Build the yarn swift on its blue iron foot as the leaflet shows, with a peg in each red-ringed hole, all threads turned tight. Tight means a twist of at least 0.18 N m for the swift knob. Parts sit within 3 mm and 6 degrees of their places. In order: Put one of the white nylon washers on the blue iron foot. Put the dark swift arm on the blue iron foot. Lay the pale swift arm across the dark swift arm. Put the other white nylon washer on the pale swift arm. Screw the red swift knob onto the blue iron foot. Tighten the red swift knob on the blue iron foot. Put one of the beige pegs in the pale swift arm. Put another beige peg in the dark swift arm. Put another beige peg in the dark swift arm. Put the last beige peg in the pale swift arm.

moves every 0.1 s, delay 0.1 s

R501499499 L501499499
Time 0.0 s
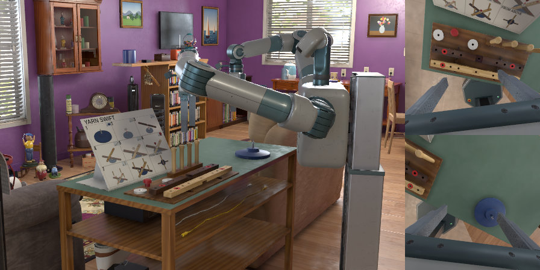C510 R540574861500600500517500599128e620495889 L490577747500600500517500599128e502521664

B499496496
B495487486
B490476473
B485465461
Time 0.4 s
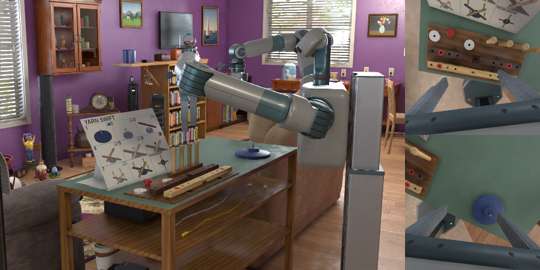C510 R545574865501600500520500598128e624495891 L492578753501600501520499598128e502521668

B480455451
B477448444
B476445440
B475445438
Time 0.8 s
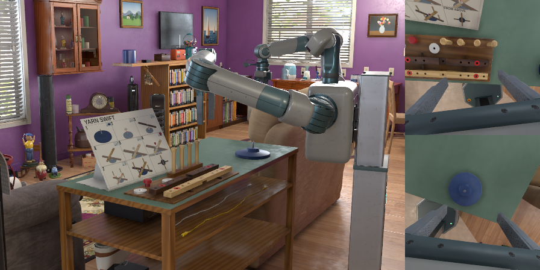C510 R580574897500600500535500594128e658495907 L510577794500600500535500594128e505521704

B476447440
B478451445
B482458453
B486467463
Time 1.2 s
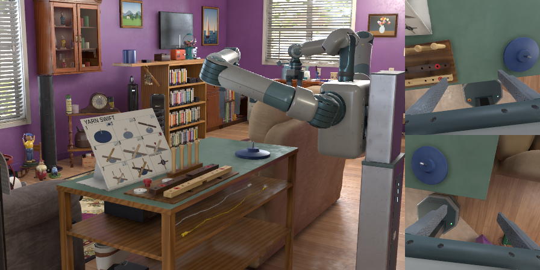C510 R623574923500600499551501586128e703495920 L536577835500600499551501586128e516521748

B491479476
B496491490
hold
hold
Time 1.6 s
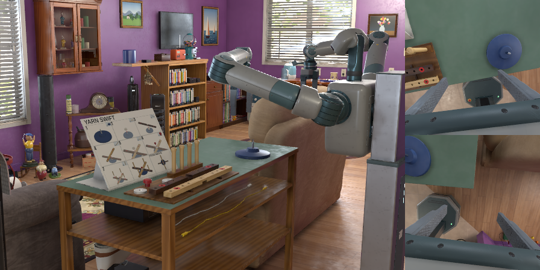C510 R639574930500600499556501583128e722495923 L546577847500600499556501583128e523521765

hold
R504500501
hold
hold
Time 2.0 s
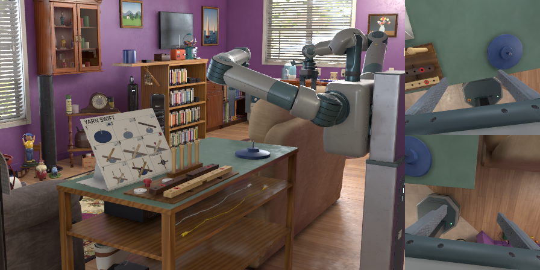C510 R638574930500600500556500583128e722495923 L546577847500600500556500583128e523521766

hold
hold
hold
hold
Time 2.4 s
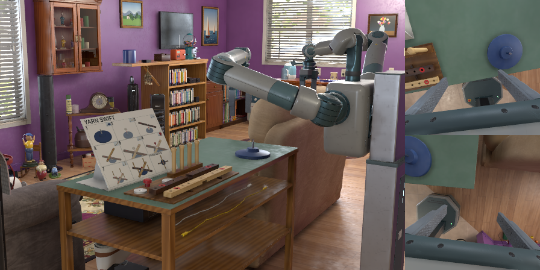C510 R638574930500600500556500583128e722495923 L546577846500600500555500583128e523521766

hold
R503499503 L496499493500500500460
R506499508 L490499487500499500460
R512499517 L482499477500498500460
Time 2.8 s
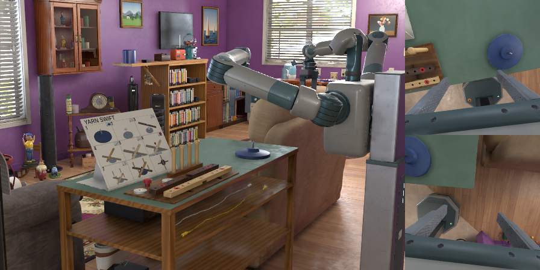C510 R638574931500600500556500583128e722495923 L545577846500600500555500583107e523521765

R517498525 L475499469500498500476
R520499531 L468499461500497500500
R521499532 L462500455500497500500e491508452
R518499527 L459500451500496500500e493508449
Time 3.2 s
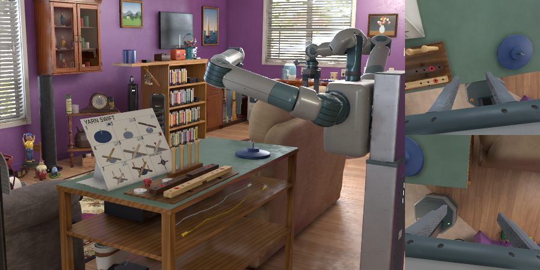C510 R644574940500600499555501583128e727500924 L536577835500600500553500585067e520523755

R514499521 L457500449500496500500e495510449
R510498514 L458499449500496500500e498509451
R507499509 L457499449500496500500
L458499450500496501500
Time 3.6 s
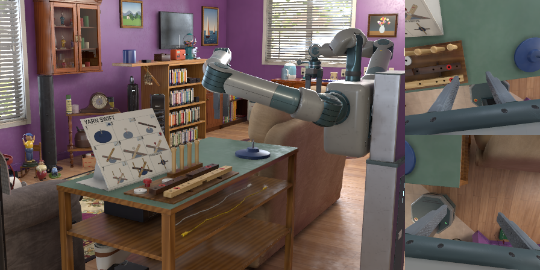C510 R648574948500600499556501583128e731505926 L522577817501600500549499587067e519526736

L458499450499496501500
L458499449499496500500
L457499449500496500500
L458500449500496500500e506509465
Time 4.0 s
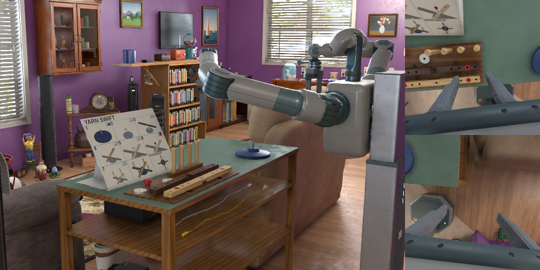C510 R649574949500600500556500583128e731506926 L507577799501600500545500589067e520530720

L458500450500496501500e507506468
L458500450499497501500e507506472
L458502450499497501500e507508474
L458507451499496501500e506511477
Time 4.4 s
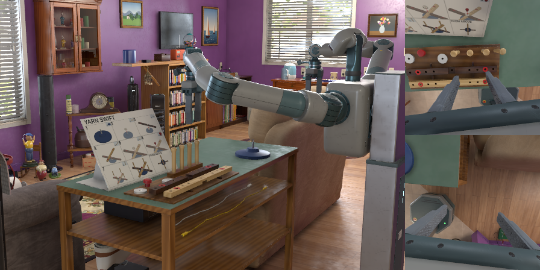C510 R649574948500600500556500583128e731505926 L492577782501600500541499591067e523533707

L459513452500496501500e506511478
L462522455500496501500
L466532458
L471543465499497501500
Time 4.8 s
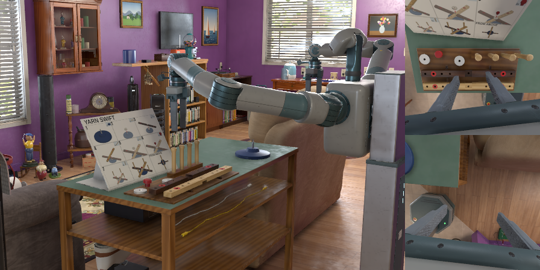C510 R649574948500600500556500583128e731505926 L478583765501600501537499593067e525537699

L477551472
L484557481
L490560487500499501500
L495558493
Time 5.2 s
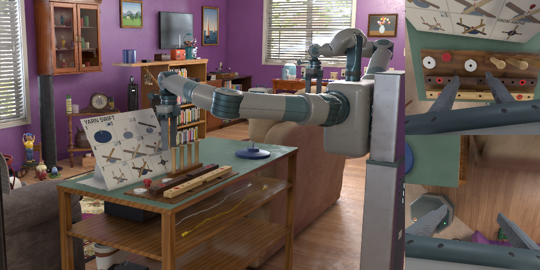C510 R648574948500600500556500583128e731505926 L470602756500600500535500594067e526545693

L499554497e501516496
L501544499
L501533499
L501522499
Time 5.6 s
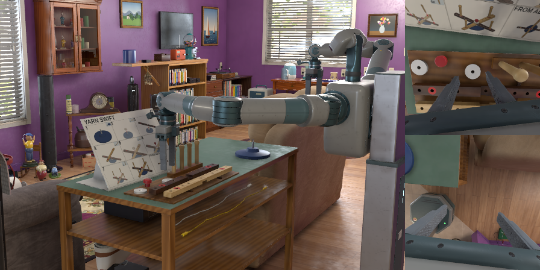C510 R648574948500600500556500583128e731506926 L469620754500600500534500594067e527552692

L501514499
hold
L501502500
hold
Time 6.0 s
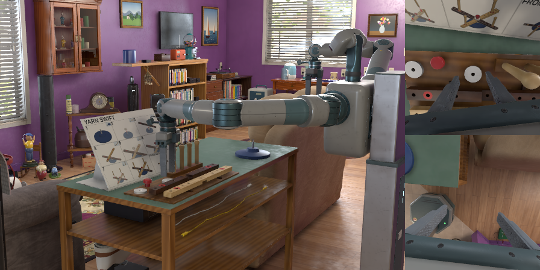C510 R648574948500600500556500583128e731506926 L470625754500600500534500594067e527554691

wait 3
R502499499 L501498500
R502498499
hold
hold
L501499499
hold
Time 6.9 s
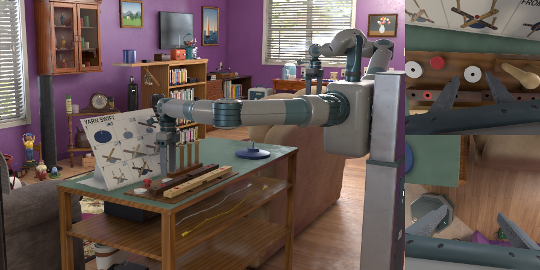C510 R649574948500600500556500583128e731506926 L470625754500600500534500594067e527554691

hold
L501505500
L501511500
L501517500
L501517500
L501515499
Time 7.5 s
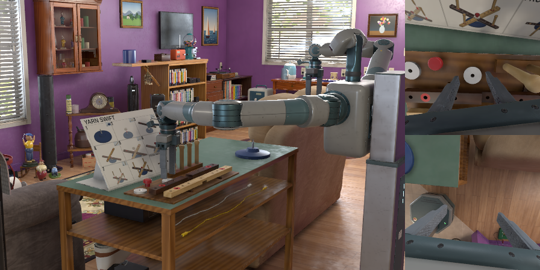C510 R649574948500600500556500583128e731506926 L470628754500600500534500594067e527555691

L500511499
hold
L501502500
hold
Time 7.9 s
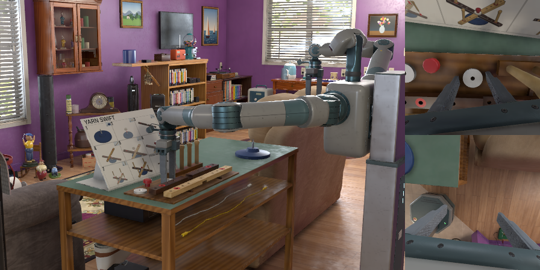C510 R649574948500600500556500583128e731506926 L470633754500600500534500594067e527556692

L501499500500500500473
hold
hold
hold
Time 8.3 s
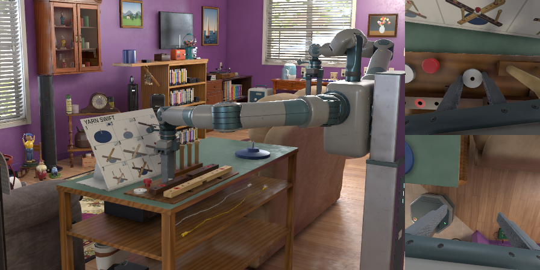C510 R649574948500600500556500583128e731506926 L470633754500600500534500594048e527557692

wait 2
L501492499500500500490
L501483500
L504469501
L508458505500499500500
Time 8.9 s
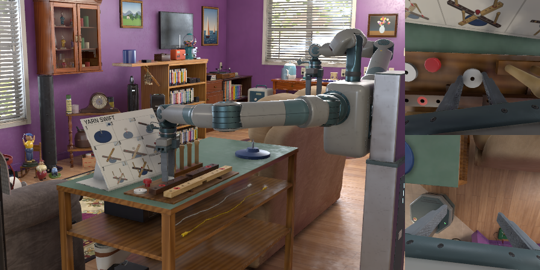C510 R649574948500600500556500583128e731506926 L470630754500600500534500594048e527556692

L518450512500497500500
L528449520500496500500e499480504
L539457528500494499500
L546466533500493499500
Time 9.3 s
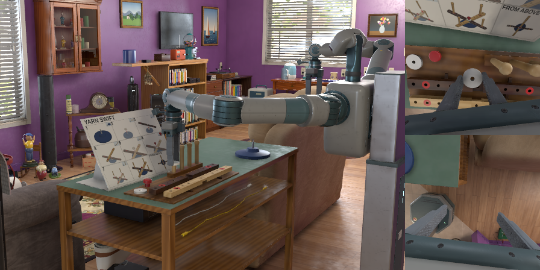C510 R649574948500600500556500583128e731505926 L476613760499600500531500595048e527551691

L552478537500492499500
L555486539500492499500
L556493541500492499500
L556497541500492499500e490493525
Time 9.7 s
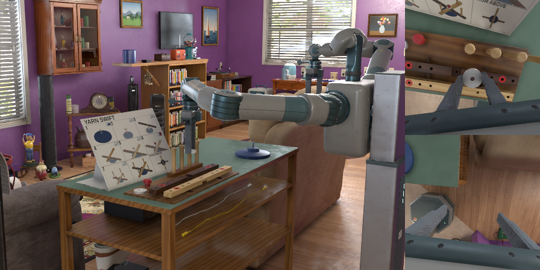C510 R649574948500600500556500583128e731505926 L493606773499600500521501598048e526547694

L556499542501492499500e490492527
L555500544501491499500e488492535
L553500546501491499500e487492541
L551500548500491499500e486492548
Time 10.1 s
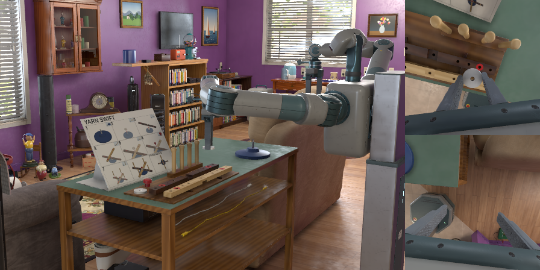C510 R649574948500600500556500583128e731506926 L512605789499600500511500599048e522544703

R501500499 L548500550500491499500e487492553
L546500553501491499500e489492557
L542500555501491499500e492491561
L539499556501492499500e495491564
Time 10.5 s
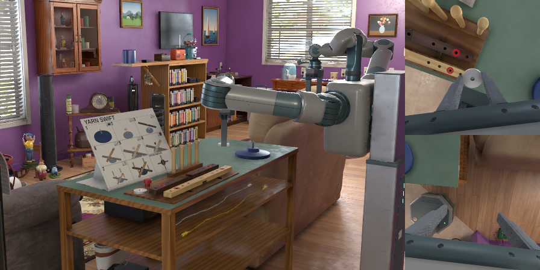C510 R649574948500600500556500583128e731505926 L528605808500600499500501600048e517541721

L536499558501492500500
L534499559501491500500
L530500561501491500500
L527499562501491500500e510494568
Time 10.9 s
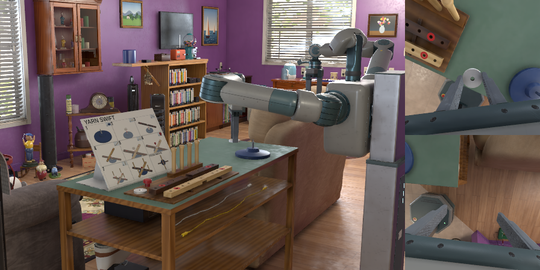C510 R649574949500600500556500583128e731505926 L540605829500600499489501599048e516538745

L524499563501492500500
L523499564501492500500
L522500564501492500500
L521500564501491500500
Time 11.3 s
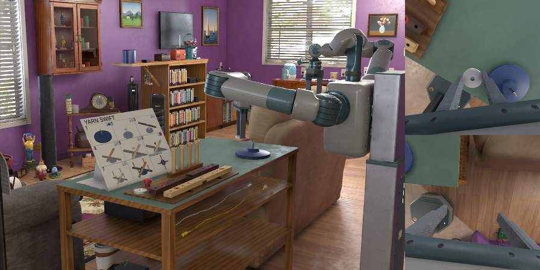C510 R649574949500600500556500583128e731505926 L548605852501600499479501598048e519536769

L519501561501492501500
L518502557502493501500
L514503547502494501500
L511504535502495500500
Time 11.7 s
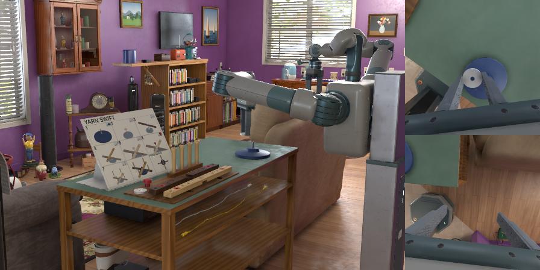C510 R649574949500600500556500583128e731505926 L554606874500600499469501595048e528537791

L506505521501497500500
L503505511
L501503504
hold
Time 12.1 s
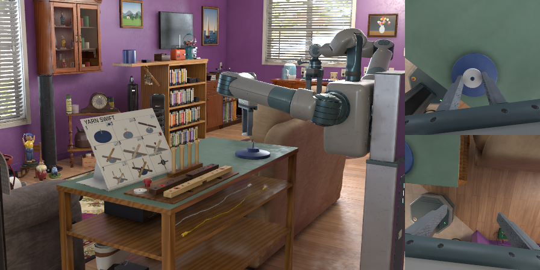C510 R649574949500600500556500583128e731505925 L556608882500600500466500594048e532538800

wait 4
L500499498
hold
L500499498
hold
hold
L505498500
L511498502
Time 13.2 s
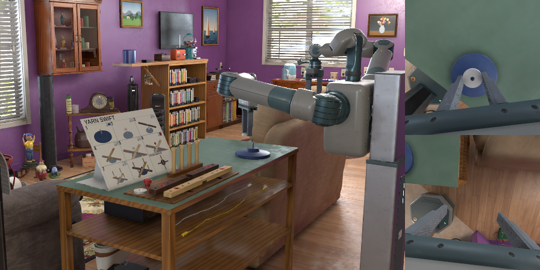C510 R649574949500600500556500583128e731505926 L556608882500600500466500594048e532539800

L519499505
L522502506
L518509505
L510516502e505506509
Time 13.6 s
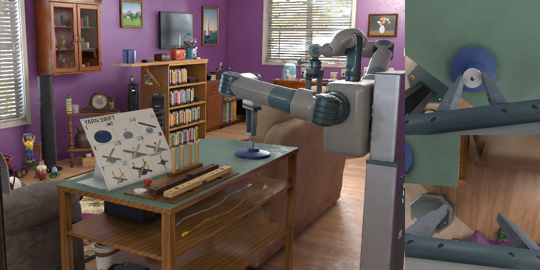C510 R649574949500600500556500583128e731505926 L563609884500600500466500594048e534539803

L503518500e502508505
L501516499
L501512498
L501509498
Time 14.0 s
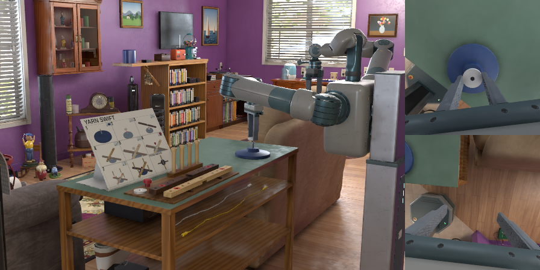C510 R649574948500600500556500583128e731505926 L564615885500600500466500594048e535541805

L500506499
L499504499
L499502498
L501501497
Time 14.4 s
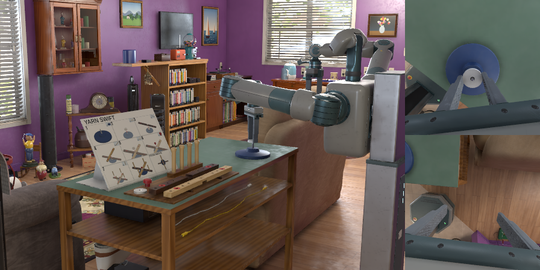C510 R649574949500600500556500583128e731505925 L564618885500600500466500594048e535543805

hold
L502501498
L501501500
hold
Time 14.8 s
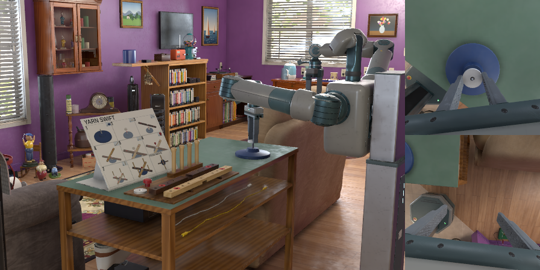C510 R649574949500600500556500583128e731505925 L564618885500600500466500594048e535543804

L500502500
L500502498
L500505498
L500508498
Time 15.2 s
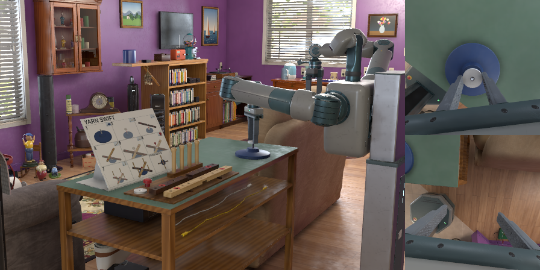C510 R649574949500600500556500583128e731505925 L564619885500600500466500594048e535543805

L500512498
L500514498
L500512498
L500509499
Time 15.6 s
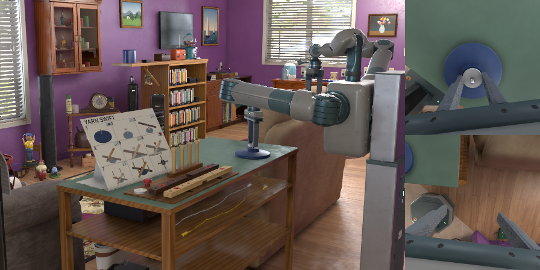C510 R649574949500600500556500583128e731505925 L564623885500600500466500594048e535546805

hold
hold
hold
hold
L500499498500499501516
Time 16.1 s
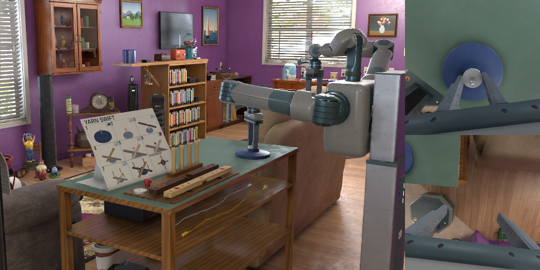C510 R649574949500600500556500583128e731505925 L564625885500600500466500594048e535547805

hold
hold
hold
L501495499
L501489499
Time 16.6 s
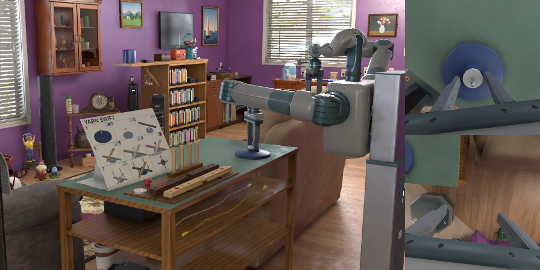C510 R649574949500600500556500583128e731505925 L564625885500600500465500594064e535547805

L500478499
L500466498
L496457492500499500492
L489454481500498500500
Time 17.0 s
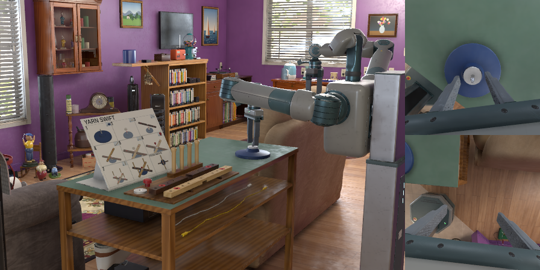C510 R649574949500600500556500583128e731505925 L564619885499600500465500594064e535543805

L480462467500496499500
L472477454500494499500
L468490447500492499500
L466497444500492500500
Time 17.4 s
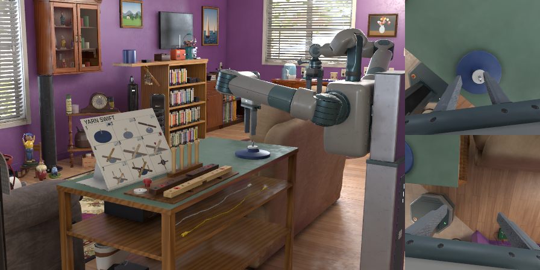C510 R649574949500600500556500583128e731505925 L558606875500600500461500592056e530536795

L466499443500492500500e476496444
L466499443499492500500e479498444
L466499443499492500500e481500441
L466499442499492500500e484503442
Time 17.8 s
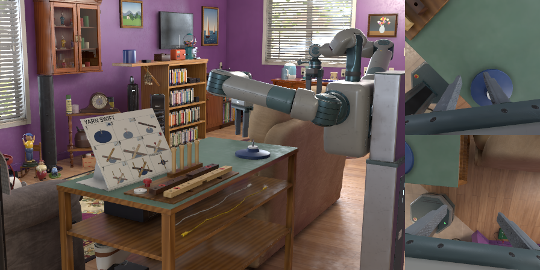C510 R649574949500600500556500583128e731506926 L547605856500600501452499588056e521534774

L465500442499492500500e487503441
L466500442499492500500
L466499443499492500500
L466499443500492500500
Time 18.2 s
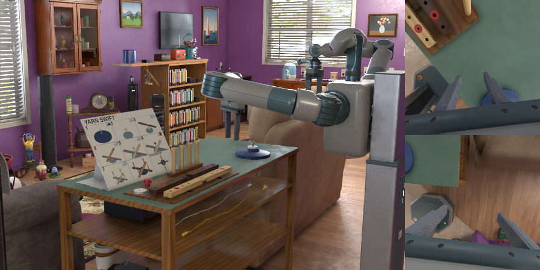C510 R649574948500600500556500583128e731505926 L535605835500600500444500583056e516535752

L465499443500492500500
L465499443500491500500e503504442
L465499443499491500500
L466499443499492500500
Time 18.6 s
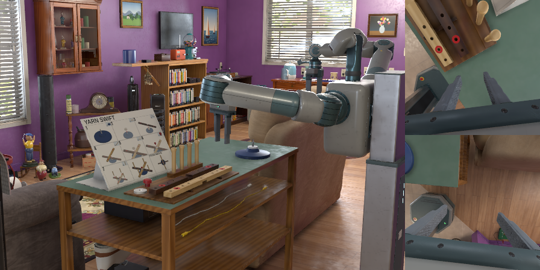C510 R649574948500600500556500583128e731506926 L523605815500600501436499577056e516538730

L466500443499492500500
L466500443500492500500
L466499443500492500500
L466499443499492500500e515506454
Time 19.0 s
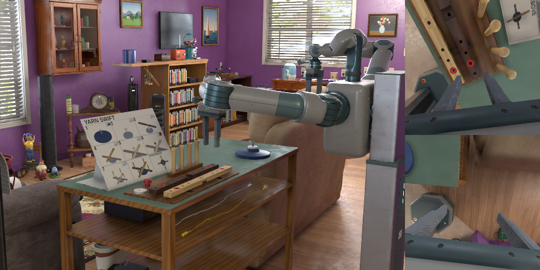C510 R649574948500600500556500583128e731506926 L511605795500600501428500570056e520541710

L466499443499492500500
L466500443499492501500
L465499444500492501500
L466499443500492501500
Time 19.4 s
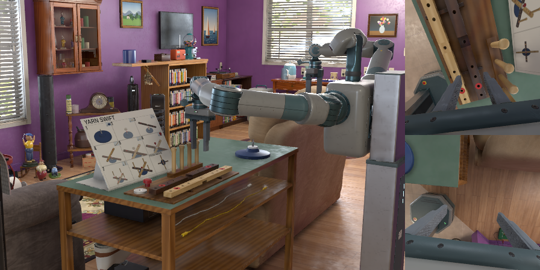C510 R649574948500600500556500583128e731506926 L499605775500600500422500562056e526543694

L466501444499492500500
L467506445499492500500
L472517453499493500500e512507480
L480532466500495501500
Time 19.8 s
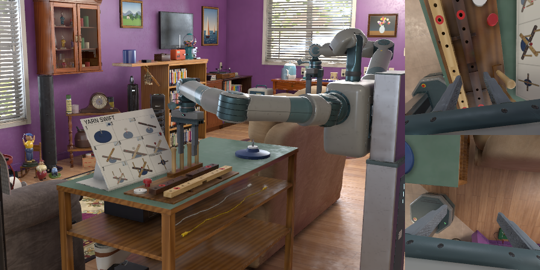C510 R649574948500600500556500583128e731506926 L488606755501600500416500555056e532547683

L489538481500497501500
L496536491
L499527497
L501518500
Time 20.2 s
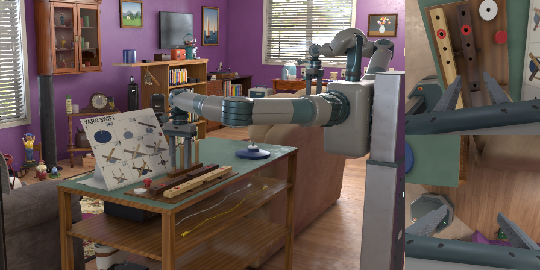C510 R649574948500600500556500583128e731505926 L482618746500600500414500550056e535551679

L501510500
hold
hold
hold
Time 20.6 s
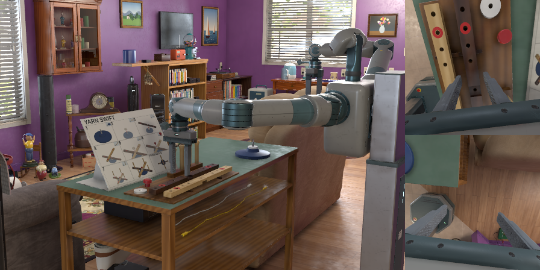C510 R649574948500600500556500583128e731505926 L482623746500600500414500550056e535552679

hold
hold
L501499501
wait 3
L501505501
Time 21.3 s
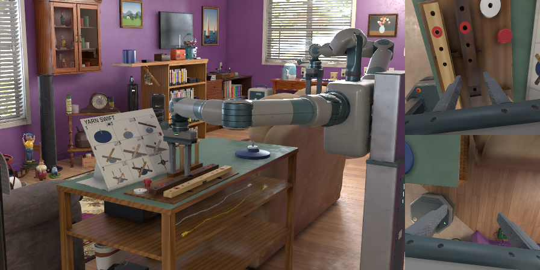C510 R649574948500600500556500583128e731505926 L482623746500600500414500550056e535552679

L501511501
L501516500
L501517500
L501514500
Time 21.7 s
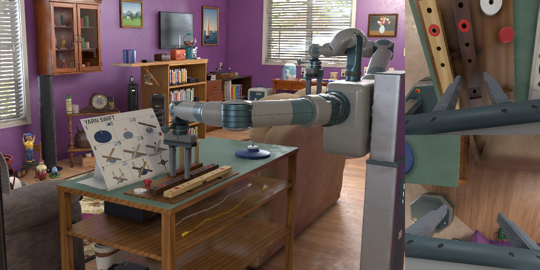C510 R649574948500600500556500583128e731505926 L482627746500600500414500550056e535553679

L501510500
hold
L501502499
hold
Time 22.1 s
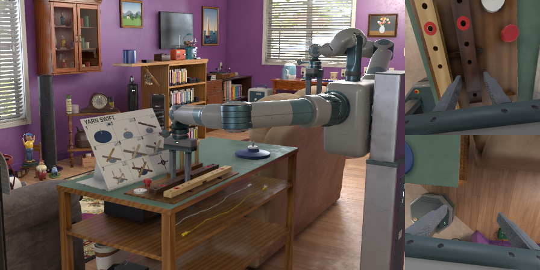C510 R649574948500600500556500583128e731505926 L482631747500600500414500550056e534554679

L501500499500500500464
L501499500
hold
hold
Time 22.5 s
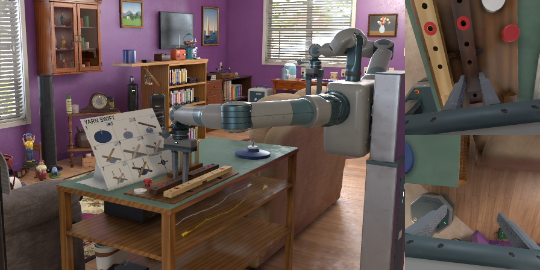C510 R649574948500600500556500583128e731505926 L482631746500600500414500550033e534554679

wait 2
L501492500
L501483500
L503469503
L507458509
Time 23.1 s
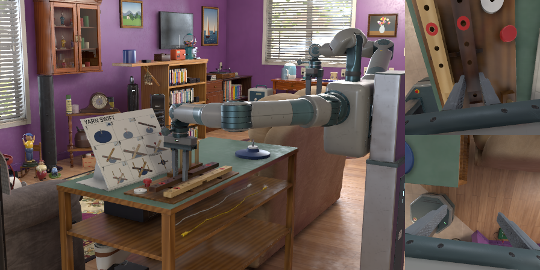C510 R649574948500600500556500583128e731505926 L482628747500600500414500550034e534554679

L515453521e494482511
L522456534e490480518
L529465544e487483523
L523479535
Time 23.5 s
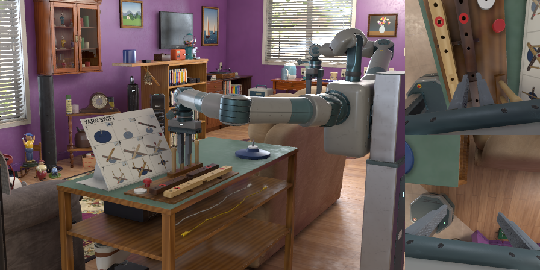C510 R649574948500600500556500583128e731505926 L487612755500600501414499550020e533549682

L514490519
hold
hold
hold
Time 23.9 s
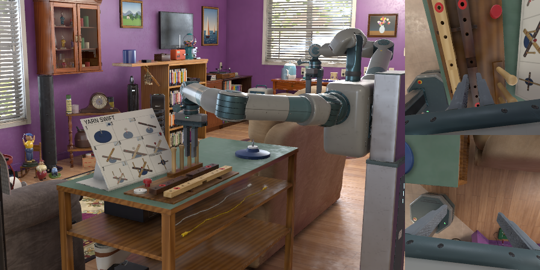C510 R649574948500600500556500583128e731505926 L492609762500600500414500550020e530546686

hold
L497499494500500500536
L493499487
L486500475
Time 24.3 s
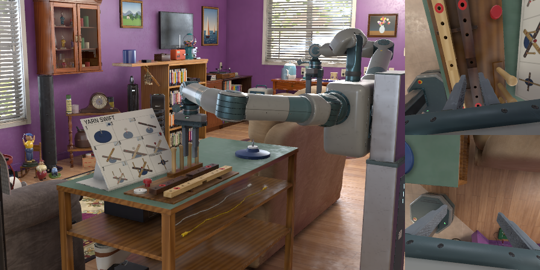C510 R649574948500600500556500583128e731505926 L491609762500600500414500550047e530546686

L480503467
L479515465
L481527468
L488532478
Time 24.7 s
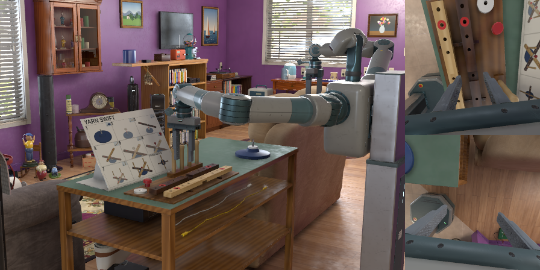C510 R649574948500600500556500583128e731506926 L485612751500600500414500550056e533548682

L494529488
L498521496
L500514499
L500507500
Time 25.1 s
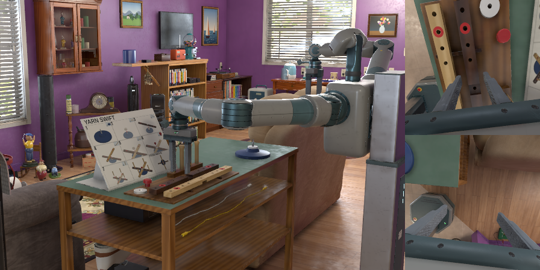C510 R649574948500600500556500583128e731505926 L482622746500600500414500550056e535552679

hold
hold
hold
L502505500
L503511500
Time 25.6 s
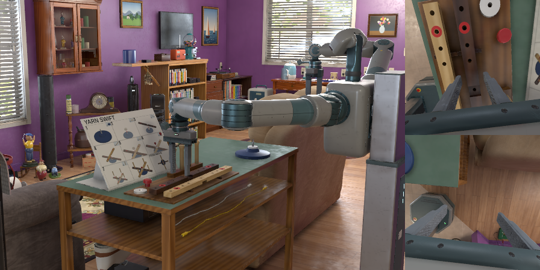C510 R649574948500600500556500583128e731505926 L482623747500600500414500550056e535552679

L502516500
L501517500
L501515500
L501511499e499499502
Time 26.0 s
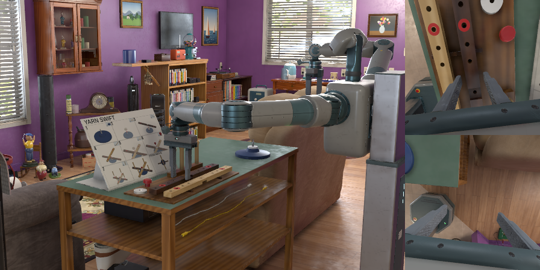C510 R649574948500600500556500583128e731505926 L483628747500600500414500550056e534554679

hold
hold
hold
L501499500500500500464
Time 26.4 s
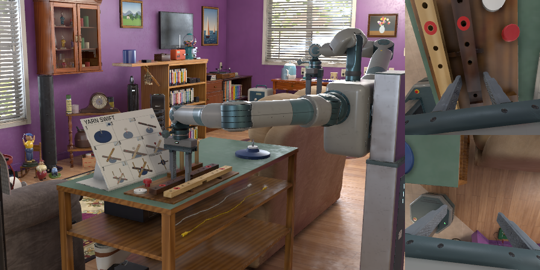C510 R649574948500600500556500583128e731505926 L483631747500600500414500550056e534554679

hold
hold
hold
hold
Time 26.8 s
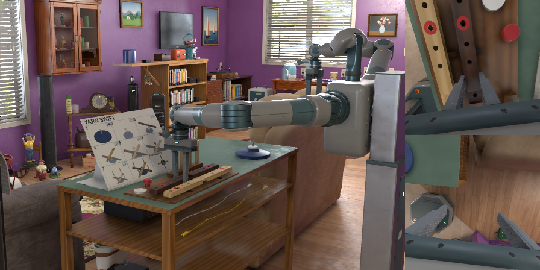C510 R649574948500600500556500583128e731505926 L483631747500600500414500550033e534554680

hold
L500492500
L501483500
L503469504
L507459509
L515454522
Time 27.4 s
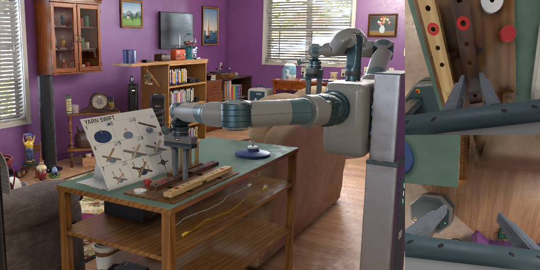C510 R649574948500600500556500583128e731505926 L483626747500600500414500550033e534553679

L522455534
L529463545
L533473551500500500500e484484530
L536484555e483485534
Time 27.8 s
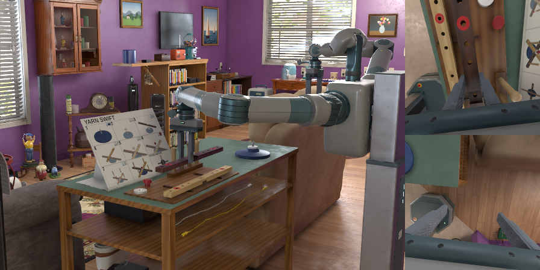C510 R649574948500600500556500583128e731505926 L489611758500600500413500550033e532548684

L537490556e482486539
L537495557
L537497557
L538499558
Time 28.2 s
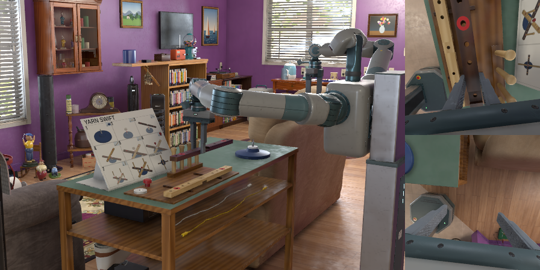C510 R649574948500600500556500583128e731505926 L501607778499600499413500550033e525543697

L538499557e485490551
L538499557
L537498557
L537499557
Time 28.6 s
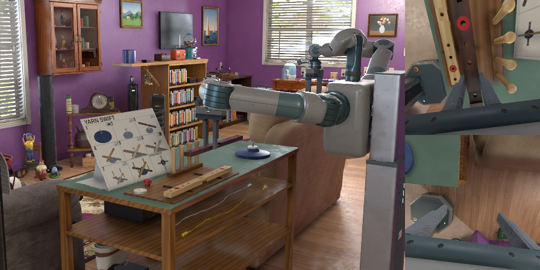C510 R649574948500600500556500583128e731505926 L513607799499600499413500550033e519540714

L537499557
L537499557e497493562
L537499557e500493562
L537499557e504492565
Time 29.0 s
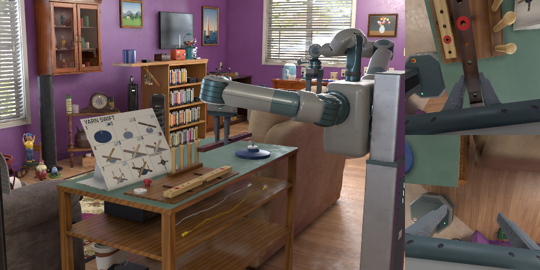C510 R649574948500600500556500583128e731506926 L526607820500600499413500550033e516538736

L537499557
L537499557
L537499557
L537499556
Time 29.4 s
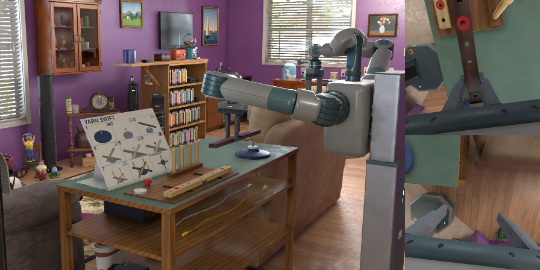C510 R649574949500600500556500583128e731505926 L538607841500600499413500550033e517535759

L536500556
L535501554e522500557
L532501550
L526502540
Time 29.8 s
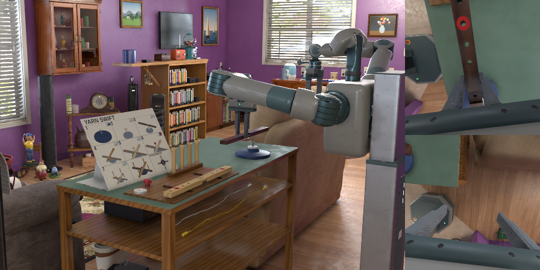C510 R649574949500600500556500583128e731505926 L550608861500600499413501550033e524535781

L520503530
L513504518
L507504510
L503503504
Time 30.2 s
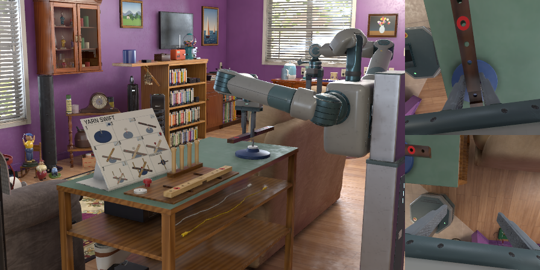C510 R649574949500600500556500583128e731505925 L558609874500600499413500550033e529536794

hold
hold
hold
hold
hold
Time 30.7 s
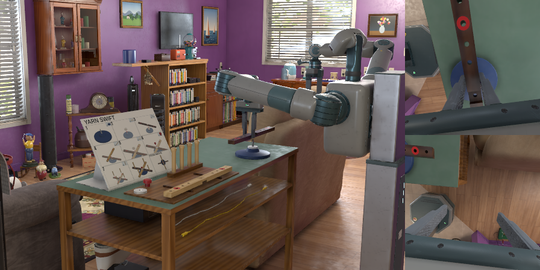C510 R649574949500600500556500583128e731505925 L558610875500600500414500550033e530536795

L500498498
L500498497
hold
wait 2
L500504499
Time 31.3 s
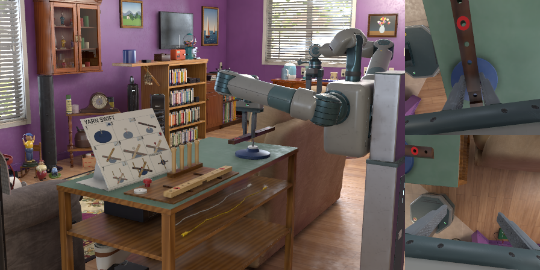C510 R649574949500600500556500583128e731505926 L558610875500600500414500550033e530536795

L501509499
L501513499
L501513499
L500511499
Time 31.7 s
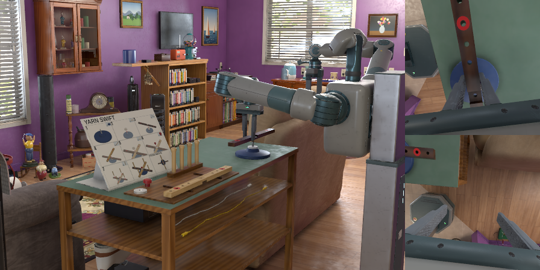C510 R649574949500600500556500583128e731505926 L558614875500600500413500550033e530538795

L500508499
L499505499
L499503498
L500502498
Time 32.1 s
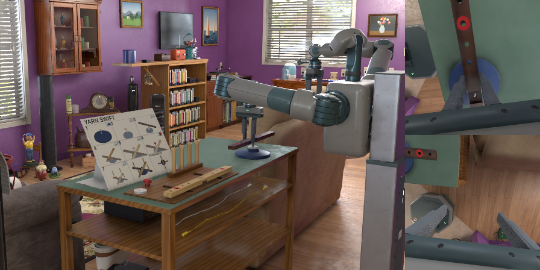C510 R649574949500600500556500583128e731505926 L558617875500600500414500550033e529540795

L501501497
L502501498
L502500499
L501500500
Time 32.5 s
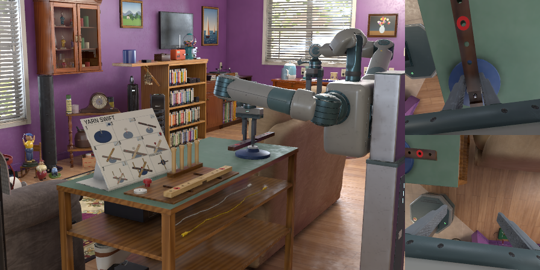C510 R649574949500600500556500583128e731505926 L558618875500600500413500550033e529541795

hold
L500500499
L500501499
L500506498
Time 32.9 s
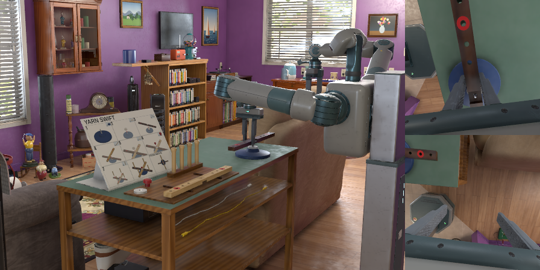C510 R649574949500600500556500583128e731505926 L558618875500600500413500550033e529541796

L500509498
L500510498
L500509499
hold
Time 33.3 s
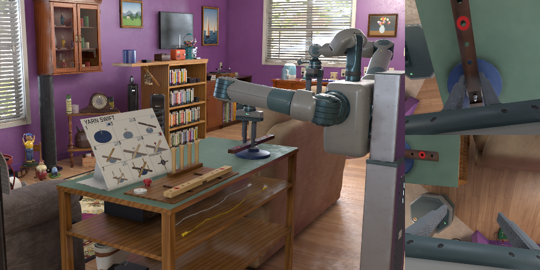C510 R649574949500600500556500583128e731505925 L558622875500600500413500550033e529543796

hold
hold
L500500498500500500523
hold
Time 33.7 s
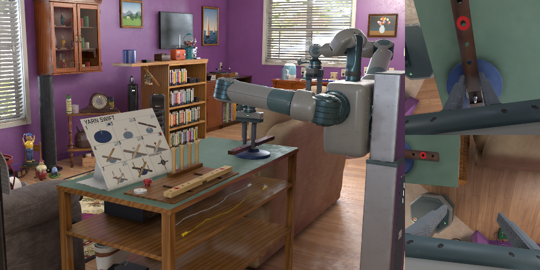C510 R649574949500600500556500583128e731505926 L558623875500600500413500550033e529544796

hold
hold
L500498499
L500492498
L499484496
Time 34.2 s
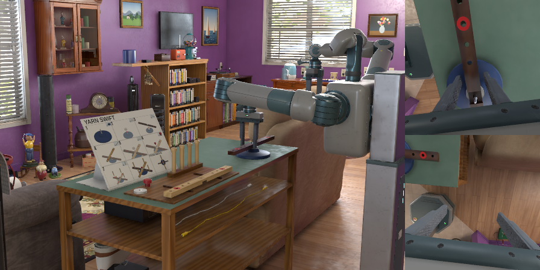C510 R649574949500600500556500583128e731505926 L558623875500600500413500550056e529544796

L495477486
L489472474
L481474459
L476480448e479486450
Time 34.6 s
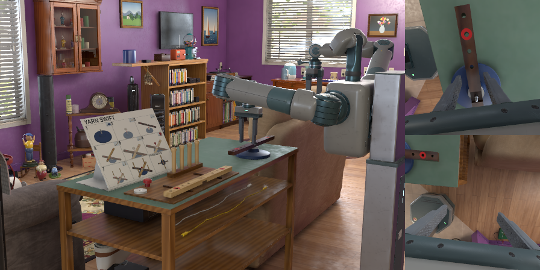C510 R649574949500600499556500583128e731505926 L556615869500600500414500550056e527540791

L472487441
L471492438
L471495437
L471497437
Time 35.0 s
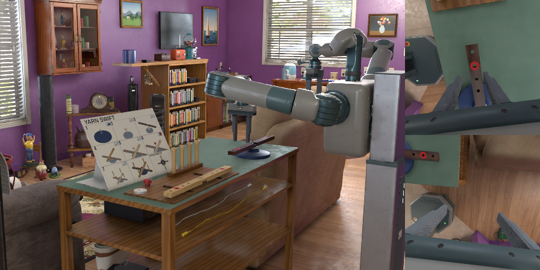C510 R649574948500600500556500583128e731505926 L547611849500600500413499550056e520536771

L471499437
L471500437e492503434
L472500438e496502435
L472499438
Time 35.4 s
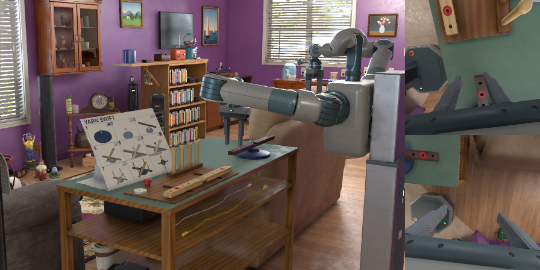C510 R649574948500600500556500583128e731506926 L537611827500600500414499550056e516537747

L472499438
L471499438
L471499437
L471499437e514507435
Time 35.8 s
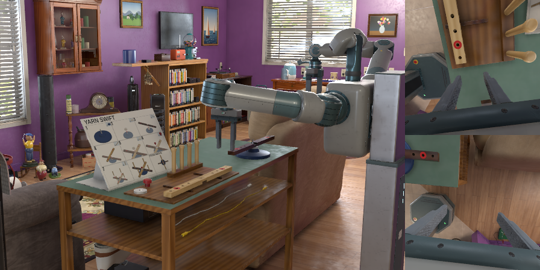C510 R649574948500600500556500583128e731506926 L527610805500600500414500550056e517539723

L471499438
L472499438
L472500438
L471500438
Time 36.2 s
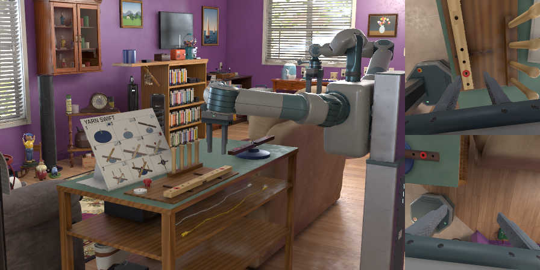C510 R649574948500600500556500583128e731506926 L517610783500600500414500550056e523543701

L471500438
L472501438e526511454
L472504438e526510459
L472507440e526510462
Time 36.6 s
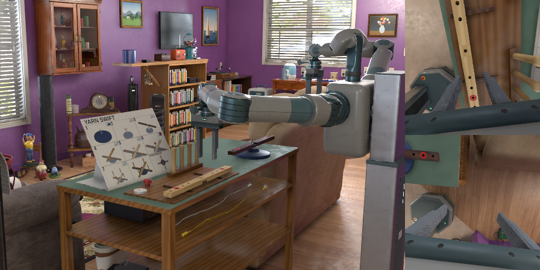C510 R649574948500600500556500583128e731506926 L507611761500600500414500550056e533548682

L474513443
L477518449
L483523462
L489523476
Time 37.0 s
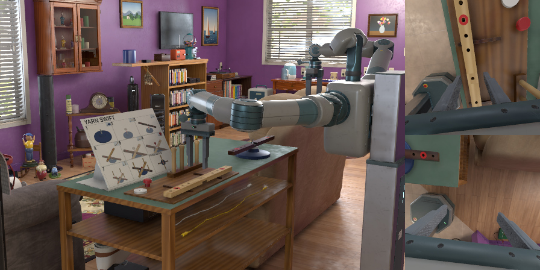C510 R649574948500600500556500583128e731505926 L499616742500600500414500550056e542552670

L495519489
L499513496
L501507499
hold
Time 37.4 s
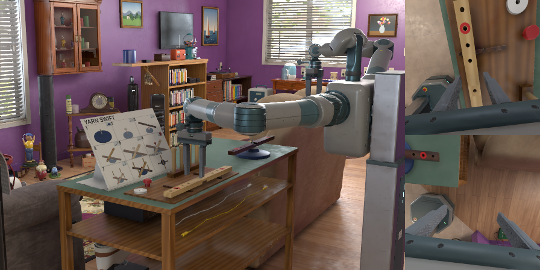C510 R649574948500600500556500583128e731505926 L497623738500600500414500550056e545554667

hold
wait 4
L501499501
hold
hold
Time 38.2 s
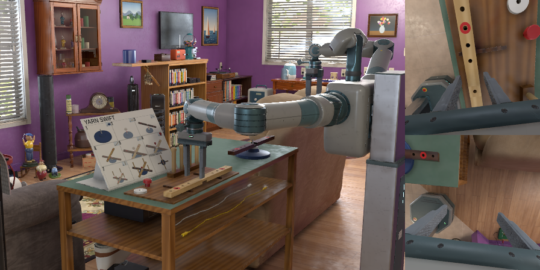C510 R649574948500600500556500583128e731505926 L497623738500600500413500550056e545554667

hold
L501505500
L501511500
L501516500
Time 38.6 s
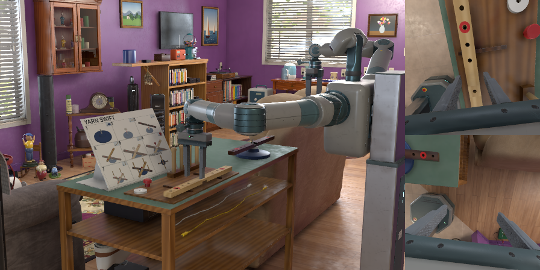C510 R649574948500600500556500583128e731505926 L497624738500600500414500550056e544554667

L501517500
L501515500
L501511499
hold
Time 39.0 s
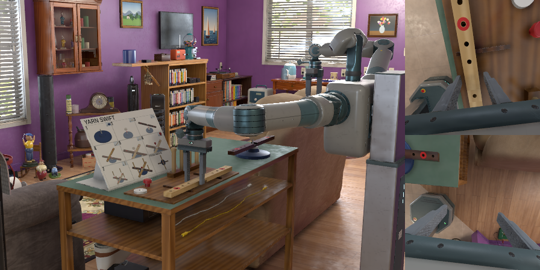C510 R649574948500600500556500583128e731505926 L497630738500600500414500550056e544555668

hold
hold
L501499500501500500464
hold
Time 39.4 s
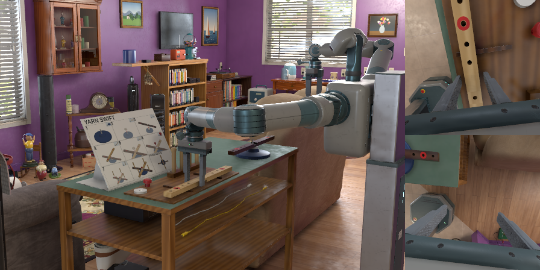C510 R649574948500600500556500583128e731505926 L497631738500600500413500550053e544556668

L501499500500500500500
hold
hold
hold
L501492500
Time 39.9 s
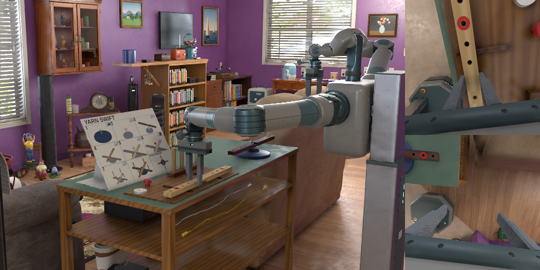C510 R649574948500600500556500583128e731505926 L497631738500600500414500550033e544556668

L501483500
L503470504500499500500
L507459509500497500500
L514454522501493500500
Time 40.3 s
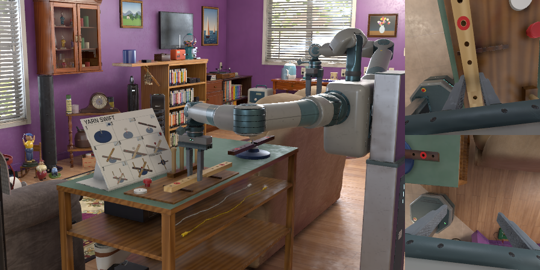C510 R649574948500600500556500583128e731505926 L497625739500600500413500550033e544555668

L521455534500489500500e485483519
L528464546500485499500
L531473553500483499500
L534483556500482499500
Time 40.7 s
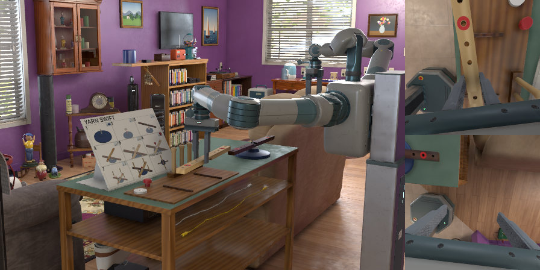C510 R649574948500600500556500583128e731505926 L504610751499600499407500536033e540550673

L535490558501482500500
L536495558501482500500e475483544
L536497559501482499500
L535498558501481499500
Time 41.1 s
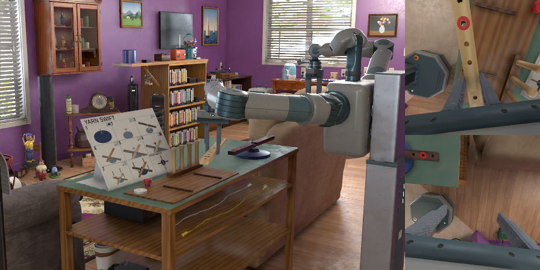C510 R649574948500600500556500583128e731505926 L516607772499600499401499514033e530545687

L535499559501481499500
L535499559501481500500
L536499559501481500500e483485563
L536499558501481500500e487484565
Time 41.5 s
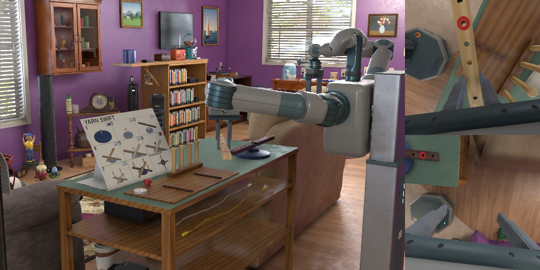C510 R649574948500600500556500583128e731505926 L527607794500600499400500490033e522540707

L536499558501481500500e490487567
L535498558501482500500e494488568
L535498559502482500500e498490569
L535499558501481500500e502490569
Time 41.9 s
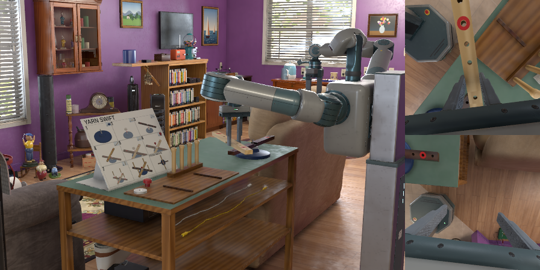C510 R649574948500600500556500583128e731505926 L539607815500600499405499467033e517534731

L535499558501481500500e506491570
L535499558501481500500e509492567
L535499558502482500500e513494566
L535499558502481500500e517495565
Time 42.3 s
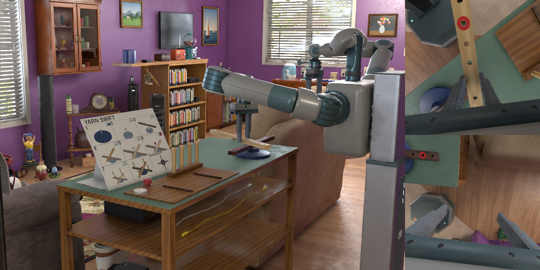C510 R649574949500600500556500583128e731505926 L551607836500600499416499446033e518530756

L535499557501481500500e521496565
L535499557501481500500e524498564
L534500557501482500500e527498561
L533501555501483500500
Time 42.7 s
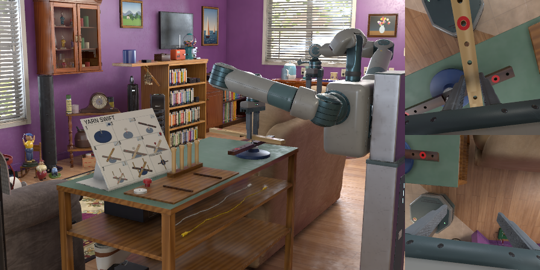C510 R649574949500600500556500583128e731505926 L562607857500600499431499428033e525528779

L530502551501484501500
L525502541502486501500
L519503531502490501500
L511504519502493500500
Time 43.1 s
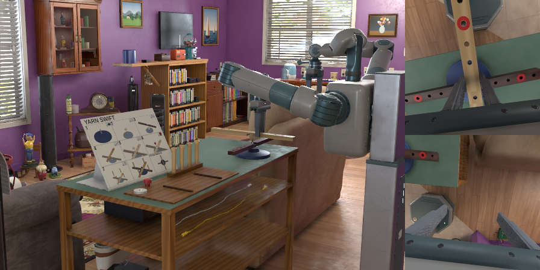C510 R649574949500600500556500583128e731505925 L572608875500600499446499416033e534528798

L506504510
hold
L501500500
L500499499500500501500
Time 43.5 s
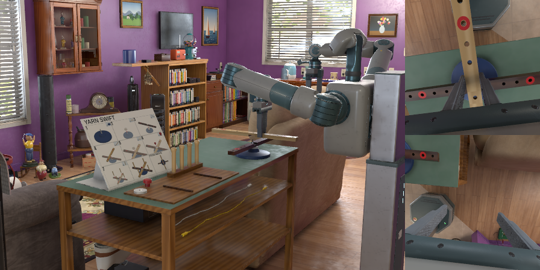C510 R649574948500600500556500583128e731505925 L574610879501600500450500413033e537530803

hold
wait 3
L500498498
hold
L500498498
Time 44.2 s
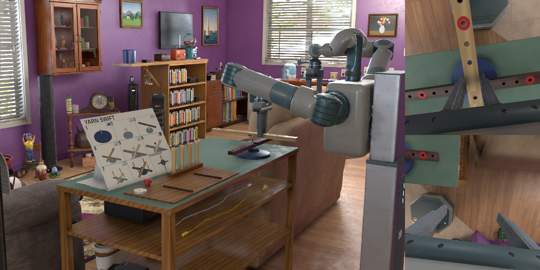C510 R649574949500600500556500583128e731505925 L574610879500600500450500413033e537529803

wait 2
L500503498
L500508498
L500513498
L500515499
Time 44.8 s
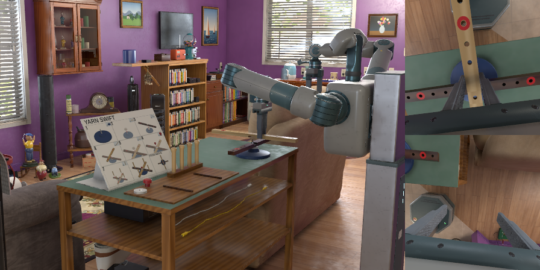C510 R649574949500600500556500583128e731505925 L574612879500600500450500413033e537530803

L500515498
L500513498
L500510499
L500507499
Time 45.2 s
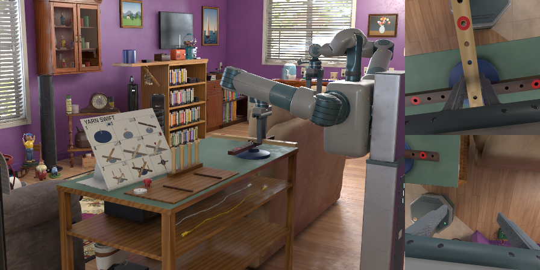C510 R649574949500600500556500583128e731505925 L574617879500600500450500413033e537533804

L500505499
L499503499
L500502498
L501500497
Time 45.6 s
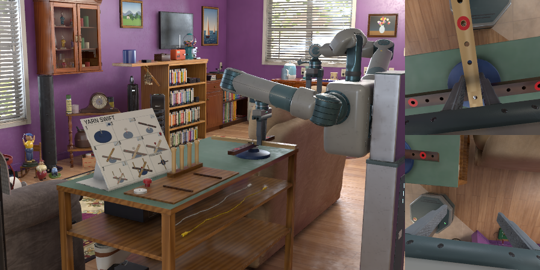C510 R649574949500600500556500583128e731505925 L574620879500600500450500413033e536535804

L502500498
L502500498500499500500
L501500500
L500501500
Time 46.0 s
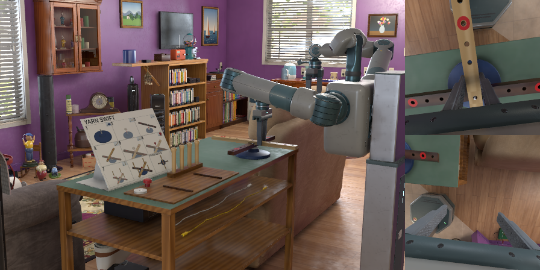C510 R649574949500600500556500583128e731505925 L574620879500600500450500413033e536535804

L499501500
L498501498
L499500497
L500500496
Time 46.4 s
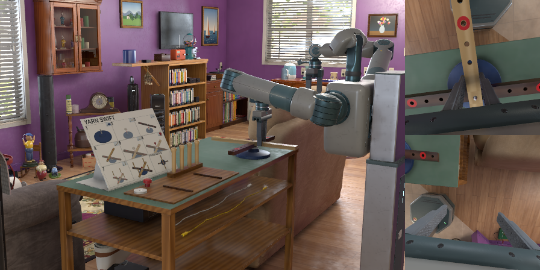C510 R649574949500600500556500583128e731505925 L574621879500600500450500413033e536536805

L501500497
L502501498
L501501499
L501501500
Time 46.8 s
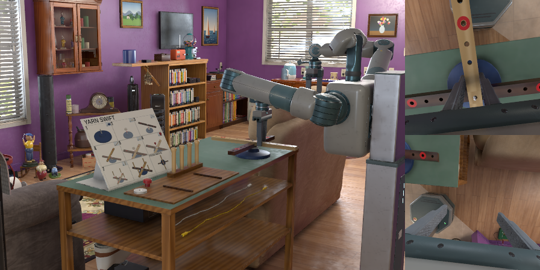C510 R649574949500600500556500583128e731505926 L574621879499600500451500413033e536536804

L500502499
L500503498
L500505498
L500507498
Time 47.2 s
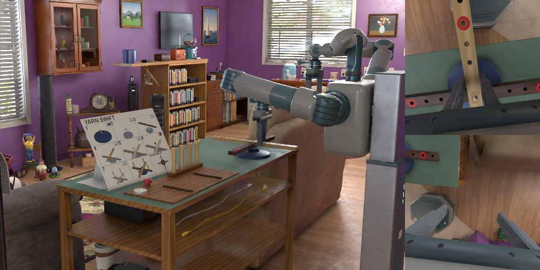C510 R649574948500600500556500583128e731505926 L574621879499600500451500413033e536536805

hold
hold
L500507498
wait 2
L500504498
L501500498
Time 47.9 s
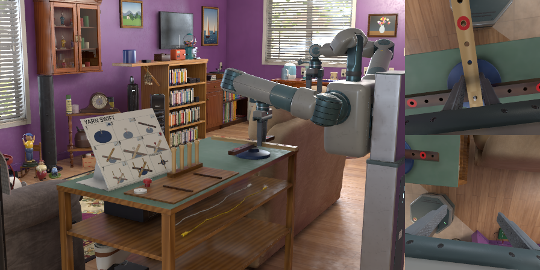C510 R649574948500600500556500583128e731505926 L574621879498600501451500413033e536536805

L501498498499500498500
L501497497499500498500
L501498497
L500499498
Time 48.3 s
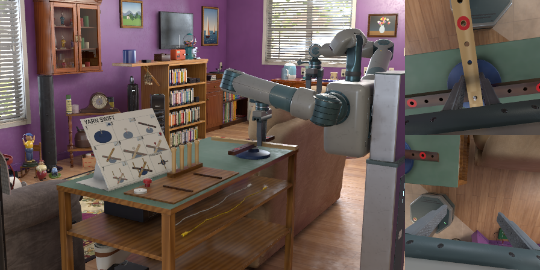C510 R649574949500600500556500583128e731505926 L574621879500600500451500413033e536536804

L500500497
hold
L501500497
L502501497
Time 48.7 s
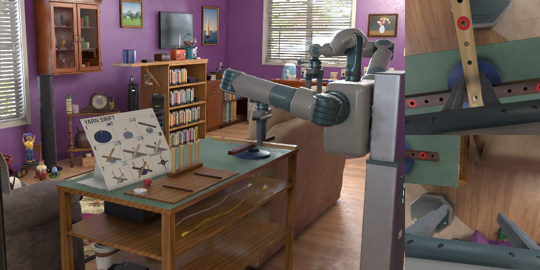C510 R649574949500600500556500583128e731505925 L574621879501600500450500413033e536536804

hold
hold
L502501498
L502501499
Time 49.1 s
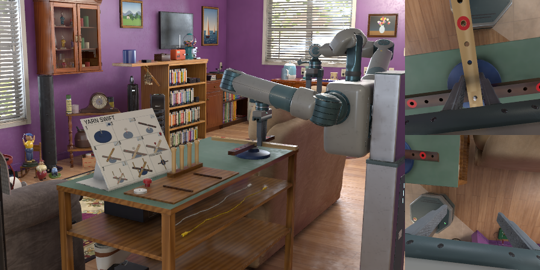C510 R649574949500600500556500583128e731505925 L574621879500600500450500413033e536536804

L501501499
L500501499
hold
L499502498
L500502498
hold
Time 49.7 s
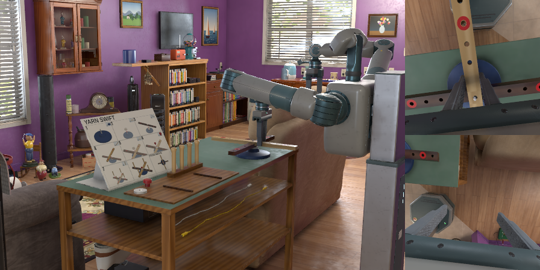C510 R649574948500600500556500583128e731505926 L574621879500600500451500413033e536536805

L501502498
hold
hold
L501501498
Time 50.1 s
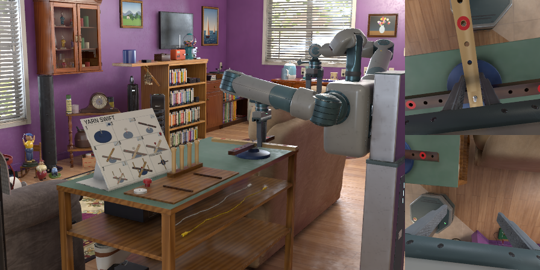C510 R649574949500600500556500583128e731505925 L574622879501600500451500413033e536537804

L500503498
L500503498
hold
hold
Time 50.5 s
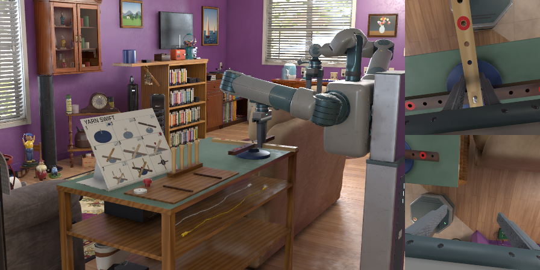C510 R649574949500600500556500583128e731505925 L574623879501600500450500413033e536537804

hold
L500500498500500500523
hold
hold
hold
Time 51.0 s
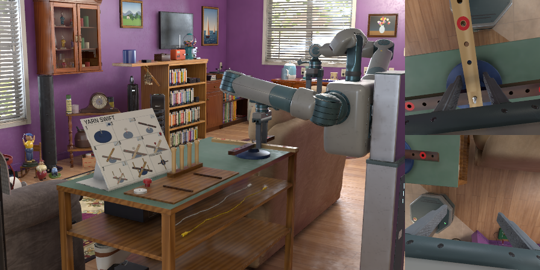C510 R649574949500600500556500583128e731505925 L574623879501600500450500413056e536537804

L501498499
L500492499
L498485496500500500512
L491477488
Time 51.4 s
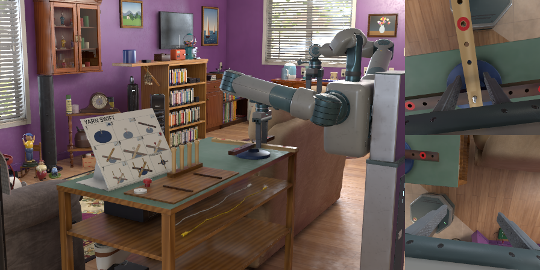C510 R649574949500600500556500583128e731505925 L574622879501600500450500413056e536537804

L483473478500499500500
L473474466
L465479457500498500500
L460486451500498500500
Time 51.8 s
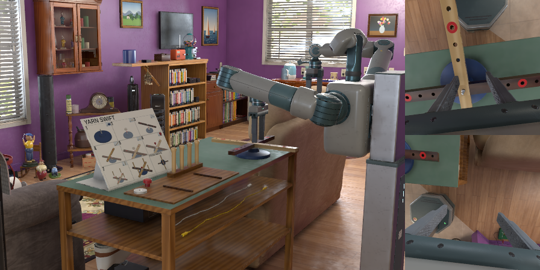C510 R649574949500600500556500583128e731505926 L568613871501600500451500413068e532532797

L458492448500498500500e475494445
L458495448499498500500
L458497448499498500500
L458498448499498500500
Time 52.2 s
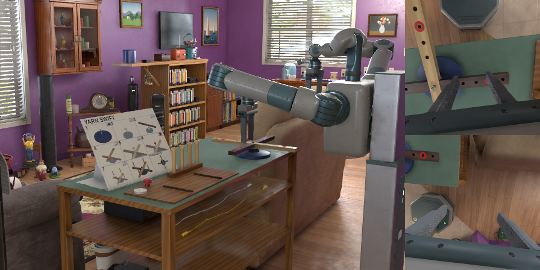C510 R649574948500600500556500583128e731505926 L553610853501600500453500412068e523529777

L457500447499498500500
L457500447500498500500
L457500447500498500500e491506441
L458499447500498500500e495504442
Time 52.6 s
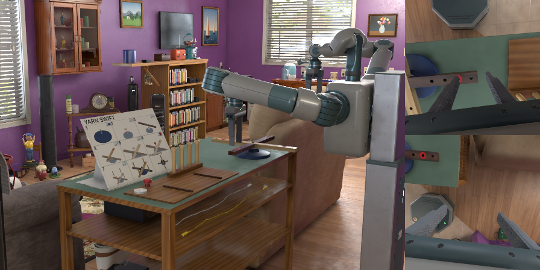C510 R649574949500600500556500583128e731505926 L538611834501600500456501410068e518531755

L458499448499498500500
L458499448499498500500
L457499448499498501500
L457499448500498501500
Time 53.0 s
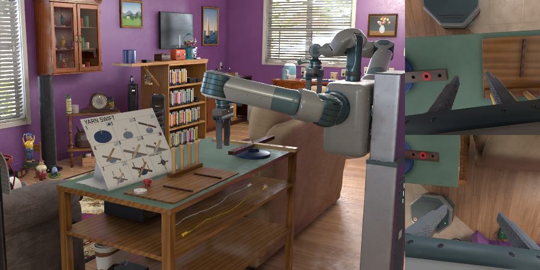C510 R649574949500600500556500583128e731506926 L524610816501600500458500409068e517533734

L457499448500497501500e507507449
L458499448
L458499448499498500500
L458500447499498500500
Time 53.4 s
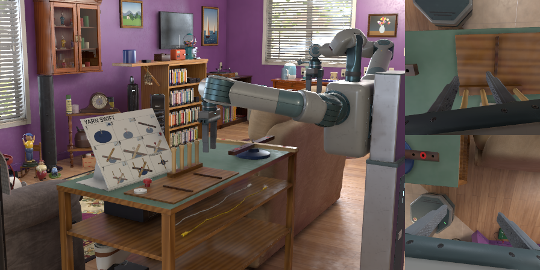C510 R649574948500600500556500583128e731506926 L509610797501600500460501408068e520536715

L457499448
L457499448500498501500e511508466
L458499448500498501500e511506470
L458499448500497501500e511505473
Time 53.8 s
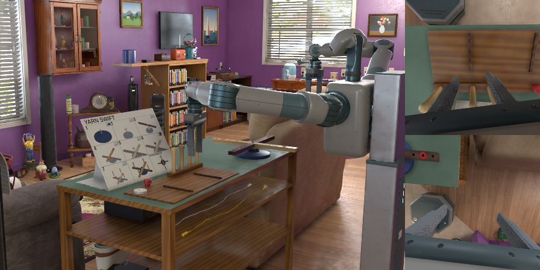C510 R649574948500600500556500583128e731506926 L494610779501600500462500407068e524540701

L458500448
L458500448499498501500
L458500448499498501500
L458499449500498501500
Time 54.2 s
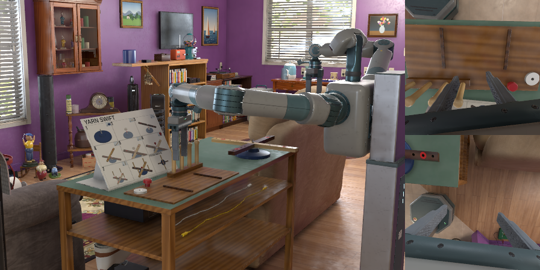C510 R649574948500600500556500583128e731506926 L480610760501600500465500406068e528542691

L458499448500498501500
L458500448500498501500e502503495
L458502448499498501500e499500501
L458506449499498501500
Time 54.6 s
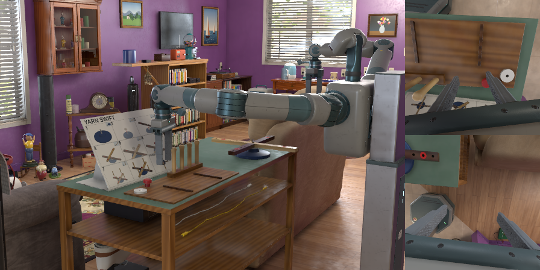C510 R649574948500600500556500583128e731506926 L465611741501600501467501406068e530544687

L459510451499498501500
L462517456499498501500
L468523462499498501500
L478526473
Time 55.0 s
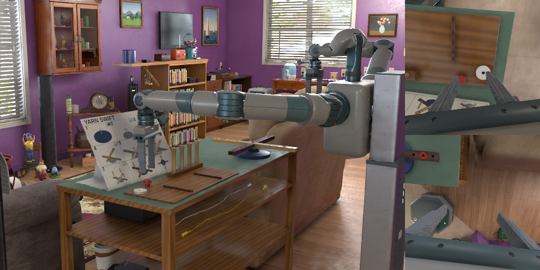C510 R649574948500600500556500583128e731506926 L451615724501600500469501405068e529546689

L487525484
L495520494
L499513498
L500506500
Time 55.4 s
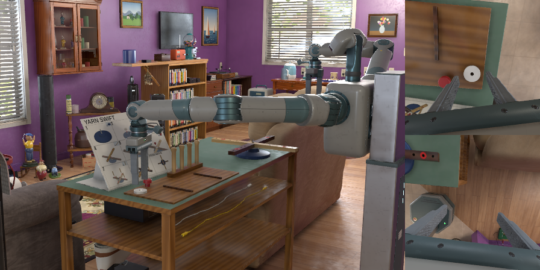C510 R649574948500600500556500583128e731506926 L446624718501600500470500405068e527550692

hold
hold
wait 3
L502499500
L502499501
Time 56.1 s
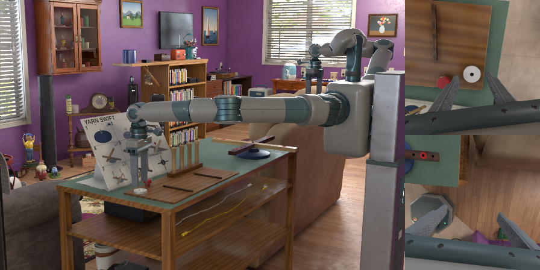C510 R649574948500600500556500583128e731506926 L446625719500600500470500405068e527550692

hold
hold
hold
L502504500
L502511500
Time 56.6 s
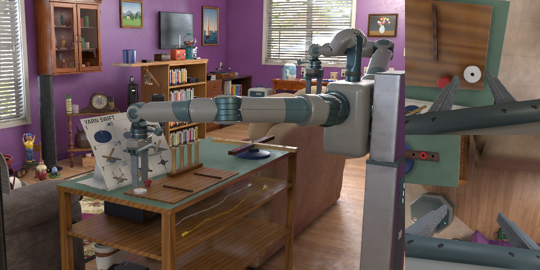C510 R649574948500600500556500583128e731506926 L446625719500600500470500405068e527550692

L501516500
L500517500
L501514500
L501510500
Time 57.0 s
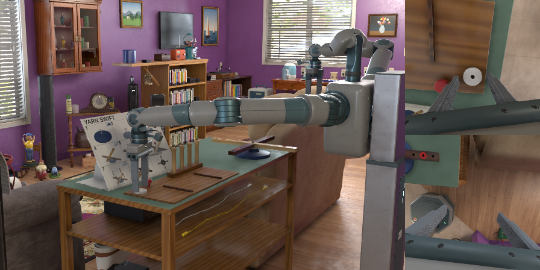C510 R649574948500600500556500583128e731506926 L446631719500600499470500405068e527552692

L501505500
hold
hold
L501499500501500500473
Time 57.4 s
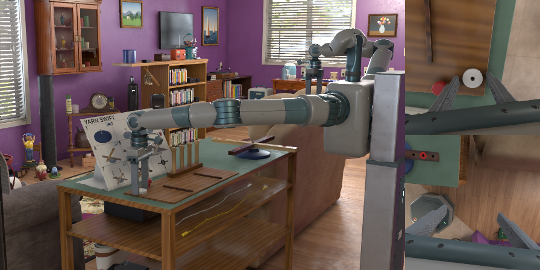C510 R649574948500600500556500583128e731506926 L446633719500600500470500405068e526553692

hold
hold
hold
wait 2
L501492500500500500490
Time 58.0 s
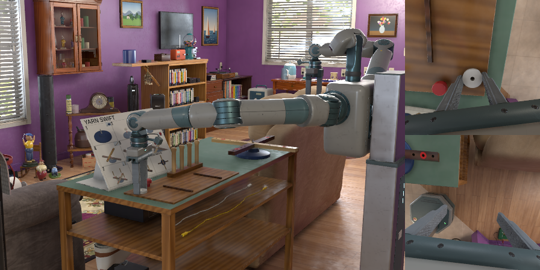C510 R649574948500600500556500583128e731506926 L446633719500600500470500405048e527554692

L502483500
L504470502
L508459506
L516452516499499500500e506479494
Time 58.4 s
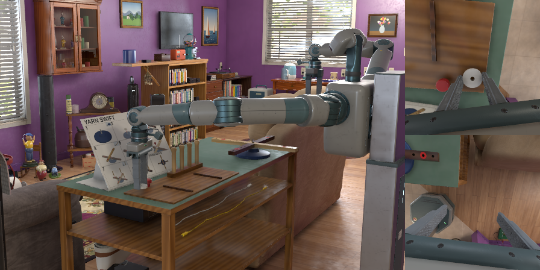C510 R649574948500600500556500583128e731506926 L447627719500600501470500404048e527552691

L525452525
L534459535500498500500
L541469540500498499500
L545479545500497499500
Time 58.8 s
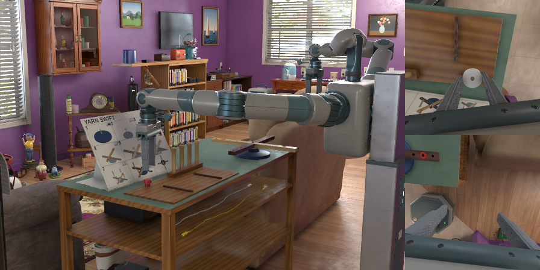C510 R649574948500600500556500583128e731506926 L455611729499600500472499404048e530545688

L547487547
L548493549501498499500e500495501
L548498549501498499500e498494505
L548499549501497499500
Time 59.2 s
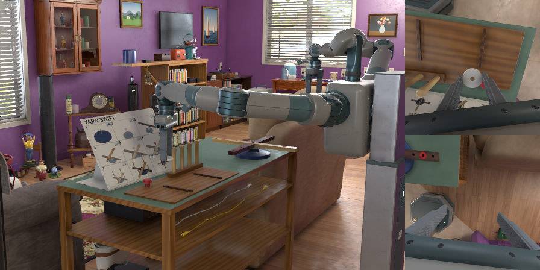C510 R649574948500600500556500583128e731505926 L471607746499600499475499403048e531543686

L549500549
L548500550501497499500
L548500550
L547500551500497499500e488490527
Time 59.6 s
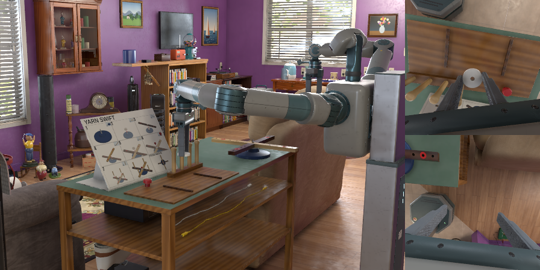C510 R649574948500600500556500583128e731505926 L487607764499600500478499402048e530541689

L546500551e487488532
L545500552500498499500e486487537
L545500552501498499500e486490540
L544499552501497499500e487488543
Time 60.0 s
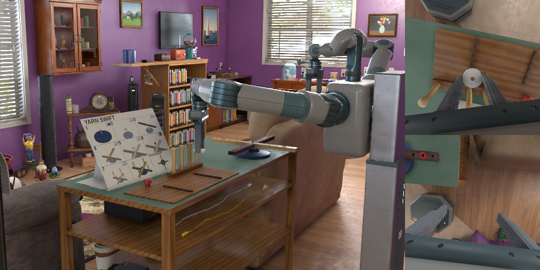C510 R649574948500600500556500583128e731505926 L502607782499600499481499402048e525538699

L542499552
L541499553501498499500
L541499554501498499500
L540500555501497500500
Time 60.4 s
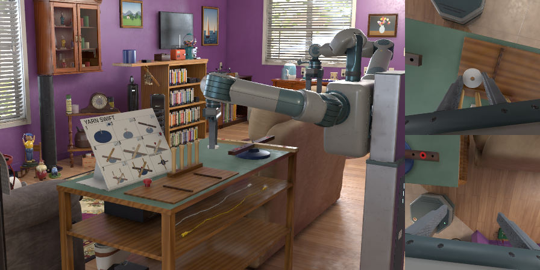C510 R649574948500600500556500583128e731505926 L516607802500600499483499401048e520534715

L539500554e495490559
L538499555500497500500e498489562
L538499556e501491564
L537499556501498499500e504494563
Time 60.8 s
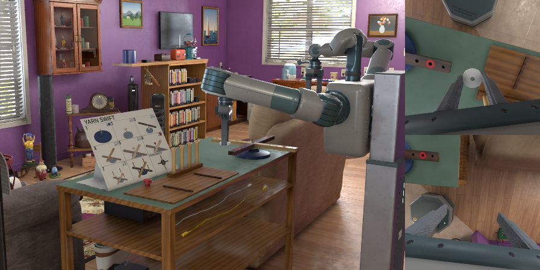C510 R649574948500600500556500583128e731505926 L529607822500600499487499401048e518530736

L536500556501498500500e508495565
L534499557501497500500e511496564
L534499557e514497564
L534499557501497500500
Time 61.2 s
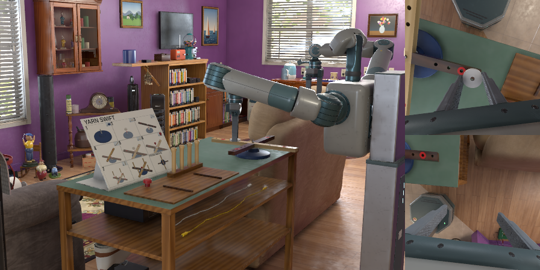C510 R649574949500600500556500583128e731505926 L541607843500600499490499401048e519527759

L534499557
L534500557501498500500
L534500557501498500500
L532501554501498500500
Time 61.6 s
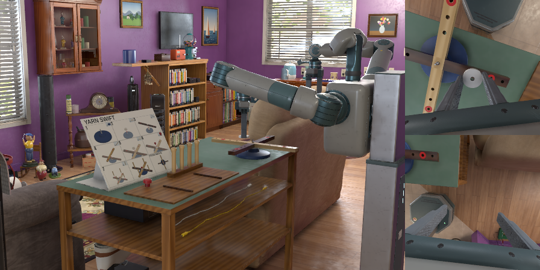C510 R649574949500600500556500583128e731505926 L553607864500600499493499400048e526527781

L530502550501498500500
L524503540501498500500
L518504530
L511504518
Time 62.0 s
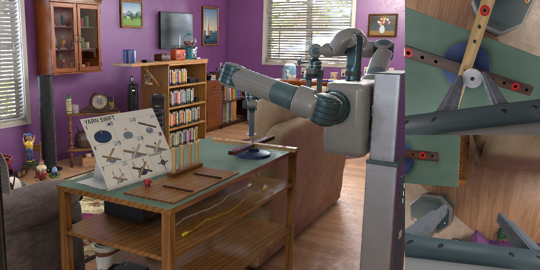C510 R649574949500600500556500583128e731505926 L562608881501600499495499400048e535529800

L506505510
hold
hold
hold
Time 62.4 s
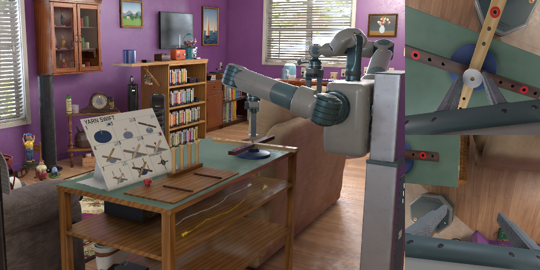C510 R649574948500600500556500583128e731505926 L564610885500600499495500400048e538531805

hold
hold
hold
L500499497
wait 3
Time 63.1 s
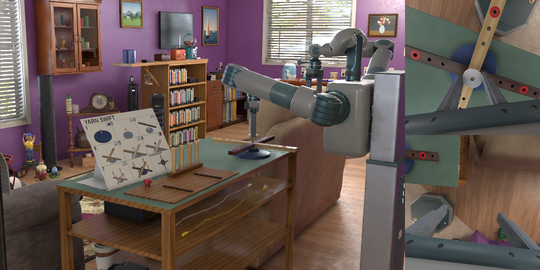C510 R649574949500600500556500583128e731505926 L564610885500600500495500400048e538531805

hold
L500504498
L500510498
L500514498
L500515498
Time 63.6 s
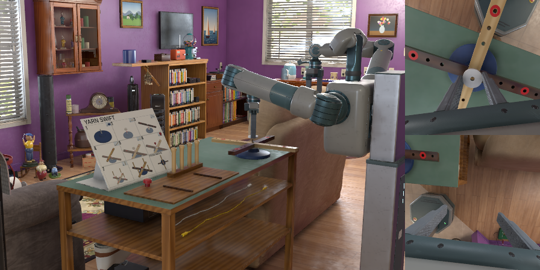C510 R649574949500600500556500583128e731505926 L564612885500600499495499400048e538532805

L500512499
L500509499
L500506499
L499505498
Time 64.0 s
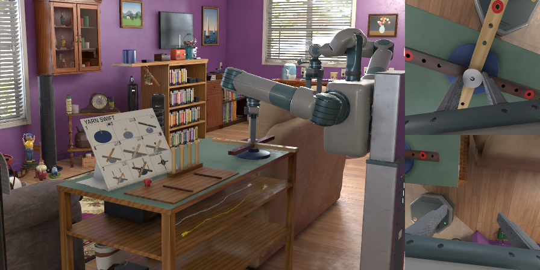C510 R649574949500600500556500583128e731505926 L564617885500600500495500400048e537534805

hold
L501501497
hold
L502501498
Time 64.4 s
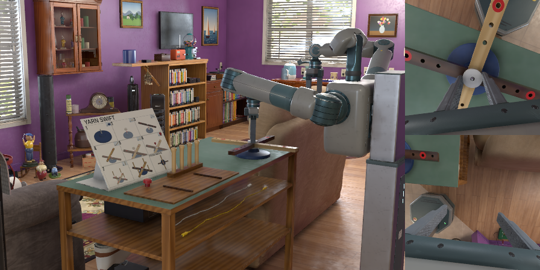C510 R649574949500600500556500583128e731505926 L564618885500600500495500400048e537535805

L502502499500500500500
L501502500
L500502499
hold
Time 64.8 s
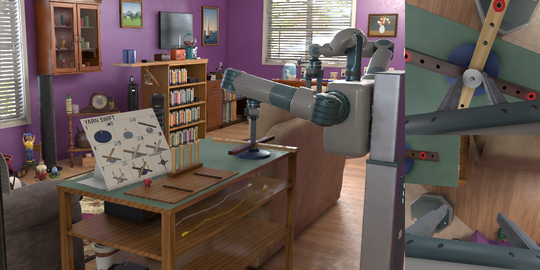C510 R649574949500600500556500583128e731505926 L564619885500600500496500400048e537535805

L500500498
hold
hold
L500500498500500500516
hold
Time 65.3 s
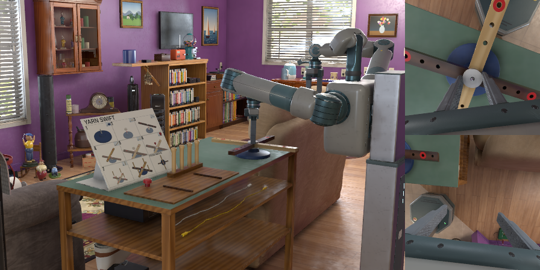C510 R649574949500600500556500583128e731505926 L564619885500600500496500400048e537535805

hold
hold
L500495499
L500488499
L498477495500499500486
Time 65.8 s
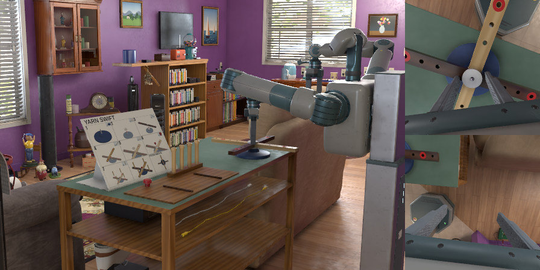C510 R649574949500600500556500583128e731505926 L564619885500600500496500400064e537535805

L493467488
L485467475500499500500
L474476461500498500500
L466487449500497500500e474489452
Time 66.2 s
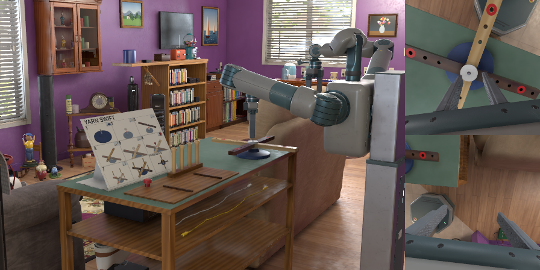C510 R649574949500600500556500583128e731505926 L562609881500600500497500400050e535530801

L462494443500497500500e473492446
L461498442500497500500
L462499442499497500500
L462499442499497500500
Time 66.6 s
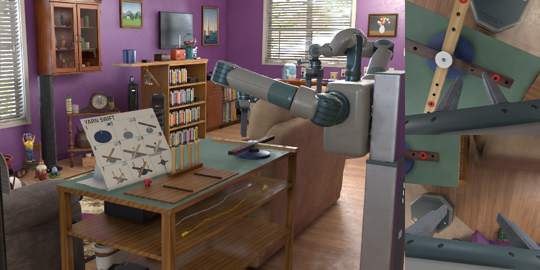C510 R649574948500600500556500583128e731505926 L549606863500600501500501400050e526526781

L462499442499497500500
L461499441
L461500441499497500500
L461500441499497500500e492504441
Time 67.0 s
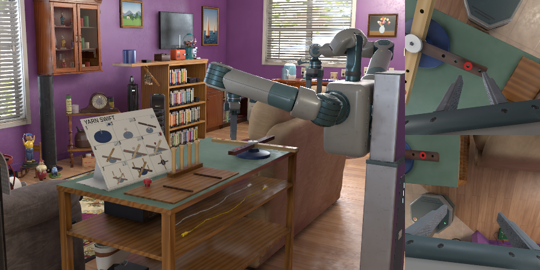C510 R649574949500600499556500583128e731506926 L536606842500600501503501400050e520527759

L461499442499497500500
L462499442500497500500
L461499442500497500500
L461500442500497500500
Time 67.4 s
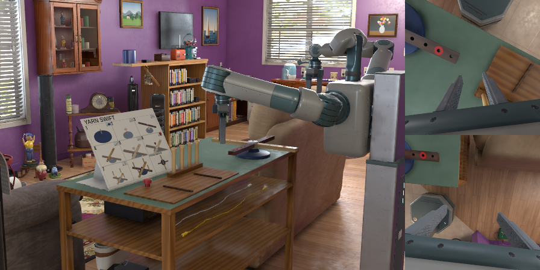C510 R649574949500600500556500583128e731506926 L523606822500600500507500400050e518529737

L461499442499497500500e506508446
L462499442499497500500e508508449
L462499442499497500500e510508451
L461499442500497500500
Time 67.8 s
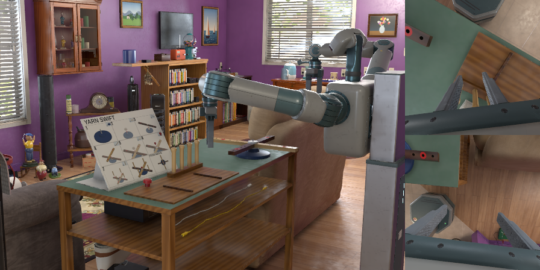C510 R649574948500600500556500583128e731506926 L509606801500600500510500401050e520533717

L461500442500497501500
L461500442499497501500
L461499443499497501500
L460499444499497500500e512508470
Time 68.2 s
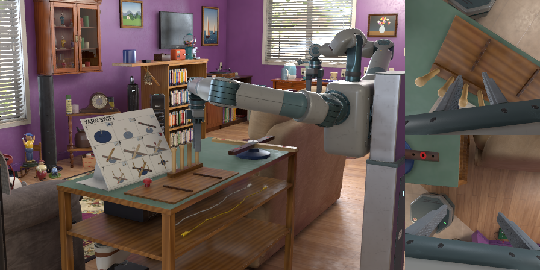C510 R649574948500600500556500583128e731506926 L496606781500600501514501401050e525537700

L460499444500497500500e511508474
L459499444500497501500e510506478
L459499444499497501500
L458499445499497501500
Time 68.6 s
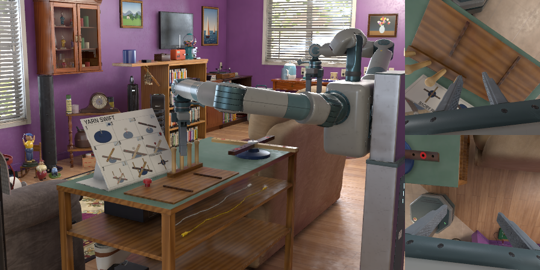C510 R649574948500600500556500583128e731506926 L482606761501600501518501402050e529540690

L456499447499496501500
L453500454500496501500
L449500464500496501500
L451509480
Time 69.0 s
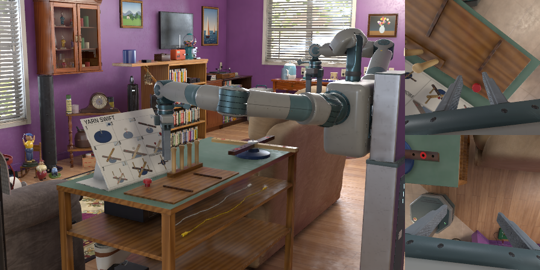C510 R649574948500600500556500583128e731506926 L467606742501600501522500402050e531542686

L459524497499498501500
L473534506e485506529
L486536507e490510518
L495529504e495510508
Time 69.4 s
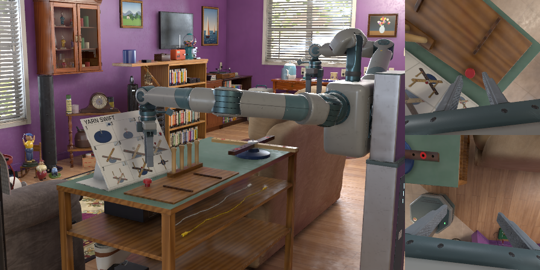C510 R649574948500600500556500583128e731506926 L452613737501600500525500403050e526544695

L500520502e498508503
L501511501
hold
hold
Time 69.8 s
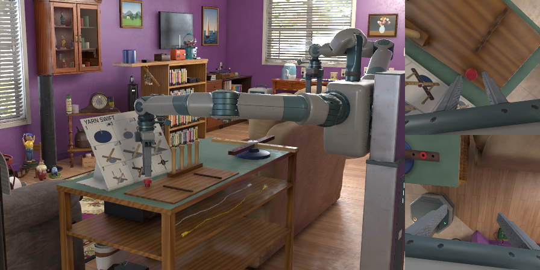C510 R649574948500600500556500583128e731506926 L451622738500600500525500403050e525547696

hold
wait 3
L501499500
L502499501
hold
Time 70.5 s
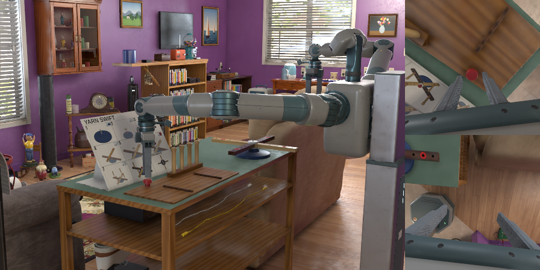C510 R649574948500600500556500583128e731506926 L451622738500600500525500403050e525547696

hold
hold
L501505500
L501512500
L500517500
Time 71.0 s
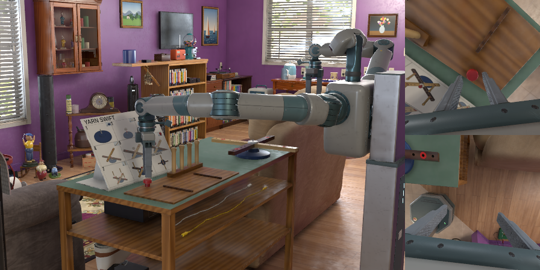C510 R649574948500600500556500583128e731506926 L451623739500600500525500403050e525547696

L500519500
L501516500
L501511500
hold
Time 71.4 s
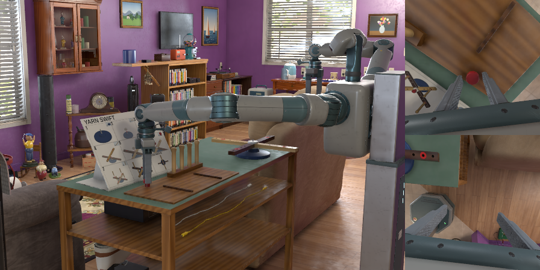C510 R649574948500600500556500583128e731506926 L451629739500600500525500403050e524549697

L501502499
hold
L501499500500500500469
hold
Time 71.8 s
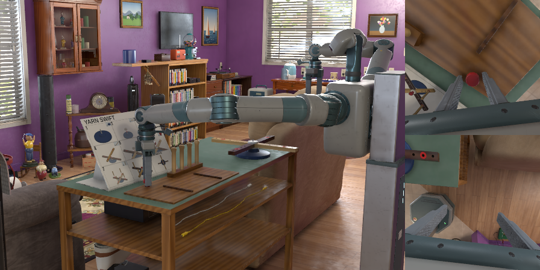C510 R649574948500600500556500583128e731506926 L451631739500600500525500403050e524550697

hold
hold
L501499499
hold
hold
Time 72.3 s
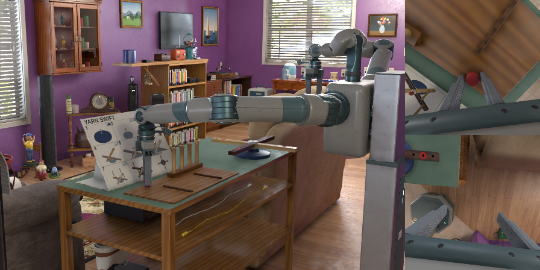C510 R649574948500600500556500583128e731506926 L451631739500600500525500403032e524550697

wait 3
L501492500
L502484500
L504470502
L508461505
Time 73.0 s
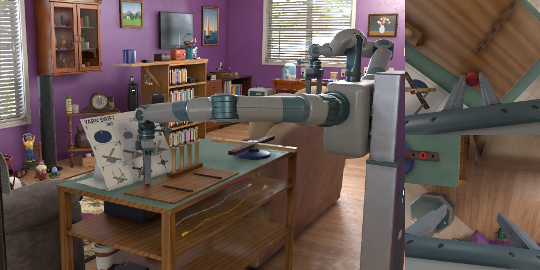C510 R649574948500600500556500583128e731506926 L451629739500600500525500403032e524549697

L518453512500501500500
L529453520
L539459528e506483492
L546469532500501499500e506484493
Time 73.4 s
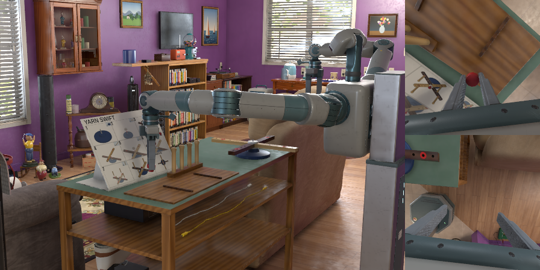C510 R649574948500600500556500583128e731506926 L456614743499600500524500403032e526544694

L551480536
L554488538500501499500
L555494539500501499500
L555497539
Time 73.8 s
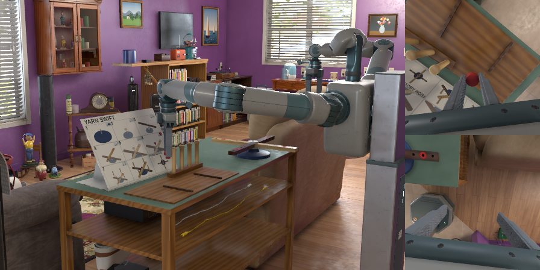C510 R649574948500600500556500583128e731505926 L472606755499600500523500403032e529540691

L555499539501501499500
L555500540501502499500e495492513
L555500541
L554499542
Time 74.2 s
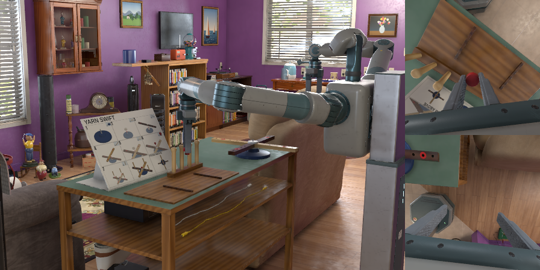C510 R649574948500600500556500583128e731505926 L490605770499600500522500402032e528538693

L553500544500501499500
L551500545
L550500546500501499500e488487541
L548500547501501499500e489486545
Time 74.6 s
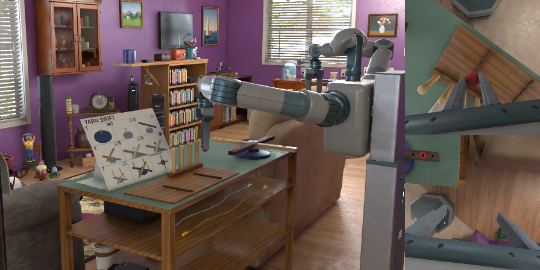C510 R649574948500600500556500583128e731505926 L508605785499600499520500402032e524535702

L546499549501502499500e490486550
L544500550e491487554
L542500551
L541499553501501499500
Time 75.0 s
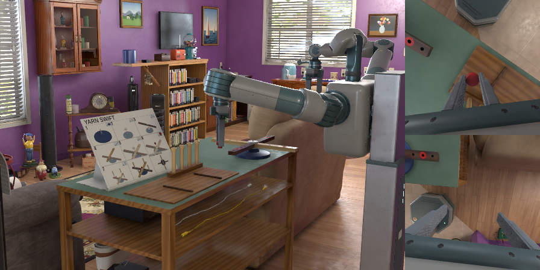C510 R649574948500600500556500583128e731506926 L524605803499600499519500402032e520530719

L538499554
L536499555
L534500556500501500500e505492567
L533499557500502500500e508493567
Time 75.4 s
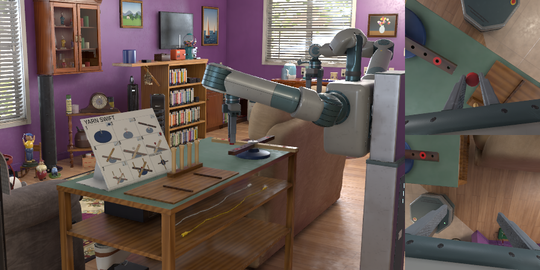C510 R649574949500600500556500583128e731505926 L537605823500600500518500402032e518526741

L530499558e511495565
L529499559501502500500e514498564
L527500559
L527500560
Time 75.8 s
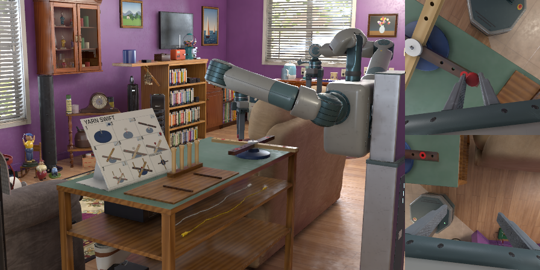C510 R649574949500600500556500583128e731505926 L547605844500600499516499401032e522524765

L527500560501501500500
L527500559
L526501556502501500500
L524502551
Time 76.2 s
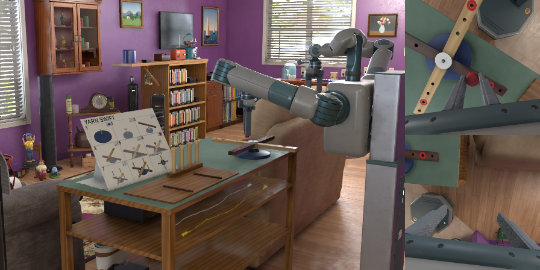C510 R649574949500600500556500583128e731505926 L556605866500600499515499401032e529525787

L519503541501501500500
L514503531501501501500
L508504519
L505505510
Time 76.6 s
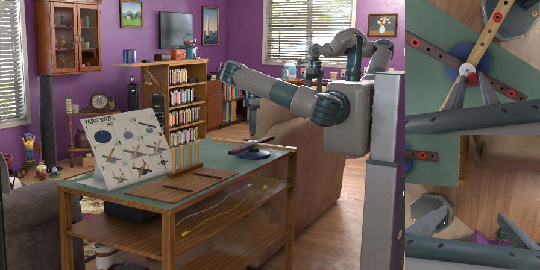C510 R649574949500600500556500583128e731505926 L563607882500600499514499401032e537528802

hold
hold
hold
hold
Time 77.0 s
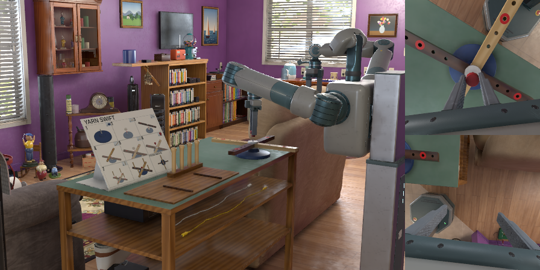C510 R649574949500600500556500583128e731505925 L564608885500600500513500401032e538529805

hold
hold
L499499498
hold
hold
L500499498
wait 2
L500502498
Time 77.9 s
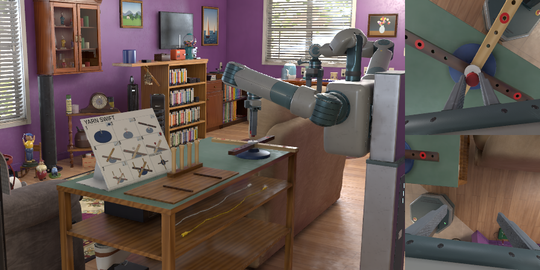C510 R649574949500600500556500583128e731505926 L564608885500600500513500401032e538529804

L500506498
L501508498
L501508499
L501507499
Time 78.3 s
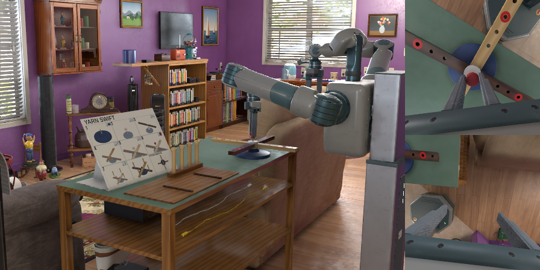C510 R649574949500600500556500583128e731505926 L564610885500600500513500401032e538530804

L500506498
L500505498
L500505498
hold
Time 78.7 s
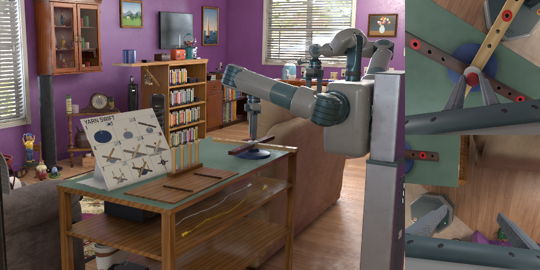C510 R649574949500600500556500583128e731505926 L564613885500600500513500401032e538531805

hold
hold
L500501498500522500500
L500501498500545500500
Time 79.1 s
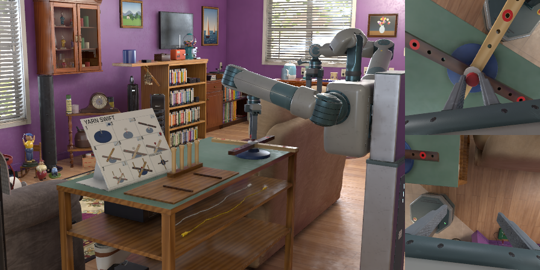C510 R649574949500600500556500583128e731505926 L564613885500600500512500401032e538532805

L500501498500561500500
L500501498500565500500
L500501499500566500500
L500501499500566500500
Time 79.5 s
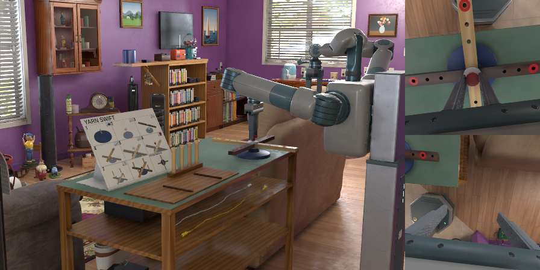C510 R649574949500600500556500583128e731505926 L564613885500600500445500416032e537535805

L500501499500566500500
L499501499500566500500
L499500499500566500500e499508501
L499500499500566500500
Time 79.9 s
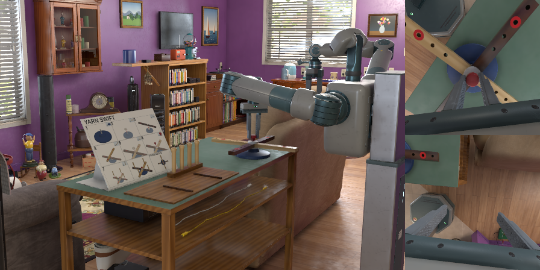C510 R649574948500600500556500583128e731505926 L564613885500600500402500481032e536539805

L499500499500566500500
L499500499500566500500
L499500499500566500500
L499500499500566500500
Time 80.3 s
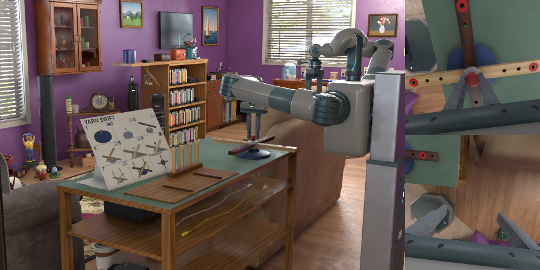C510 R649574948500600500556500583128e731505926 L564613885500600500418500557032e535541804

L499500499500567500500
L499500499500567500500
L499500499500566500500
L499500499500566500500
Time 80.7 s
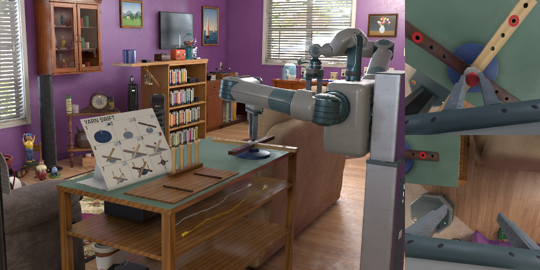C510 R649574948500600500556500583128e731505926 L564613885500600500485500599032e535544804

L499500499500566501500
L499500499500566501500
L499500499500566501500
L499500499500566500500
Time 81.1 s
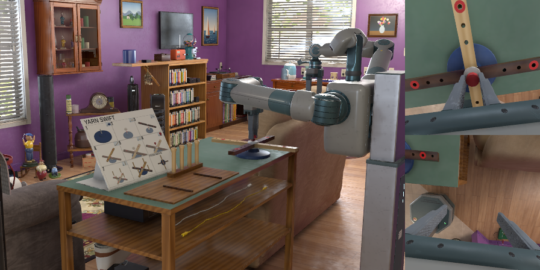C510 R649574949500600500556500583128e731505926 L564613885500600500560500580032e534546805

L499500499500566500500
L499500499500563501500
L499500499500544501500
L499500499500523501500
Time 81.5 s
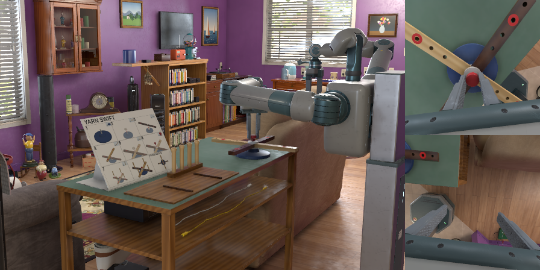C510 R649574949500600500556500583128e731505926 L564613885500600500599500516032e534548805

hold
hold
hold
L499500499500500500514
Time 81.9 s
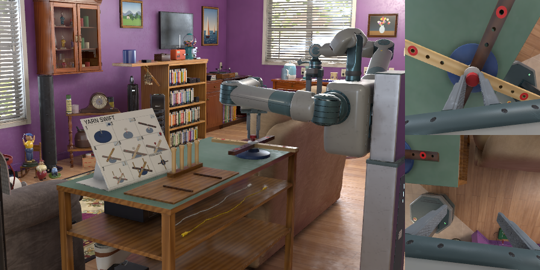C510 R649574948500600500556500583128e731505926 L564613885500600500600500504032e534548805

hold
hold
hold
L501498498500497501500
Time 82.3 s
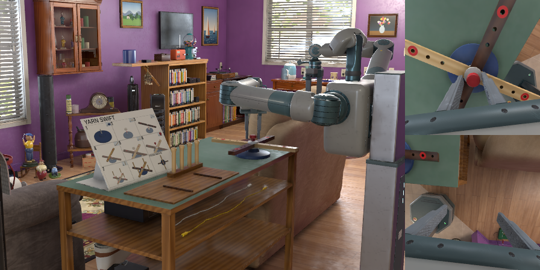C510 R649574949500600500556500583128e731505926 L564614885501600500600499504046e534549805

L501498498500478501500e502496502
L500499499500456500500
L500499499501441500500
L500499499501436500500
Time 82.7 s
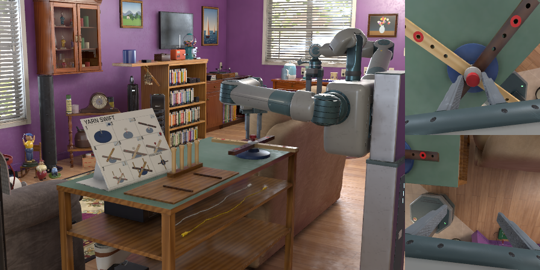C510 R649574949500600500556500583128e731505926 L564614885500600500593500536046e534547805

L501499498500435500500
L501499498500434500500
L501499499500434500500e502494501
L500499499500434500500
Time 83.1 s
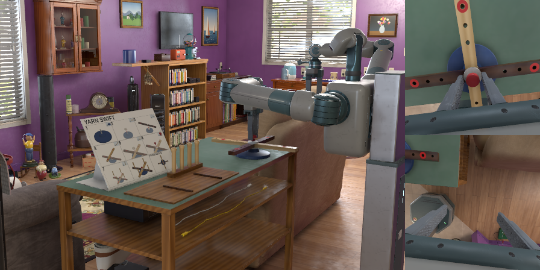C510 R649574949500600500556500583128e731505926 L564614885500600500540500592046e535546805

L500499499500434500500
L500499499501434500500
L500499499501434500500
L500499498500435500500
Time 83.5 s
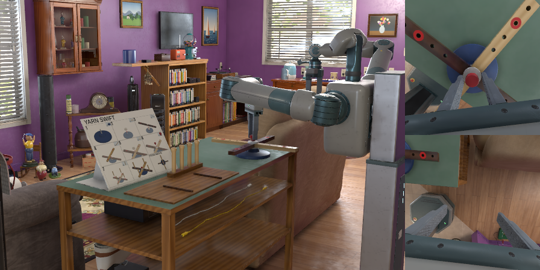C510 R649574949500600500556500583128e731505925 L564614885500600500461500592046e535544805

L501499498500435500500
L501499498500434500500
L500499499501434500500e502491501
L500498499501434500500
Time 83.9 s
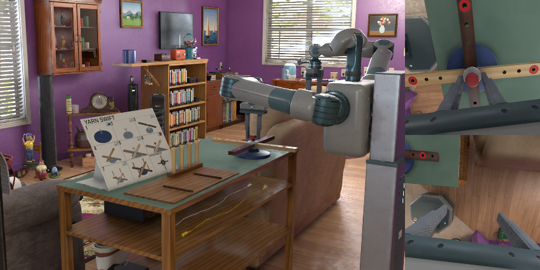C510 R649574949500600500556500583128e731505925 L564614885500600500407500536046e535542805

L500498498500434500500
L501499498500434500500
L500499499500434500500
L500499499500435500500
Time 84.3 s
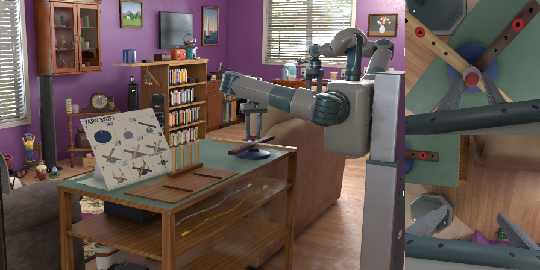C510 R649574949500600500556500583128e731505926 L564614885500600500409500458046e536538805

L500499499500435500500
L501499498500434500500
L501499498500434500500
L501499499500434501500e506487502
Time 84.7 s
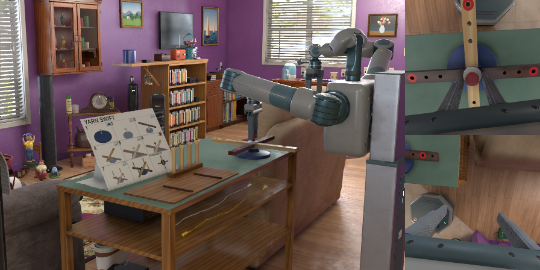C510 R649574949500600500556500583128e731505926 L564614885500600500468500405046e536535805

L500499499500434501500
L500499499500438500500
L500499498500457500500
L500499498500478500500
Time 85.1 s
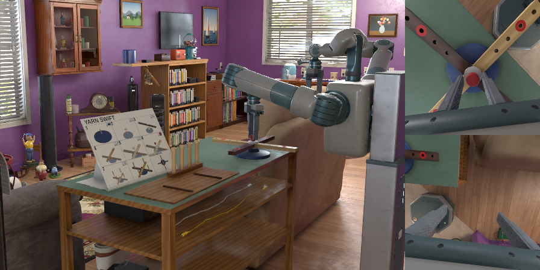C510 R649574949500600500556500583128e731505925 L564614885500600500543500410046e538531805

hold
hold
hold
L500499499500500500474
hold
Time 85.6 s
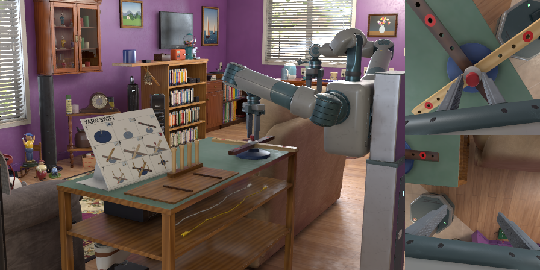C510 R649574949500600500556500583128e731505925 L564614885500600500553500415046e539530805

hold
hold
L500499499501504500500
L500499499501522500500
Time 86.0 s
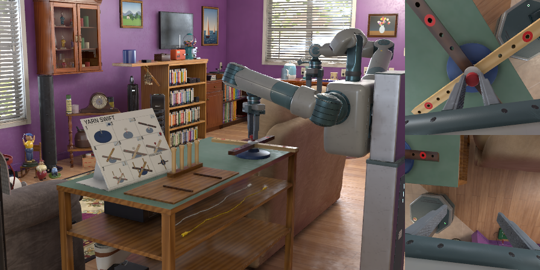C510 R649574948500600500556500583128e731505926 L564614885500600499553500415031e539530805

L500499499500543500500
L500499499500558500500
L500499499500564500500
L500499499500565500500
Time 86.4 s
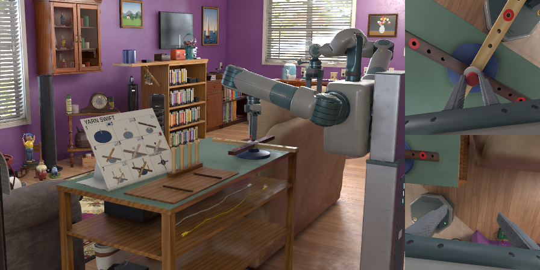C510 R649574949500600500556500583128e731505926 L564614885500600500504500400031e538532805

L500499499500565499500
L500499499500565499500
L500499498500566500500
L500499498500566500500
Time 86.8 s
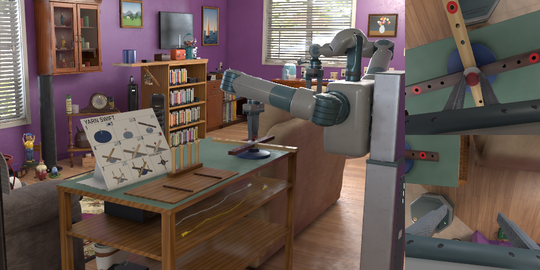C510 R649574949500600500556500583128e731505925 L564614885500600500432500427031e536536805

L500499498500566500500
L500499498500565500500
L500499498500565500500
L500499498500565500500e500507502
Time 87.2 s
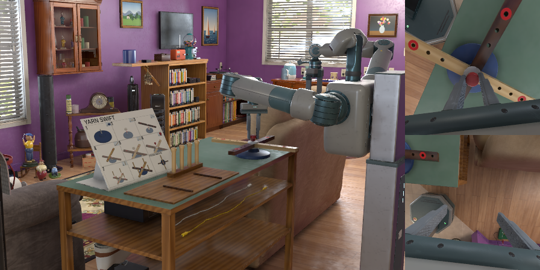C510 R649574949500600500556500583128e731505925 L564614885500600500400500499031e535540805

L499499498500566500500
L499499498500566500500
L499499498500565500500
L499499498500565500500
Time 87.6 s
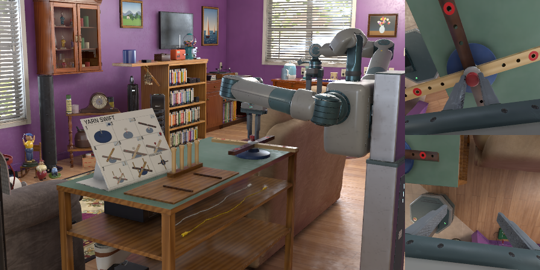C510 R649574949500600500556500583128e731505925 L564614885500600500430500571031e535542805

L499499498500565500500
L499499498500566500500
L499499499500566500500
L499499499500565500500
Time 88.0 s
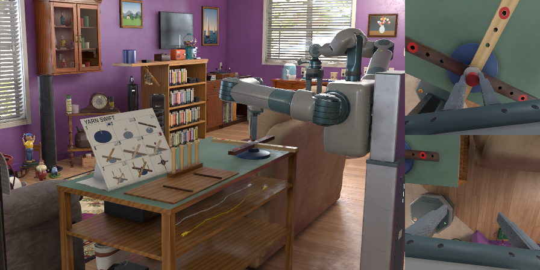C510 R649574949500600500556500583128e731505926 L564614885500600500502500600031e534545804

L499499499500565500500
L499499499500565501500
L499499499500565501500
L499499499500565501500
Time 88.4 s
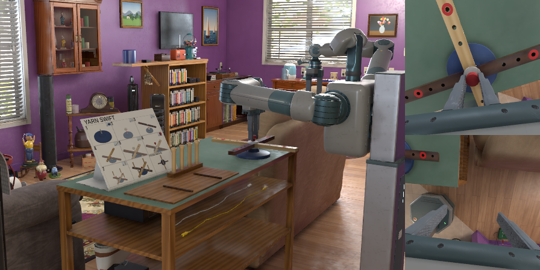C510 R649574948500600500556500583128e731505926 L564614885500600500573500569031e534547805

L499499499500562500500
L499499499500544500500
hold
hold
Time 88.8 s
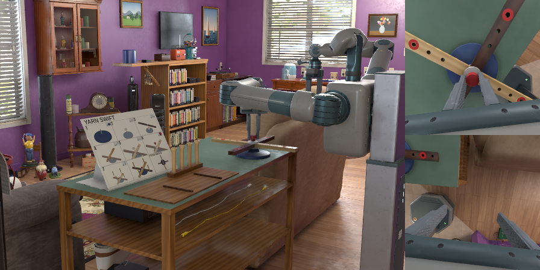C510 R649574949500600500556500583128e731505926 L564614885500600500600500510031e534549805

hold
hold
L499499500500500501515
hold
L500499499
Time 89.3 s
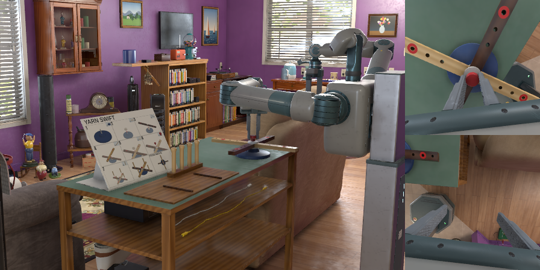C510 R649574948500600500556500583128e731505926 L564614885500600500600500507040e534549805

hold
L501499498501496500500
L501499499501477500500e501497501
L501499499501456500500
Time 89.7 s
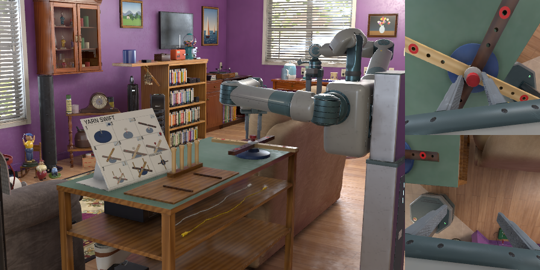C510 R649574949500600500556500583128e731505926 L564614885500600500600501508046e534548805

L500498499500441500500
L500499498500436500500
L500499498500435500500
L501499498501434500500
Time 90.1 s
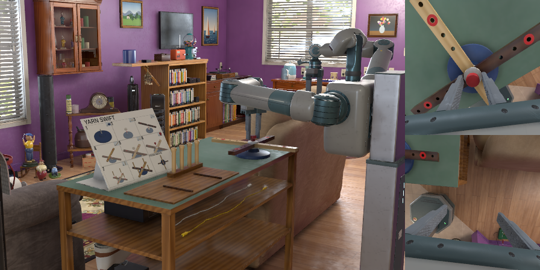C510 R649574949500600500556500583128e731505926 L564614885499600500577501564046e535547805

L501499499501434500500
L500499499501434500500e501494500
L500499499500434499500
L500499498500434499500
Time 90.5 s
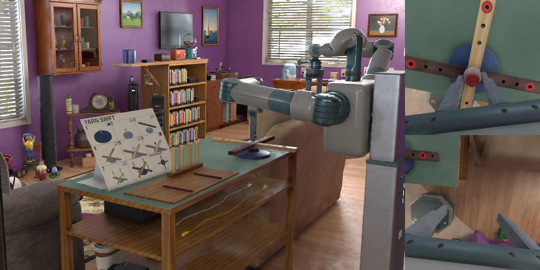C510 R649574949500600500556500583128e731505926 L564614885499600500507500600046e535545805

L500499498500435500500
L500499498500435500500
L501499499500434500500
L501499499501434500500
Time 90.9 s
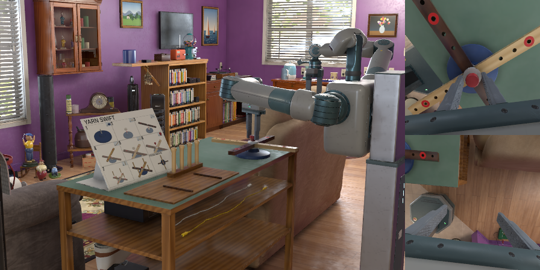C510 R649574949500600500556500583128e731505926 L564614885500600499433500575046e535543805

L500499499501434501500
L500498498500434501500e503490501
L500498498500434500500
L501499499500434500500
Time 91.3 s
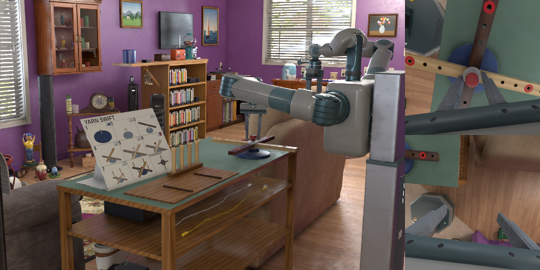C510 R649574949500600500556500583128e731505926 L564614885500600500400500503046e535541805

L501499499501435500500
L500499499500435500500
L500499498500434500500
L500499498500434500500
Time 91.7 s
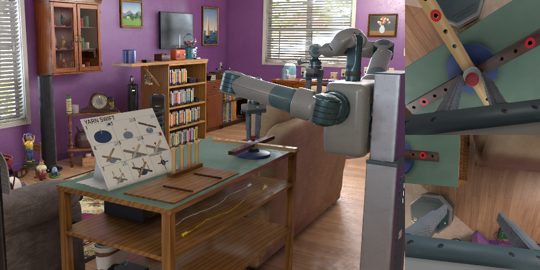C510 R649574949500600500556500583128e731505926 L564614885500600500428500430046e536537805

L501499498500434500500
L501499499500434500500e505487501
L500499499500434500500
L500499499500438500500
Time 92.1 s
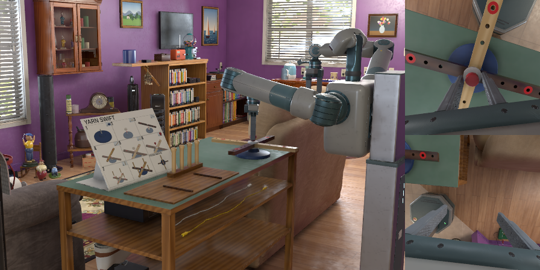C510 R649574949500600500556500583128e731505926 L564614885500600500501500400046e537534805

L500498498500457501500
L500499498500478500500
L500499498
hold
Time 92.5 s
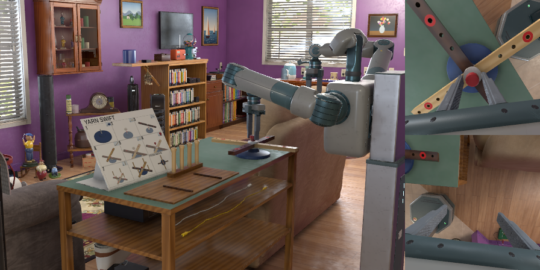C510 R649574949500600500556500583128e731505925 L564614885500600500555500416046e538530805

hold
L500499499500500500474
hold
hold
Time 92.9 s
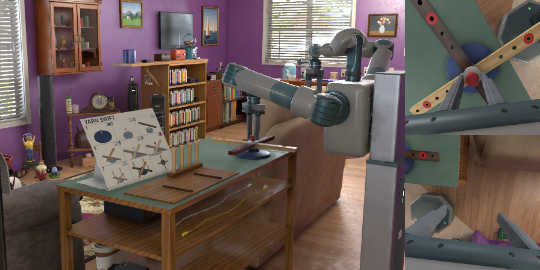C510 R649574949500600500556500583128e731505925 L564614885500600500556500417033e538530805

hold
L500499499500504500500
L500499499500522500500
L500499499501543500500
L500499499501558500500
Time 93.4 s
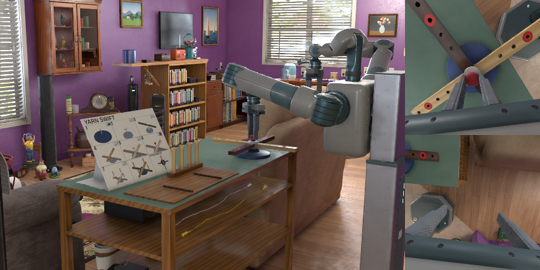C510 R649574949500600500556500583128e731505925 L564614885500600500549499413031e538530805

L500499499501564500500
L501499498501565500500
L501499498500565500500
L501499498500566500500
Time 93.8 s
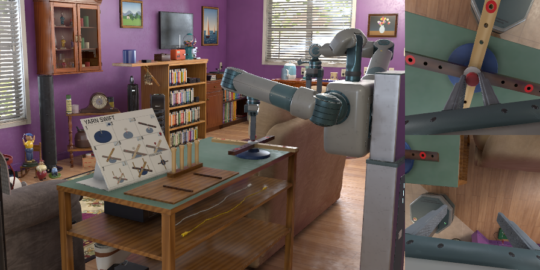C510 R649574949500600500556500583128e731505925 L564614885500600500478500402031e537535805

L501499498500566500500
L500499498500566500500
L500499498500565500500
L500499498500565499500
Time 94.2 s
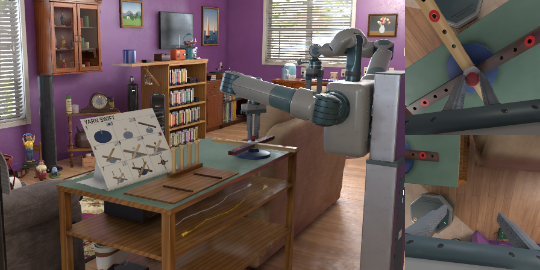C510 R649574949500600500556500583128e731505925 L564614885500600500415500448031e536538805

L500499497500565499500
L500499497500566500500
L500499497500566500500
L499499497500565500500
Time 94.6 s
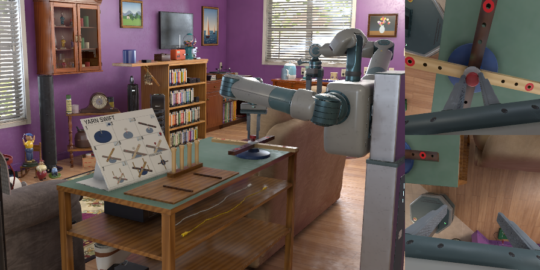C510 R649574949500600500556500583128e731505925 L564614885500600500403499525031e535542805

L499499497499565500500
L499499498499565500500e501505502
L499499498499565500500
L499499498499565500500
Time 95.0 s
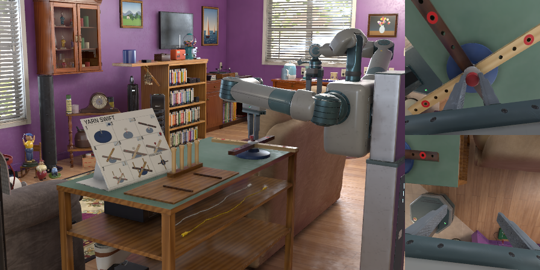C510 R649574949500600500556500583128e731505925 L564614885500600501451499587031e535544804

L499499498499566500500
L498499498499566500500
L498499498500565500500
L498499498500565501500
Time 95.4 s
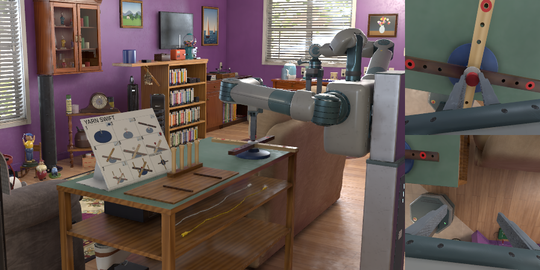C510 R649574948500600500556500583128e731505926 L564614885500600500528500596031e534546804

L499499499500565501500
L499499499500565501500
L499499499500562501500
L499499499500543501500
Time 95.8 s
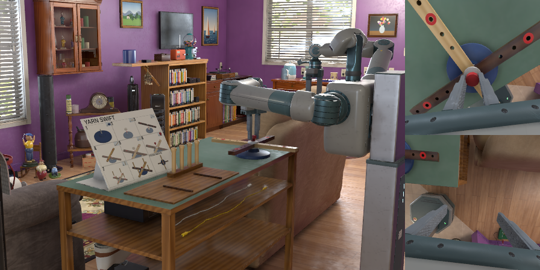C510 R649574948500600500556500583128e731505926 L564614885501600500588499547031e534548805

L499499499500522501500
hold
hold
hold
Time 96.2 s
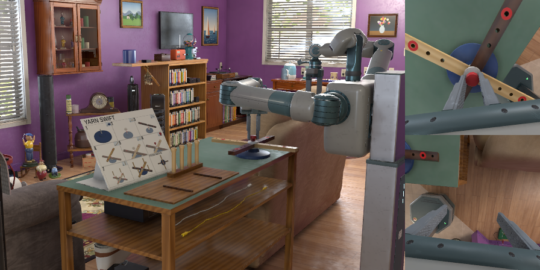C510 R649574949500600500556500583128e731505926 L564614885501600500599500511031e534549805

L499499499500500501515
hold
L500499499
hold
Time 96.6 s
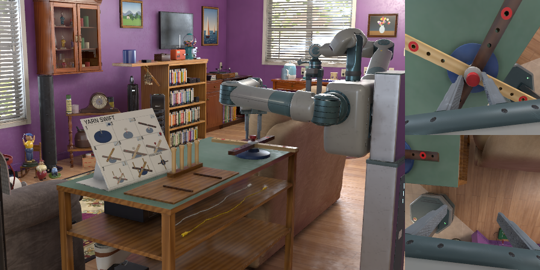C510 R649574949500600500556500583128e731505926 L564614885500600500600500510046e534549805

L501499499500496500500
L501499499500477500500
L500499499501456500500
L500499498501441500500e501494501
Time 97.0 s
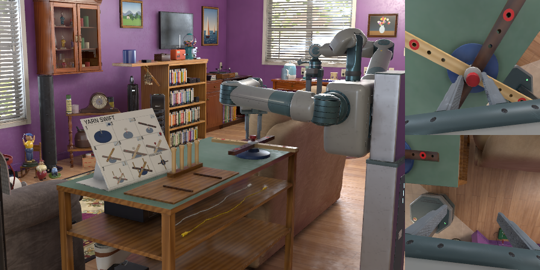C510 R649574949500600500556500583128e731505926 L564614885500600499598500518046e534548805

L500499498500436500500
L500498498500435500500
L501498498500434500500
L501499499500434500500
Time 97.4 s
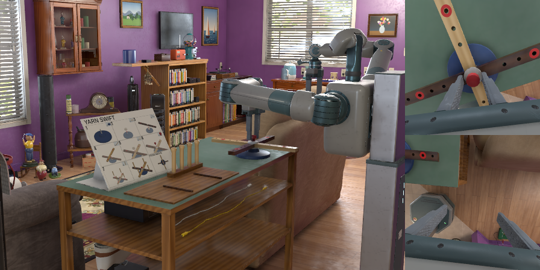C510 R649574949500600500556500583128e731505925 L564614885500600500560500580046e535546805

L500499499501434500500
L500499499501434500500
L500499498501434500500
L500499498500435500500
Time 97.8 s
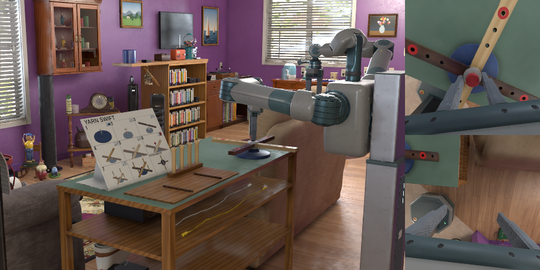C510 R649574949500600500556500583128e731505925 L564614885500600500484500599046e535545805

L500499498500435500500
L501499499500434500500
L501499499500434500500e502492500
L501499499501434500500
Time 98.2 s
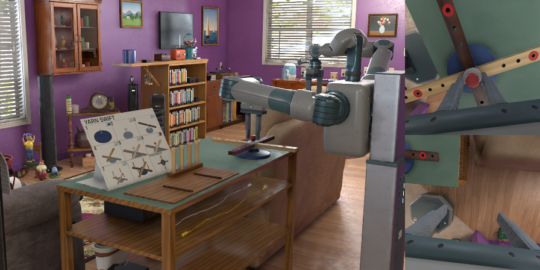C510 R649574949500600500556500583128e731505925 L564614885500600500418500557046e535543805

L500499499501434500500
L500499498500434500500
L500499498500434500500
L500499499500435500500
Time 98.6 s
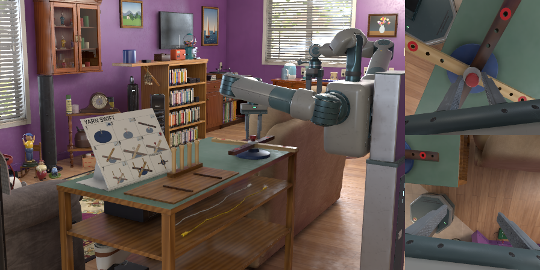C510 R649574949500600500556500583128e731505925 L564614885500600500402500480046e535540804

L501499499500435500500
L501499499500434500500
L501498498500434500500e504489502
L500499498500434500500
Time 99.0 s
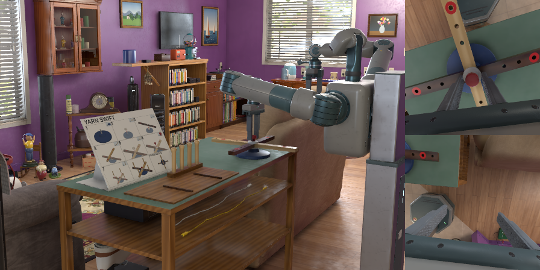C510 R649574949500600500556500583128e731505925 L564614885500600500446500416046e536537805

L500499498500434500500
L500499499500434501500
L500499499500438500500
L500498499500457500500
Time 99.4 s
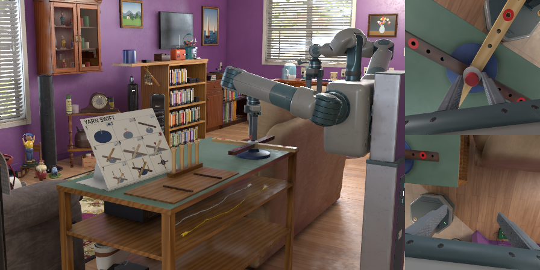C510 R649574949500600500556500583128e731505926 L564614885500600500524500403046e537533805

L500499498500478500500
hold
hold
hold
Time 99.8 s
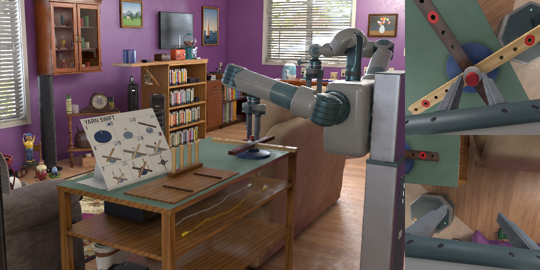C510 R649574949500600500556500583128e731505926 L564614885500600500559500419046e538531805

L500499499500500500474
hold
hold
hold
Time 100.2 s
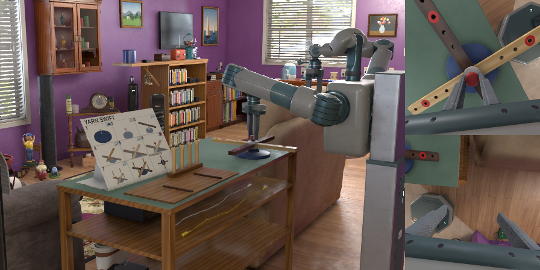C510 R649574949500600500556500583128e731505926 L564614885500600500559500419032e538531805

L500499498500504500500
L500499498500522500500
L500499498500543500500
L501499498500558500500
L501499498500564500500
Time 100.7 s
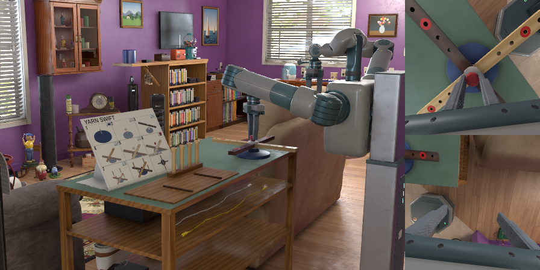C510 R649574949500600500556500583128e731505926 L564614885500600500539500408032e537532805

L501499498500565500500
L501499498500566500500
L501499498500566500500
L501499497500566500500
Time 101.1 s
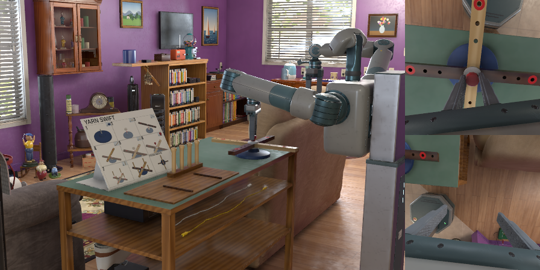C510 R649574949500600500556500583128e731505926 L564614885500600500462500407032e536536805

L501499497500565500500
L500499497500565500500
L500499497500565500500
L500499497500566500500
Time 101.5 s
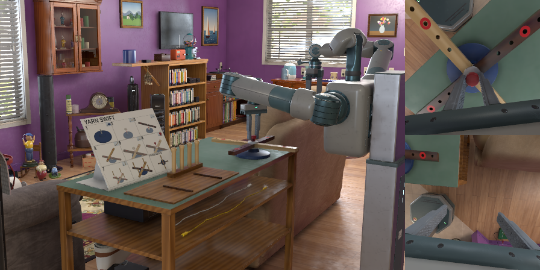C510 R649574949500600500556500583128e731505925 L564614885500600500407500463032e535540805

L500499497499566500500e501505502
L500499497499566500500
L499499497499565500500
L499499497499565500500
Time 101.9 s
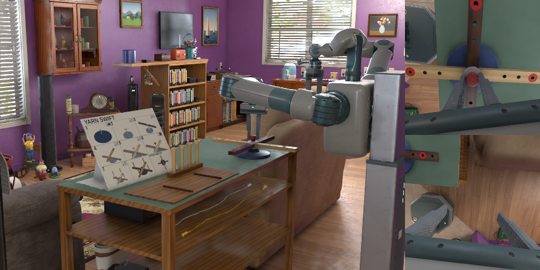C510 R649574949500600500556500583128e731505925 L564614885500600500409500541032e535542804

L499499497499565500500
L499499497500565500500
L499499497500565500500
L499499497500565500500
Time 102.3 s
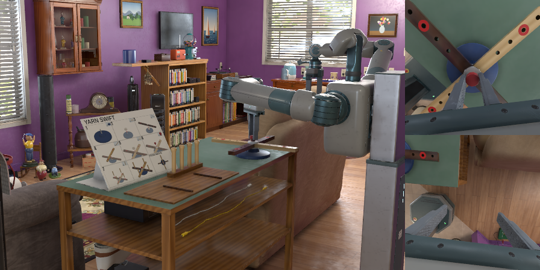C510 R649574949500600500556500583128e731505925 L564614885500600500466500594032e535545804

L498499498500566501500
L498499498500566501500
L498499498500565501500
L499499498500565501500
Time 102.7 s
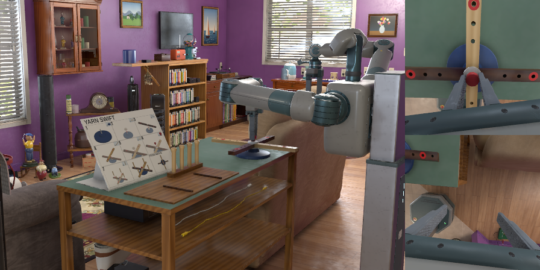C510 R649574949500600500556500583128e731505925 L564614885500600500544500590032e534547804

L499499498500565501500
L499499499500562501500
L499499499500543500500
L499499499500522500500
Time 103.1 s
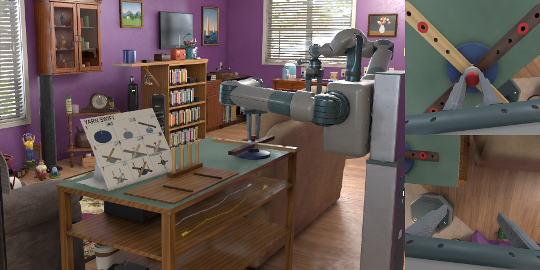C510 R649574949500600500556500583128e731505925 L564614885500600500595500533032e534549805

hold
hold
hold
L499499499500500501514
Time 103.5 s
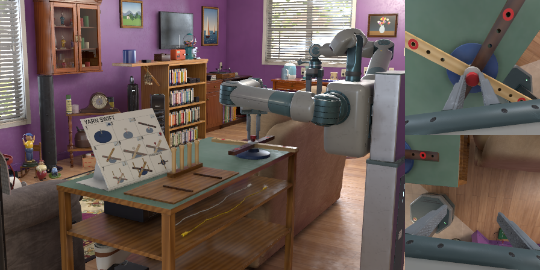C510 R649574948500600500556500583128e731505925 L564614885500600500599500513032e534549805

hold
hold
hold
L501498498500496500500
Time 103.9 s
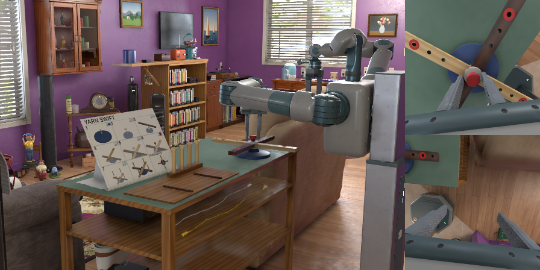C510 R649574949500600500556500583128e731505925 L564614885500600500599500513046e534549805

L501498498501477500500
L501499499501456500500
L500499499500441500500e501496500
L500499499500436500500
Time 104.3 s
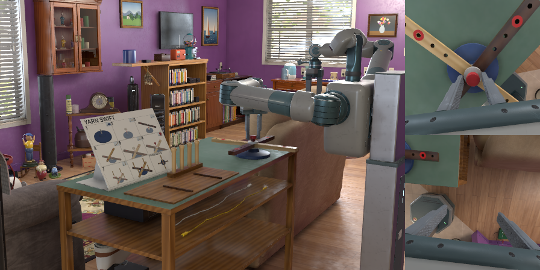C510 R649574949500600500556500583128e731505925 L564614885499600500593500536046e534548805

L500499499500435500500
L501499498501434500500
L501499498501434500500
L500499498500434500500
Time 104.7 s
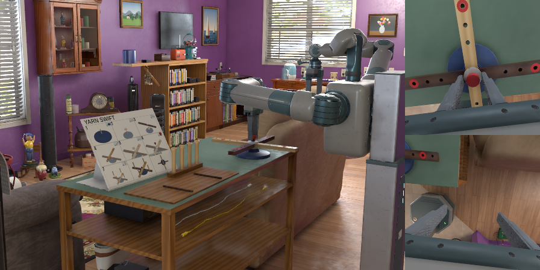C510 R649574949500600500556500583128e731505925 L564614885500600500540500592046e534547805

L500499499500434499500e502495502
L500499499500434500500
L501499499501434500500
L501499498501434500500
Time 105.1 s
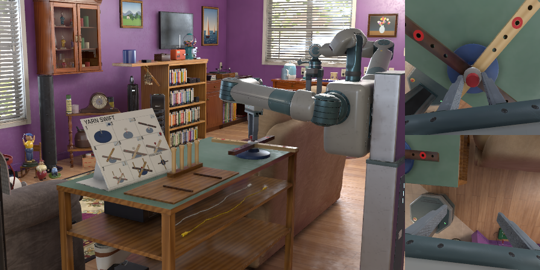C510 R649574949500600500556500583128e731505925 L564614885500600499461501592046e535545805

L500499498501435500500
L500499498500435500500
L500499499500434500500
L500499499500434500500e503491502
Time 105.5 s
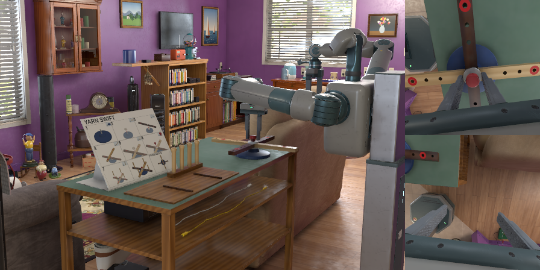C510 R649574948500600500556500583128e731505926 L564614884500600500407500536046e535543804

L500498499500434500500
L501498499500434500500
L501499498500434500500
L500499498500434500500
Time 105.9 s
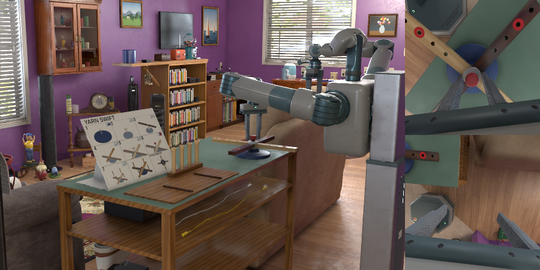C510 R649574949500600500556500583128e731505926 L564614885500600500409500458046e535539805

L500499499500435501500
L500499499500435501500
L501499499500434500500
L501499498501434500500
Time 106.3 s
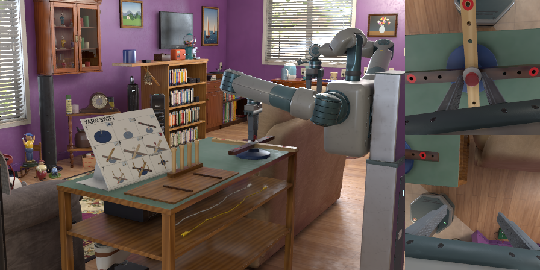C510 R649574949500600500556500583128e731505926 L564614885500600500467500405046e536536805

L500498498501434500500
L500499498500438500500e505489502
L500499499500457500500
L500499499500478500500
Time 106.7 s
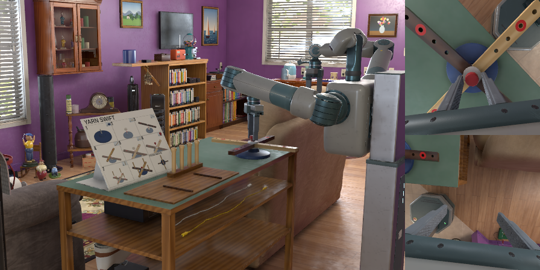C510 R649574948500600500556500583128e731505926 L564614884500600500545500411046e537532804

hold
hold
hold
L501499498500500500474
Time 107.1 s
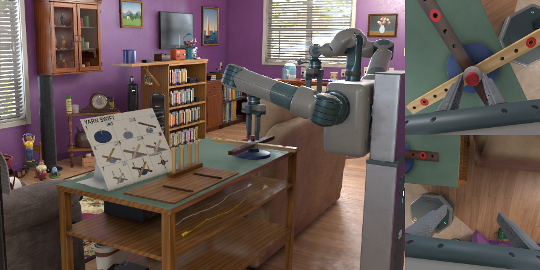C510 R649574949500600500556500583128e731505925 L564614885500600500561500421046e538531805

hold
hold
hold
L501499499500504500500
L501499499500522500500
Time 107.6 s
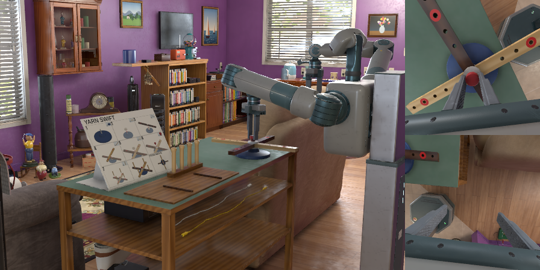C510 R649574949500600500556500583128e731505926 L564614885500600500562500421032e538531805

L501499499500542500500
L501499498500557500500
L501499498500563500500
L501499498500565500500
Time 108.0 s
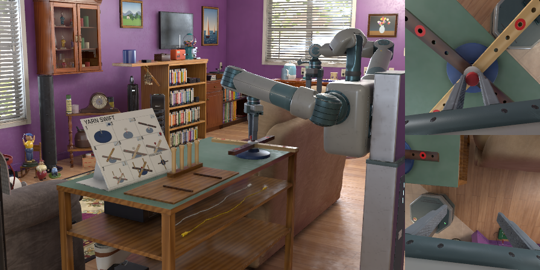C510 R649574949500600500556500583128e731505926 L564614885500600500526500403032e537533804

L501499498500565500500
L501499497500565500500
L501499497500565500500
L501499497500565500500
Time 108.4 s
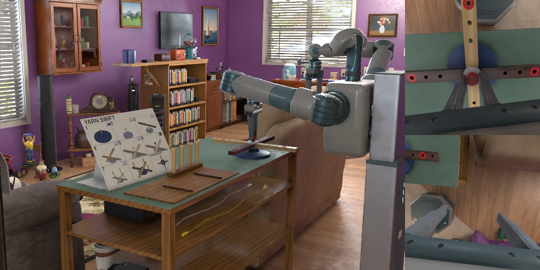C510 R649574949500600500556500583128e731505925 L564614885500600500450500414032e536537804

L501499497500564500500
L501499497500564500500
L500499496500565501500
L500499496500565501500
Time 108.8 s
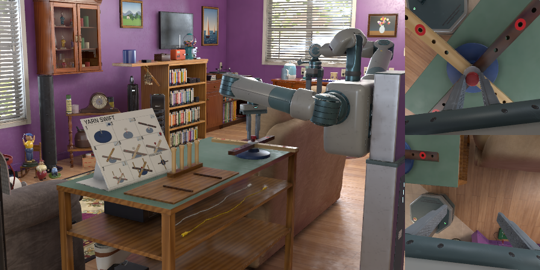C510 R649574949500600500556500583128e731505925 L564614885500600500403500474032e535541804

L500499496500565501500
L499499496499565501500
L499499496500565501500e501505503
L499499496500564501500e501503502
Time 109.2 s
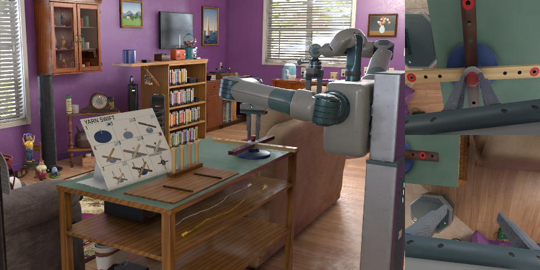C510 R649574949500600500556500583128e731505925 L564614885501600500413500550032e535544804

L499499497500564501500
L498499497500564501500
L498499497500565501500
L498499497500565501500
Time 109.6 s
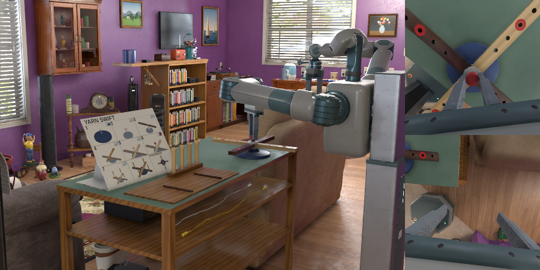C510 R649574949500600500556500583128e731505925 L564614885501600500474500596032e535545805

L498499498501565501500
L498499498501565500500
L498499498501562500500
L498499498501552500500
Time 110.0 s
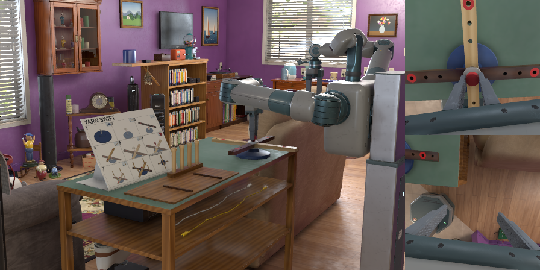C510 R649574949500600500556500583128e731505925 L564615885500600499550500587032e534547805

L498499499501540500500
L499499499501532500500
L499499499501529500500
L499499499501528500500
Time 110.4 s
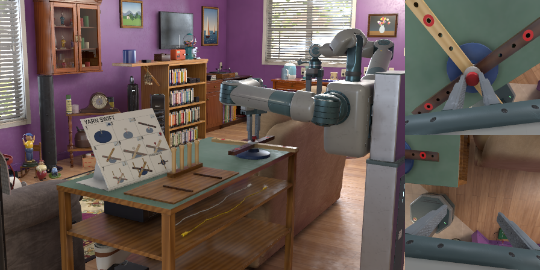C510 R649574948500600500556500583128e731505925 L564615884500600499587500549032e534548805

L499499499501527500500
L499499499501519500500
hold
hold
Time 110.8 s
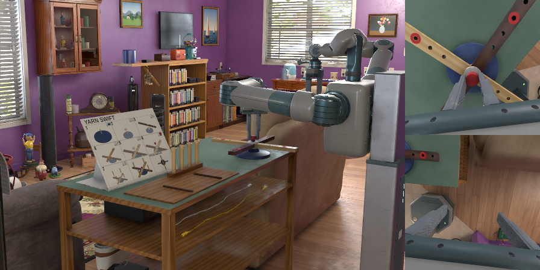C510 R649574949500600500556500583128e731505925 L564615884500600500598500520032e534549805

hold
hold
L499499499500501500516
hold
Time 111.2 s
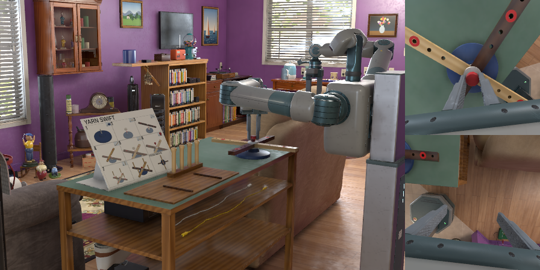C510 R649574949500600500556500583128e731505925 L564615884500600500598500518032e534549805

L500499499
hold
L501495499
L501489499
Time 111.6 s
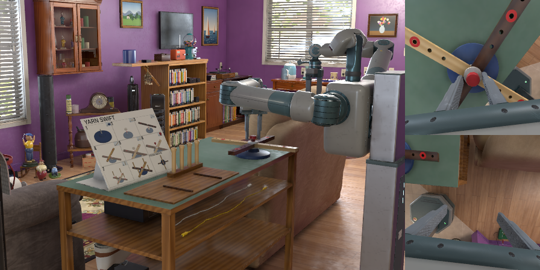C510 R649574949500600500556500583128e731505925 L564615885500600500598500517048e534549805

L498479496501499500496
L494469491502497501500
L485468482503492503500
L476475472505486504500
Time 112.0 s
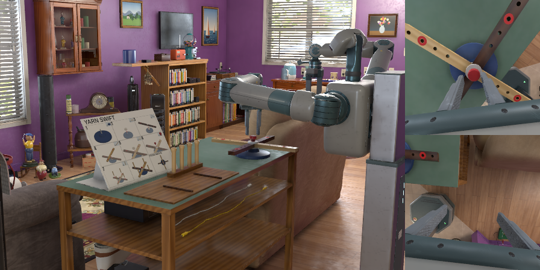C510 R649574949500600500556500583128e731505925 L563607883499600501598501519044e534545803

L469484465506482505500
L465492460506480506500e476490455
L464497459506480507500e478492454
L464498459506480507500e480494454
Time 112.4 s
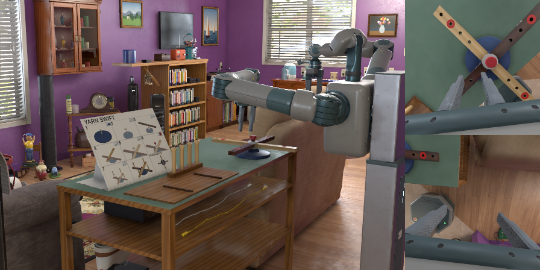C510 R649574948500600500556500583128e731505925 L552602871491599507591505540044e526540790

L464499459507480506500e482497454
L464498459507480506500
L464499458507480506500
L463499458506479506500
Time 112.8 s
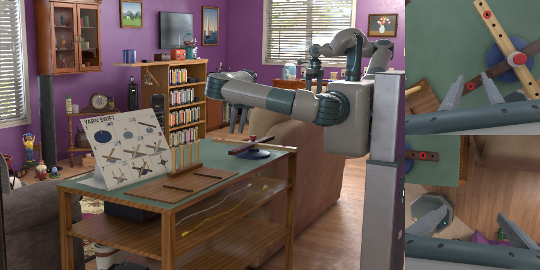C510 R649574949500600500556500583128e731505926 L540602857481597512578508562044e520538772

L463499458506479506500
L464498458506479507500
L464498457506480507500
L464498457506480507500
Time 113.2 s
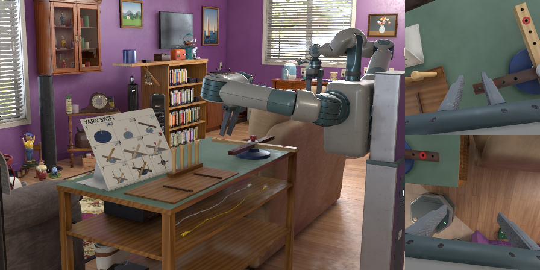C510 R649574949500600500556500583128e731506926 L527601842470594513559508580044e516539756

L463498457507480506500
L464499457507479506500
L465500458506480506500e500503461
L467501460506481506500
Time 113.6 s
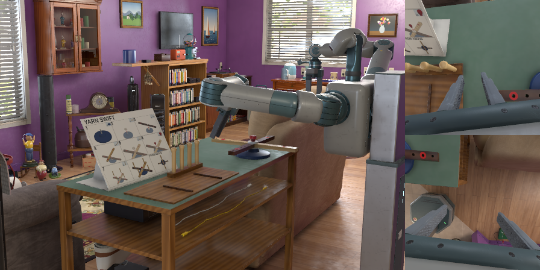C510 R649574948500600500556500583128e731506926 L514601827459591512537504593044e515540740

L472503466505484506500
L478508473504488505500
L486511482502492503500
L493511490
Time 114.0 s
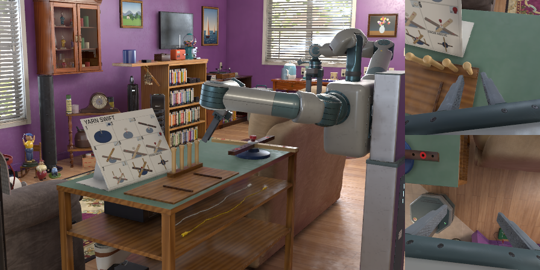C510 R649574948500600500556500583128e731506926 L505603815452587509519500598044e516542728

L497507495
hold
hold
L501500499
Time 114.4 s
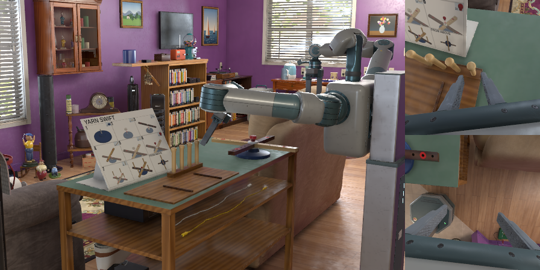C510 R649574948500600500556500583128e731506926 L504606814451587508517500599044e516544726

hold
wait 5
L498504500
L494510500
L490519501
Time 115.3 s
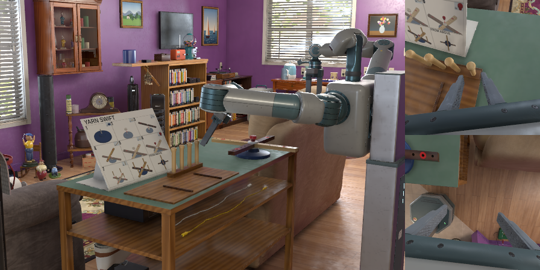C510 R649574948500600500556500583128e731506926 L503607814451587508517500599044e516545726

L486525502
L484528502
L484528502
L486524502
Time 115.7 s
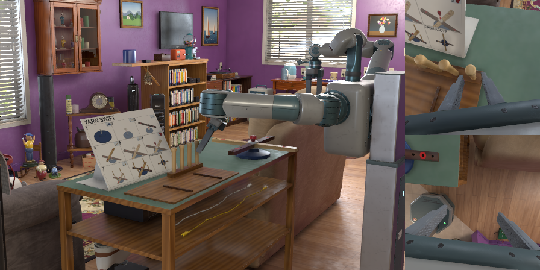C510 R649574948500600500556500583128e731506926 L498616815451587508517501599044e515549726

L489519501
L492513501
L495509500
hold
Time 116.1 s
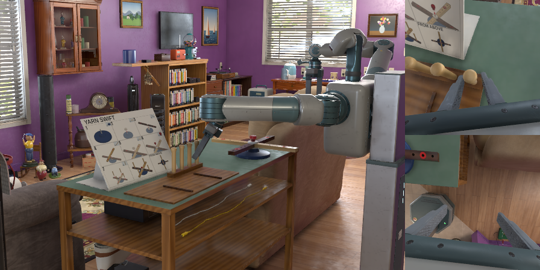C510 R649574948500600500556500583128e731506926 L494622816451587508517501599044e515554727

L499501499
hold
L500499499501499500463
hold
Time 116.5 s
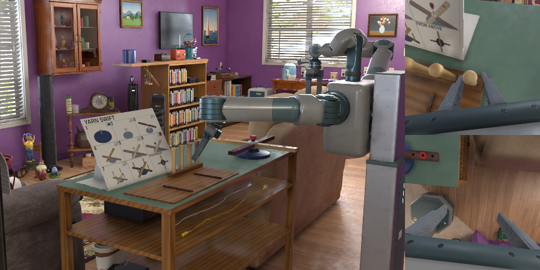C510 R649574948500600500556500583128e731506926 L494623816451587508517500599043e515554727

hold
hold
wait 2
L500492499
L500484499
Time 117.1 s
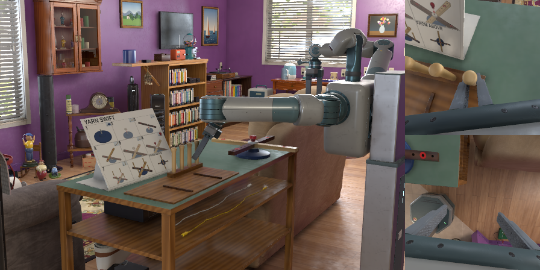C510 R649574948500600500556500583128e731506926 L494623816451587508516500599016e515555726

L501474499
L502467500500501500500
L505462510500502500500e500479509
L509460522500505500500e500477520
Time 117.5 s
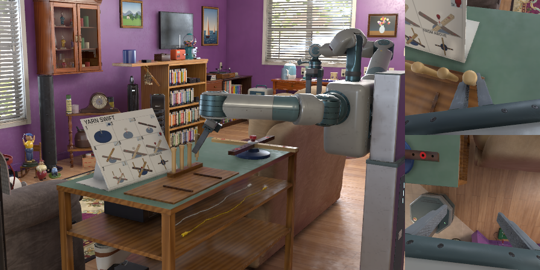C510 R649574948500600500556500583128e731506926 L494614816451587509517500599016e515551726

L515468540500508500500e499480535
L520479553499510500500e499486547
L523488561500512501500e500493553
L524494564500513501500e502497555
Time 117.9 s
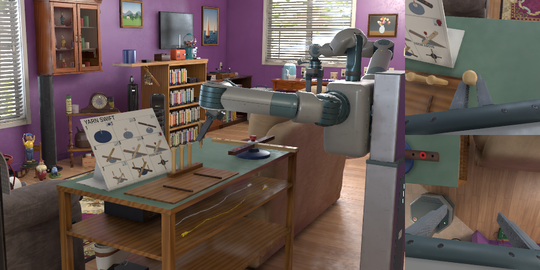C510 R649574948500600500556500583128e731505926 L499604831452587513526500596016e515544736

L524497564501513500500e505497555
L525498564501513500500e507499554
L525498564501513500500
L525498565501514500500
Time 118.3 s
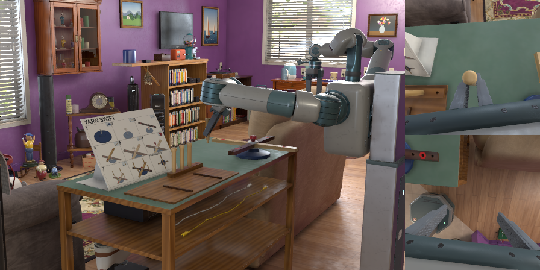C510 R649574949500600500556500583128e731505926 L507603854455587520541501591016e516542756

L525498564501514500500
L525499564501513500500
L525500564501513501500
L525500564501513501500
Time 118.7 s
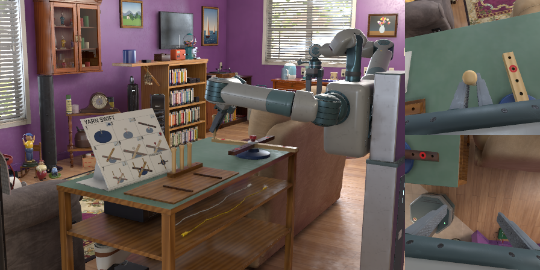C510 R649574949500600500556500583128e731506925 L515603878459587527555500583016e520543775

L524501561501513500500
L522501556501512500500
L518502545501510500500
L514503534502507501500
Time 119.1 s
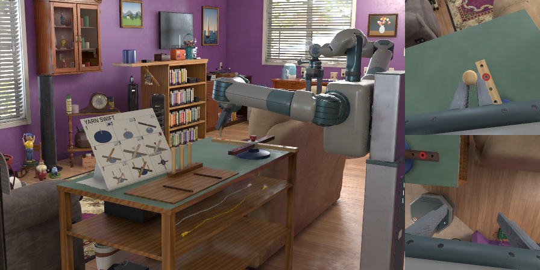C510 R649574949500600500556500583128e731505925 L522604899463587533567501574016e527544792

L509504521502505501500
L505504511
hold
L501501500
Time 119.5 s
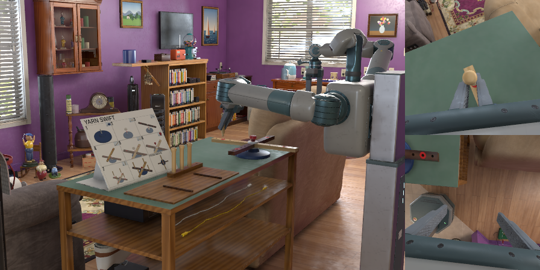C510 R649574949500600500556500583128e731505925 L525606907464586536571500570016e531546799

hold
hold
hold
L500503498
L501507498
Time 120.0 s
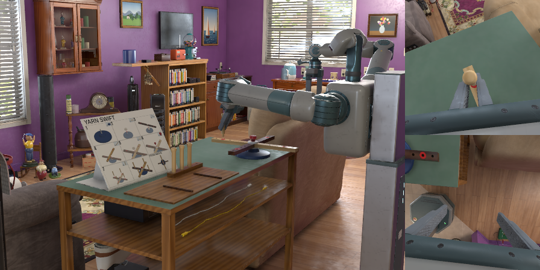C510 R649574949500600500556500583128e731505925 L525606908464586536571500570016e531546800

L501510498
L501510498
L500510499
L500509499
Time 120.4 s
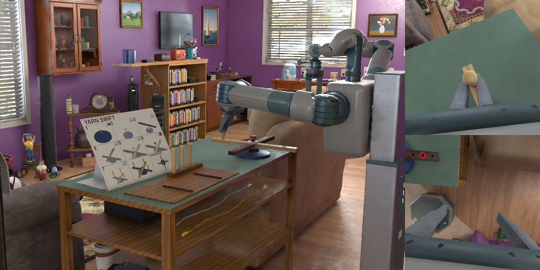C510 R649574949500600500556500583128e731505925 L526609907465586536571500570016e531548800

L500509499500500499500
L500507498
L500505498
hold
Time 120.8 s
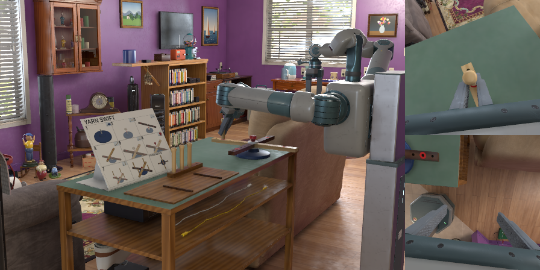C510 R649574949500600500556500583128e731505925 L525613908465587536571500570016e531550800

hold
hold
L500499498499500500527
hold
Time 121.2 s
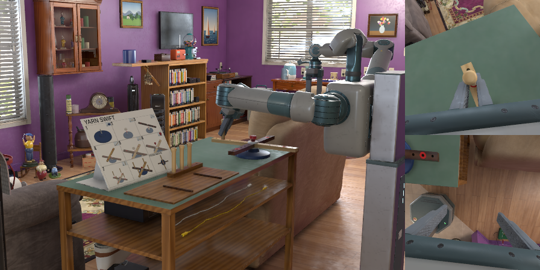C510 R649574949500600500556500583128e731505925 L525613907465587536571500570019e531550800

L501499499
hold
L502495498
L504490495
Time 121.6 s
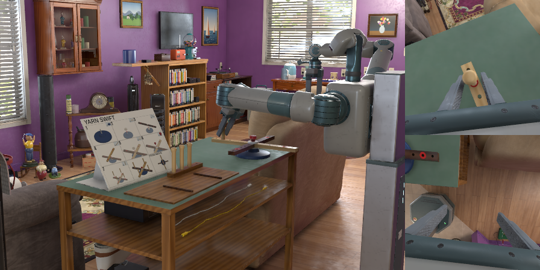C510 R649574949500600500556500583128e731505925 L525614907465587535571500570043e531550800

L507480491
L511469487
L516460484501499500500
L523456480500497500500
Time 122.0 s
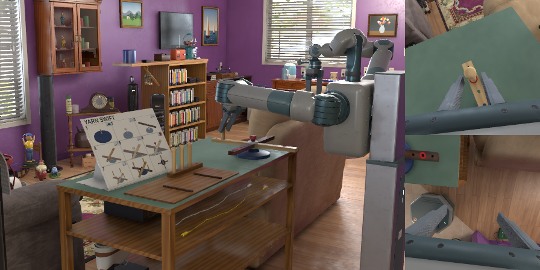C510 R649574949500600500556500583128e731505925 L528606905465587535571500570043e530547799

L524463471500494500500
L519478457500491500500
L506492445500489500500
L491498437500488500500
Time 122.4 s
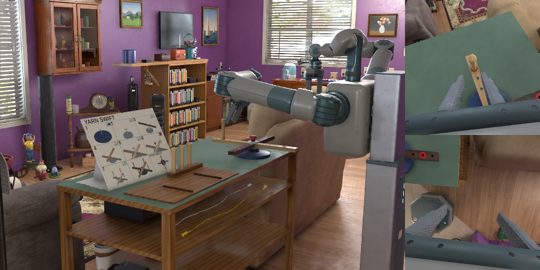C510 R649574949500600499556500583128e731505925 L536595894462586533566500575043e529538794

L481500435499488499500
L475500434499489499500
L472500435499489499500
L471500436499489500500
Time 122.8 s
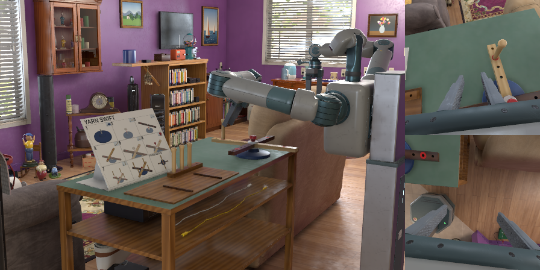C510 R649574948500600500556500583128e731505925 L530595872458586528555499584043e522536778

L470500436499489500500
L469500437499489500500
L468500437499489500500
L468500438499489500500
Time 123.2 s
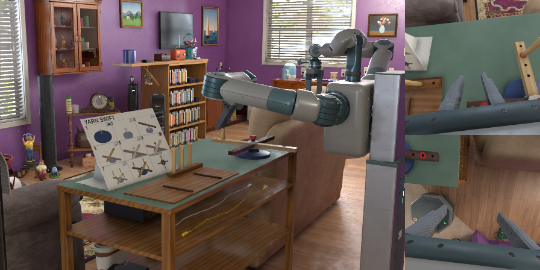C510 R649574949500600500556500583128e731506926 L520595850455586522544500590043e517536759

L468500438499490500500
L469500438500490500500
L469502438500490500500
L469504438500489500500
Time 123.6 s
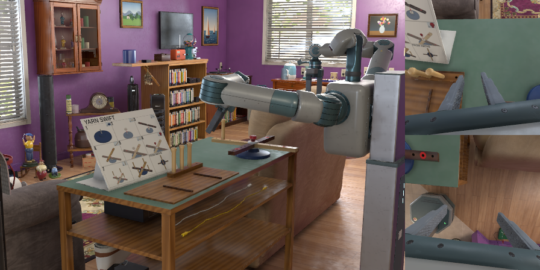C510 R649574949500600500556500583128e731506926 L509595828452586517532500595043e516538738

L470509441499490500500e505508447
L472513445499490500500
L478517455500492500500
L485520468500494500500
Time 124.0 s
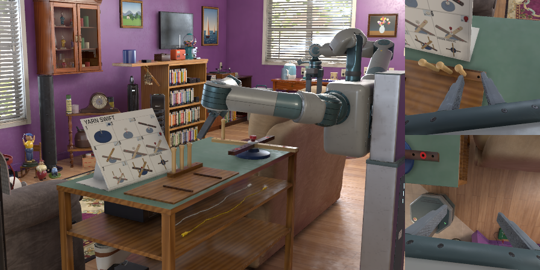C510 R649574948500600500556500583128e731506926 L499599808451586510521500598043e518541719

L492519481
L496515491
L499509497
hold
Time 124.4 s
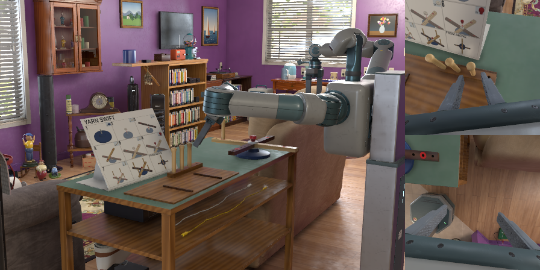C510 R649574948500600500556500583128e731505926 L496605801451587509517500599043e519546711

L501501499
hold
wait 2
L498504499
L494510500
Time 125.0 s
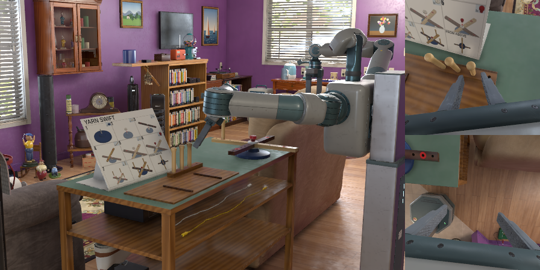C510 R649574948500600500556500583128e731505926 L496606801451586508517500599043e519546711

L489518501
L486524501
L484528502
L484528502
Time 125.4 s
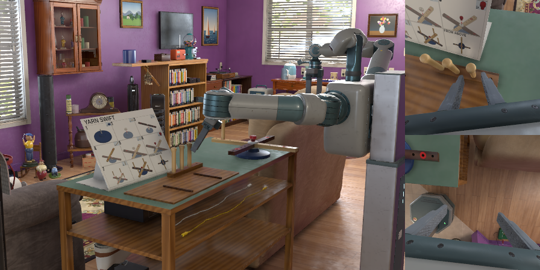C510 R649574948500600500556500583128e731505926 L493611802451587508517500599043e519549711

L486524502
L489519501500500500500
L493513501
L495509500
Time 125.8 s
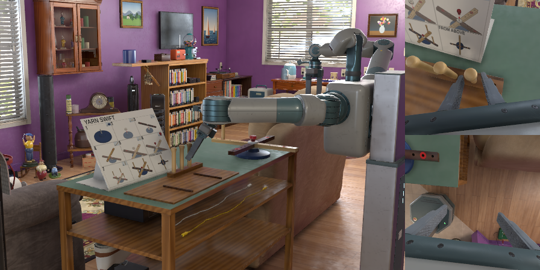C510 R649574948500600500556500583128e731505926 L488621802451587508517500599043e518554712

hold
hold
hold
L501499499500500500463
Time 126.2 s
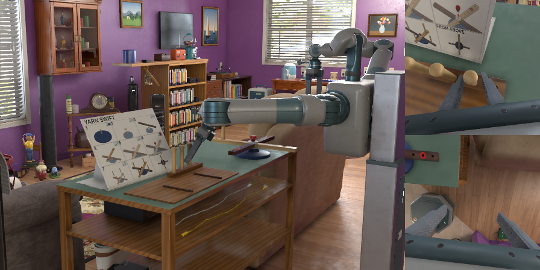C510 R649574948500600500556500583128e731505926 L486623803451587508517500599043e518555713

hold
hold
hold
hold
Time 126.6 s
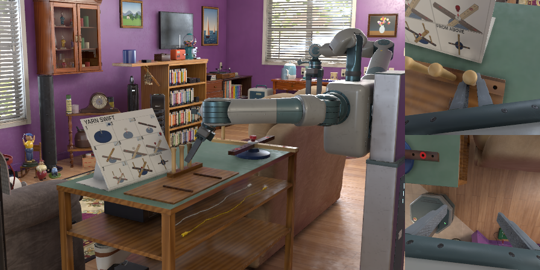C510 R649574948500600500556500583128e731505926 L486623803451587508517500599016e518555713

hold
hold
hold
L500493499
L500485499
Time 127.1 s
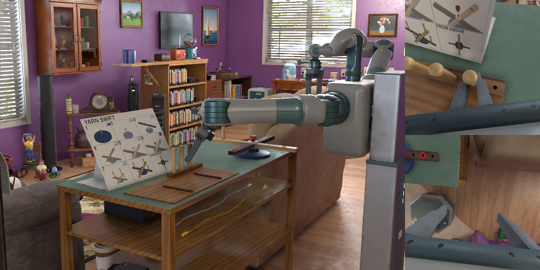C510 R649574948500600500556500583128e731505926 L486623803451587508517500599016e518555713

L500475500e500486501
L501467500e501481499
L502457500
L505451503500501500500
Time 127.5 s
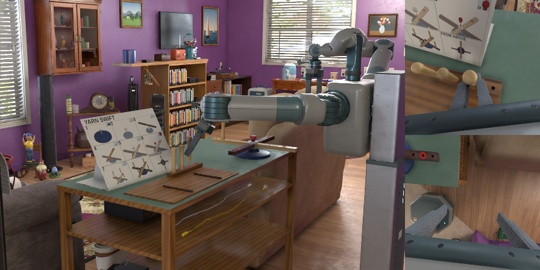C510 R649574948500600500556500583128e731505926 L486614803451587508517500599016e518551712

L515451517500506500500
L526461531500511500500
L536473543500514500500
L541483549500516500500
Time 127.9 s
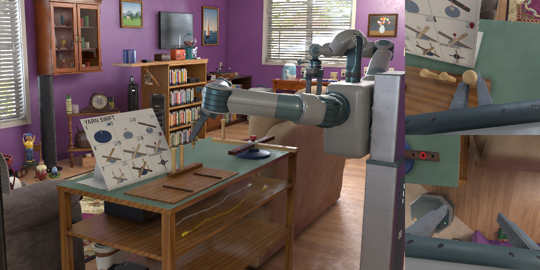C510 R649574948500600500556500583128e731506925 L492599810452587512525500597016e518544715

L543490551500517500500
L544495551500518500500e496490543
L545497551501518500500
L545498551501518500500
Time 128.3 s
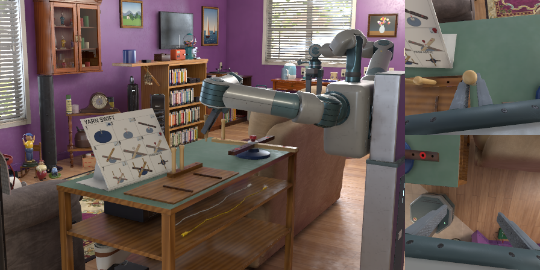C510 R649574949500600500556500583128e731506925 L506596829455587521544501590016e516540730

L545499551501518499500
L544499552500518499500
L544499551500518499500
L545499551501518500500
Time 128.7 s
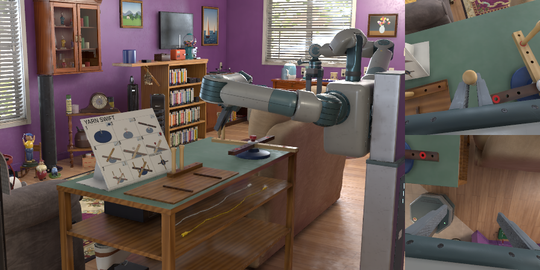C510 R649574949500600500556500583128e731506926 L521595848461587531563501578016e516538746

L545499551501518500500
L545499551501518500500e510499548
L546499550501518500500e512499548
L546499550501517500500e514500548
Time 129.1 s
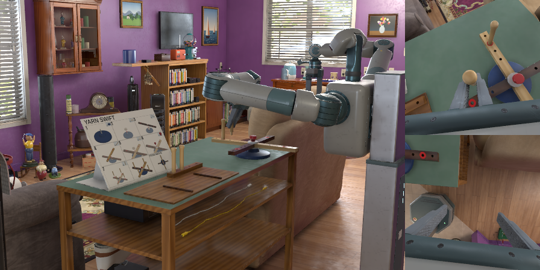C510 R649574949500600500556500583128e731505926 L537595867469587538578501563016e518538763

L545499550501517500500e516502548
L545499550501518500500
L545499550501518500500
L546499550501518500500
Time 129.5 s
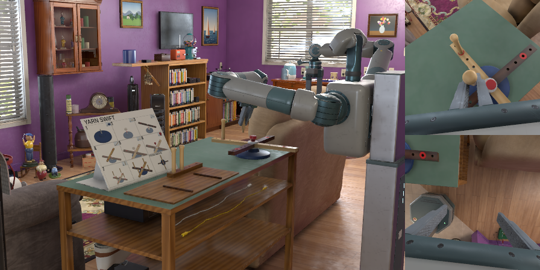C510 R649574949500600500556500583128e731505926 L552596885478587544590500545016e523537780

L546499550501518500500
L546499550501518500500
L545501549501518500500
L544505548501517500500
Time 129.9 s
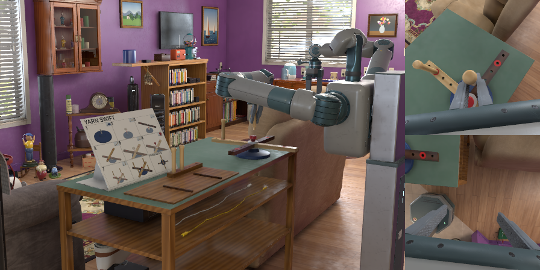C510 R649574949500600500556500583128e731505925 L568596904488587548597500524016e531539797

L542510545501516499500
L538514540501514500500
L528517529501511500500
L518519518501507500500
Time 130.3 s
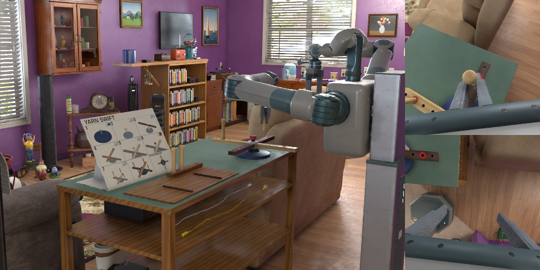C510 R649574949500600500556500583128e731505925 L582600920498587549600500505016e540543812

L508516508
L503512502
hold
L501502499
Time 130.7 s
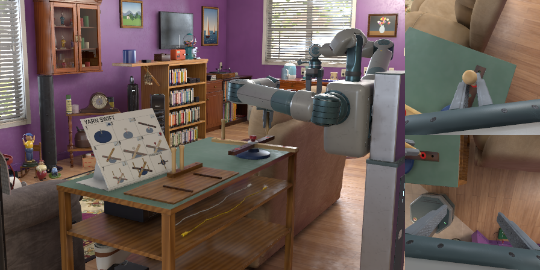C510 R649574948500600500556500583128e731505925 L585606924500587550600500501016e544547816

hold
hold
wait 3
L499498498
hold
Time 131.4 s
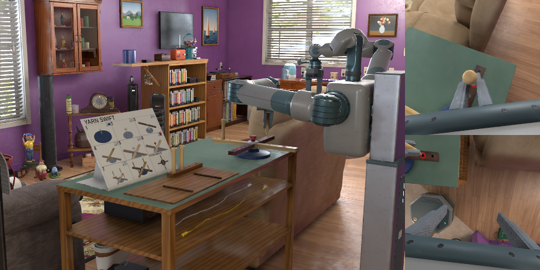C510 R649574949500600500556500583128e731505925 L585606924500587550600500501016e544548816

hold
hold
L501503498
L501507498
L501510499
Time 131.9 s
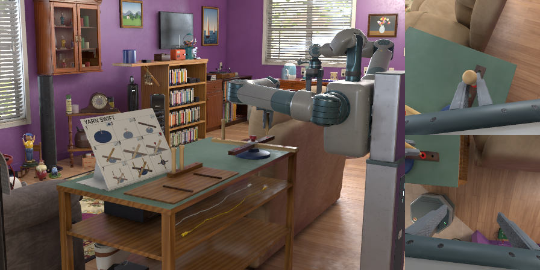C510 R649574949500600500556500583128e731505925 L585606924500587550600500501016e543548816

L501510499
L501510499
L501510498
L500509499
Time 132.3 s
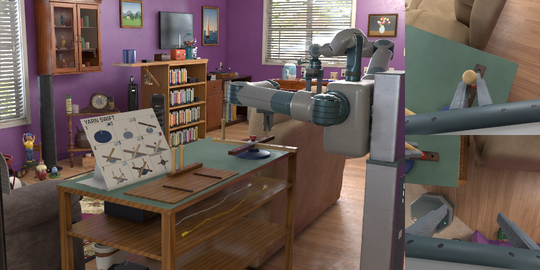C510 R649574949500600500556500583128e731505925 L585610924500587550600500501016e543550816

L500507499
L500504499
hold
hold
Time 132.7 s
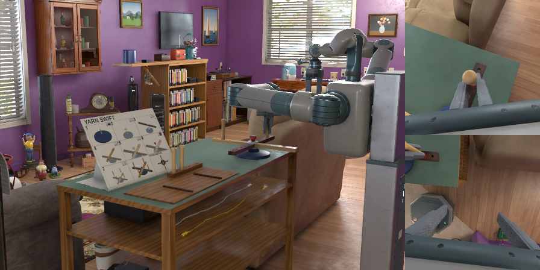C510 R649574949500600500556500583128e731505925 L585613924500587550600500501016e543552816

hold
L500499498500501500527
hold
hold
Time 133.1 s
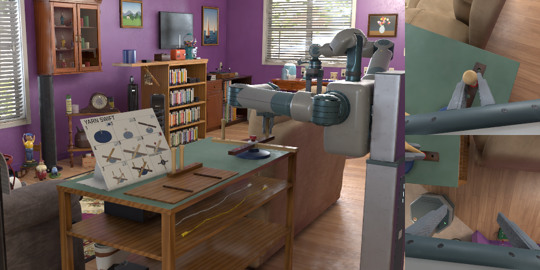C510 R649574949500600500556500583128e731505925 L585613924500587550600500500038e543552816

hold
L500498498
L500493495
L500485491
L500473485
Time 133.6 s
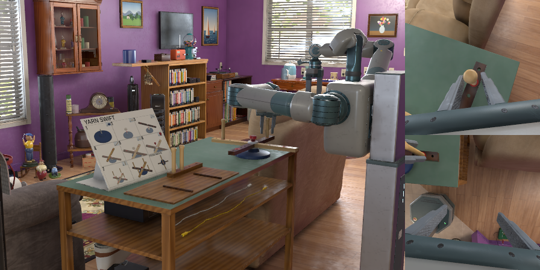C510 R649574949500600500556500583128e731505925 L585612923500587550600500500043e543552816

L499462480500499500500
L495458472500496500500
L490460463500493500500
L483472452500489500500
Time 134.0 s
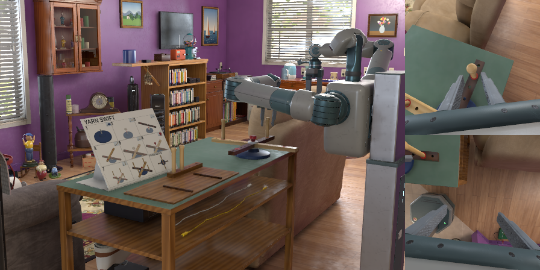C510 R649574949500600500556500583128e731505925 L584600916499587550600500503043e540545811

L478486442500486500500
L476495437500484500500
L475499434499483500500
L475500434499483500500
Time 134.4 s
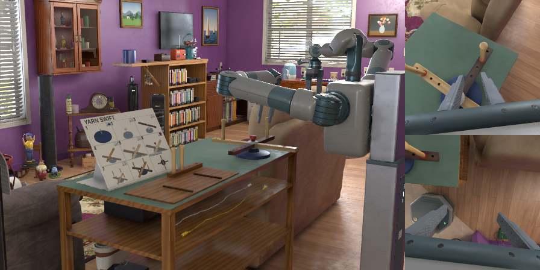C510 R649574948500600500556500583128e731505925 L577595896490586550598500519043e532538798

L474500433499483500500
L473501434499483500500
L471501434499483500500
L469500435499483500500
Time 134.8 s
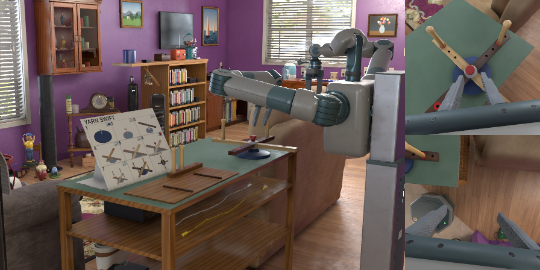C510 R649574949500600499556500583128e731505926 L569595873480586547592500539043e524535782

L466500437499482500500
L463500439499482500500
L460501440499482500500
L457500441499482500500e490501442
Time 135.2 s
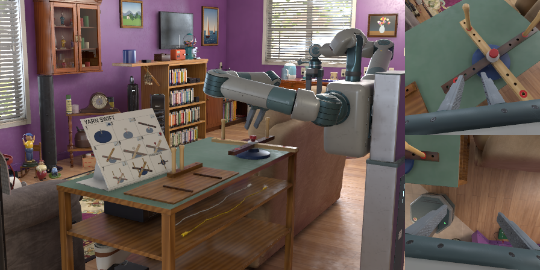C510 R649574948500600500556500583128e731506926 L557595852471586542582500557043e519534765

L455500443499482499500e493501440
L453500446499482500500e495502440
L451500448499482500500
L449500451499483500500
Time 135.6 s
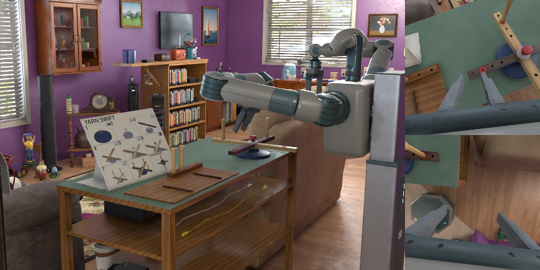C510 R649574948500600500556500583128e731506926 L542595832463586534568499574043e516535743

L447500452499483500500
L446500454500483500500
L444499455500483500500e508508449
L444499456500483501500
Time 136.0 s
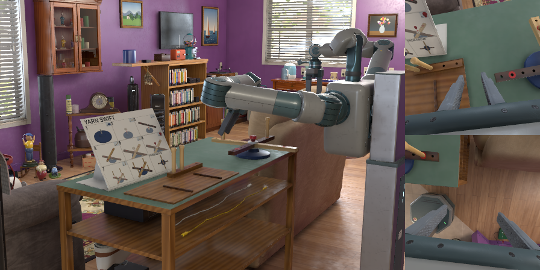C510 R649574948500600500556500583128e731506926 L523595815458587526551499586043e517539722

L444499457500483501500
L444499458500483501500
L445501458499483501500
L449507461499484501500
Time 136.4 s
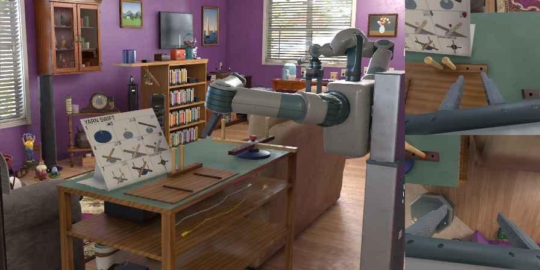C510 R649574948500600500556500583128e731506926 L503595800453587517533499595043e521542706

L456515466500486500500
L470522476500491500500e504512487
L484525486500495501500e502510493
L494520494e500508499
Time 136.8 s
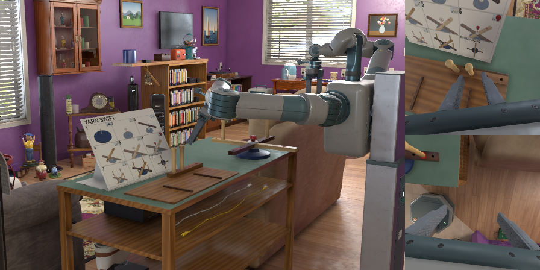C510 R649574948500600500556500583128e731505926 L489601789452587509518500598043e524546698

L499514498e500504499
L500506499e500501499
Le500500500
hold
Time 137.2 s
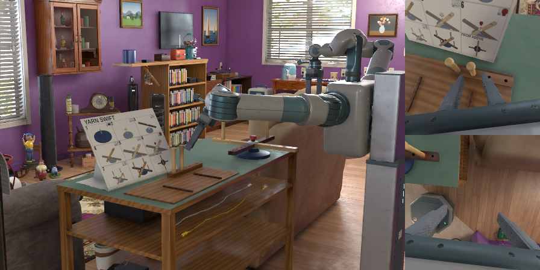C510 R649574948500600500556500583128e731506926 L488606788451587508517500599043e524548697

hold
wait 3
L501500500
L502500500
hold
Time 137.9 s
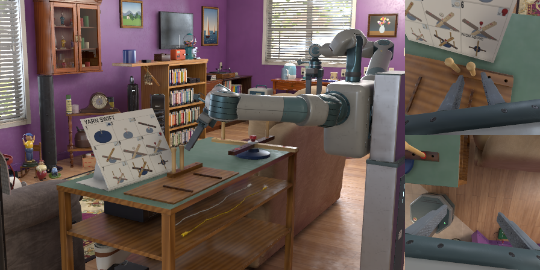C510 R649574948500600500556500583128e731506925 L488606788451587508517500599043e524548697

hold
hold
L497504500
L494510500
L489519500
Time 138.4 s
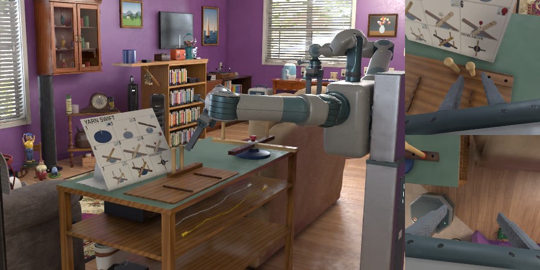C510 R649574948500600500556500583128e731506925 L488607788451587508517500599043e524548698

L486524501
L484528501
L484528502
L487525502
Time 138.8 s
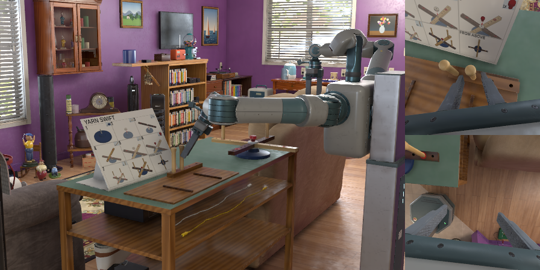C510 R649574948500600500556500583128e731506925 L483615789451587508517500599043e523551699

L490519502
L493513501
L495508500
L498505500
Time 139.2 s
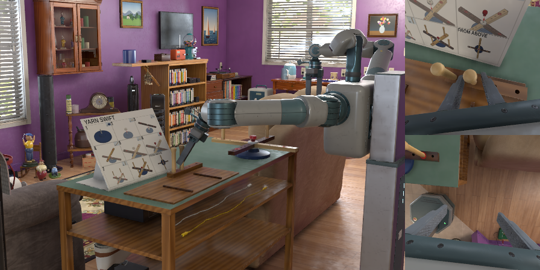C510 R649574948500600500556500583128e731506925 L479622790451587508517500599043e523555700

hold
hold
L500499499500500500463
hold
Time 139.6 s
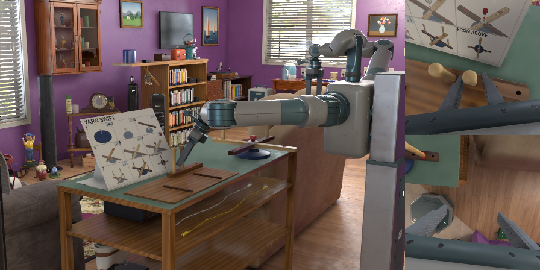C510 R649574948500600500556500583128e731506925 L479623790451587508517500599043e523556700

hold
hold
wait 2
L501491499
L501483499
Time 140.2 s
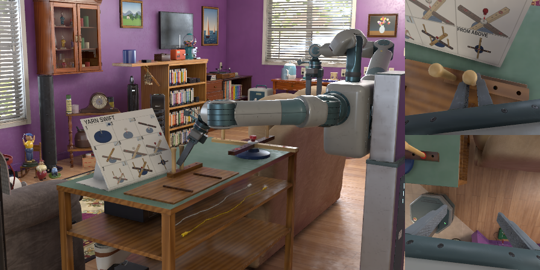C510 R649574948500600500556500583128e731506925 L479623790451587508517500599016e523556700

L501473500
L502467501
L510461508500502500500
L520461517500504500500
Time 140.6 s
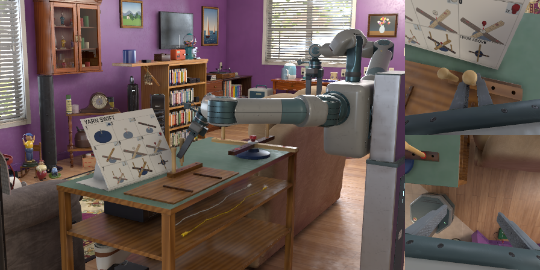C510 R649574948500600500556500583128e731506925 L479614790451587509517500599016e523553700

L534468530500507500500e493482522
L544480539500510500500e491483530
L550489545500512500500e489489536
L552495546500512500500e489493540
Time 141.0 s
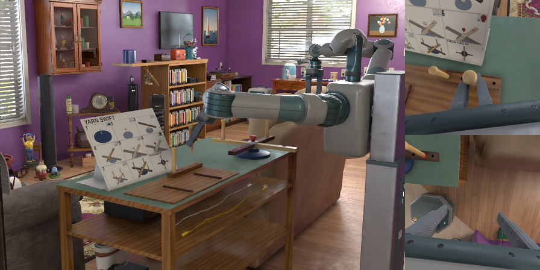C510 R649574948500600500556500583128e731505926 L490604801451586513526500597016e521547706

L553497547500512499500e490493546
L553498547500512499500
L553498547500512499500
L553499546500512500500
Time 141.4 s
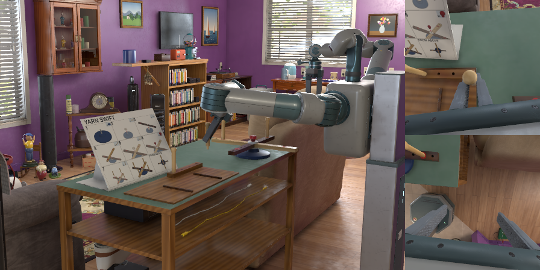C510 R649574948500600500556500583128e731506926 L508603819454587520540500592016e517544721

L553500546500512500500
L553501546501513500500
L551501544501512499500e502495554
L547502541501511499500
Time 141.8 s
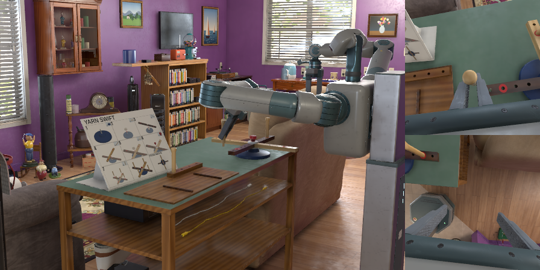C510 R649574949500600500556500583128e731506926 L526603836457587526553501585016e515542741

L539503533500509499500
L530504525500507500500
L519505515501505500500
L511505508
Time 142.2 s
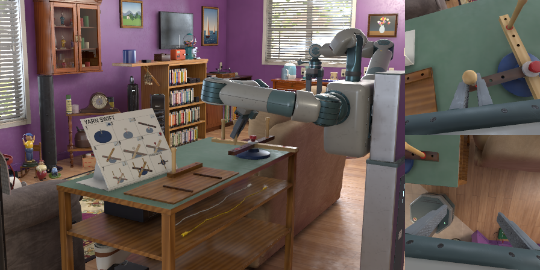C510 R649574949500600500556500583128e731505926 L539605848460587530562501579016e516541758

hold
L502501500
hold
hold
L501504498
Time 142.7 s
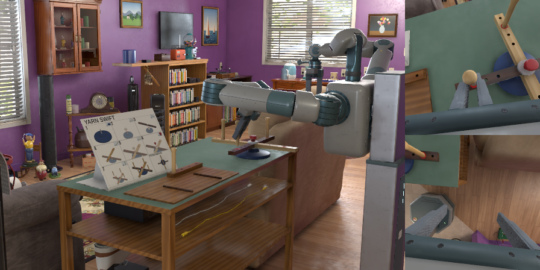C510 R649574948500600500556500583128e731505926 L541606850461587532563500578016e516542760

L501508498
L501510498
L500510498
L500510498
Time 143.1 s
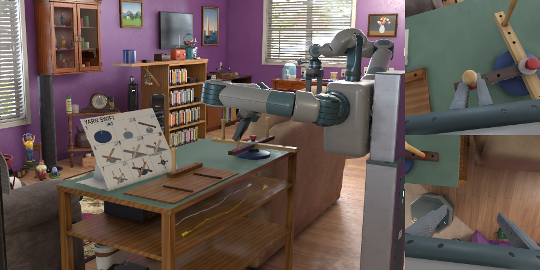C510 R649574949500600500556500583128e731505926 L541608849461587532563500578016e516544761

L501510498
L501509499
L501508499
hold
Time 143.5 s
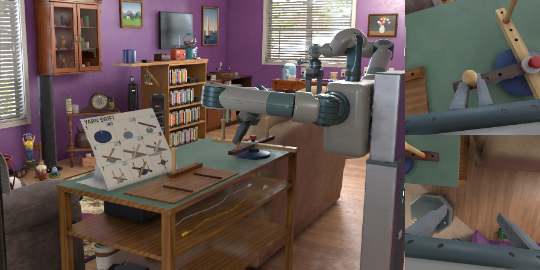C510 R649574949500600500556500583128e731505926 L541612849461586532563500578016e516547761

hold
hold
L501500499500500500527
hold
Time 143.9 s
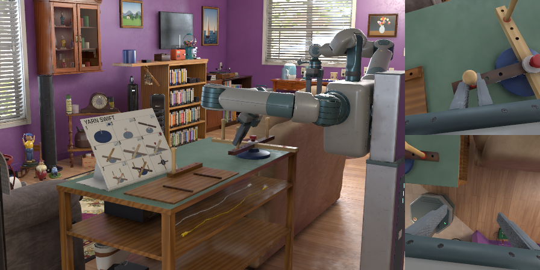C510 R649574949500600500556500583128e731505926 L541613849461586532563500578016e516547761

hold
hold
L500498498
L502493496
L505485493
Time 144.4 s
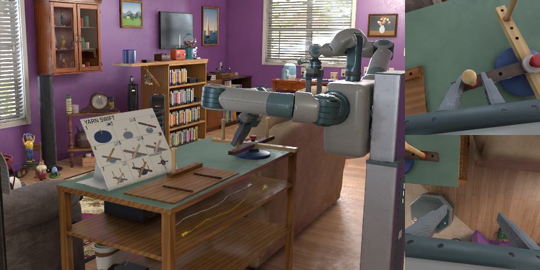C510 R649574949500600500556500583128e731505926 L541613849461587531563500578043e516548761

L510473490
L513461488
L511448490
L504440490
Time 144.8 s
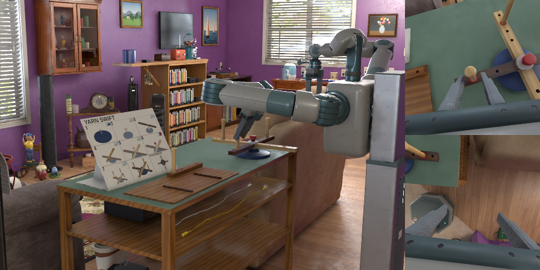C510 R649574949500600500556500583128e731505926 L545604846461586532563500578043e516542760

L490445482500497500500
L475456471499494500500e500474461
L463473460500491499500e498488449
L456487453500490499500e497500442
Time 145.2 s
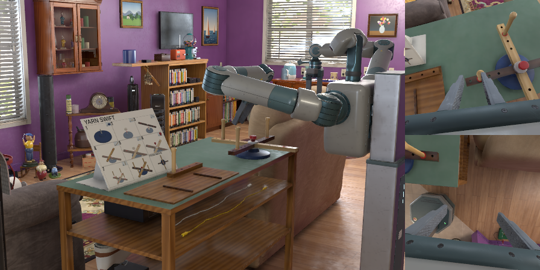C510 R649574949500600499556500583128e731505926 L541586840460586530560500580043e518530753

L453496450500490500500e497509439
L451499449500489500500e500512440
L451500449500489501500e503512441
L452500449500489501500
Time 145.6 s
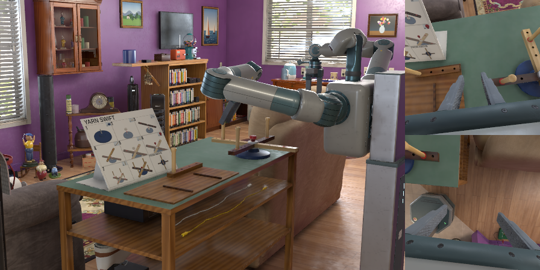C510 R649574948500600500556500583128e731505926 L524584822457587525549499587043e518532731

L452499449499489501500
L452499448499489500500
L451499448500489500500
L451500448500489500500
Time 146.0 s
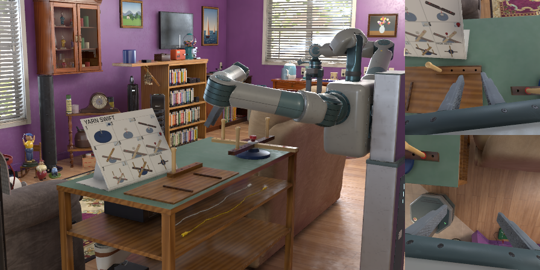C510 R649574948500600500556500583128e731506926 L507584804454587519537500593043e521536712

L452500449500489501500e514511459
L453501450500489501500e514510464
L455507451500489501500e514511467
L459517455500490500500
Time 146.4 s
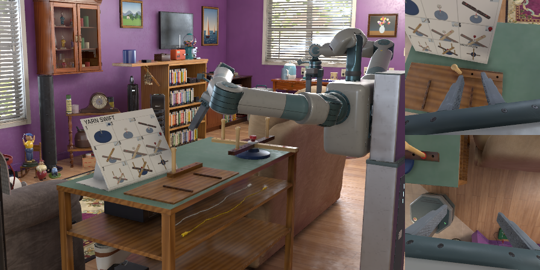C510 R649574948500600500556500583128e731505926 L491584786452587513525500597043e526541696

L470533468
L483545482499496501500
L494545492
L499537498
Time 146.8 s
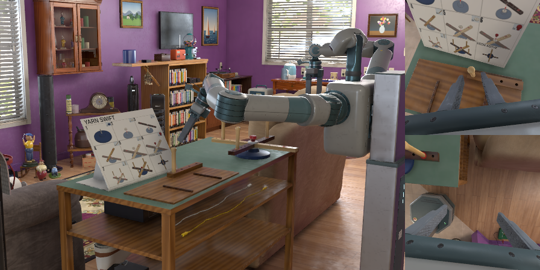C510 R649574948500600500556500583128e731505926 L481597775451587508517500599043e530547687

L501525499
L501515499
L501507499
hold
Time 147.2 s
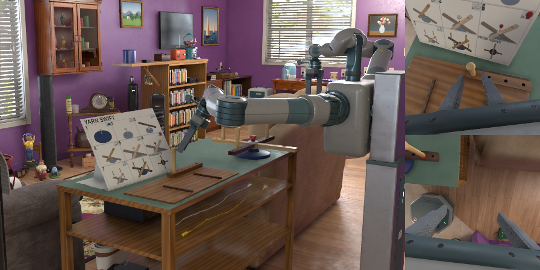C510 R649574948500600500556500583128e731505926 L481605775451587508517501599043e530551686

hold
hold
L498504500
L495510500
L490518501
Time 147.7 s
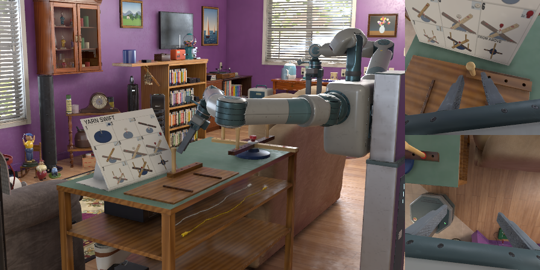C510 R649574948500600500556500583128e731505926 L481606775450587508517500599043e530551686

L486524501
L484528502
L484529502e496508507
L486524502e496505507
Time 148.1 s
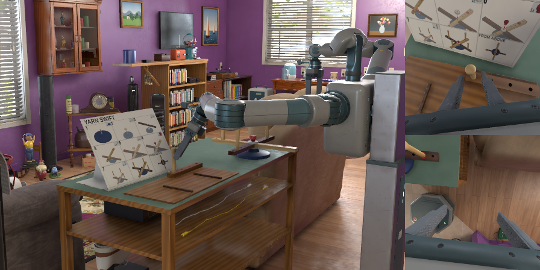C510 R649574948500600500556500583128e731505926 L476614776451587508517501599043e529554688

L489519502501500500500
L493513501
L496509500
L498504500
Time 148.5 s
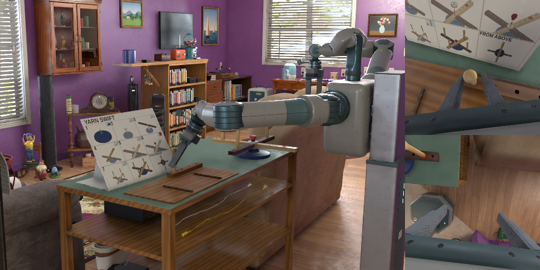C510 R649574948500600500556500583128e731505926 L472622776451587508517500599043e528556689

hold
hold
L501499499500500500463
hold
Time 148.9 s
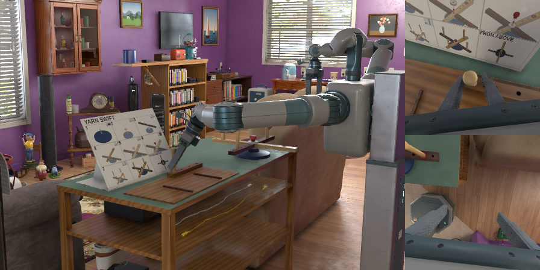C510 R649574948500600500556500583128e731505926 L471623777451587508517500599043e528556690

hold
hold
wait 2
L500492500
L500484500
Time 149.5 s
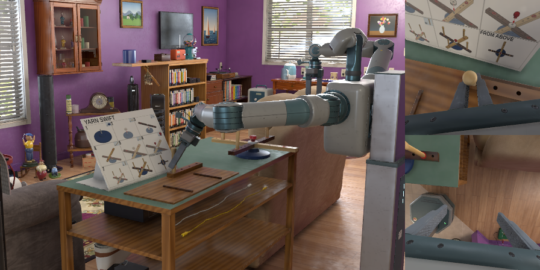C510 R649574948500600500556500583128e731505926 L471623777451587508517500599016e528556690

L501473500
L501465499
L502455499
L504447502500501500500
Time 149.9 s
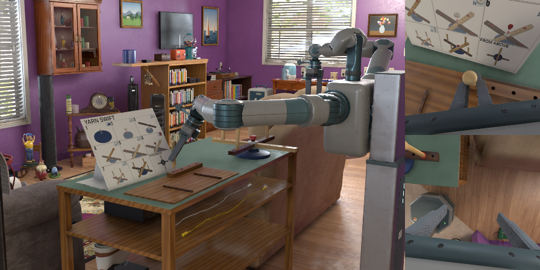C510 R649574948500600500556500583128e731505926 L471614777451587508517500599016e528554689

L517447511500504500500
L532453520500507500500e496481512
L545466529499510500500e494483515
L553477534500511500500e493484519
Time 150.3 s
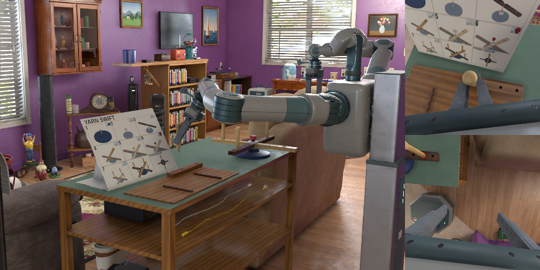C510 R649574948500600500556500583128e731505926 L478597781451587511522500598016e528548690

L557487537500512500500
L558493538500512500500
L559497538500513499500
L559499538500513499500
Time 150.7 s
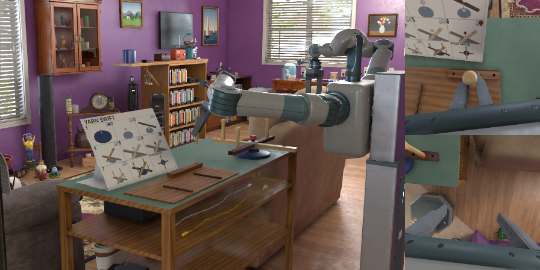C510 R649574948500600500556500583128e731506926 L497592795452586518536501593016e525543697

L559500538500513499500e488490538
L559500538500513499500e489487543
L560499538500513499500
L560500538500513499500
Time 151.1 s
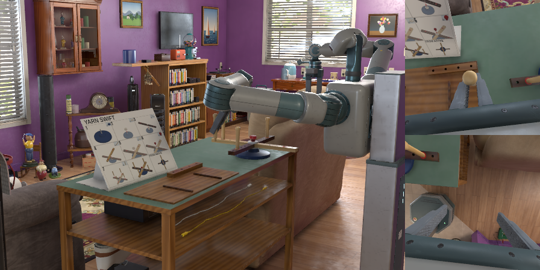C510 R649574948500600500556500583128e731505926 L517592809456586525550501587016e520540710

L559500538501513499500
L559500537501513499500
L559500537500513499500e498487561
L560499537500513500500e502486566
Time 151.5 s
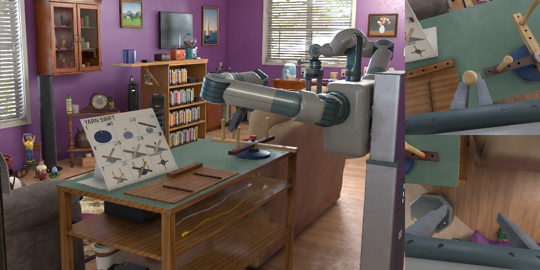C510 R649574948500600500556500583128e731505926 L537592824461587531563500578016e517536729

L560499537500513500500e505486566
L560499537501513500500e509489566
L559499537501513499500
L559499537500513499500
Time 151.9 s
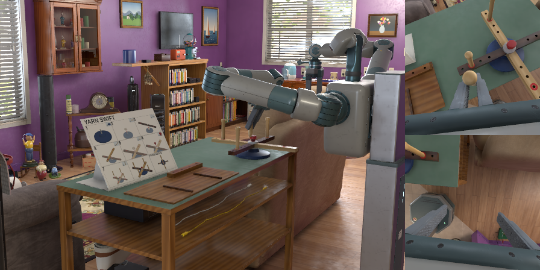C510 R649574949500600500556500583128e731505926 L558592838466587537574501567016e518531753

L559500536500513499500
L560502536500513500500
L559505536501513500500
L558509536501512500500e527502560
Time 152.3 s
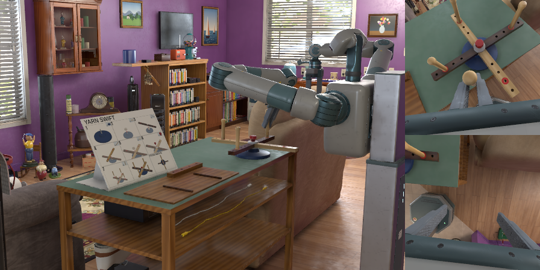C510 R649574949500600500556500583128e731505926 L579592852472587541584501555016e524528777

L554516533501512499500
L547522528501510499500
L534526519501508499500
L520525510
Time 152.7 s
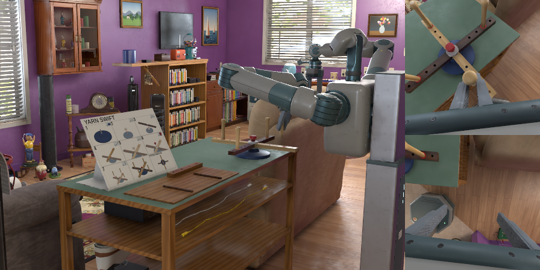C510 R649574949500600500556500583128e731505926 L596599864478587545590500543016e533530798

L509520503
L504514500500501500500
L501507499
hold
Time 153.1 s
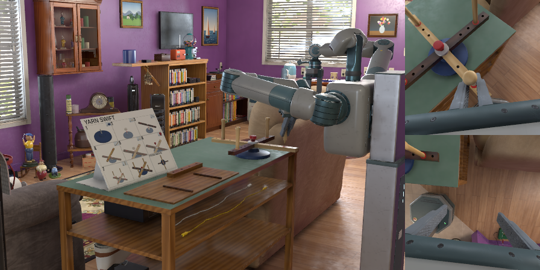C510 R649574948500600500556500583128e731505926 L600606866480587546591500541016e536536804

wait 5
L500499498
hold
hold
L500503498
L500508498
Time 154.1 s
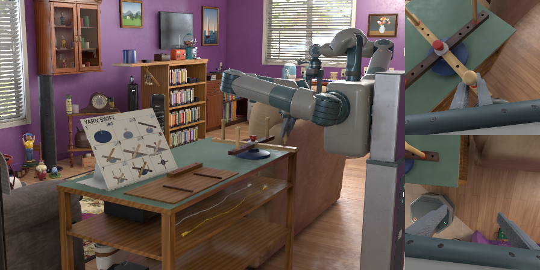C510 R649574949500600500556500583128e731505926 L600606866480587545591500540016e536537804

L500511498
L500511498
L500510498
L501509499
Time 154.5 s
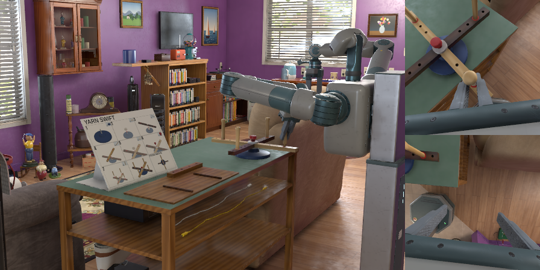C510 R649574949500600500556500583128e731505926 L600610866480587546591500540016e535539804

L500509498
L500508498
hold
hold
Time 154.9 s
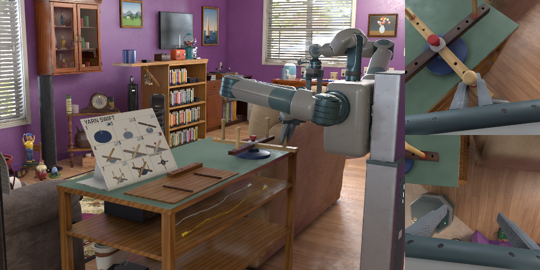C510 R649574949500600500556500583128e731505926 L600613866480587546591500540016e535542805

hold
L500500498500500500527
hold
hold
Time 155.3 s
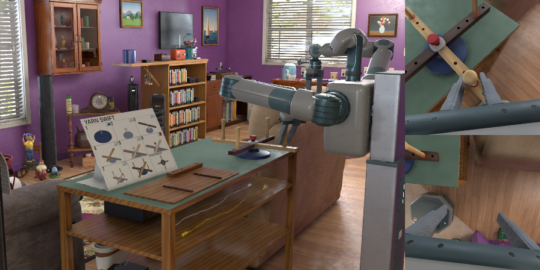C510 R649574949500600500556500583128e731505926 L600614866480587546591500540043e535542805

hold
L501498499
L502493497
L502485494
L504473490499500500500
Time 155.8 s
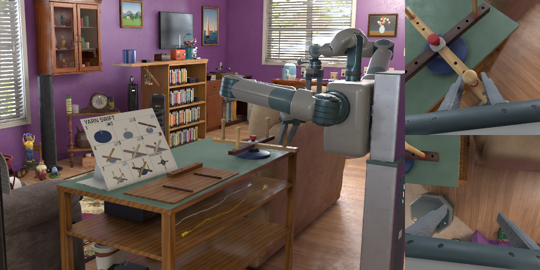C510 R649574949500600500556500583128e731505926 L600613865480587546591500540043e535542805

L505461487498500499500
L506450485495500498500
L505442485492500497500
L503438486487500495500
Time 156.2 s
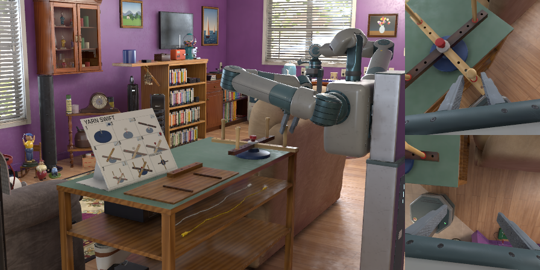C510 R649574949500600500556500583128e731505926 L602599861481589542591500540043e536533803

L500437485484500494500
L494444477486500494500
L488455470490500495500
L484470467494500497500
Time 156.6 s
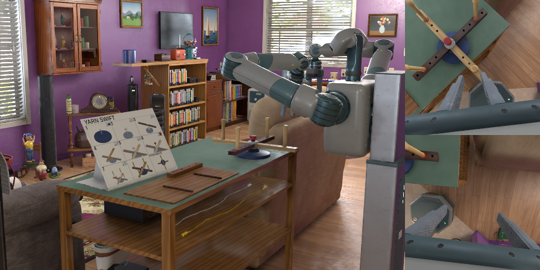C510 R649574949500600500556500583128e731505926 L601578855488595527591500540043e536519796

L484481471
L488490479
L493494487
L497497493
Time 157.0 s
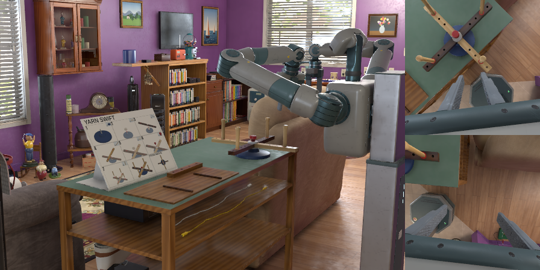C510 R649574948500600500556500583128e731505926 L596571846490597524591500540043e532516786

hold
hold
hold
hold
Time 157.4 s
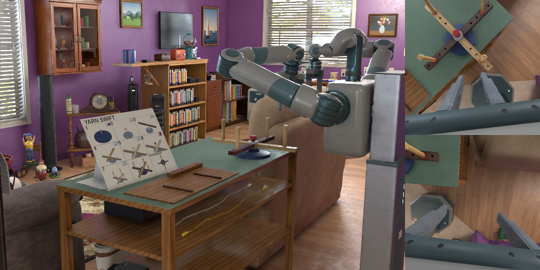C510 R649574949500600500556500583128e731505926 L596571845490597524591500540043e532516784

hold
hold
hold
hold
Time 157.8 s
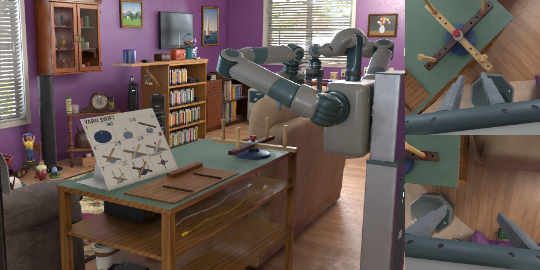C510 R649574949500600500556500583128e731505926 L596571845490597524591500540043e532516784

done
